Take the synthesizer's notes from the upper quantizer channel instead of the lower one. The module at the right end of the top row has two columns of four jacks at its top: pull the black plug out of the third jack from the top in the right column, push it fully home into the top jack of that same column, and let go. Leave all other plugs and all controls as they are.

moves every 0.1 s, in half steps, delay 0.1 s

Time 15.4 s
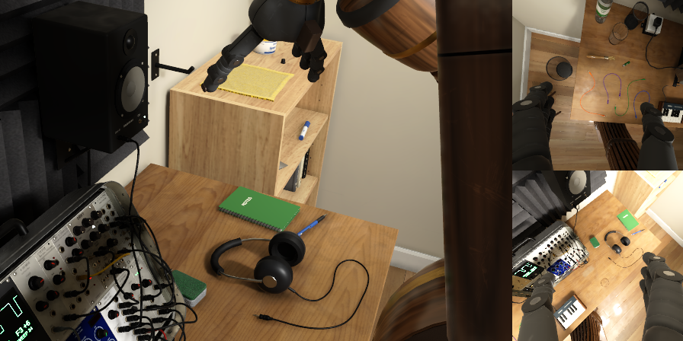C530 R509572440480587544584493553126t500425645i523574647m500574647r477574647e588575417 L424619218480596518524487596126t500576645i523426647m500426647r477426647e485578139

hold
Ri500503499r500503499
Ri500511495r500511495
Ri500520489r500520489
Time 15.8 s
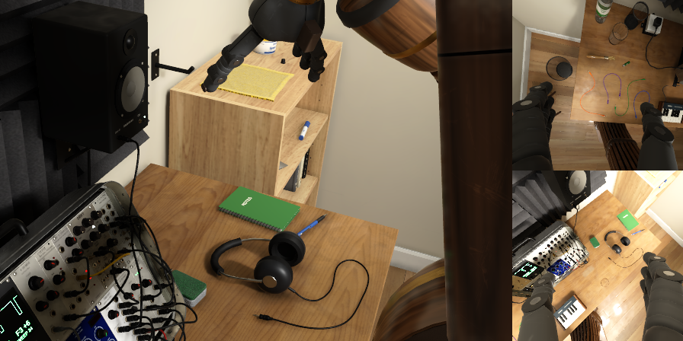C530 R509572440480587544584493553126t500425645i523575646m500574647r477575646e588575417 L424619218480596518524487596126t500576645i523426647m500426647r477426647e485578139

Ri500519489r500519489
Ri500516489r500516489
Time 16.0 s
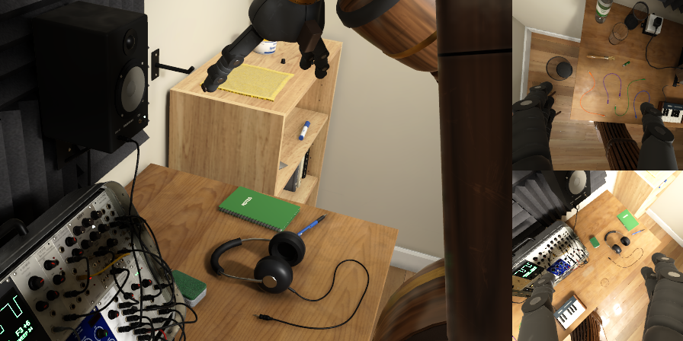C530 R509572440480587544584493553126t500425645i523588640m500574647r477588640e588575417 L424619218480596518524487596126t500576645i523426647m500426647r477426647e485578139

Ri500511491r500511491
Ri500507494r500507494
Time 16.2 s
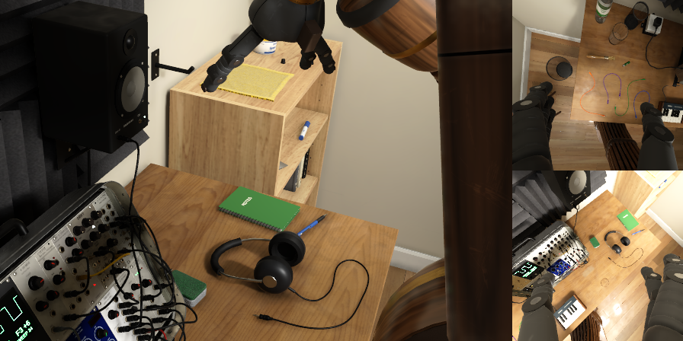C530 R509572440480587544584493553126t500424645i523597634m500574647r477597634e588575417 L424619218480596518524487596126t500576645i523426647m500426647r477426647e485578139

hold
Rt500501500m500499500
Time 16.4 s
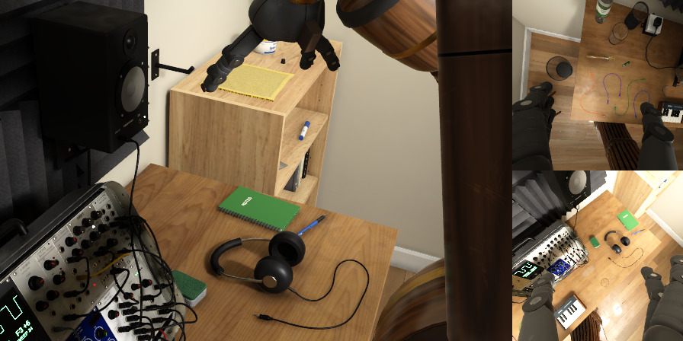C530 R509572440480587544584493553126t500424645i523601630m500574647r477601630e588575417 L424619218480596518524487596126t500576645i523426647m500426647r477426647e485578139

R494504502498498501500t500509500m500491500
R482510504497496503500t500512500m500488500
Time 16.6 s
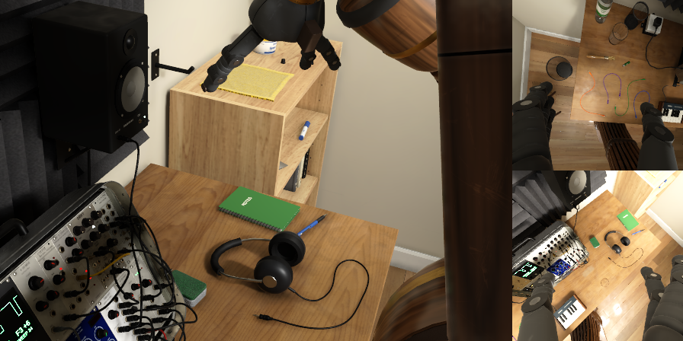C530 R509572440480587544584493553126t500425645i523602629m500573647r477602629e588575417 L424619218480596518524487596126t500576645i523426647m500426647r477426647e485578139

R469520509496494506500t500511500m500489500
R458530513492492507500t500509499m500490499e487512507 Le498510501
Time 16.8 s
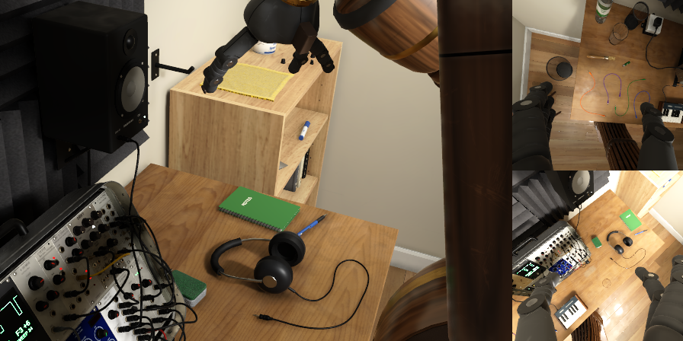C530 R507574441477588543583495555112t500434646i523602629m500563647r477602629e587575417 L424619218480596518524487596126t500576645i523426647m500426647r477426647e485577139

R448540516490490508500t500507499m500489499e487512505
R442544516489490510500t500506500m500489500e487514505
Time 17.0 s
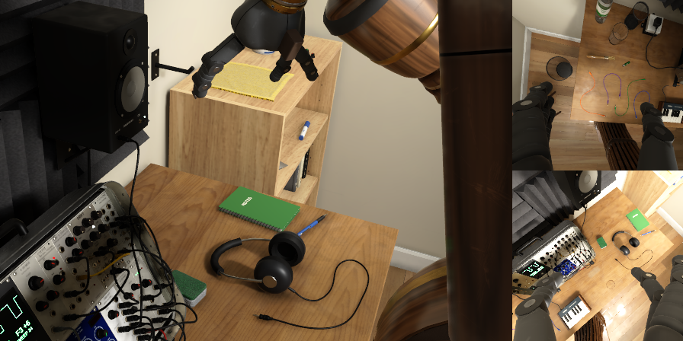C530 R502578443474588539582499558101t500439645i523602629m500557647r477602629e586577418 L424619218480596518524487596126t500576645i523426647m500426647r477426647e485577139

R440548517489490512500t500507500m500488500
R443548518489492512500t500507500m500488500
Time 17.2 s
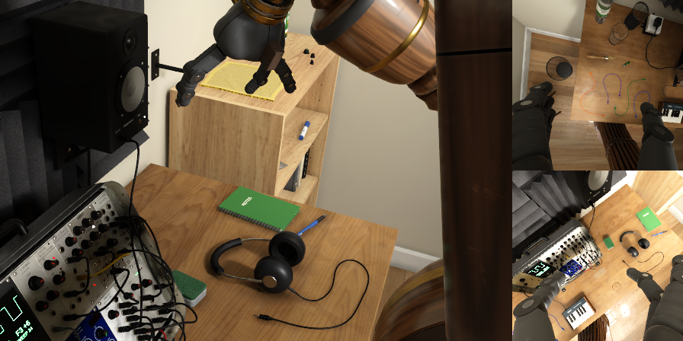C530 R495583444469589534579505561091t500442645i523602629m500550647r477602629e584579419 L424619218480596518524487596126t500576645i523426647m500426647r477426647e485577139

R445552519488492513500t500508500m500488500e487522505
R445554519488492513500t500509500m500488500e498508501
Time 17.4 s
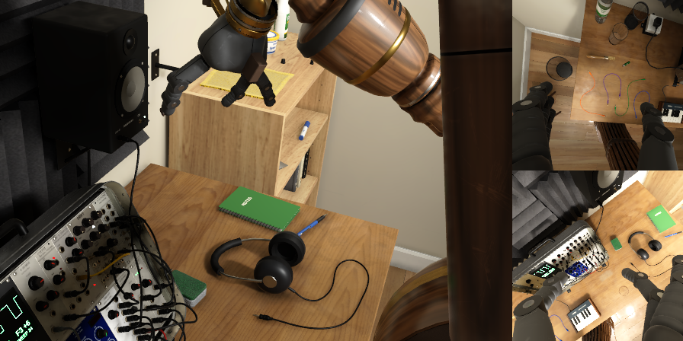C530 R488589446464589529577511563079t500446645i523602629m500543646r477602629e581584420 L424619218480596518524487596126t500576645i523426647m500426647r477426647e485576139

R449556518490494514500t500509500m500488500e496506501
R451558517490496514500t500509500m500488500e492522503 Le498510501
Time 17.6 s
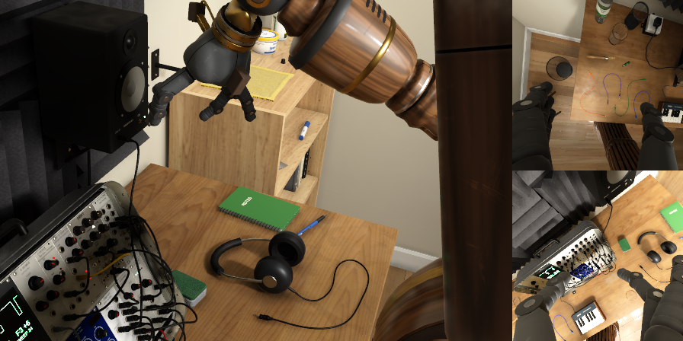C530 R483595448459588523574518564068t500450645i523602629m500536647r477602629e581584420 L424619218480596518524487596126t500576645i523426647m500426647r477426647e485576139

R455560518490498514500t500509500m500488500e488528502
R456562520490498514500t500509500m500488500e488534502 Le498506501
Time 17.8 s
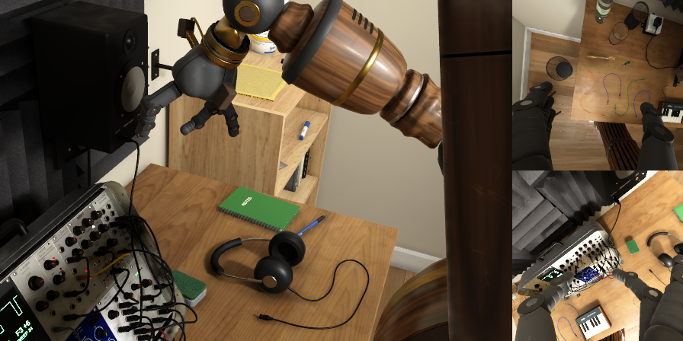C530 R477602450454587519573524565056t500455645i523602629m500528647r477602629e580587420 L424619218480596518524487596126t500576645i523426647m500426647r477426647e485577139

R461566522492498513500t500511500m500489500e488530502
R466568523492500513500t500512500m500495500e491532499 Le500502500
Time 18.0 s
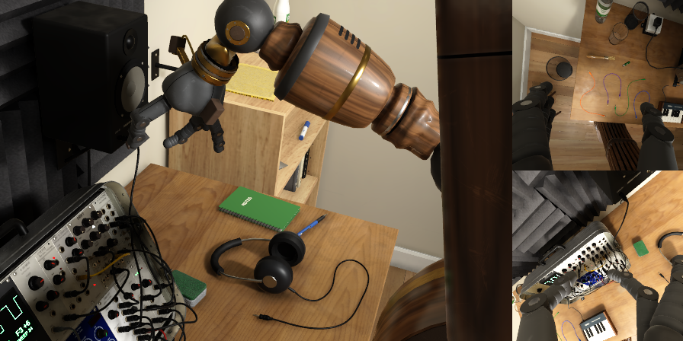C530 R473609452450585516571530564043t500460645i523602629m500521647r477602629e579591421 L424619218480596518524487596126t500576645i523426647m500426647r477426647e485578139

R469568522492502513500t500512500m500496500e493532498
R474568522492504513500t500513500 Le498510501
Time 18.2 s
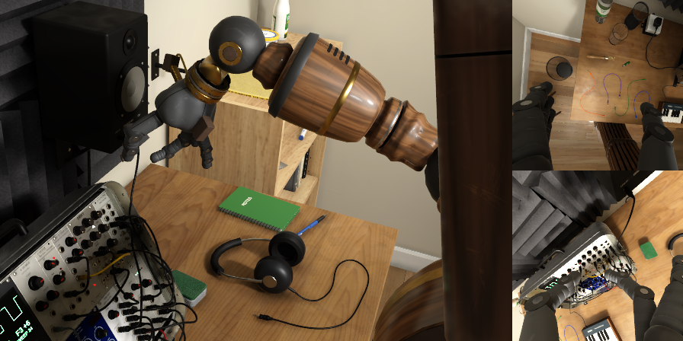C530 R469617455446583513569535563033t500467645i523602629m500518647r477602629e578594421 L424619218480596518524487596126t500576645i523426647m500426647r477426647e485577139

R478572523493504511500t500513500
R483574523493504511500t500506498i500500501m500491497r500500501
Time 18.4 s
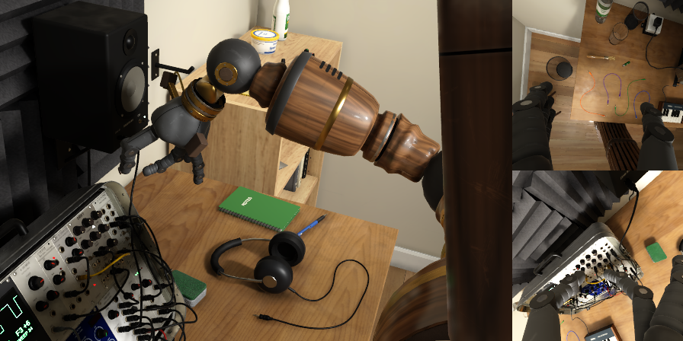C530 R466625457442581511568541561025t500474646i523602629m500516647r477602629e577598420 L424619218480596518524487596126t500576645i523426647m500426647r477426647e485577139

R487570522495506510500t500518492i500497503m500472486r500497503
R493564522497506510500t500506498i500499501m500495498r500499501 L502498499
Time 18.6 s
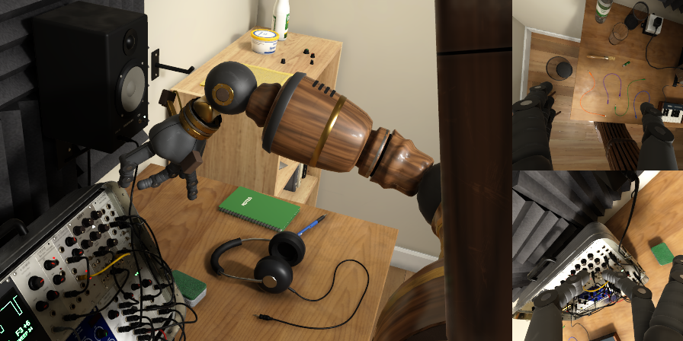C530 R464633460439579510568545558014t500479645i523603629m500511645r477603629e577602420 L424619218480596518524487596126t500576645i523426647m500426647r477426647e485577139

R498556518497506510500t500515495i500498502m500486493r500498502
R501546515498506507500t500497503i500503497m500515506r500503497
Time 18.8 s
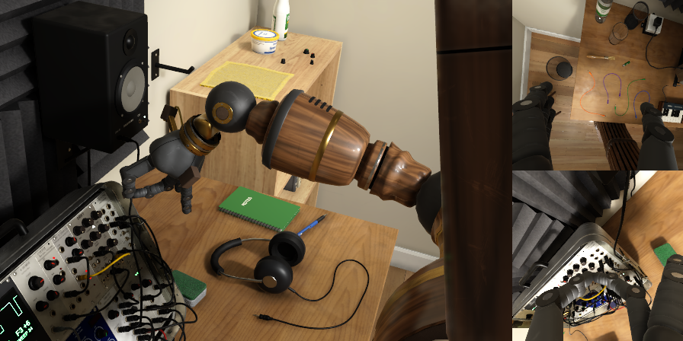C530 R463640462437577510567548556000t500486642i523600632m500502641r477600632e577605419 L424619218480596518524487596126t500576645i523426647m500426647r477426647e485577139

R500534511499504504500t500496503 Le502496499
R501528508499502503500
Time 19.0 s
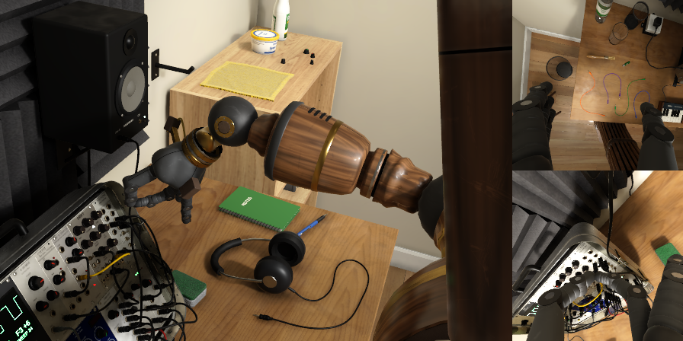C530 R463645463435575511567550555002t500486643i523600632m500506643r477600632e578607419 L424619218480596518524487596126t500576645i523426647m500426647r477426647e484579139

R502518506499502503500i500504496m500506502r500504496
Ri500503497r500503497
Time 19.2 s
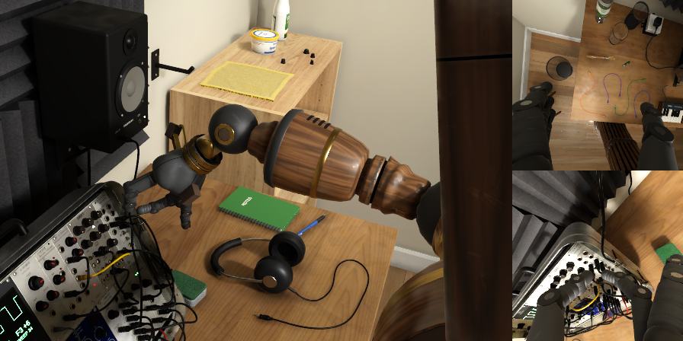C530 R463647464434575511567551554013t500484644i523600632m500514646r477600632e577609418 L424619218480596518524487596126t500576645i523426647m500426647r477426647e485578139

hold
hold
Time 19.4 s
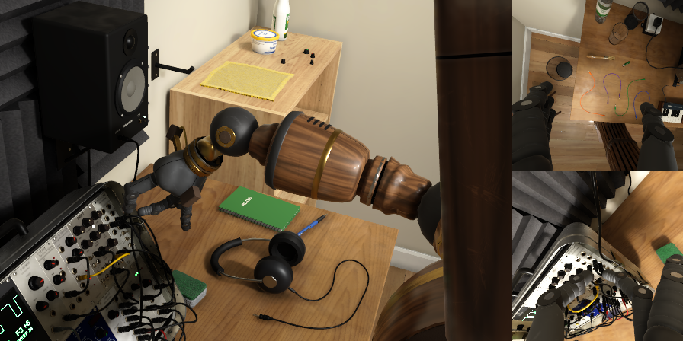C530 R463648464434574511567551554014t500483645i523600632m500515646r477600632e578609418 L424619218480596518524487596126t500576645i523426647m500426647r477426647e485578139

Ri500503498r500503498
hold
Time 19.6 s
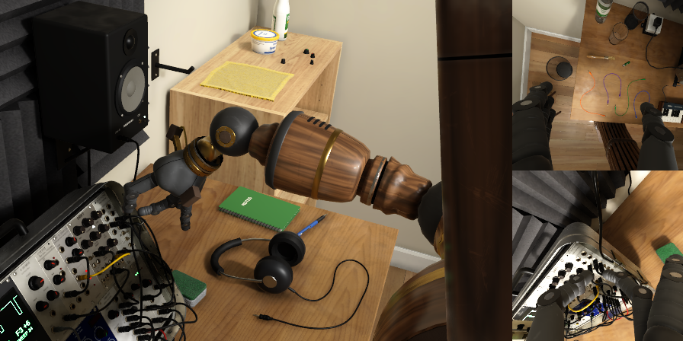C530 R463648464434574511567551554015t500483645i523599632m500515646r477599632e578609418 L424619218480596518524487596126t500576645i523426647m500426647r477426647e485578139

R499502503i500503497r500503497
R494506502
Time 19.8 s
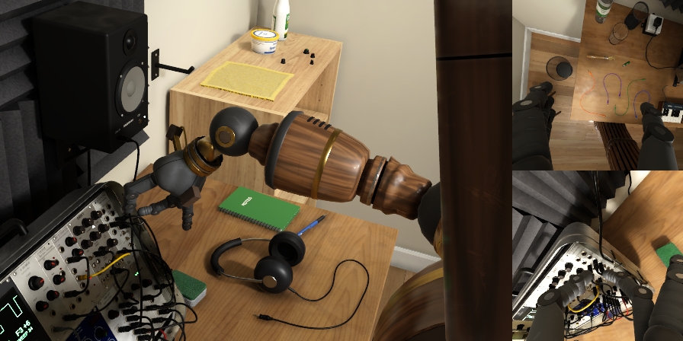C530 R463648464434574511567551554015t500483645i523601631m500515646r477601631e578609418 L424619218480596518524487596126t500576645i523426647m500426647r477426647e485578139

R489510500
R485512501
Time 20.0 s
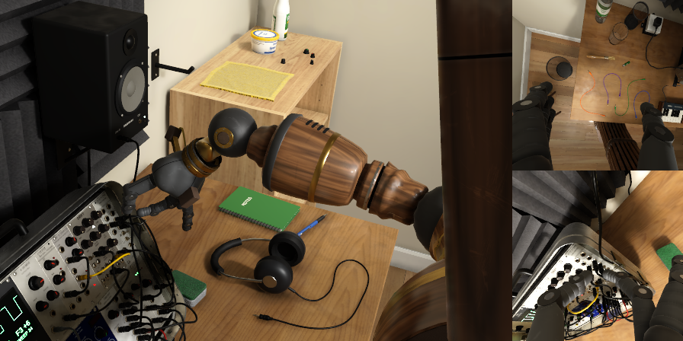C530 R462649464434574511567551554015t500483645i523602629m500515646r477602629e577611418 L424619218480596518524487596126t500576645i523426647m500426647r477426647e485578139

R484514502
R485514501
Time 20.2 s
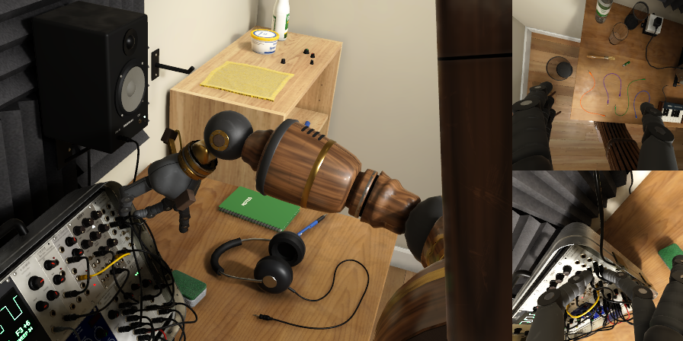C530 R461650465434574511567551554015t500483645i523602629m500515646r477602629e574615417 L424619218480596518524487596126t500576645i523426647m500426647r477426647e485578139

R489510500
R492508501
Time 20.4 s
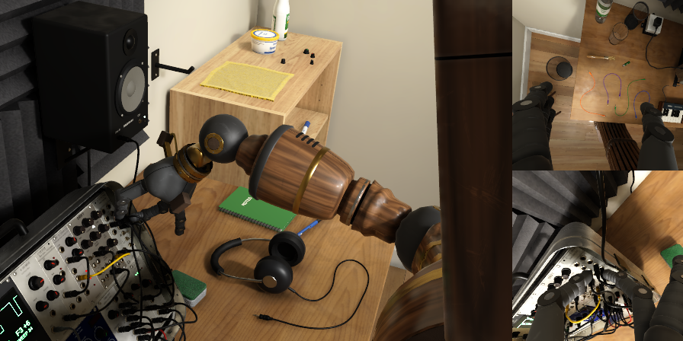C530 R459652465434574511567551554015t500483645i523603629m500515646r477603629e572619416 L424619218480596518524487596126t500576645i523426647m500426647r477426647e485578139

R494506500
hold
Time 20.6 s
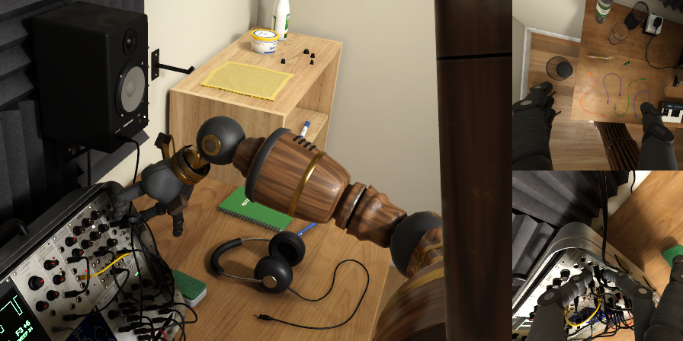C530 R458653465434574511567551554015t500483645i523603629m500515646r477603629e570621415 L424619218480596518524487596126t500576645i523426647m500426647r477426647e485578139

hold
Rt500505500m500495500
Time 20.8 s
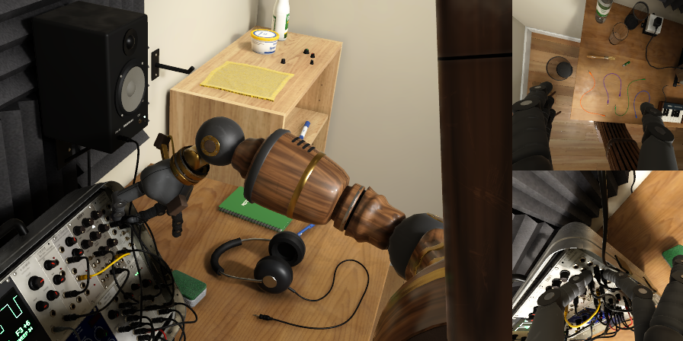C530 R458653465434574511567551554015t500483645i523603629m500515646r477603629e570622415 L424619218480596518524487596126t500576645i523426647m500426647r477426647e485578139

hold
Rt500505500m500495500
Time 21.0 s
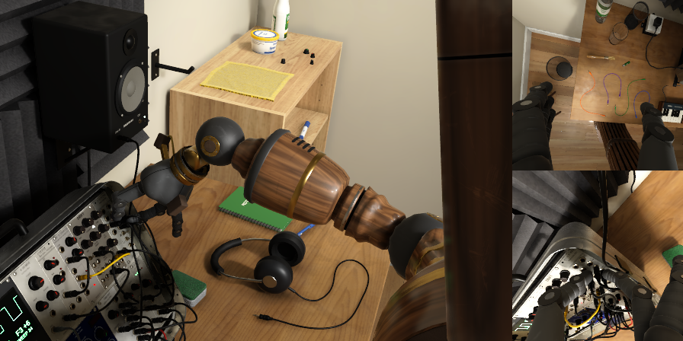C530 R458653465434574511567551554012t500484645i523603629m500514647r477603629e570622415 L424619218480596518524487596126t500576645i523426647m500426647r477426647e485578139

Rt500503500m500494500
Rt500500499m500493499
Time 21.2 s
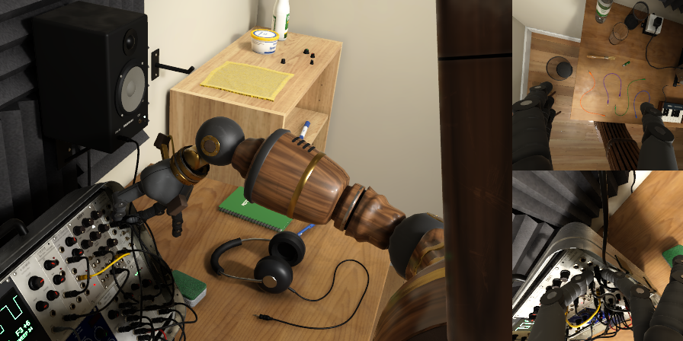C530 R458653465434574511567551554010t500486645i523603629m500513647r477603629e570622415 L424619218480596518524487596126t500576645i523426647m500426647r477426647e485578139

Rm500493499
Rt500510496i500499501m500484493r500499501
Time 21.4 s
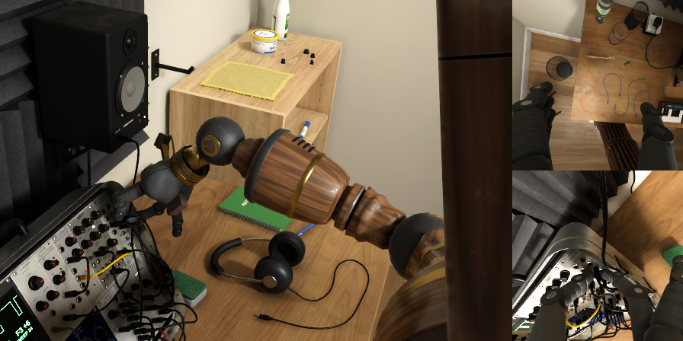C530 R458653465434574512567551554009t500485645i523603629m500512648r477603629e570622415 L424619218480596518524487596126t500576645i523426647m500426647r477426647e485578139

Rt500526487i500495504m500463476r500495504
Rt500538475i500494505m500450455r500494505
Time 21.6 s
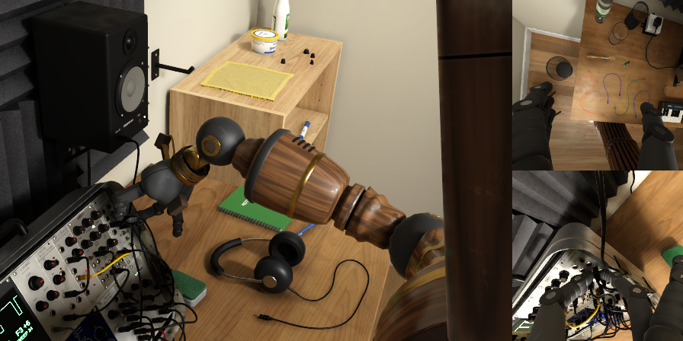C530 R458653465434574512567551554006t500486645i523602629m500510647r477602629e570622415 L424619218480596518524487596126t500576645i523426647m500426647r477426647e485578139

Rt500539472i500494505m500448449r500494505
Ri500494505r500494505
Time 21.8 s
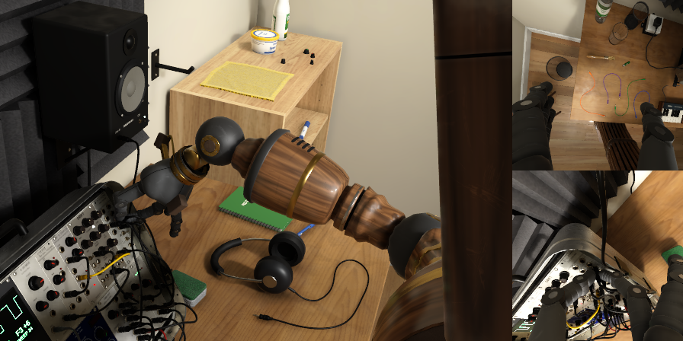C530 R458653465434574512567551554002t500489644i523598633m500509646r477598633e570622415 L424619218480596518524487596126t500576645i523426647m500426647r477426647e485578139

Rt500536474i500494505r500494505
Ri500493505r500493505
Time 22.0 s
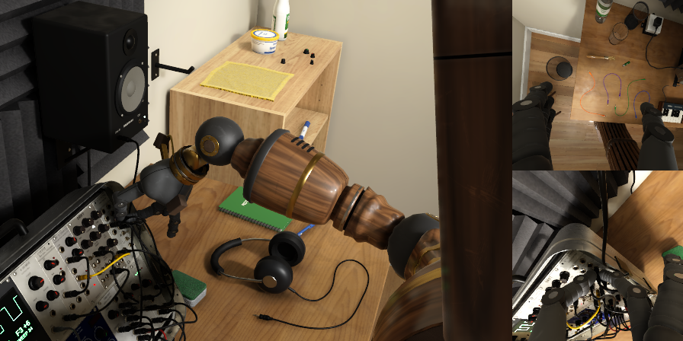C530 R458653465434574512567551554001t500490643i523595636m500509646r477595636e570622415 L424619218480596518524487596126t500576645i523426647m500426647r477426647e485578139

Ri500493504r500493504
hold
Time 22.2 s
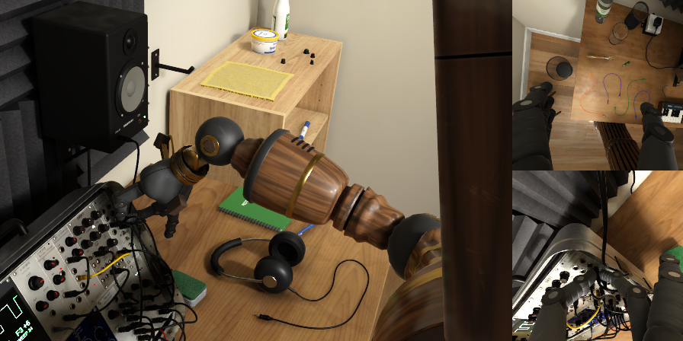C530 R458653465434574512567551554001t500490643i523590639m500509646r477590639e570622415 L424619218480596518524487596126t500576645i523426647m500426647r477426647e485578139

Ri500494503r500494503
R505498496i500493504r500493504
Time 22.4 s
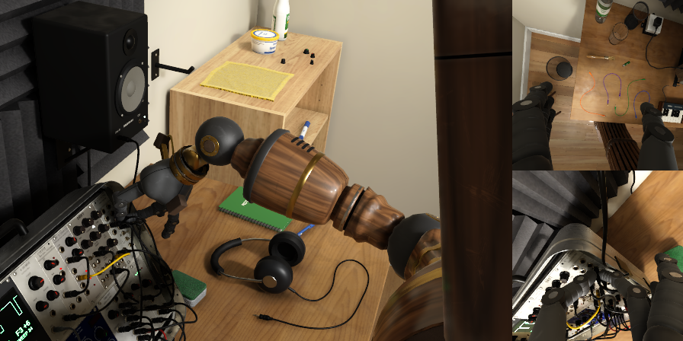C530 R458653465434574512567551554001t500490643i523587641m500509646r477587641e570622415 L424619218480596518524487596126t500576645i523426647m500426647r477426647e485578139

R507494495
R507492495i500494503r500494503
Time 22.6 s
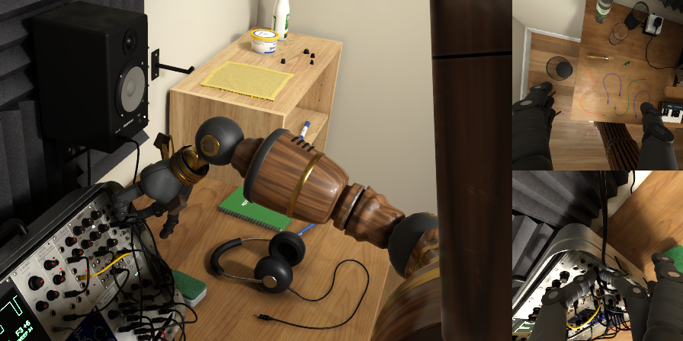C530 R458653465434574512567551554001t500490643i523583643m500509646r477583643e570621415 L424619218480596518524487596126t500576645i523426647m500426647r477426647e485578139

R511492496
R515490495
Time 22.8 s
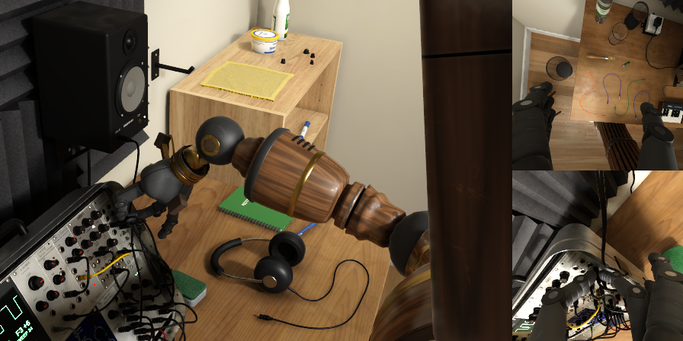C530 R458653465434574512567551553001t500490643i523579645m500508646r477579645e571621415 L424619219480596518524487596126t500576645i523426647m500426647r477426647e485578139

R517490494 L503498497e501494497
R514490493 L505498496e490528501
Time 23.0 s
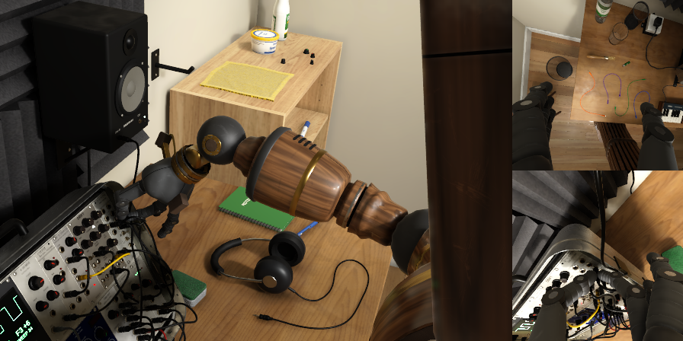C530 R459652465434574512567551554000t500490643i523578645m500507646r477578645e571620416 L424619219480596518524487596126t500576645i523426647m500426647r477426647e484579139

R516488490 Le488540502
R517488490
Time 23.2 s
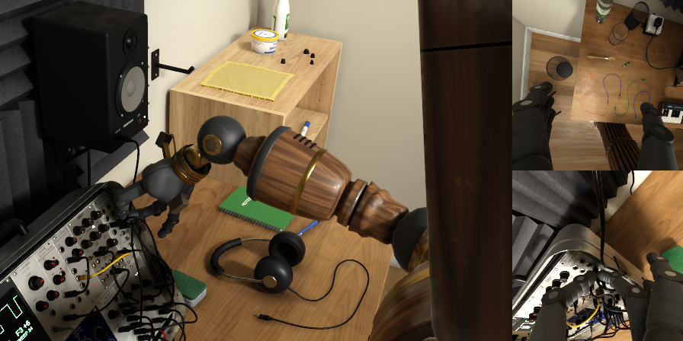C530 R459652466434574512567551554000t500490643i523578645m500507646r477578645e572619416 L424619219480596518524487596126t500576645i523426647m500426647r477426647e484581139

R520488491 L507498495e512454498
R520486491
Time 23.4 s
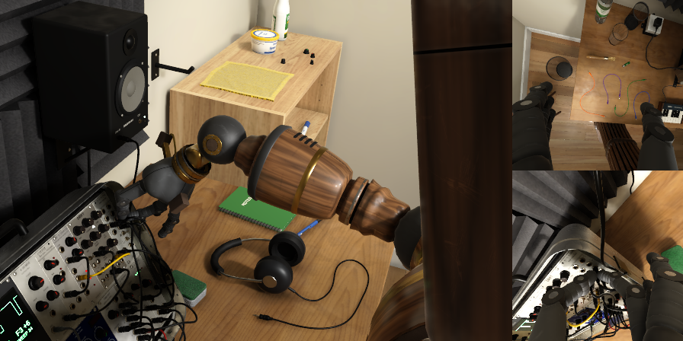C530 R459652465434574512567551553000t500490643i523578645m500507646r477578645e572619416 L423619219480596518524487596126t500576645i523426647m500426647r477426647e483584139

R521486488
R518492485m500454453
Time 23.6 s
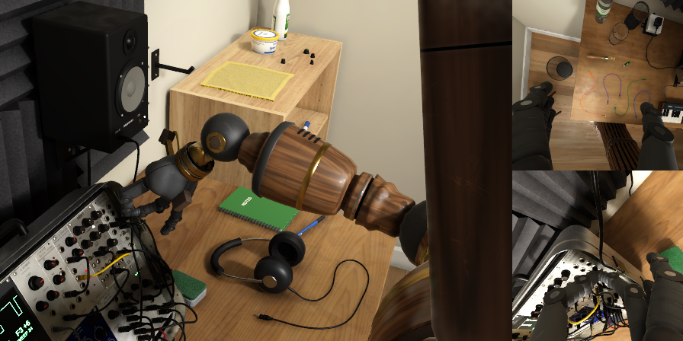C530 R460651466434574512567551554000t500494642i523578645m500503645r477578645e574616417 L424619219480596517524488596126t500576645i523426647m500426647r477426647e485577139

R513492489t500531477m500454454
R506492494t500530479m500454456
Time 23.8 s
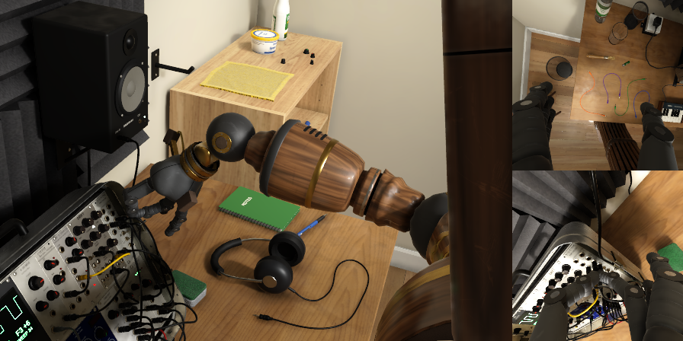C530 R462650464434574512567551554000t500495641i523578645m500504645r477578645e576614417 L425619218480596518524487596126t500576645i523426647m500426647r477426647e484578139

R505490496t500530478m500453454
R502484499m500453452
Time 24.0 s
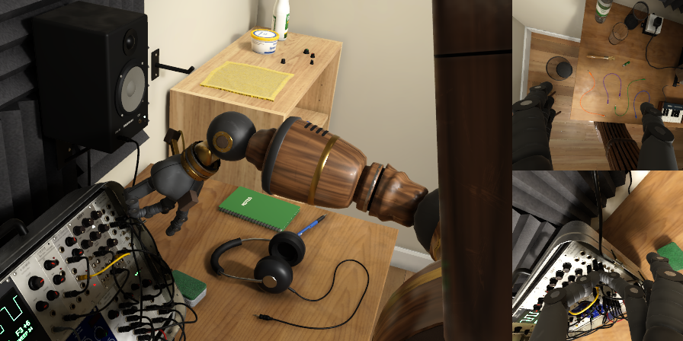C530 R462649464434574512567551554000t500495641i523578645m500505646r477578645e577612417 L424619218480596518524487596126t500576645i523426647m500426647r477426647e484578139

R497482499t500531477m500452451
R493488498 Le488550502
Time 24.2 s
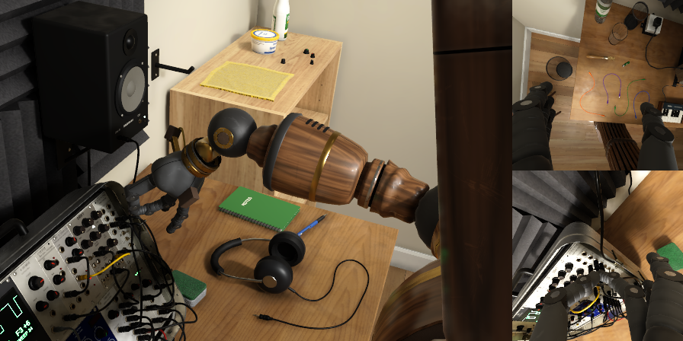C530 R462648464434574511567551554000t500495641i523578645m500504645r477578645e577610418 L424619219480596518524487596126t500576645i523426647m500426647r477426647e484578139

R497494497 L501500497
R500498500 L498500501e510462499
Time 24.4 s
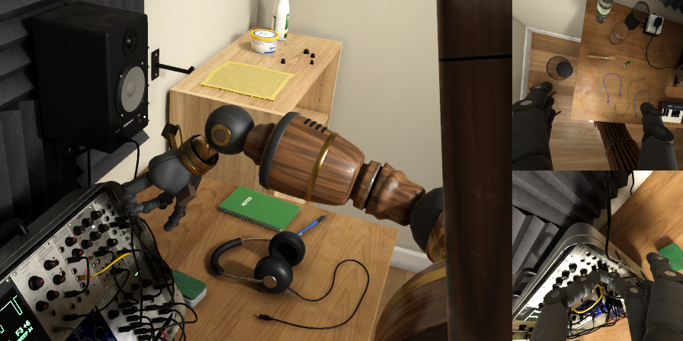C530 R461647463434574511567551554000t500495641i523578645m500504645r477578645e576612418 L425619218480596518524487596126t500576645i523426647m500426647r477426647e484582139

R503498503 Le521412499
R506500504t500527481i500495502m500456458r500495502 L501498504
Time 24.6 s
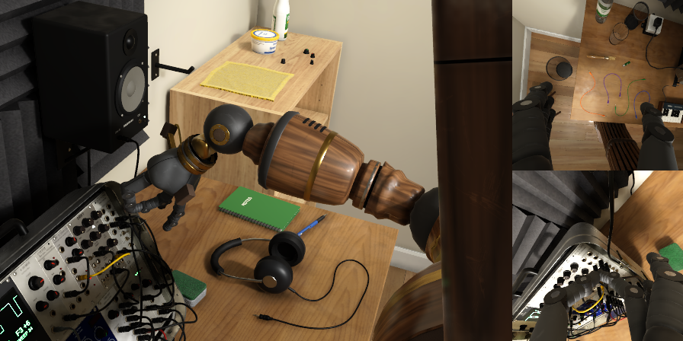C530 R461646463434574511567551554000t500495641i523578645m500504645r477578645e576612418 L424619218480596518524487596126t500576645i523426647m500426647r477426647e484580139

Rt500522485i500493503m500461467r500493503
Rt500517489i500493503m500467475r500493503
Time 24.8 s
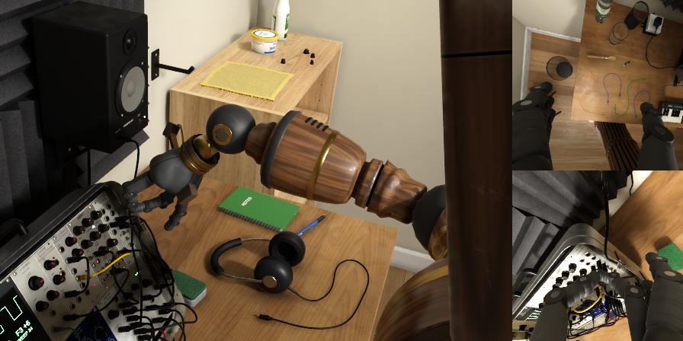C530 R462646464434574511567551554000t500495641i523576646m500505645r477576646e576611418 L424619219480596518524488596126t500576645i523426647m500426647r477426647e486573139

Rt500511493i500493503m500475483r500493503
R499498498t500509494i500496501m500479485r500496501
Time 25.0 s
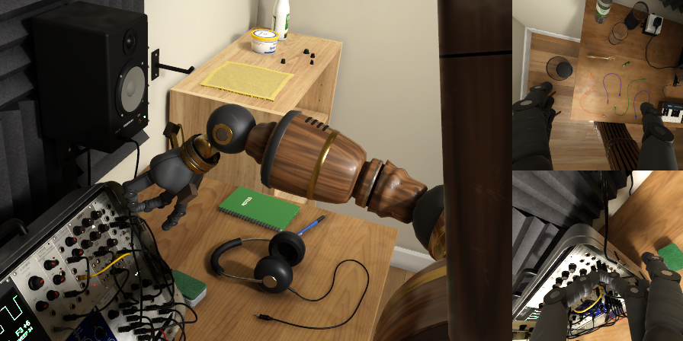C530 R462646464434574511567551554000t500495641i523572648m500505646r477572648e576611418 L424619218480596518524487596126t500576645i523426647m500426647r477426647e486573139

R500500500t500501498i500510496m500490493r500510496
R500500500t500490501i500520491m500507500r500520491
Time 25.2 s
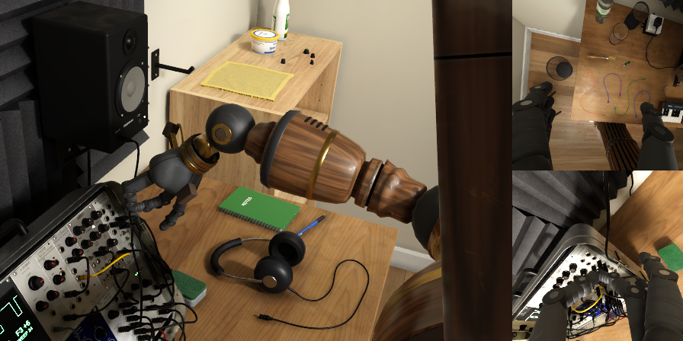C530 R462646464434574511567551554000t500493641i523569649m500505645r477569649e576611418 L424619218480596518524487596126t500576645i523426647m500426647r477426647e485575139

Rt500485502i500528484m500516503r500529484
Rt500487503i500521486r500521486
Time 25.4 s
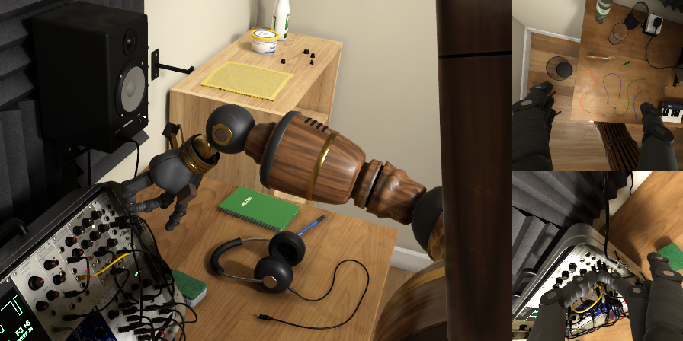C530 R462646464434574511567551554001t500489641i523584643m500507644r477584643e576611418 L424619218480596518524487596126t500576645i523426647m500426647r477426647e484578139

Rt500492502i500514490m500509502
R498504501t500497502i500508494m500502501r500507494
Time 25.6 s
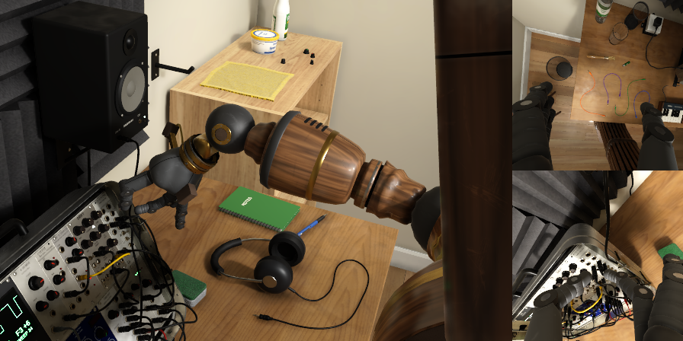C530 R462646464434574511567551554020t500481643i523597634m500518647r477596635e576611418 L424619218480596518524487596126t500576645i523426647m500426647r477426647e484578139

R493516505t500500501m500499500r500507494 Le501490497
R489526506t500501501r500504496
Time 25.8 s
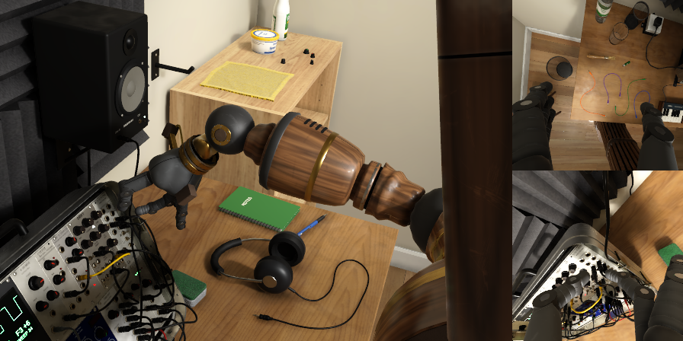C530 R461647464434574511567551554022t500479644i523602630m500519647r477599632e576612418 L424619218480596518524487596126t500576645i523426647m500426647r477426647e484579139

R486524503t500502500r500502498
R485516499t500502500m500498499
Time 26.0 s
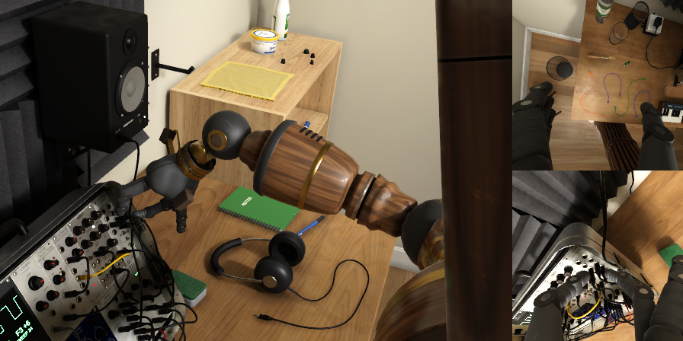C530 R460650465434574511567551554021t500480644i523602629m500518647r477601630e573617417 L424619218480596518524487596126t500576645i523426647m500426647r477426647e485578139

R489512498
R493508498
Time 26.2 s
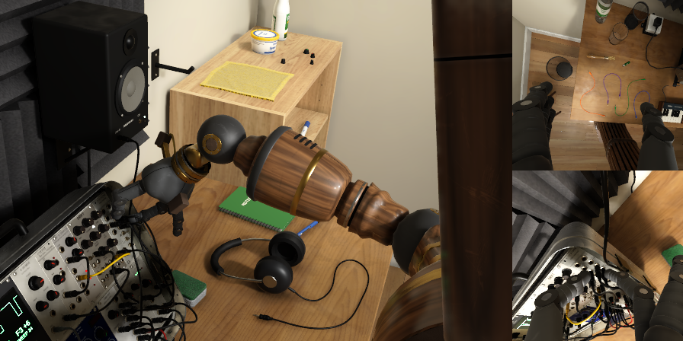C530 R458652464434574511567551554019t500481644i523603629m500517647r477602629e571620416 L424619218480596518524487596126t500576645i523426647m500426647r477426647e485578139

R497504499m500499500
Rt500501500m500499500
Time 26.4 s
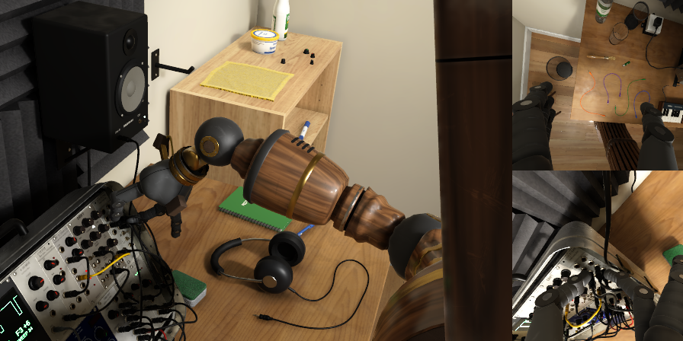C530 R458653464434574511567551554018t500481644i523603629m500517646r477602629e570622415 L424619218480596518524487596126t500576645i523426647m500426647r477426647e484579139

Rt500501501m500497500
Rt500499501m500495500
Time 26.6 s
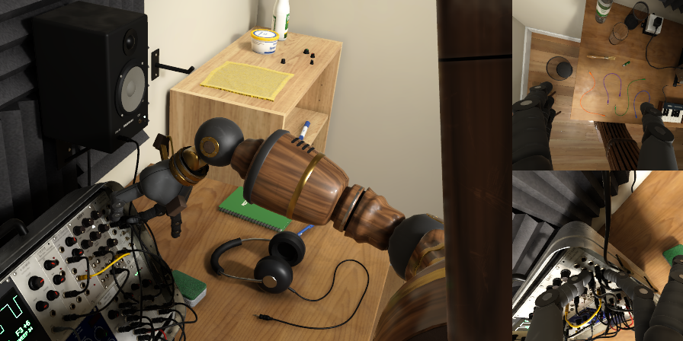C530 R458653464434574511567551554018t500481644i523603629m500517646r477602629e570622415 L424619218480596518524487596126t500576645i523426647m500426647r477426647e484579139

hold
Rt500499500m500494500
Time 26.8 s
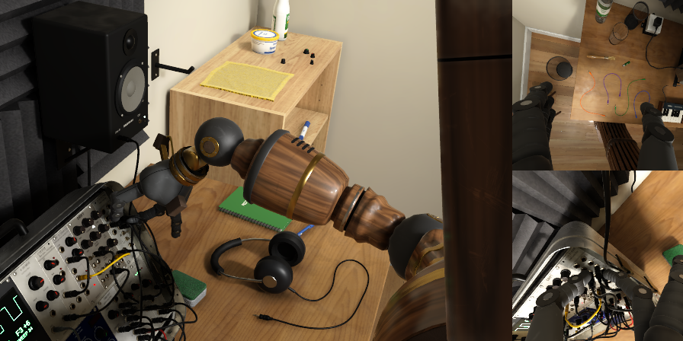C530 R458653464434574512567551554017t500481645i523603629m500516647r477602629e570622415 L424619218480596518524487596126t500576645i523426647m500426647r477426647e484579139

Rm500494500
Rm500493499
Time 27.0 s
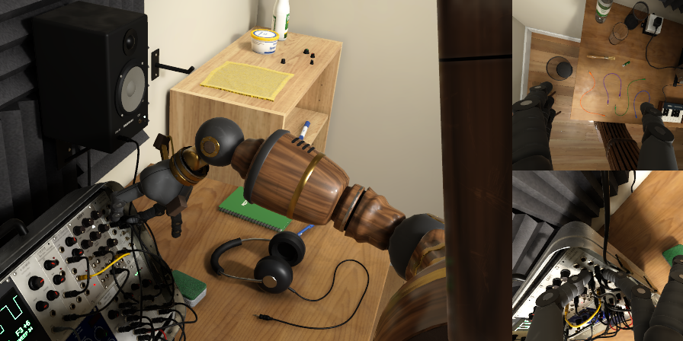C530 R458653464434574512567551554017t500481645i523603629m500515648r477602629e570622415 L424619218480596518524487596126t500576645i523426647m500426647r477426647e484579139

Rt500508497i500499501m500487494r500499501
Rt500522490i500495504m500467481r500495504
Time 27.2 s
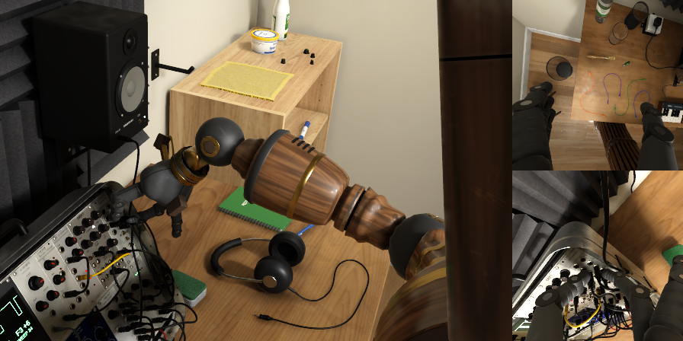C530 R458653465434574512567551554016t500480645i523603629m500514648r477602629e570622415 L424619218480596518524487596126t500576645i523426647m500426647r477426647e484579139

Rt500534480i500494505m500452461r500494505
Rt500537475i500494505m500447451r500494505
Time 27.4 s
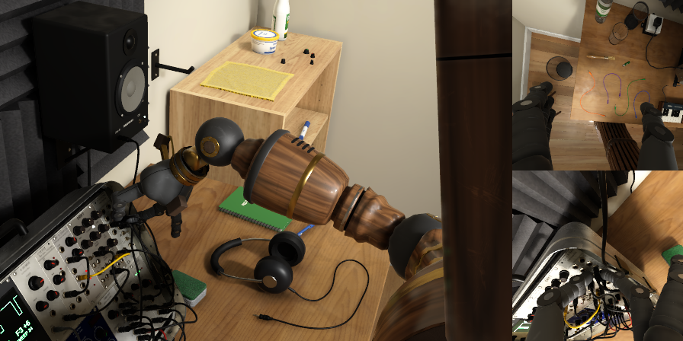C530 R458653465434574512567551554010t500485644i523600631m500512647r477600632e570622415 L424619218480596518524487596126t500576645i523426647m500426647r477426647e484579139

Rt500533477i500494505m500452454r500494505
Ri500494505m500451455r500493505
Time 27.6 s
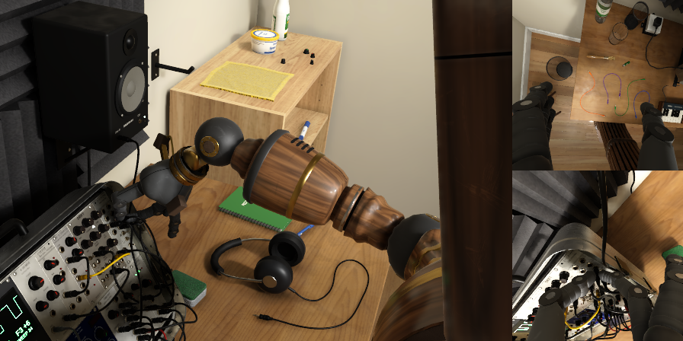C530 R458653465434574512567551554002t500489642i523597634m500508645r477596634e570622415 L424619218480596518524487596126t500576645i523426647m500426647r477426647e484579139

Ri500493505r500493505
Ri500494504m500451454r500493504
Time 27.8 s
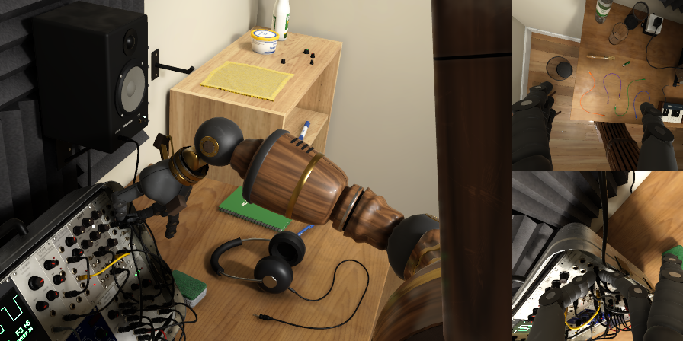C530 R458653465434574512567551554002t500489641i523593637m500508645r477592638e570622415 L424619218480596518524487596126t500576645i523426647m500426647r477426647e484579139

Rr500493504
Ri500496502r500494503
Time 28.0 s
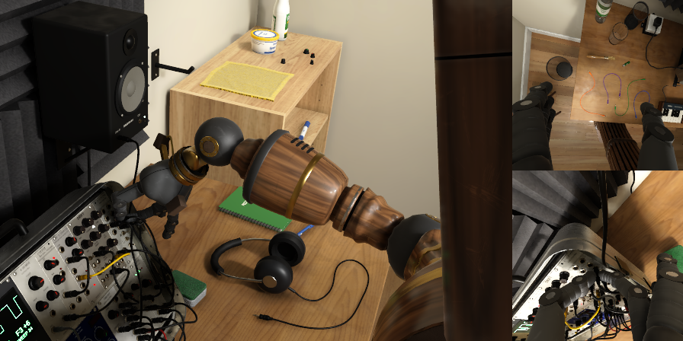C530 R458653465434574512567551554002t500489641i523589640m500508645r477588640e569622415 L424619218480596518524487596126t500576645i523426647m500426647r477426647e484579139

Ri500496502r500494503
Ri500496502r500495503
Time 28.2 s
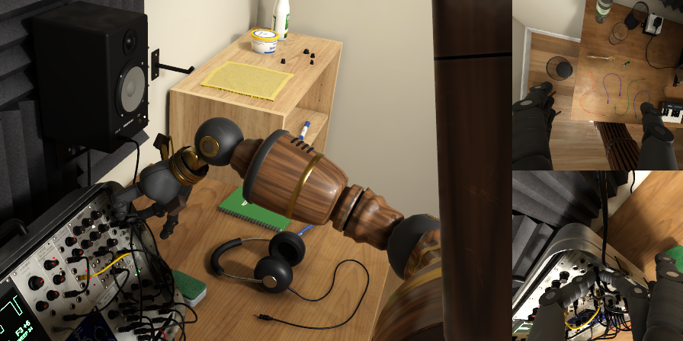C530 R458653465434574512567551554002t500489641i523586641m500508645r477584642e570622415 L424619218480596518524487596126t500576645i523426647m500426647r477426647e484579139

R501498491i500496502r500495502
R506496492i500496502
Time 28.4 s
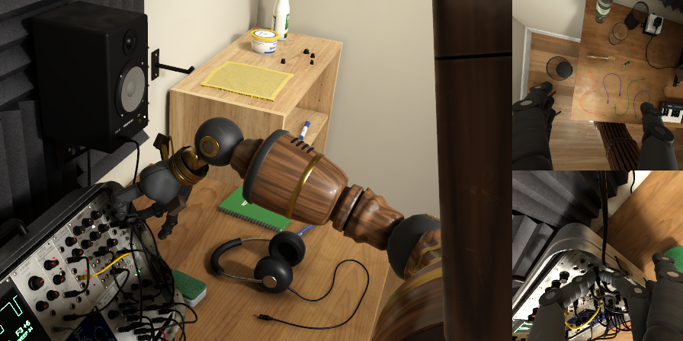C530 R458653465434574512567551554002t500489641i523584642m500508645r477581644e570622415 L424619218480596518524487596126t500576645i523426647m500426647r477426647e485579139

R506494492
R509492490t500532478i500496502
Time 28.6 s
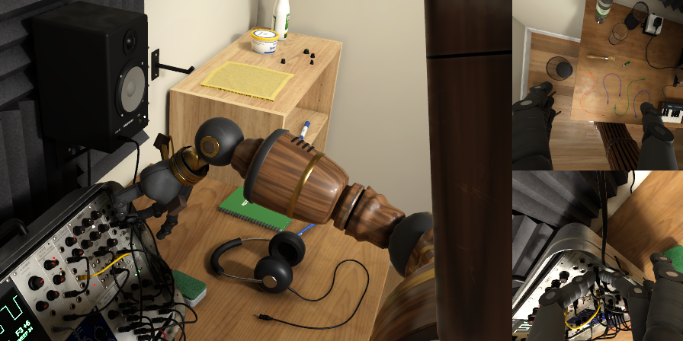C530 R458653465434574512567551553001t500489642i523582643m500508645r477578645e570621415 L424619219480596518524487596126t500576645i523426647m500426647r477426647e484579139

L505498496e501486502
R512492492
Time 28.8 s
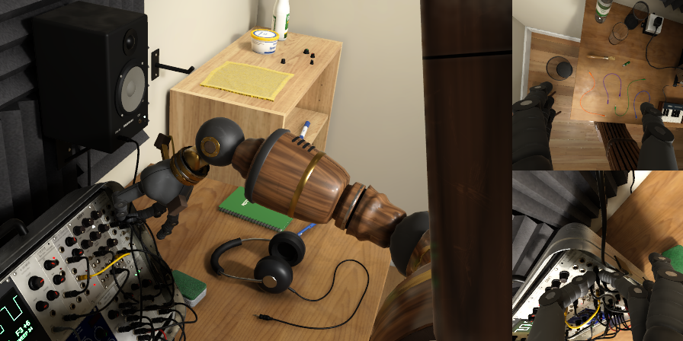C530 R458653465434574512567551553001t500489642i523580644m500508645r477578645e571621415 L424619219480596518524487596126t500576645i523426647m500426647r477426647e484580139

R509492490 Le496514499
hold
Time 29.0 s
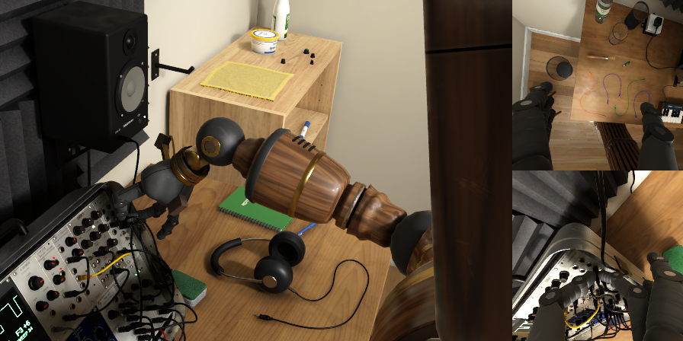C530 R458653465434574512567551553001t500489642i523579645m500508645r477578645e571621415 L424619219480596517524488596126t500576645i523426647m500426647r477426647e484578139

hold
R509492490
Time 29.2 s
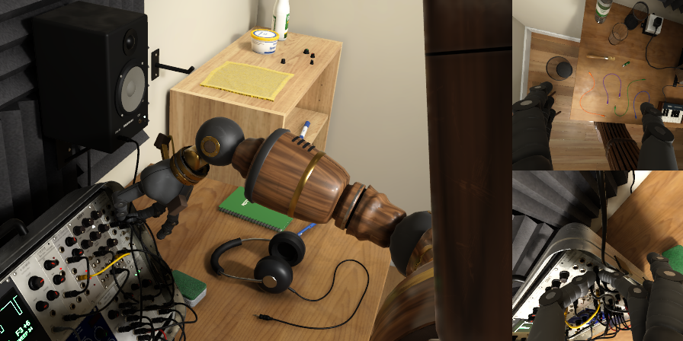C530 R458653465434574512567551554001t500489642i523579645m500508645r477578645e571621415 L424619219480596518524487596126t500576645i523426647m500426647r477426647e484580139

R511490490
R514490491 Le504478499
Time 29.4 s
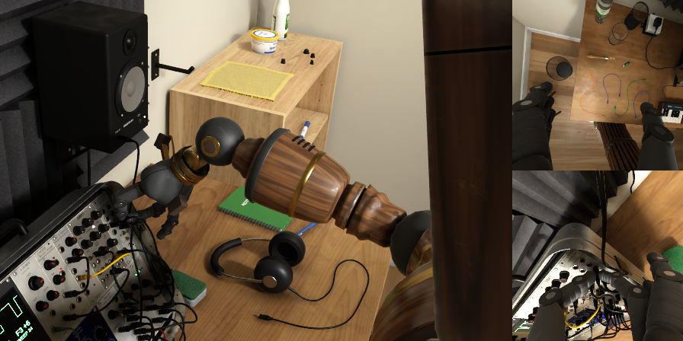C530 R458653465434574512567551554001t500489642i523579645m500508645r477578645e571621415 L424619219480596517524487596126t500576645i523426647m500426647r477426647e484580139

hold
R511490490
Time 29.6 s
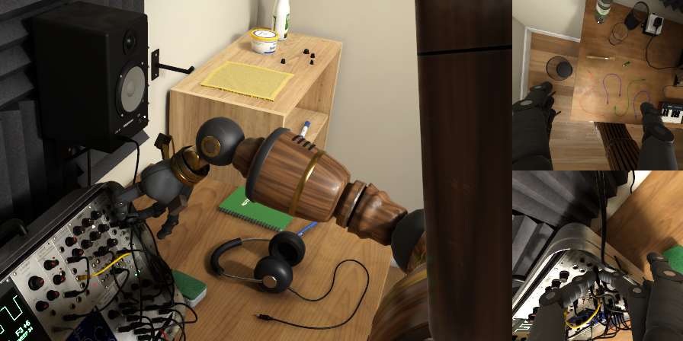C530 R458653465434574512567551554001t500489642i523579645m500508645r477578645e571620416 L423619219480597517524488596126t500576645i523426647m500426647r477426647e484578139

hold
L504498494
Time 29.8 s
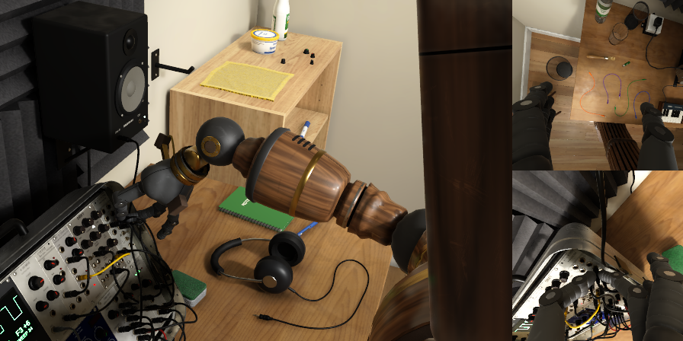C530 R458653465434574512567551553001t500489642i523579645m500508645r477578645e571620416 L424619219480596518524487596126t500576645i523426647m500426647r477426647e485578139

hold
R513488489
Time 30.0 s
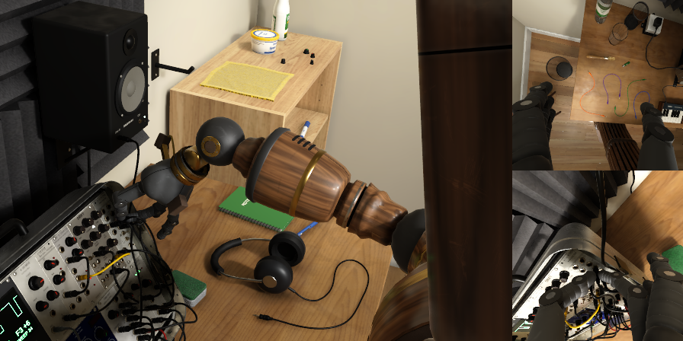C530 R458653465434574512567551553001t500489642i523579645m500508645r477578645e571620416 L423619219480596518524487596126t500576645i523426647m500426647r477426647e484578139

R513488489 Le496518499
R515488488
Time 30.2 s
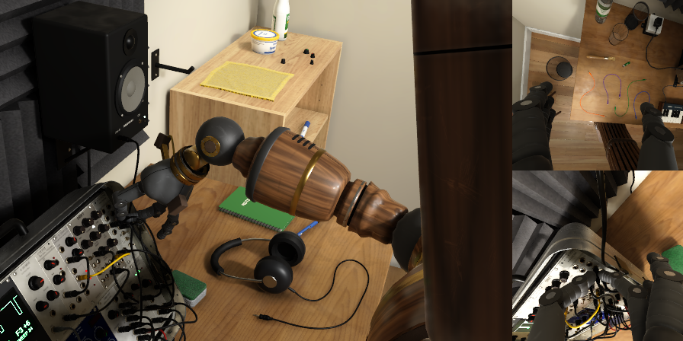C530 R458653465434574512567551554001t500489642i523579645m500508645r477578645e572619416 L423619219480596517524488596126t500576645i523426647m500426647r477426647e485578139

R513488489
R513488489
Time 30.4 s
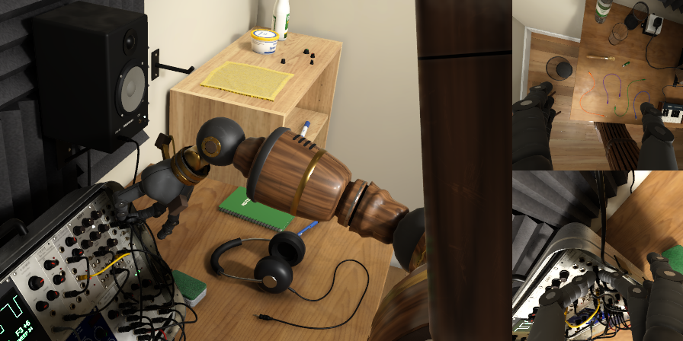C530 R458653465434574512567551554001t500489642i523579645m500508645r477578645e572619416 L423619219480596518524487596126t500576645i523426647m500426647r477426647e485579139

Le505476502
hold
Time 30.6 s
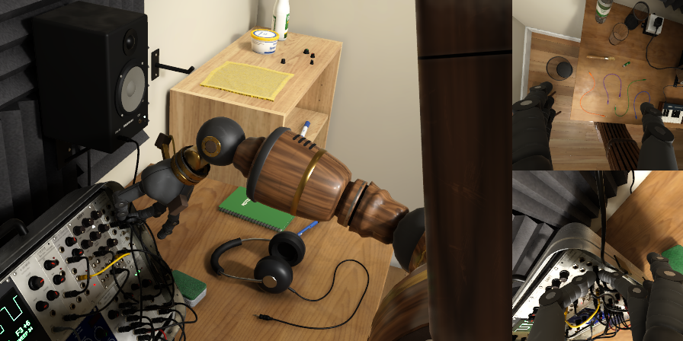C530 R458653465434574512567551553001t500489642i523579645m500508645r477578645e572619416 L423619219480597517524488596126t500576645i523426647m500426647r477426647e486572139

L506498494
hold
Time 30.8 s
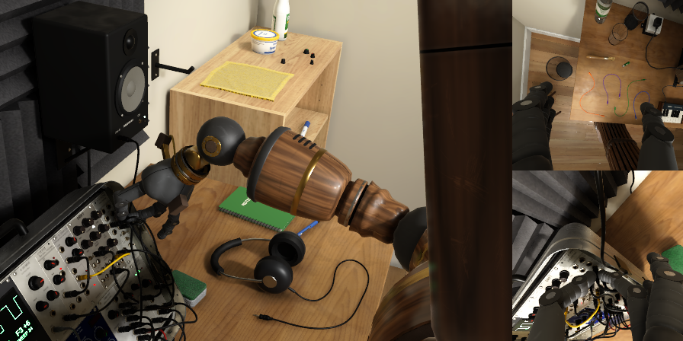C530 R458653465434574512567551553001t500489642i523579645m500507645r477578645e572619416 L423619219480596518524487596126t500576645i523426647m500426647r477426647e486572139

R515488488
hold
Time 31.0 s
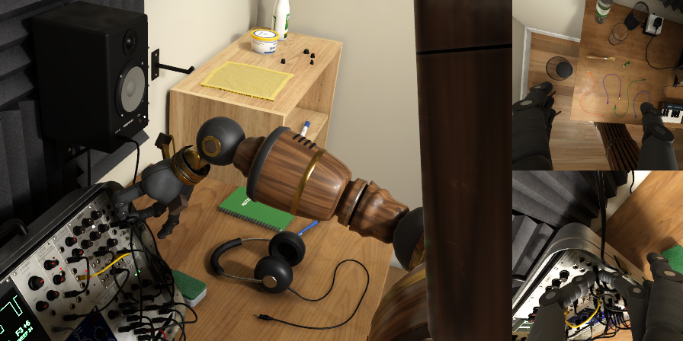C530 R458653465434574512567551553001t500489642i523579645m500507645r477578645e572619416 L423619219480596517524488596126t500576645i523426647m500426647r477426647e486572139

R515486488
hold
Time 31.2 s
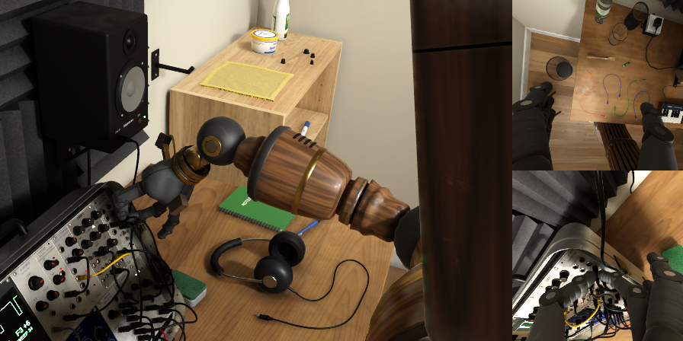C530 R459652465434574512567551553000t500489642i523579645m500507645r477578645e572618416 L423619219480596517524488596126t500576645i523426647m500426647r477426647e485574139

R512488487499498498500
hold
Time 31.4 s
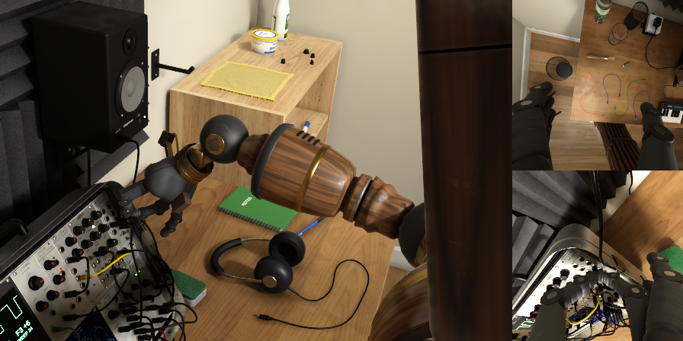C530 R460651465434574512567551553000t500492641i523579645m500504644r477578645e574617416 L424619219480596518524488596126t500576645i523426647m500426647r477426647e485575139

R503496490
R501500491t500528481i500499500m500454454 Le490538501
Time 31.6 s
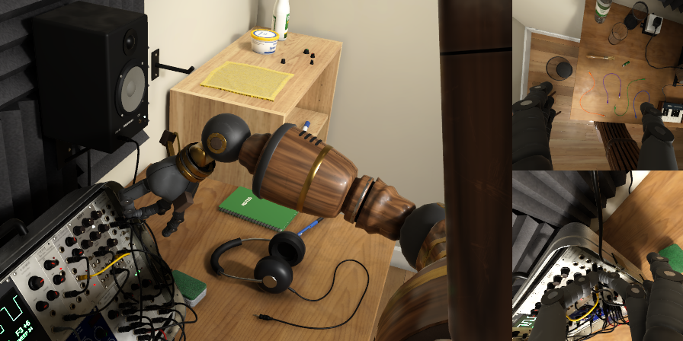C530 R461651465434575512567551554000t500494639i523579645m500504645r477578645e573618416 L424619219480596518524488596126t500576645i523426647m500426647r477426647e485577139

R500500489 Le488542502
hold
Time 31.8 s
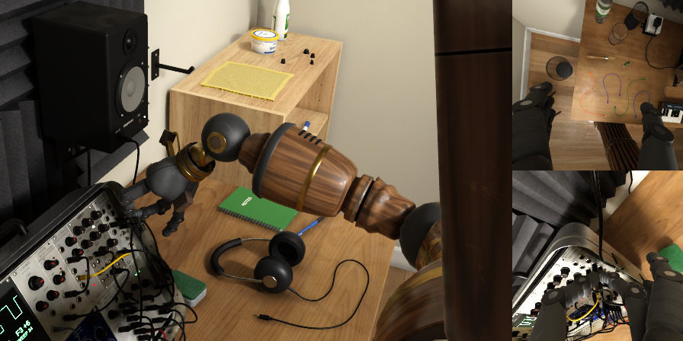C530 R461651465435575512568551554000t500495640i523578645m500504645r477578645e573618416 L424619219480596518524487596126t500576645i523426647m500426647r477426647e484581139

R499500490
Rt500528480m500453452
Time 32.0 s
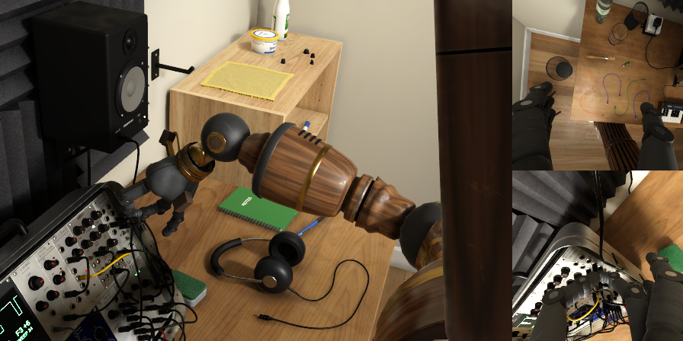C530 R460651465435575512568551554000t500495640i523578645m500505645r477578645e573617416 L424619219480596518524487596126t500576645i523426647m500426647r477426647e483583139

hold
R501500491 Le504488499
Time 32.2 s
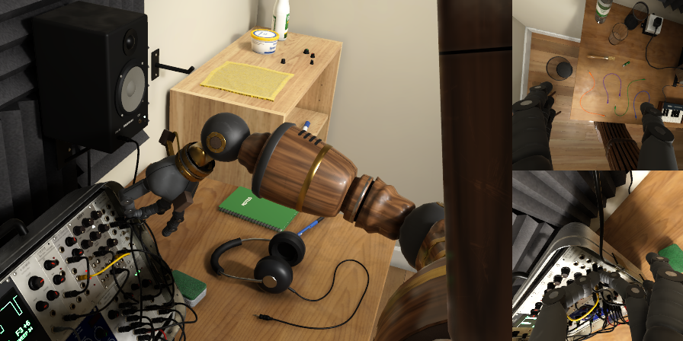C530 R460651465435575512568551554000t500495640i523578645m500505645r477578645e573618416 L424619219480596518524487596126t500576645i523426647m500426647r477426647e483583139

R503500490 Le512450498
R503500490
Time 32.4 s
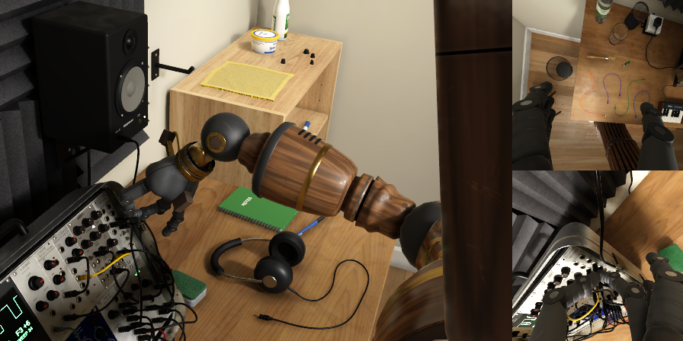C530 R460651465435575512568550554000t500495639i523578645m500505645r477578645e573617416 L424619219480596518524487596126t500576645i523426647m500426647r477426647e483582139

hold
Rt500501500i500523486m500483491r500522486 Le484552503
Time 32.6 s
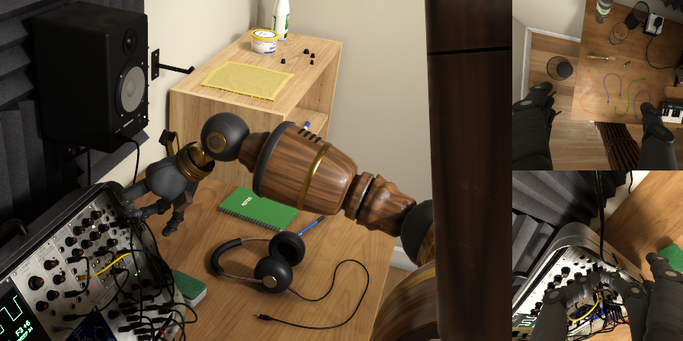C530 R460651465435575512568550554000t500495639i523578645m500505645r477578645e574616417 L424619219480596517524488596126t500576645i523426647m500426647r477426647e484578139

Rt500515492i500518490m500464473r500518490 L501500496e499494498
Rt500527481i500506496m500451451r500507496 L497502499e516440498
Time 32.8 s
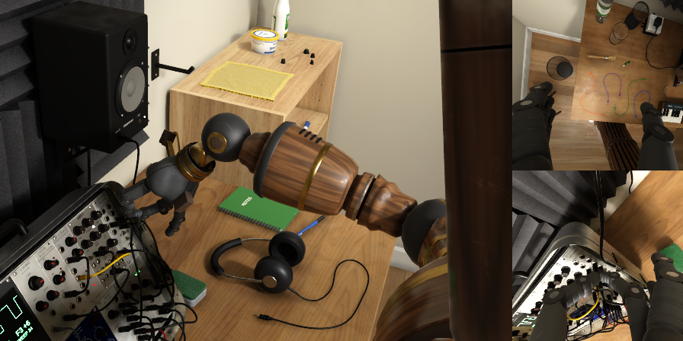C530 R461651465434575512567551554000t500495640i523590639m500505645r477589639e574616417 L425619219480596518524487596126t500576645i523426647m500426647r477426647e484582139

R501500491i500497502r500494504 Le513444502
R501500491i500494504m500452453
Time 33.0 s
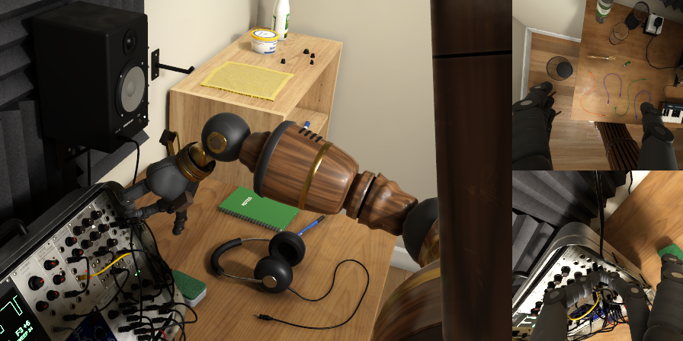C530 R461651465435575512568551554000t500496640i523592638m500504645r477593637e574616417 L424619218480596518524487596126t500576645i523426647m500426647r477426647e486575139

Rt500524484i500493504m500455459r500493504
Rt500488506i500511491m500511502r500514490
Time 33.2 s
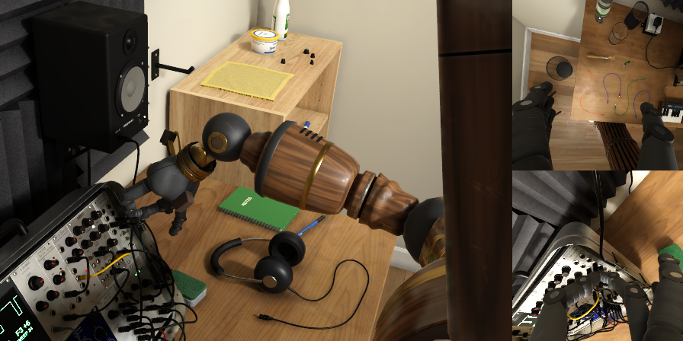C530 R461650465434575512567551554000t500496640i523589639m500504645r477588640e574616417 L424619219480596518524488596126t500576645i523426647m500426647r477426647e486573139

R500500494t500484507i500513491m500513501
R501500497t500482507i500512491m500514501 L503498497
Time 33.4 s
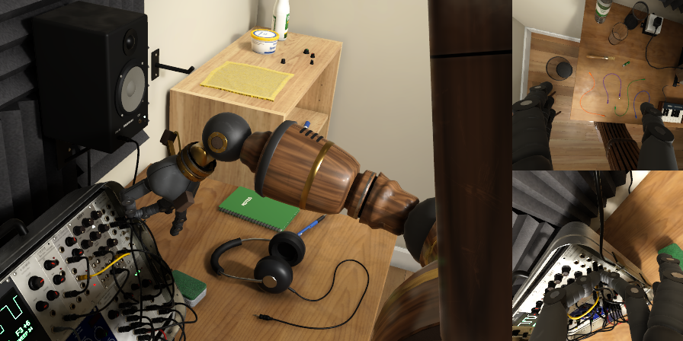C530 R461650464435575512568551554000t500495641i523593636m500506646r477595636e575616417 L424619219480596518524487596126t500576645i523426647m500426647r477426647e486573139

R497502499t500483505i500506495m500511501
Rt500495501m500505500
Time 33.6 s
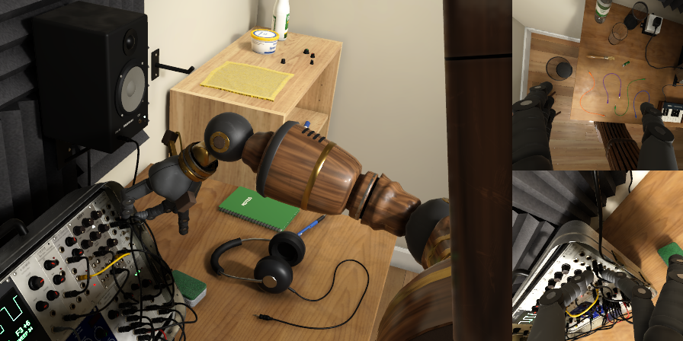C530 R462650464435575511567551554016t500483646i523600631m500516647r477602630e575616417 L424619218480596518524487596126t500576645i523426647m500426647r477426647e485576139

R495502498t500502499m500499500 Le496518499
R498502494t500505499m500496500
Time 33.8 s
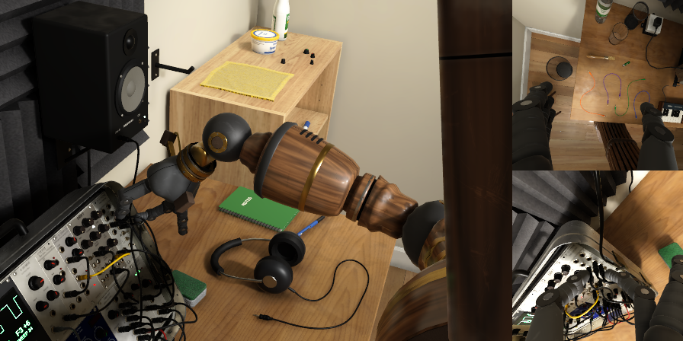C530 R461651464435575511567551554022t500479646i523602629m500519647r477602629e574617416 L424619218480596518524487596126t500576645i523426647m500426647r477426647e485577139

Rt500508499m500495500
R506500498t500507499m500495500 Le504488501
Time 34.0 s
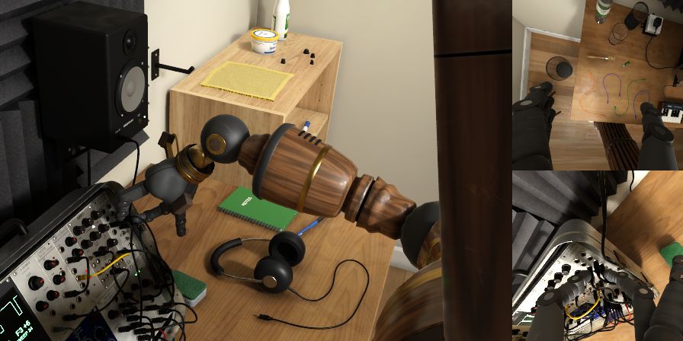C530 R460651463435575511567551554017t500482646i523602629m500516647r477602629e574617416 L424619218480596518524487596126t500576645i523426647m500426647r477426647e484579139

Rt500506499m500495500
Rt500506500m500494500
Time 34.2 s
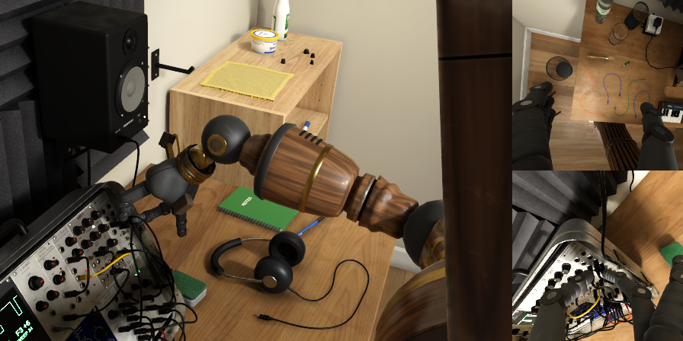C530 R461651463434575511567551554011t500486645i523602629m500514647r477602629e574617416 L424619218480596518524487596126t500576645i523426647m500426647r477426647e485578139

R500500500t500501499m500494499
Rt500506498m500492497 L500500500
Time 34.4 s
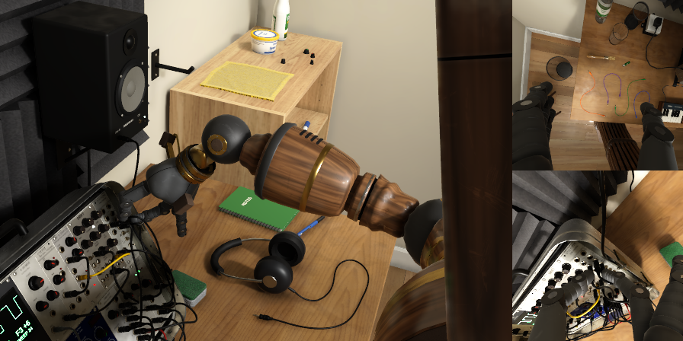C530 R461651463434575511567551554010t500486646i523602629m500513648r477602629e574616417 L424619218480596518524487596126t500576645i523426647m500426647r477426647e485577139

Rt500519491i500496503m500472485r500498502
Rt500533480i500494505m500455467r500495504
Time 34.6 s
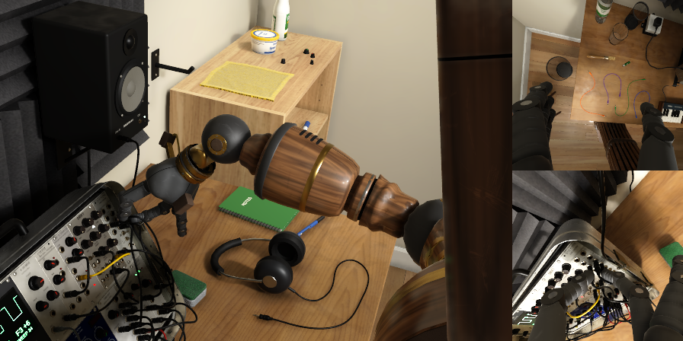C530 R461651463434575511567551554009t500486646i523602629m500512647r477602629e574616417 L424619218480596518524487596126t500576645i523426647m500426647r477426647e485576139

Rt500541470i500494505m500446449r500492506
Ri500494505m500451452r500494505
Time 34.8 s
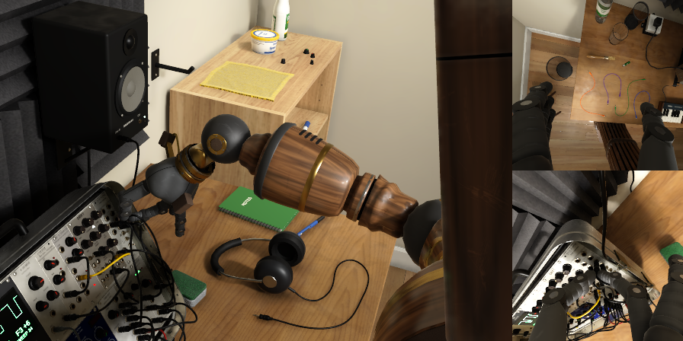C530 R460651463434574511567551554000t500489645i523598633m500507645r477599633e574616417 L424619218480596518524487596126t500576645i523426647m500426647r477426647e485576139

Ri500494505m500452453r500494505
Ri500493505r500493505
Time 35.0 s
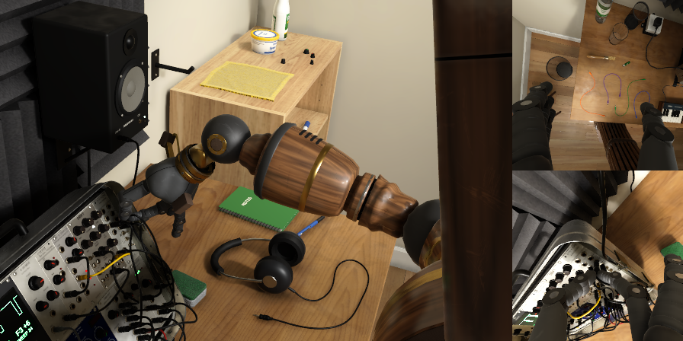C530 R460651463434574511567552553000t500489644i523595635m500506645r477595635e574616417 L424619218480596518524487596126t500576645i523426647m500426647r477426647e485576139

Ri500493504r500495504
Ri500493504r500497502
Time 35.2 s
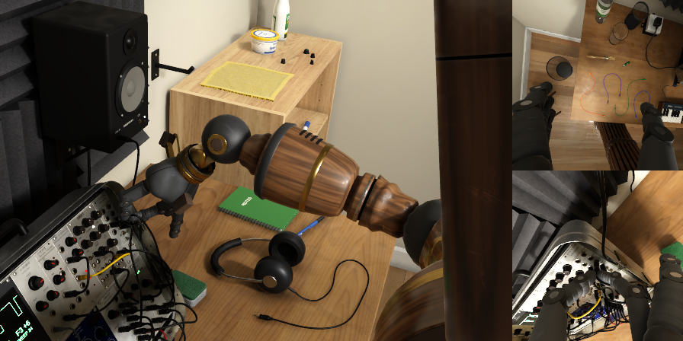C530 R460651463434574511567552553000t500490644i523591639m500506645r477591639e574616417 L424619218480596518524487596126t500576645i523426647m500426647r477426647e485576139

Ri500493504r500497502
Ri500493504
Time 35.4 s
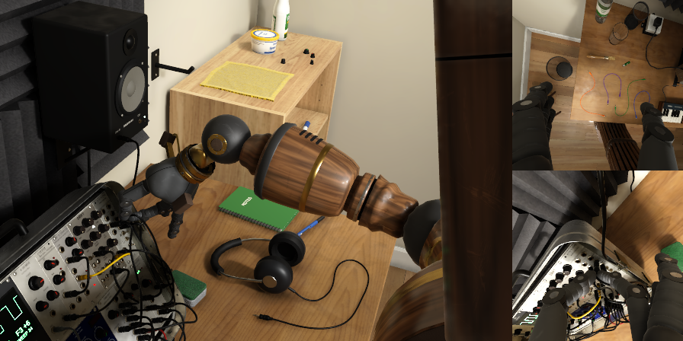C530 R460651463434574511567552553000t500490644i523587641m500506645r477590640e574616417 L424619218480596518524487596126t500576645i523426647m500426647r477426647e485576139

R503500501
R503498503
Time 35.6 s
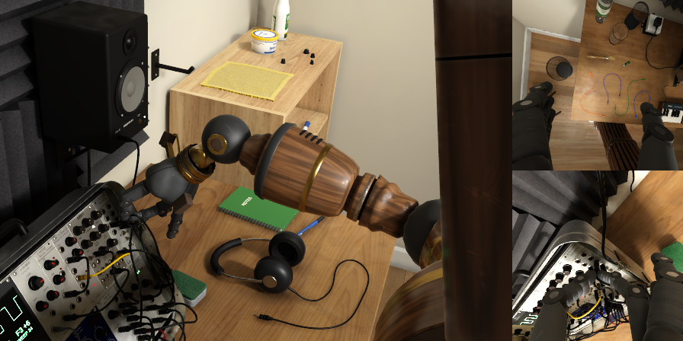C530 R460651463434574511567552553000t500490644i523582643m500506645r477588641e574616417 L424619218480596518524487596126t500576645i523426647m500426647r477426647e485576139

R501494504t500536473i500497501
R501494504t500532477i500500499m500455460r500501499
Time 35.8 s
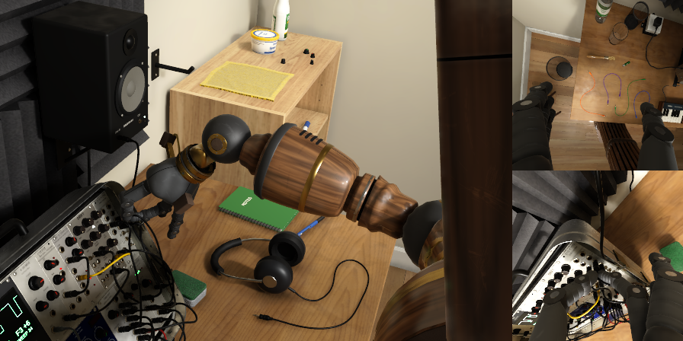C530 R461651464434575511567551553000t500492643i523581644m500506645r477587641e574617417 L424619218480596518524487596126t500576645i523426647m500426647r477426647e485576139

Rt500518489i500510494m500472481r500507495
Rt500499500i500517490m500498498r500509494
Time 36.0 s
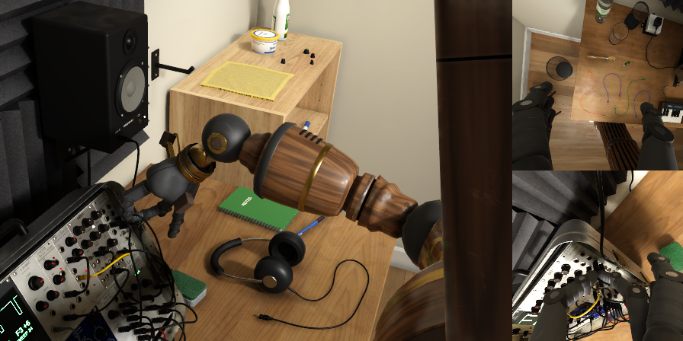C530 R461651464435575511567551554000t500492643i523580644m500507645r477588641e574617417 L424619218480596518524487596126t500576645i523426647m500426647r477426647e485577139

Rt500491502i500516490m500509502r500510492
Rt500491502i500512492m500509502r500508493
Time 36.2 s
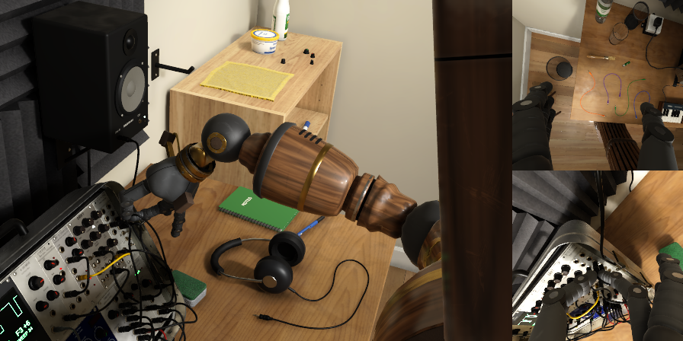C530 R461651464435575511567551554001t500490644i523592637m500508645r477594636e574617417 L424619218480596518524487596126t500576645i523426647m500426647r477426647e485577139

Rt500491501i500509493m500509501r500507494
R500498500t500496500m500504500
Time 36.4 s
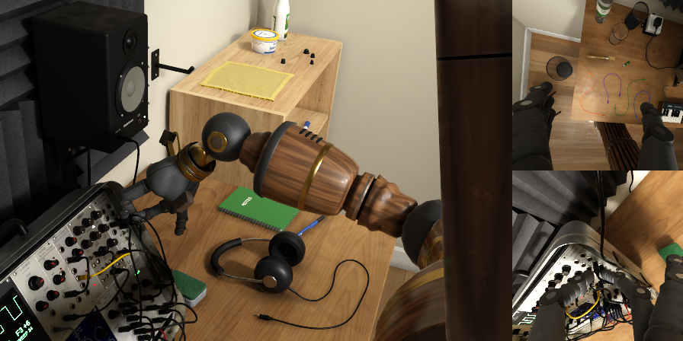C530 R461650464435575511567551554012t500484645i523599632m500514647r477599632e574617417 L424619218480596518524487596126t500576645i523426647m500426647r477426647e485577139

Rt500499500i500502498m500501500
R496502501t500501500m500499500
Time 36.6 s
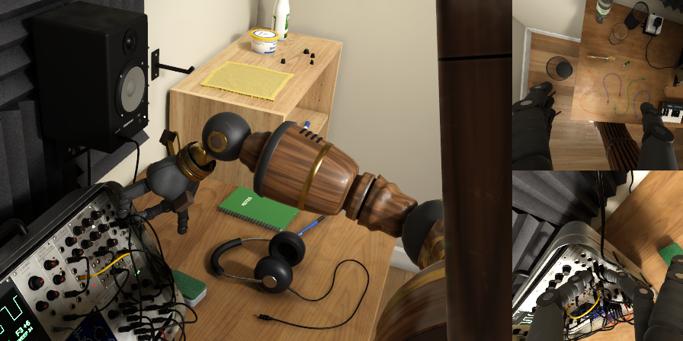C530 R461650464435575511567551554018t500482645i523602630m500517647r477602630e574617417 L424619218480596518524487596126t500576645i523426647m500426647r477426647e485577139

R491506503
R488508502
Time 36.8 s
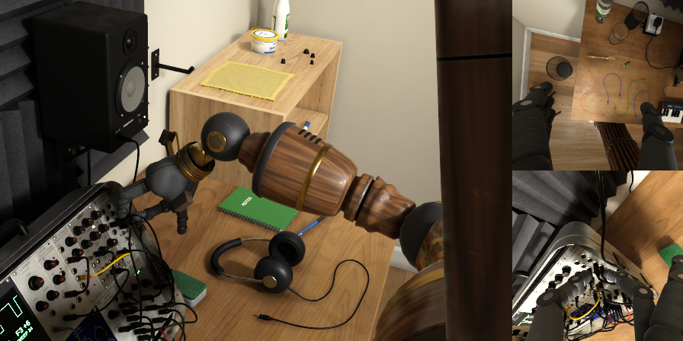C530 R460651464435575511567551554017t500482645i523602629m500516647r477602629e573617416 L424619218480596518524487596126t500576645i523426647m500426647r477426647e485577139

R488508502
R492506501
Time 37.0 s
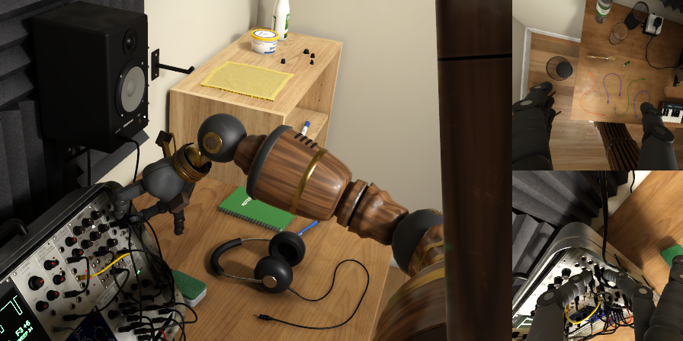C530 R459652465435575511567551554016t500483645i523602629m500516647r477602629e571620416 L424619218480596518524487596126t500576645i523426647m500426647r477426647e485577139

R499504496
R502504493
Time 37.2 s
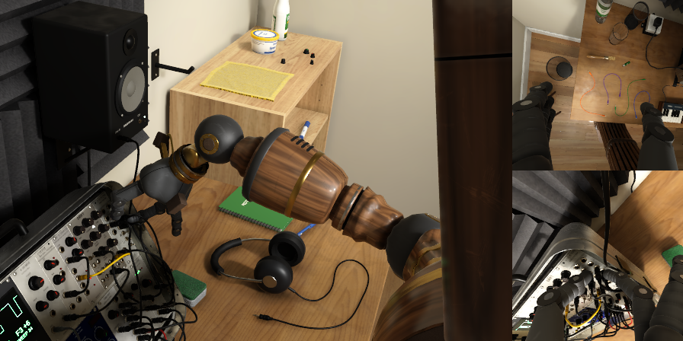C530 R458652465435575511567551554016t500483645i523602629m500516647r477602629e569622415 L424619218480596518524487596126t500576645i523426647m500426647r477426647e485577139

R502504493
hold
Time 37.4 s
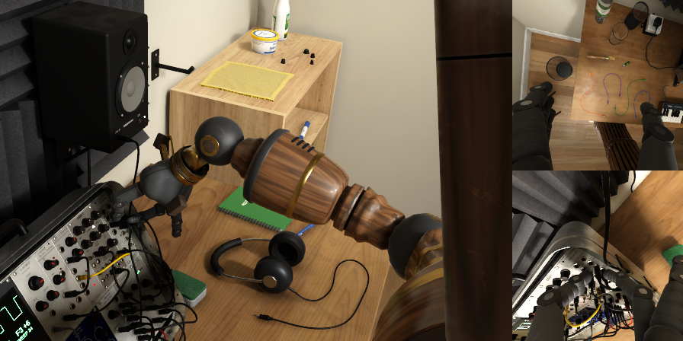C530 R458653464434575511567551554016t500483645i523602629m500516647r477602629e570622415 L424619218480596518524487596126t500576645i523426647m500426647r477426647e485577139

hold
Rt500504500m500496500
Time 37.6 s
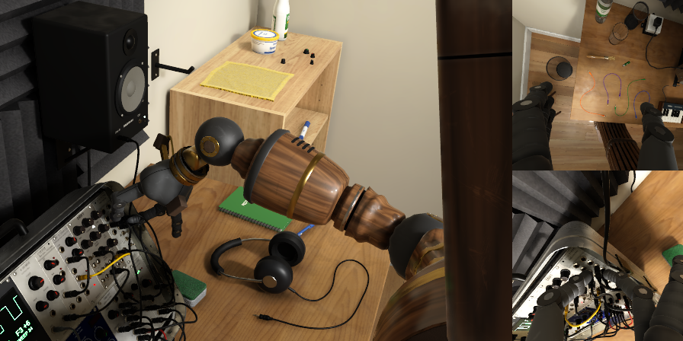C530 R458653464434575511567551554016t500483645i523602629m500516647r477602629e570622415 L424619218480596518524487596126t500576645i523426647m500426647r477426647e485577139

Rt500505500m500495500
hold
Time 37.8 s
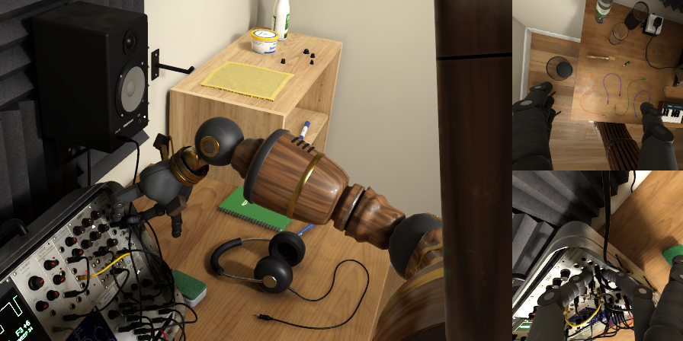C530 R458653464434575512567551554015t500484645i523602629m500516647r477602629e570622415 L424619218480596518524487596126t500576645i523426647m500426647r477426647e485577139

Rt500506500m500500499
Rt500506499m500500499
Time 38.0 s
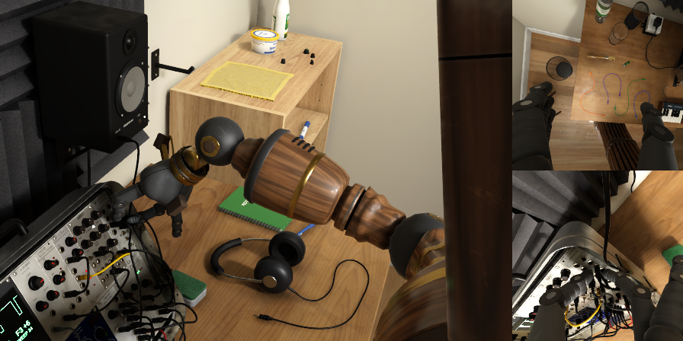C530 R458652464434575512567551554013t500484646i523602629m500515648r477602629e570622415 L424619218480596518524487596126t500576645i523426647m500426647r477426647e485577139

Rt500507499
Rt500507499
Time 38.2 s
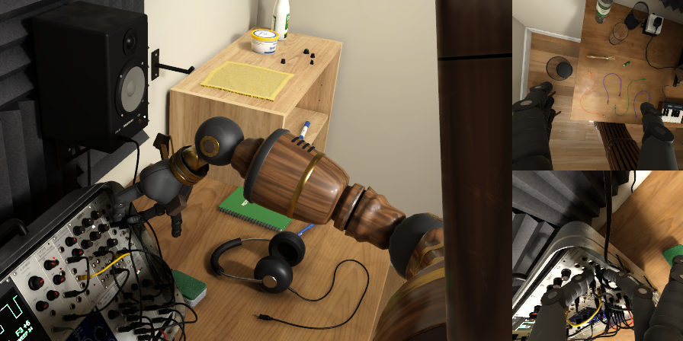C530 R458652464434574512567551554013t500486646i523602629m500517647r477602629e570622415 L424619218480596518524487596126t500576645i523426647m500426647r477426647e485577139

Rt500507499
Rt500508499
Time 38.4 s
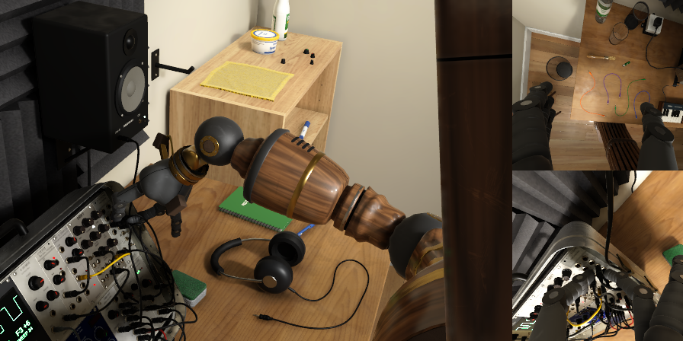C530 R458652464434574512567551554013t500487646i523602629m500517647r477602629e570622415 L424619218480596518524487596126t500576645i523426647m500426647r477426647e485577139

Rt500508499
Rt500509498
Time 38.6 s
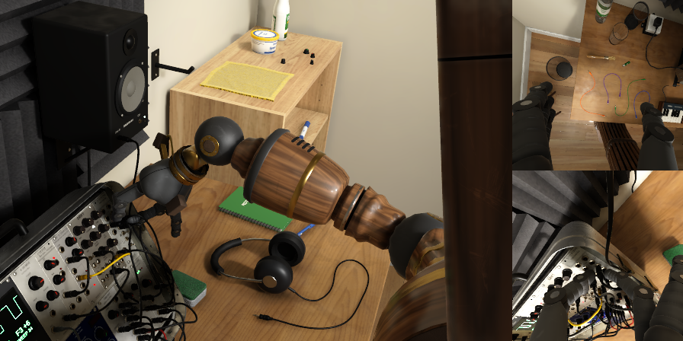C530 R458652464434574511567551554012t500488647i523602629m500518647r477602629e570622415 L424619218480596518524487596126t500576645i523426647m500426647r477426647e485577139

Rt500510498m500498499
Rt500509496m500491497
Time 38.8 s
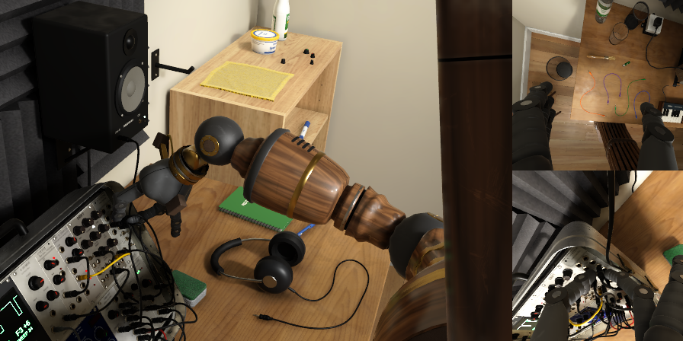C530 R458652464434574511567551554012t500489647i523602629m500518647r477602629e570622415 L424619218480596518524487596126t500576645i523426647m500426647r477426647e485577139

Rt500522488i500496504m500471486r500496504
Rt500534477i500494505m500453469r500494505
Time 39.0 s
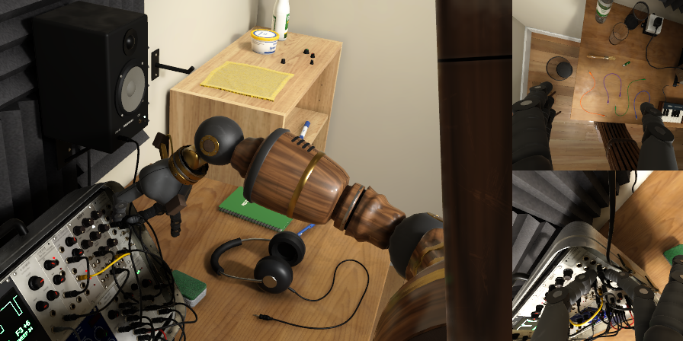C530 R458652464434574511567551554010t500490647i523602629m500518647r477602629e570622415 L424619218480596518524487596126t500576645i523426647m500426647r477426647e485577139

Rt500542466i500494505m500445452r500494505
Rt500541467i500494505m500449454r500494505
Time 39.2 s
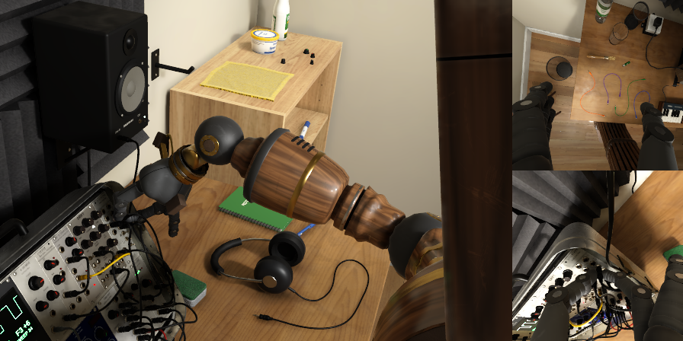C530 R458652464434574512567551554004t500492646i523598633m500513646r477598633e570622415 L424619218480596518524487596126t500576645i523426647m500426647r477426647e485577139

Rt500540468i500494505m500449455r500494505
Ri500493505r500493505
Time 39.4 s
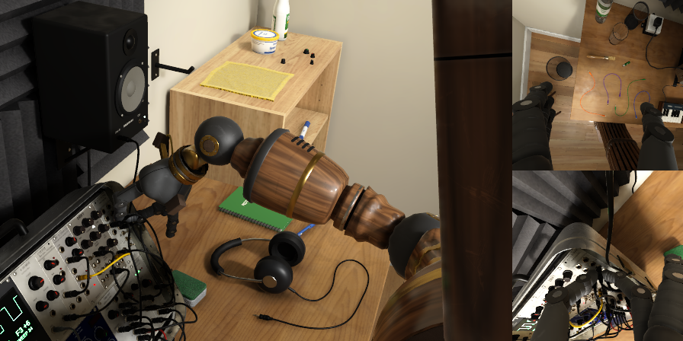C530 R457652464434574512567552554003t500493645i523596635m500513645r477596635e570622415 L424619218480596518524487596126t500576645i523426647m500426647r477426647e485577139

Rt500539469
hold
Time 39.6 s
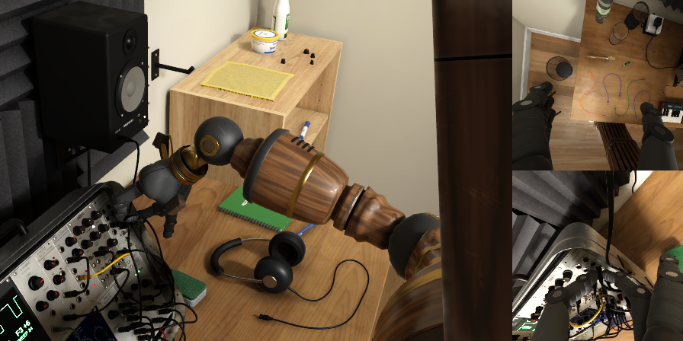C530 R457652464434574512567552554003t500493645i523591639m500513645r477591639e570622415 L424619218480596518524487596126t500576645i523426647m500426647r477426647e485577139

Ri500496502r500496502
R502504495i500496503r500496502
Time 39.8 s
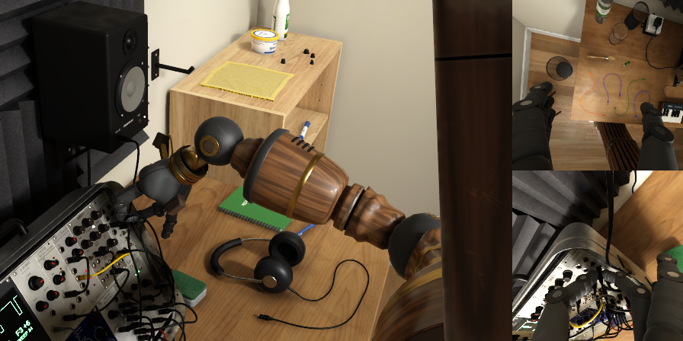C530 R457652464434574512567552554003t500493645i523589640m500513645r477589640e570622415 L424619218480596518524487596126t500576645i523426647m500426647r477426647e485577139

R502500495i500495503r500496502
R505498496i500497502r500495503
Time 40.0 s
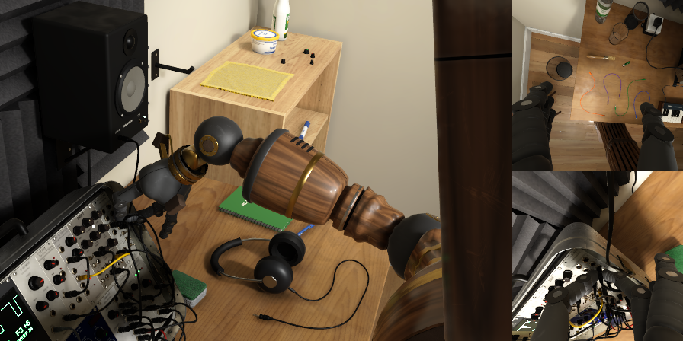C530 R457652464434574512567551553003t500493645i523587641m500513645r477586641e570622415 L424619218480596518524487596126t500576645i523426647m500426647r477426647e485577139

R507496495i500500499r500495502
Ri500500499r500496502
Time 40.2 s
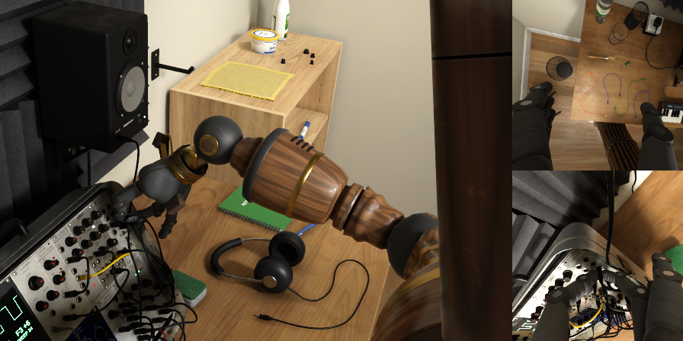C530 R457652464434574511567551553003t500493645i523584643m500513645r477583643e570622415 L424619218480596518524487596126t500576645i523426647m500426647r477426647e485577139

Ri500499500r500497501
Ri500495502r500497501
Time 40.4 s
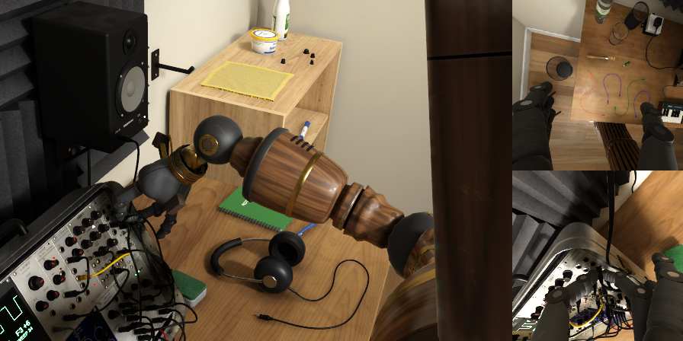C530 R457652464434574511567551554003t500493645i523584642m500513646r477580644e570621415 L424619218480596518524487596126t500576645i523426647m500426647r477426647e485577139

hold
Ri500495502
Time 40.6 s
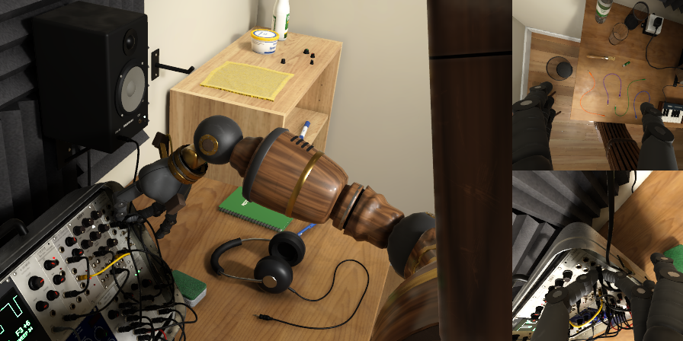C530 R457652464434574511567551554003t500493645i523582643m500513645r477578645e570621415 L424619218480596518524487596126t500576645i523426647m500426647r477426647e485577139

R509494495
R511492494
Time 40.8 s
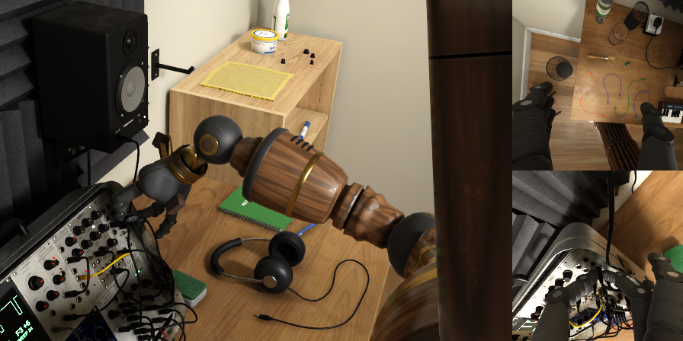C530 R457652464434574511567551554003t500493645i523579644m500513646r477578645e570621415 L424619218480596518524487596126t500576645i523426647m500426647r477426647e485577139

hold
hold
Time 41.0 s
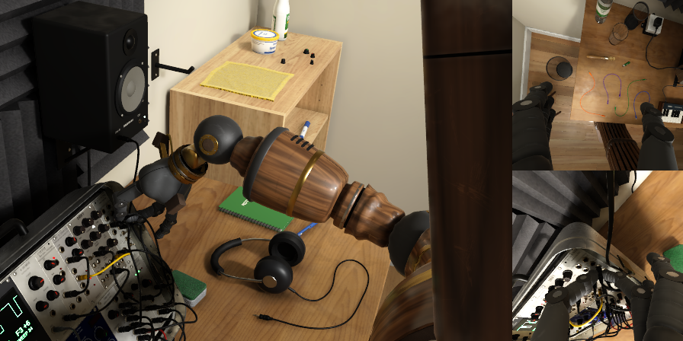C530 R458652464434574511567551554003t500493645i523578645m500513646r477578645e570621416 L424619219480596518524487596126t500576645i523426647m500426647r477426647e485577139

R513490493
hold
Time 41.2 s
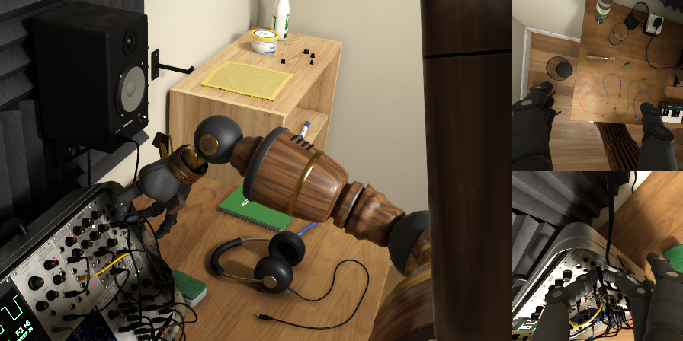C530 R458652464434574511567551554003t500493645i523578645m500513646r477578645e570621416 L424619219480596518524487596126t500576645i523426647m500426647r477426647e485577139

R513490493
hold
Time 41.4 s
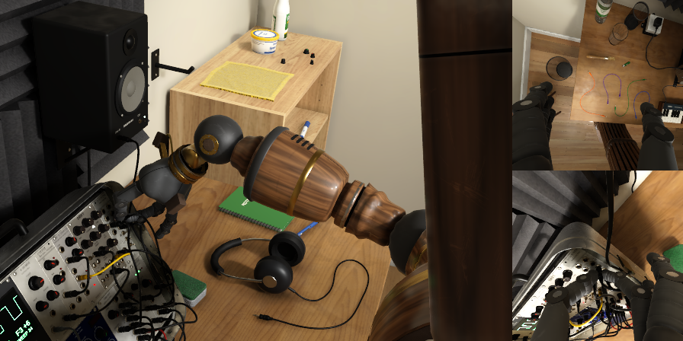C530 R458652464434574511567551553002t500493645i523578645m500513646r477578645e571620416 L423619219480596518524487596126t500576645i523426647m500426647r477426647e485577139

hold
R514488493
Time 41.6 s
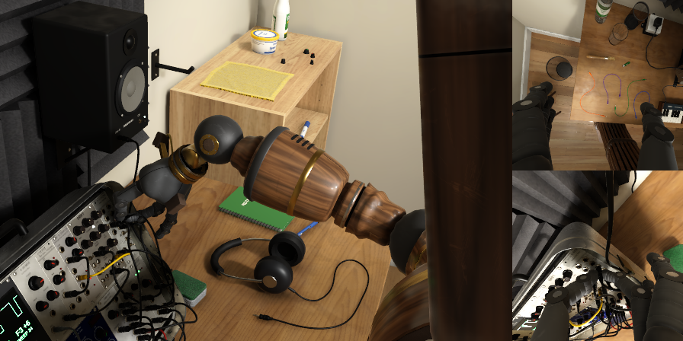C530 R458652464434574511567551553002t500493645i523578645m500513646r477578645e571620416 L423619219480596518524487596126t500576645i523426647m500426647r477426647e485577139

R516488492
hold
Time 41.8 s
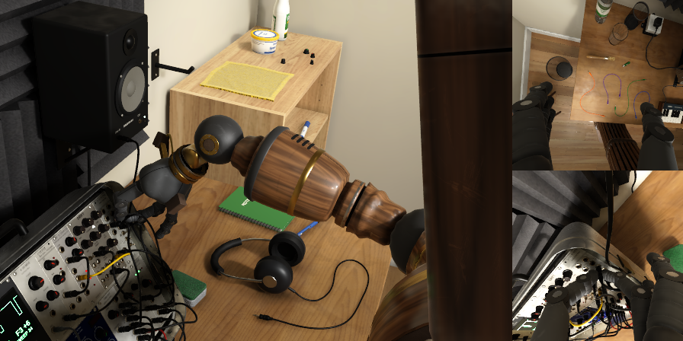C530 R458652464434574511567551553002t500493645i523578645m500513646r477578645e571620416 L423619219480596518524487596126t500576645i523426647m500426647r477426647e485577139

hold
R516486492
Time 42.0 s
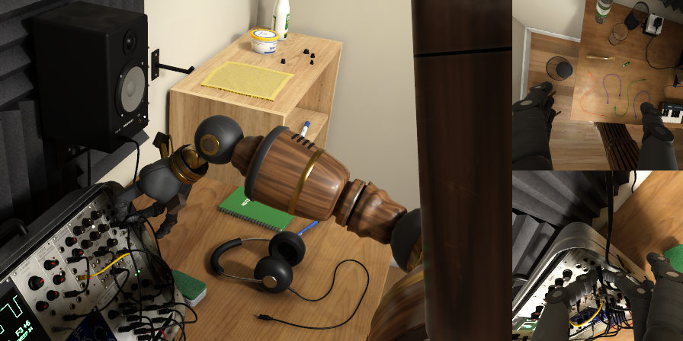C530 R458652464434574511567551554002t500493645i523578645m500513646r477578645e571620416 L423619219480596518524487596126t500576645i523426647m500426647r477426647e485577139

R518486491
hold
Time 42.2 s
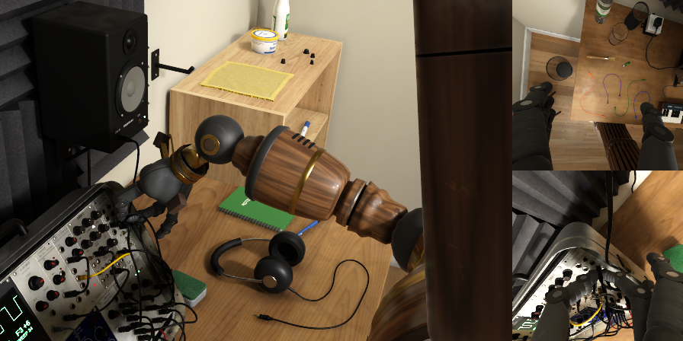C530 R458652464434574511567551554002t500493645i523578645m500513646r477578645e571620416 L423619219480596518524487596126t500576645i523426647m500426647r477426647e485577139

hold
Rt500535475i500498501m500453463r500498501
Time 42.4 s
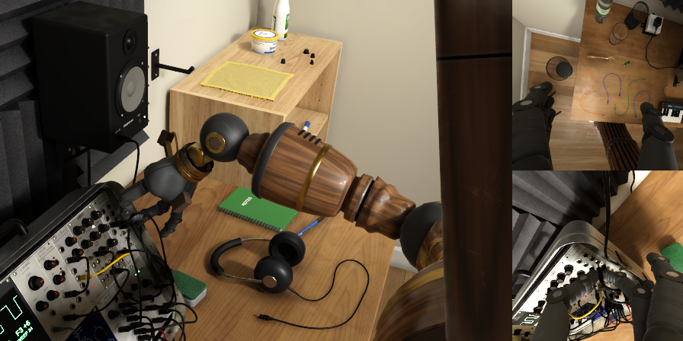C530 R460650463434575511567551554002t500494644i523578645m500513645r477578645e573617416 L424619218480596518524487596126t500576645i523426647m500426647r477426647e485577139

R497502503t500530480i500494503m500458471r500494502
Rt500526484i500493503m500464478r500493503
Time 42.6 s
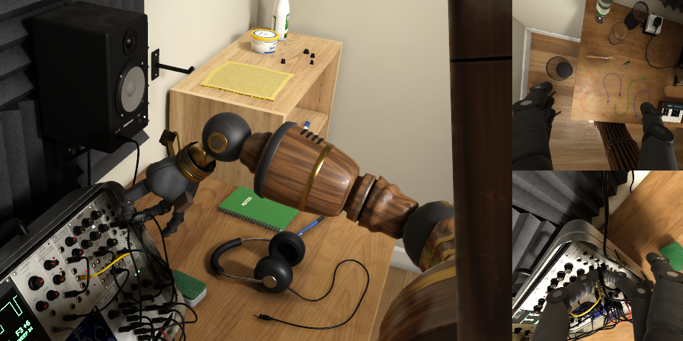C530 R461650463435575511567551554002t500494644i523577645m500513646r477577645e574617416 L424619218480596518524487596126t500576645i523426647m500426647r477426647e485577139

Rt500521489i500496502m500472485r500496502
Rt500520489i500501500r500501500
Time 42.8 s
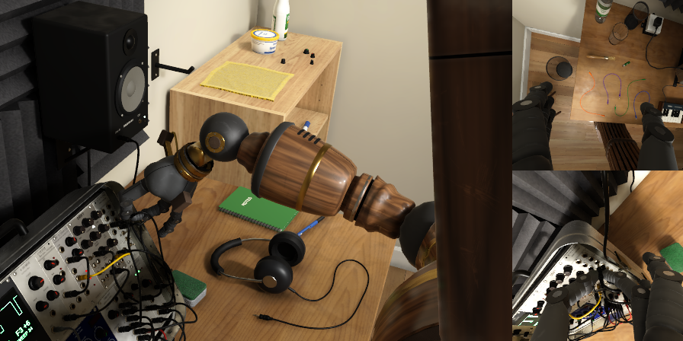C530 R460650464435575511567551554003t500493644i523573647m500514646r477573647e573617416 L424619218480596518524487596126t500576645i523426647m500426647r477426647e485577139

hold
R502498499t500521489i500503498r500503498
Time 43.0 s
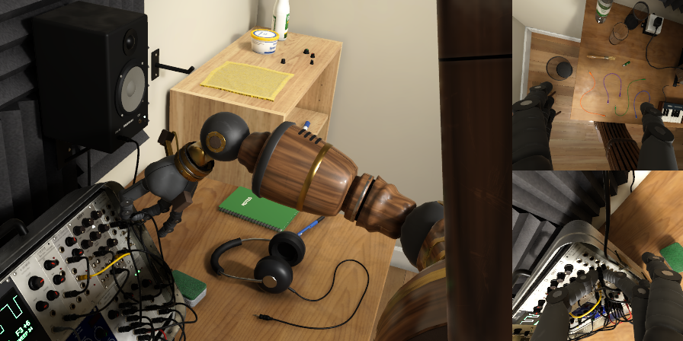C530 R460650463435575511567551554003t500493645i523574647m500514646r477573647e573617416 L424619218480596518524487596126t500576645i523426647m500426647r477426647e485577139

hold
hold
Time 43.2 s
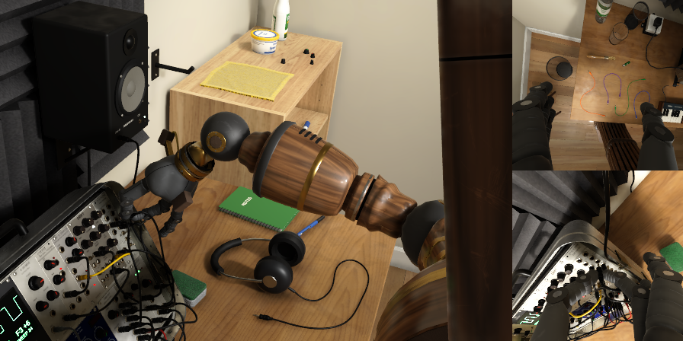C530 R460650463435575511567551554003t500493645i523575646m500514646r477575646e573617417 L424619218480596518524487596126t500576645i523426647m500426647r477426647e485577139

Ri500502499r500502499
hold
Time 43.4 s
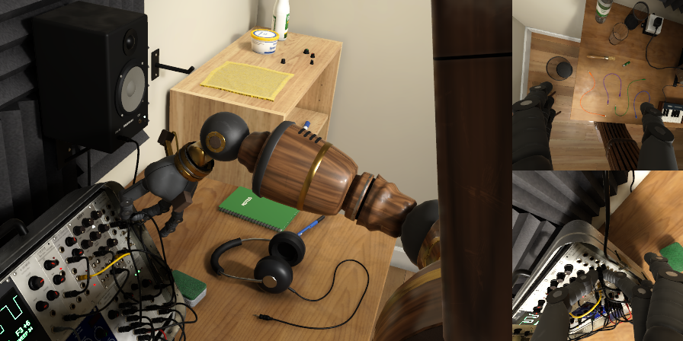C530 R460650463435575511567551554003t500493645i523576645m500514646r477576645e574617417 L424619218480596518524487596126t500576645i523426647m500426647r477426647e485577139

hold
R504496499
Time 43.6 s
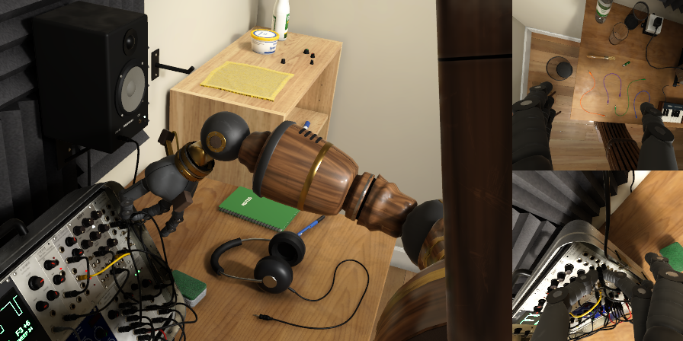C530 R460650463435575511567551554003t500493645i523576645m500514646r477576645e574617417 L424619218480596518524487596126t500576645i523426647m500426647r477426647e485577139

R506492498
R506486498
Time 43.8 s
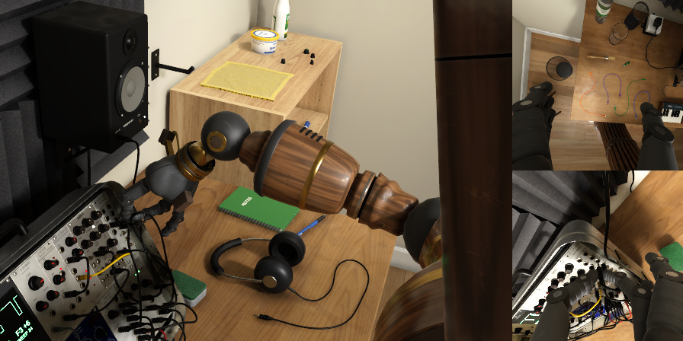C530 R461649463435575511567551554003t500493645i523577645m500514646r477577645e574616417 L424619218480596518524487596126t500576645i523426647m500426647r477426647e485577139

R502482499
R494480502
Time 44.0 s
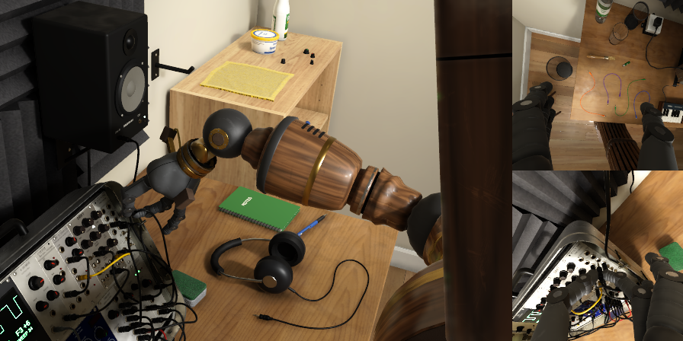C530 R461648463435575511567551554003t500493645i523577645m500514646r477577645e575614417 L424619218480596518524487596126t500576645i523426647m500426647r477426647e485577139

R486480503
R482482504
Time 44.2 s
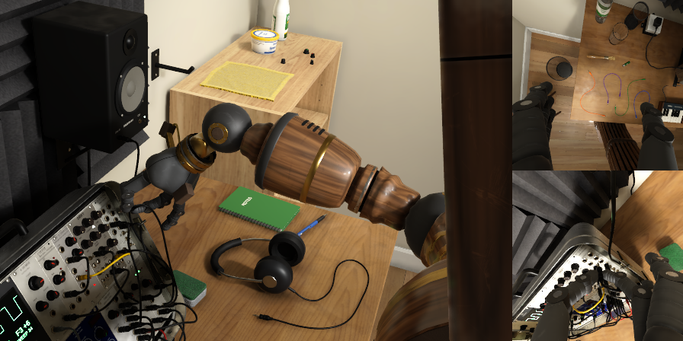C530 R460646463435575511567551554003t500493645i523577645m500514646r477577645e574614417 L424619218480596518524487596126t500576645i523426647m500426647r477426647e485577139

R485486505
R492492503
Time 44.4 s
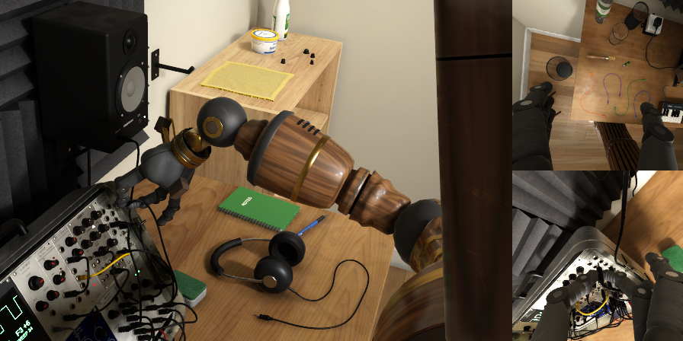C530 R458644464435575511567551554003t500493645i523577645m500514646r477577645e571617417 L424619218480596518524487596126t500576645i523426647m500426647r477426647e485577139

hold
hold
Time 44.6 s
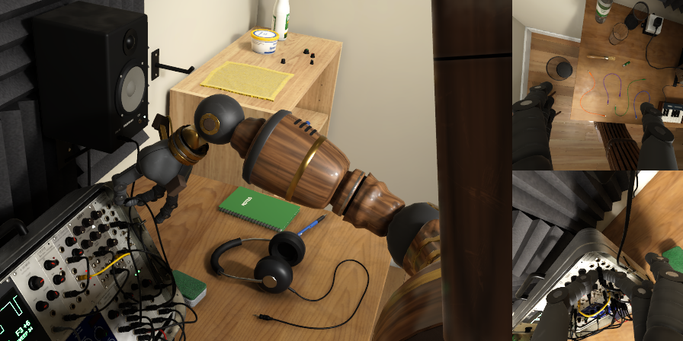C530 R458643464435575511567551554003t500493645i523577645m500514646r477577645e569618417 L424619218480596518524487596126t500576645i523426647m500426647r477426647e485577139

hold
R500500500
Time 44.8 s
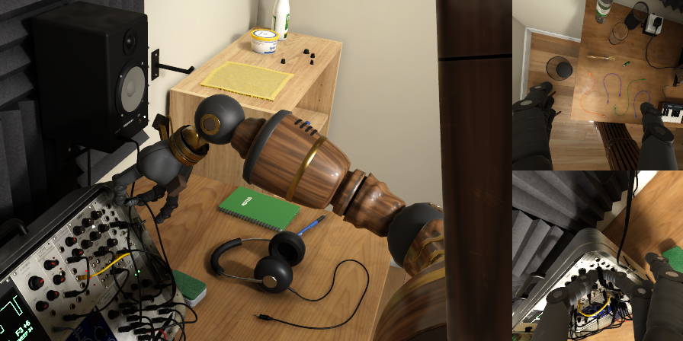C530 R458643464435575511567551554003t500493645i523577645m500514646r477577645e569618417 L424619218480596518524487596126t500576645i523426647m500426647r477426647e485577139

R498502501
hold
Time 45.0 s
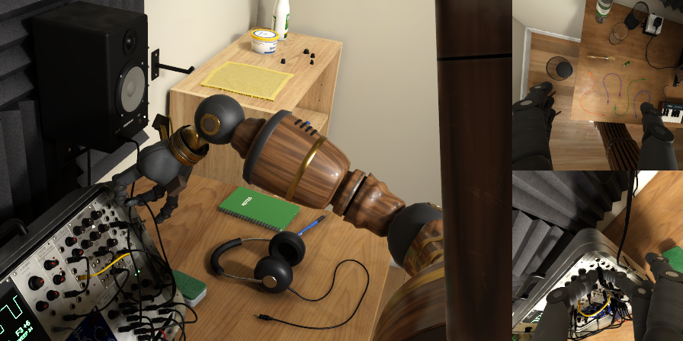C530 R458643464435575511567551554003t500493645i523577645m500514646r477577645e569618417 L424619218480596518524487596126t500576645i523426647m500426647r477426647e485577139

hold
hold
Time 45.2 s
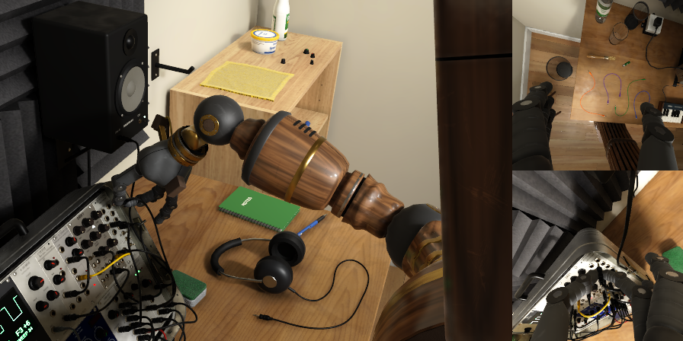C530 R457644464435575511567551554003t500493645i523577645m500514646r477577645e569619417 L424619218480596518524487596126t500576645i523426647m500426647r477426647e485577139

R500500500
R498502501
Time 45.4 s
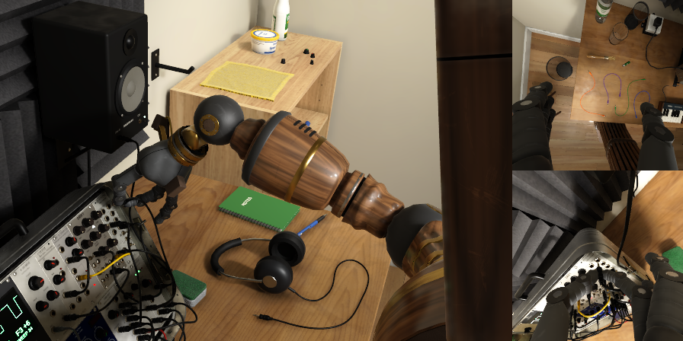C530 R457644464435575511567551554003t500493645i523577645m500514646r477577645e569619417 L424619218480596518524487596126t500576645i523426647m500426647r477426647e485577139

R494502502
R492502503
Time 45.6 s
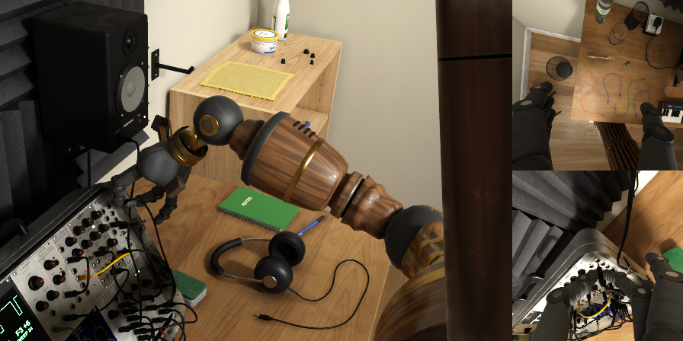C530 R457644464435575511567551554003t500493645i523577645m500514646r477577645e568619416 L424619218480596518524487596126t500576645i523426647m500426647r477426647e485577139

R492504503
R492506503
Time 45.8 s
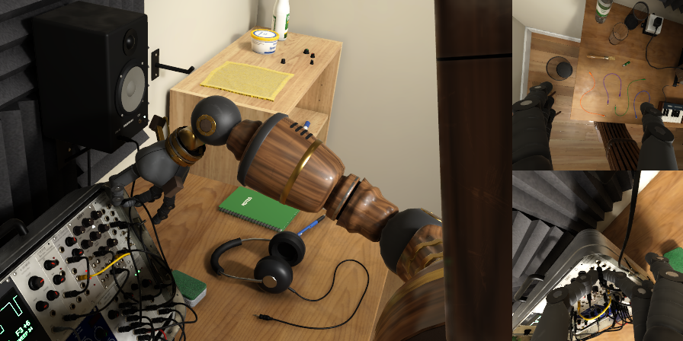C530 R456644465435575511567551554003t500493645i523577645m500514646r477577645e567621416 L424619218480596518524487596126t500576645i523426647m500426647r477426647e485577139

R492504503
R491506503t500524486i500501500m500467481r500501500
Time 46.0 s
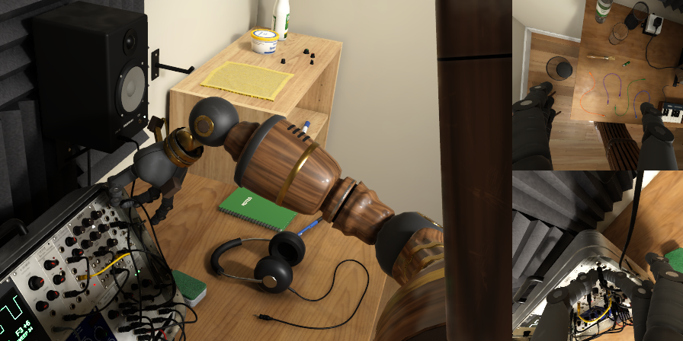C530 R455645465435575511567551554003t500493645i523577645m500514646r477577645e565622416 L424619218480596518524487596126t500576645i523426647m500426647r477426647e485577139

R488510502t500529481m500460473
R486510503t500532478m500455468
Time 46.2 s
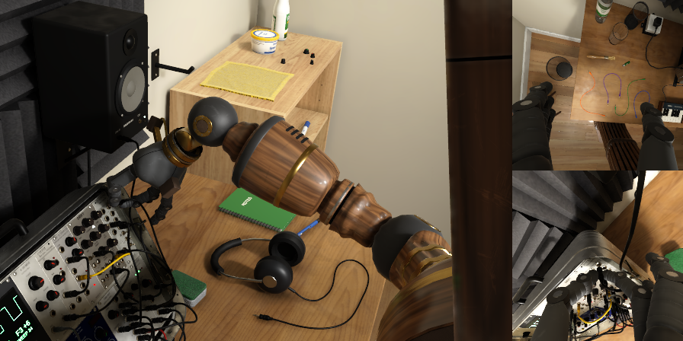C530 R455645465435575511567551554003t500493645i523577645m500514646r477578645e564623415 L424619218480596518524487596126t500576645i523426647m500426647r477426647e485577139

R487510505t500536473m500451461
R484512503t500538470m500448455
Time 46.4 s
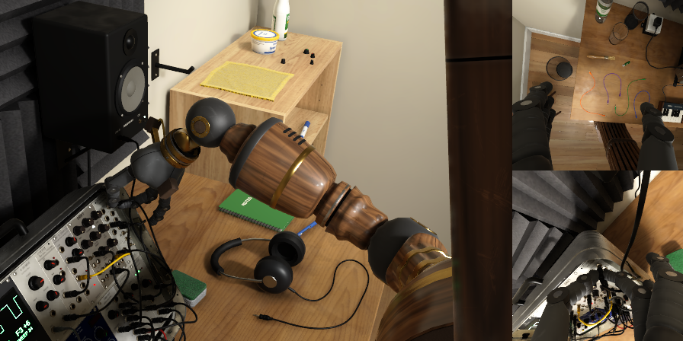C530 R454645465435575511567551554002t500494644i523578645m500514645r477578645e563624415 L425619218480596518524487596126t500576645i523426647m500426647r477426647e485577139

R482516504
R480516505
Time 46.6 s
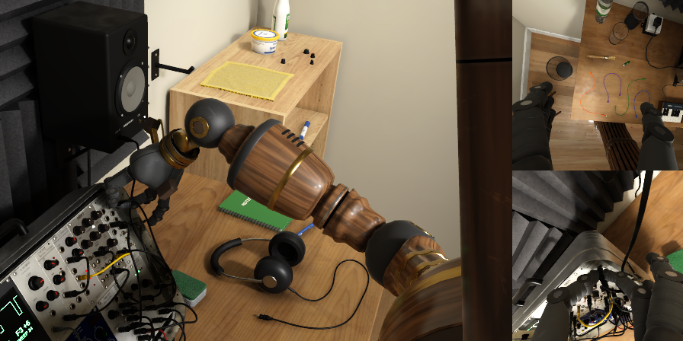C530 R454646465435575511567551554002t500495644i523578645m500515645r477578645e561625415 L425619218480596518524487596126t500576645i523426647m500426647r477426647e485577139

R479518506
R482516504
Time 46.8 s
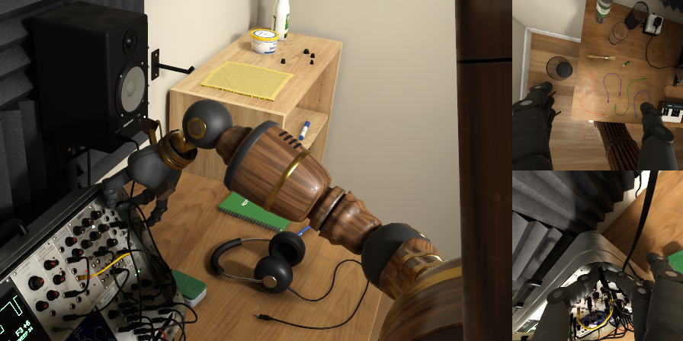C530 R453646465435575511567551554002t500495644i523578645m500515645r477579644e560626414 L425619218480596518524487596126t500576645i523426647m500426647r477426647e485577139

hold
hold
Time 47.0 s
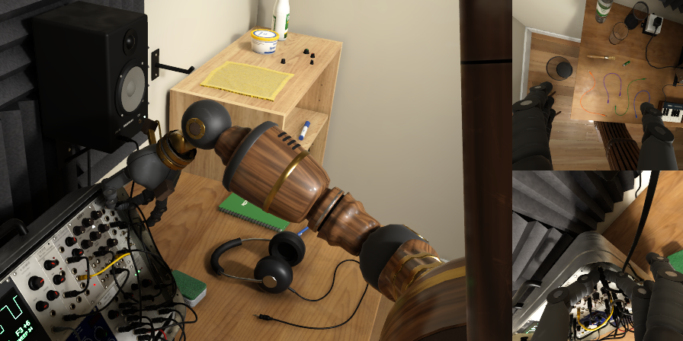C530 R453647465435575512568550554002t500496643i523578645m500515645r477579644e559626414 L425619218480596518524487596126t500576645i523426647m500426647r477426647e485577139

R486514503
R496506499
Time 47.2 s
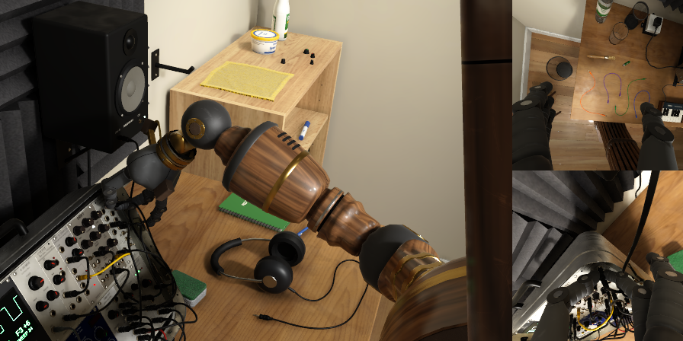C530 R453647465435575512568550554002t500496643i523578645m500515645r477579644e559626414 L425619218480596518524487596126t500576645i523426647m500426647r477426647e485577139

R505498496t500535472m500448456
R506498498t500526482i500507497m500456470r500504498
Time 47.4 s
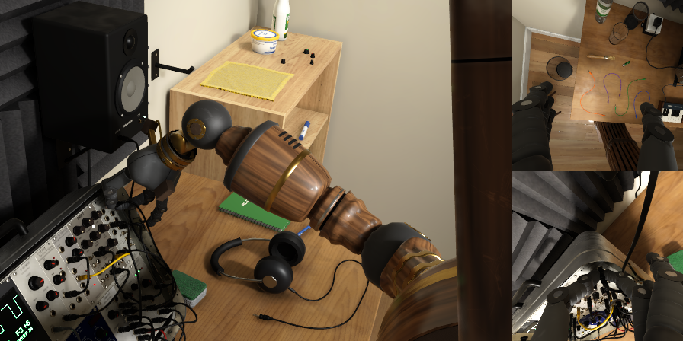C530 R453646465435575512568550554002t500495643i523578645m500515646r477579644e560626414 L424619218480596518524487596126t500576645i523426647m500426647r477426647e485577139

R506498498t500506495i500516491m500478491r500516491
R508498497t500490501i500515491m500498500r500518489
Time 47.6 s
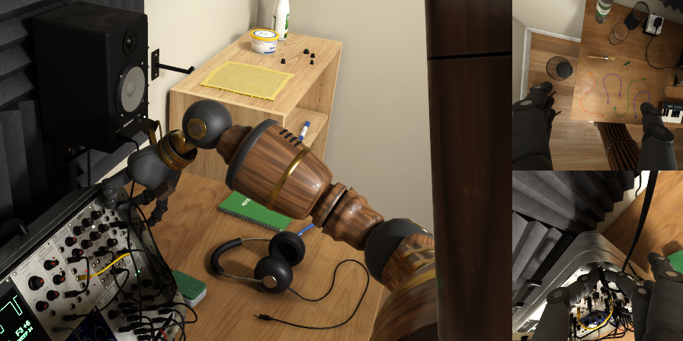C530 R453646465435575511567551554002t500495644i523582643m500515646r477581643e562624415 L424619218480596518524487596126t500576645i523426647m500426647r477426647e485577139

R508498497t500488501i500513491m500501501r500517489
R509496497t500489501i500512491m500502501r500511492 Le498506501
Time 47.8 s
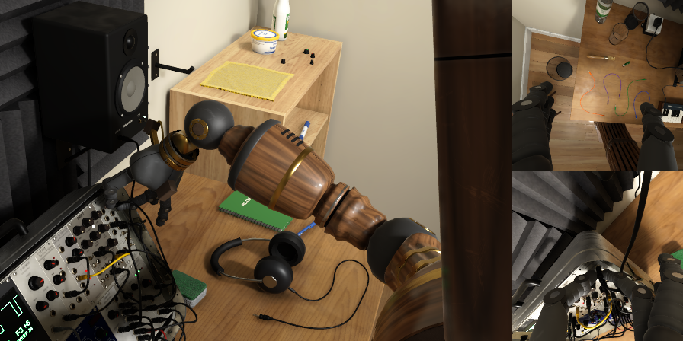C530 R454647465435575511567551554007t500489644i523592637m500514646r477594636e563624415 L424619218480596518524487596126t500576645i523426647m500426647r477426647e485576139

R513492495t500493501 L501500497
R520486495t500498500
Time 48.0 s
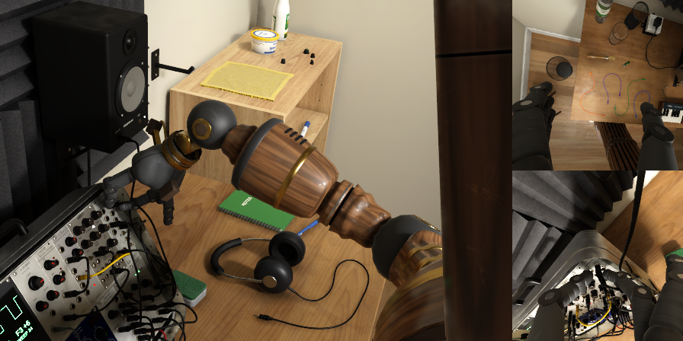C530 R455646465434575511567551554015t500483645i523599632m500515647r477601630e564623415 L424619218480596518524487596126t500576645i523426647m500426647r477426647e485577139

R525478493t500497500i500502498m500504500r500501499 Le500494500
R531468491497498499500t500489500m500514500 Le502488499
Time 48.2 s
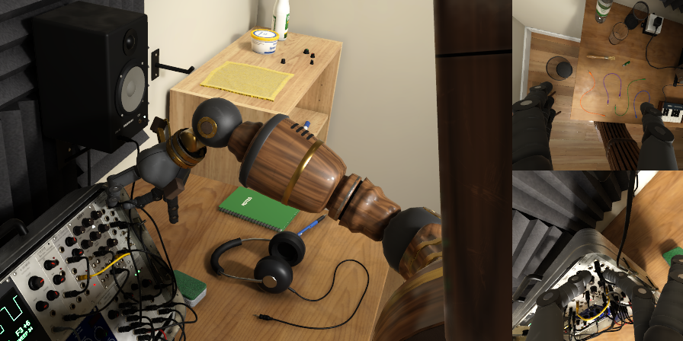C530 R457644464435575511567551554017t500482645i523602630m500516647r477602630e568620416 L424619218480596518524487596126t500576645i523426647m500426647r477426647e484579139

R532456489494494496500t500484500m500521499
R533436486488492491500m500520498
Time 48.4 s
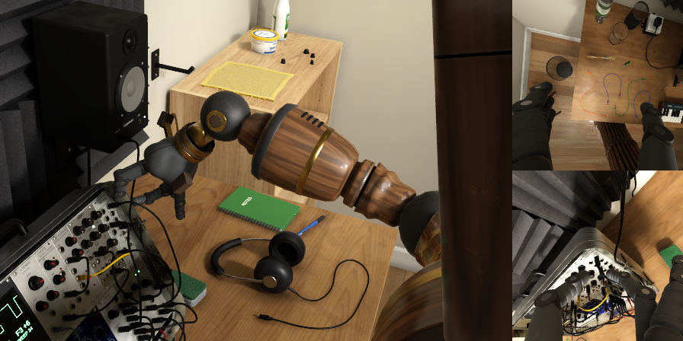C530 R461641463435575510567551554030t500476645i523602629m500524647r477602630e573614418 L424619218480596517524488596126t500576645i523426647m500426647r477426647e485578139

R527422482488490489500m500509499
R519420481488490489500m500500501 Le501488497
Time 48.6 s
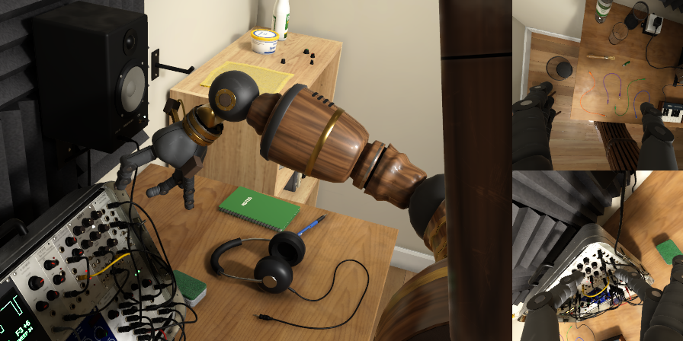C530 R465633462438578504567551554051t500468645i523602629m500536646r477601630e575608419 L424619218480596518524487596126t500576645i523426647m500426647r477426647e484579139

R510424481488492491500m500496501
R506436487491494493500
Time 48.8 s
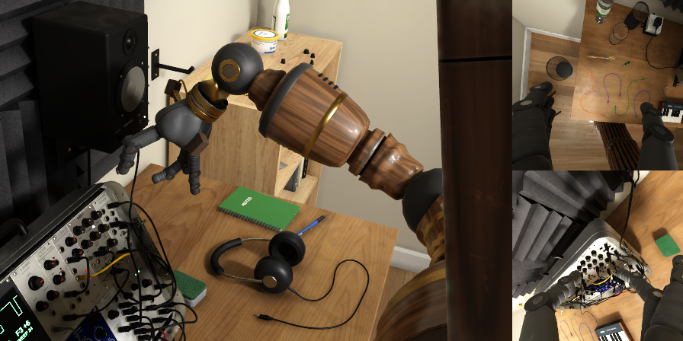C530 R466624459440580499567551554052t500466645i523602629m500536647r477601630e572606420 L424619218480596518524487596126t500576645i523426647m500426647r477426647e485578139

R503452490494494494500
R502474493
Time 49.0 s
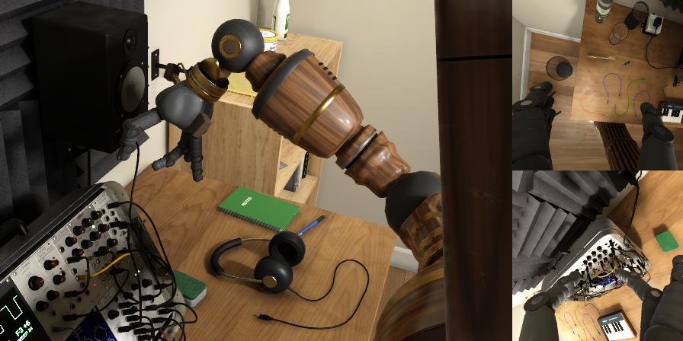C530 R467618458443582495567551554051t500466645i523602629m500534647r477601630e567608420 L424619218480596518524487596126t500576645i523426647m500426647r477426647e485578139

hold
R502498499
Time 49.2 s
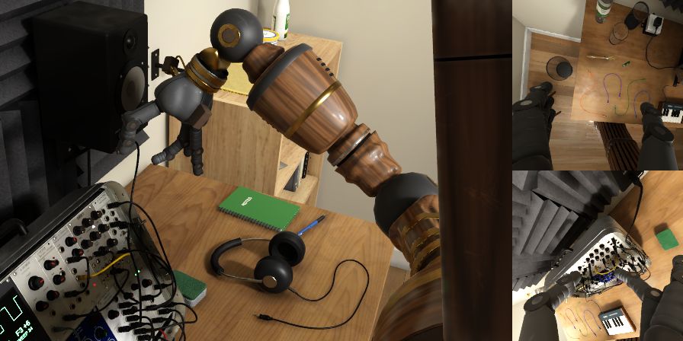C530 R467616457443582494567550554050t500466645i523602629m500533647r477601630e563609420 L424619218480596518524487596126t500576645i523426647m500426647r477426647e484579139

hold
hold
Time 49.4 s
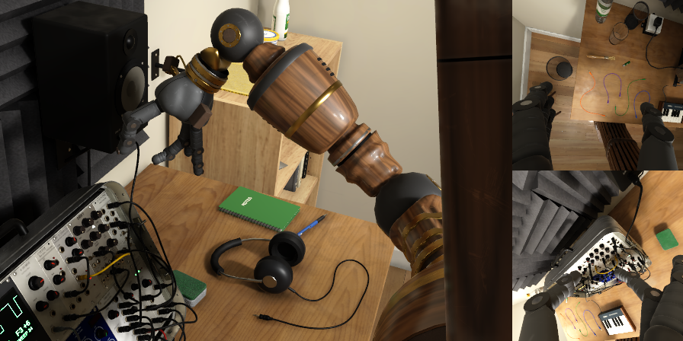C530 R467616457443582494567551554050t500466645i523602629m500533647r477601630e563609420 L424619218480596518524487596126t500576645i523426647m500426647r477426647e484579139

hold
hold
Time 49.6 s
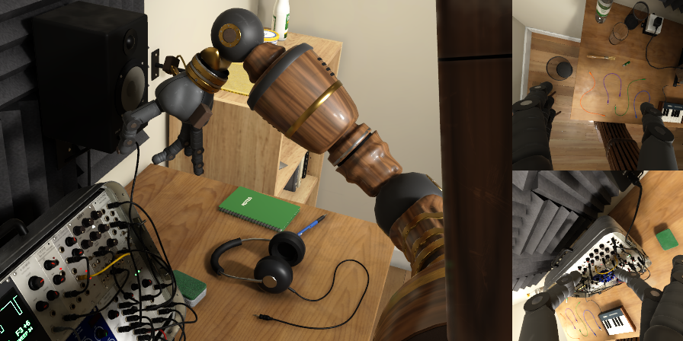C530 R467616457443582494567551554050t500466645i523602629m500533647r477601630e563609420 L424619218480596518524487596126t500576645i523426647m500426647r477426647e484579139

hold
hold
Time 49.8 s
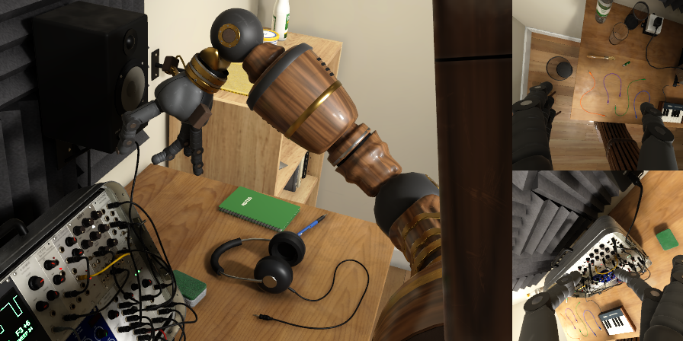C530 R467616457443582494567551554050t500466645i523602629m500533647r477601630e563609420 L424619218480596518524487596126t500576645i523426647m500426647r477426647e484579139

hold
hold
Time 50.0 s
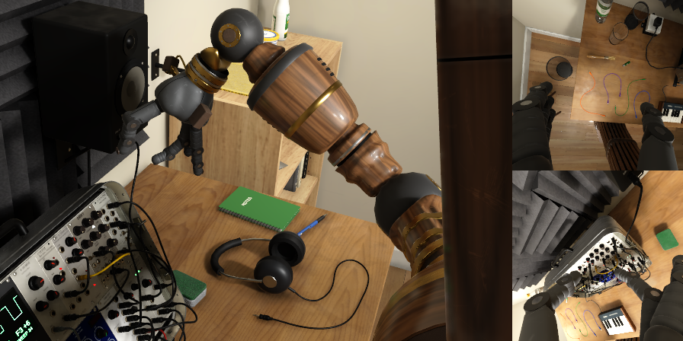C530 R467616457443582494567551554050t500466645i523602629m500533647r477601630e563609420 L424619218480596518524487596126t500576645i523426647m500426647r477426647e484579139

hold
hold
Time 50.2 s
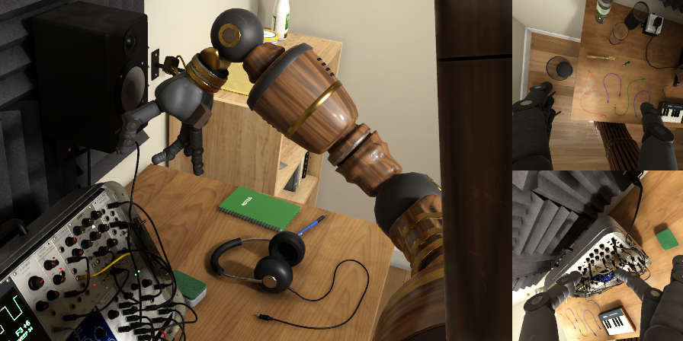C530 R467616457443582494567551554050t500466645i523602629m500533647r477601630e563609420 L424619218480596518524487596126t500576645i523426647m500426647r477426647e484579139

hold
hold
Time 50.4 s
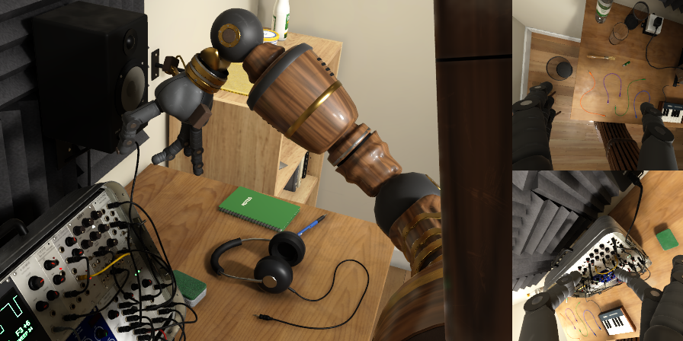C530 R467616457443582494567551554050t500466645i523602629m500533647r477601630e563609420 L424619218480596518524487596126t500576645i523426647m500426647r477426647e484579139

hold
hold
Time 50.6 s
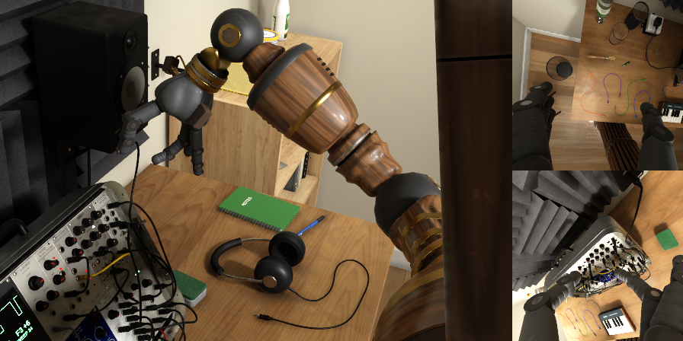C530 R467616457443582494567551554050t500466645i523602629m500533647r477601630e563609420 L424619218480596518524487596126t500576645i523426647m500426647r477426647e484579139

done
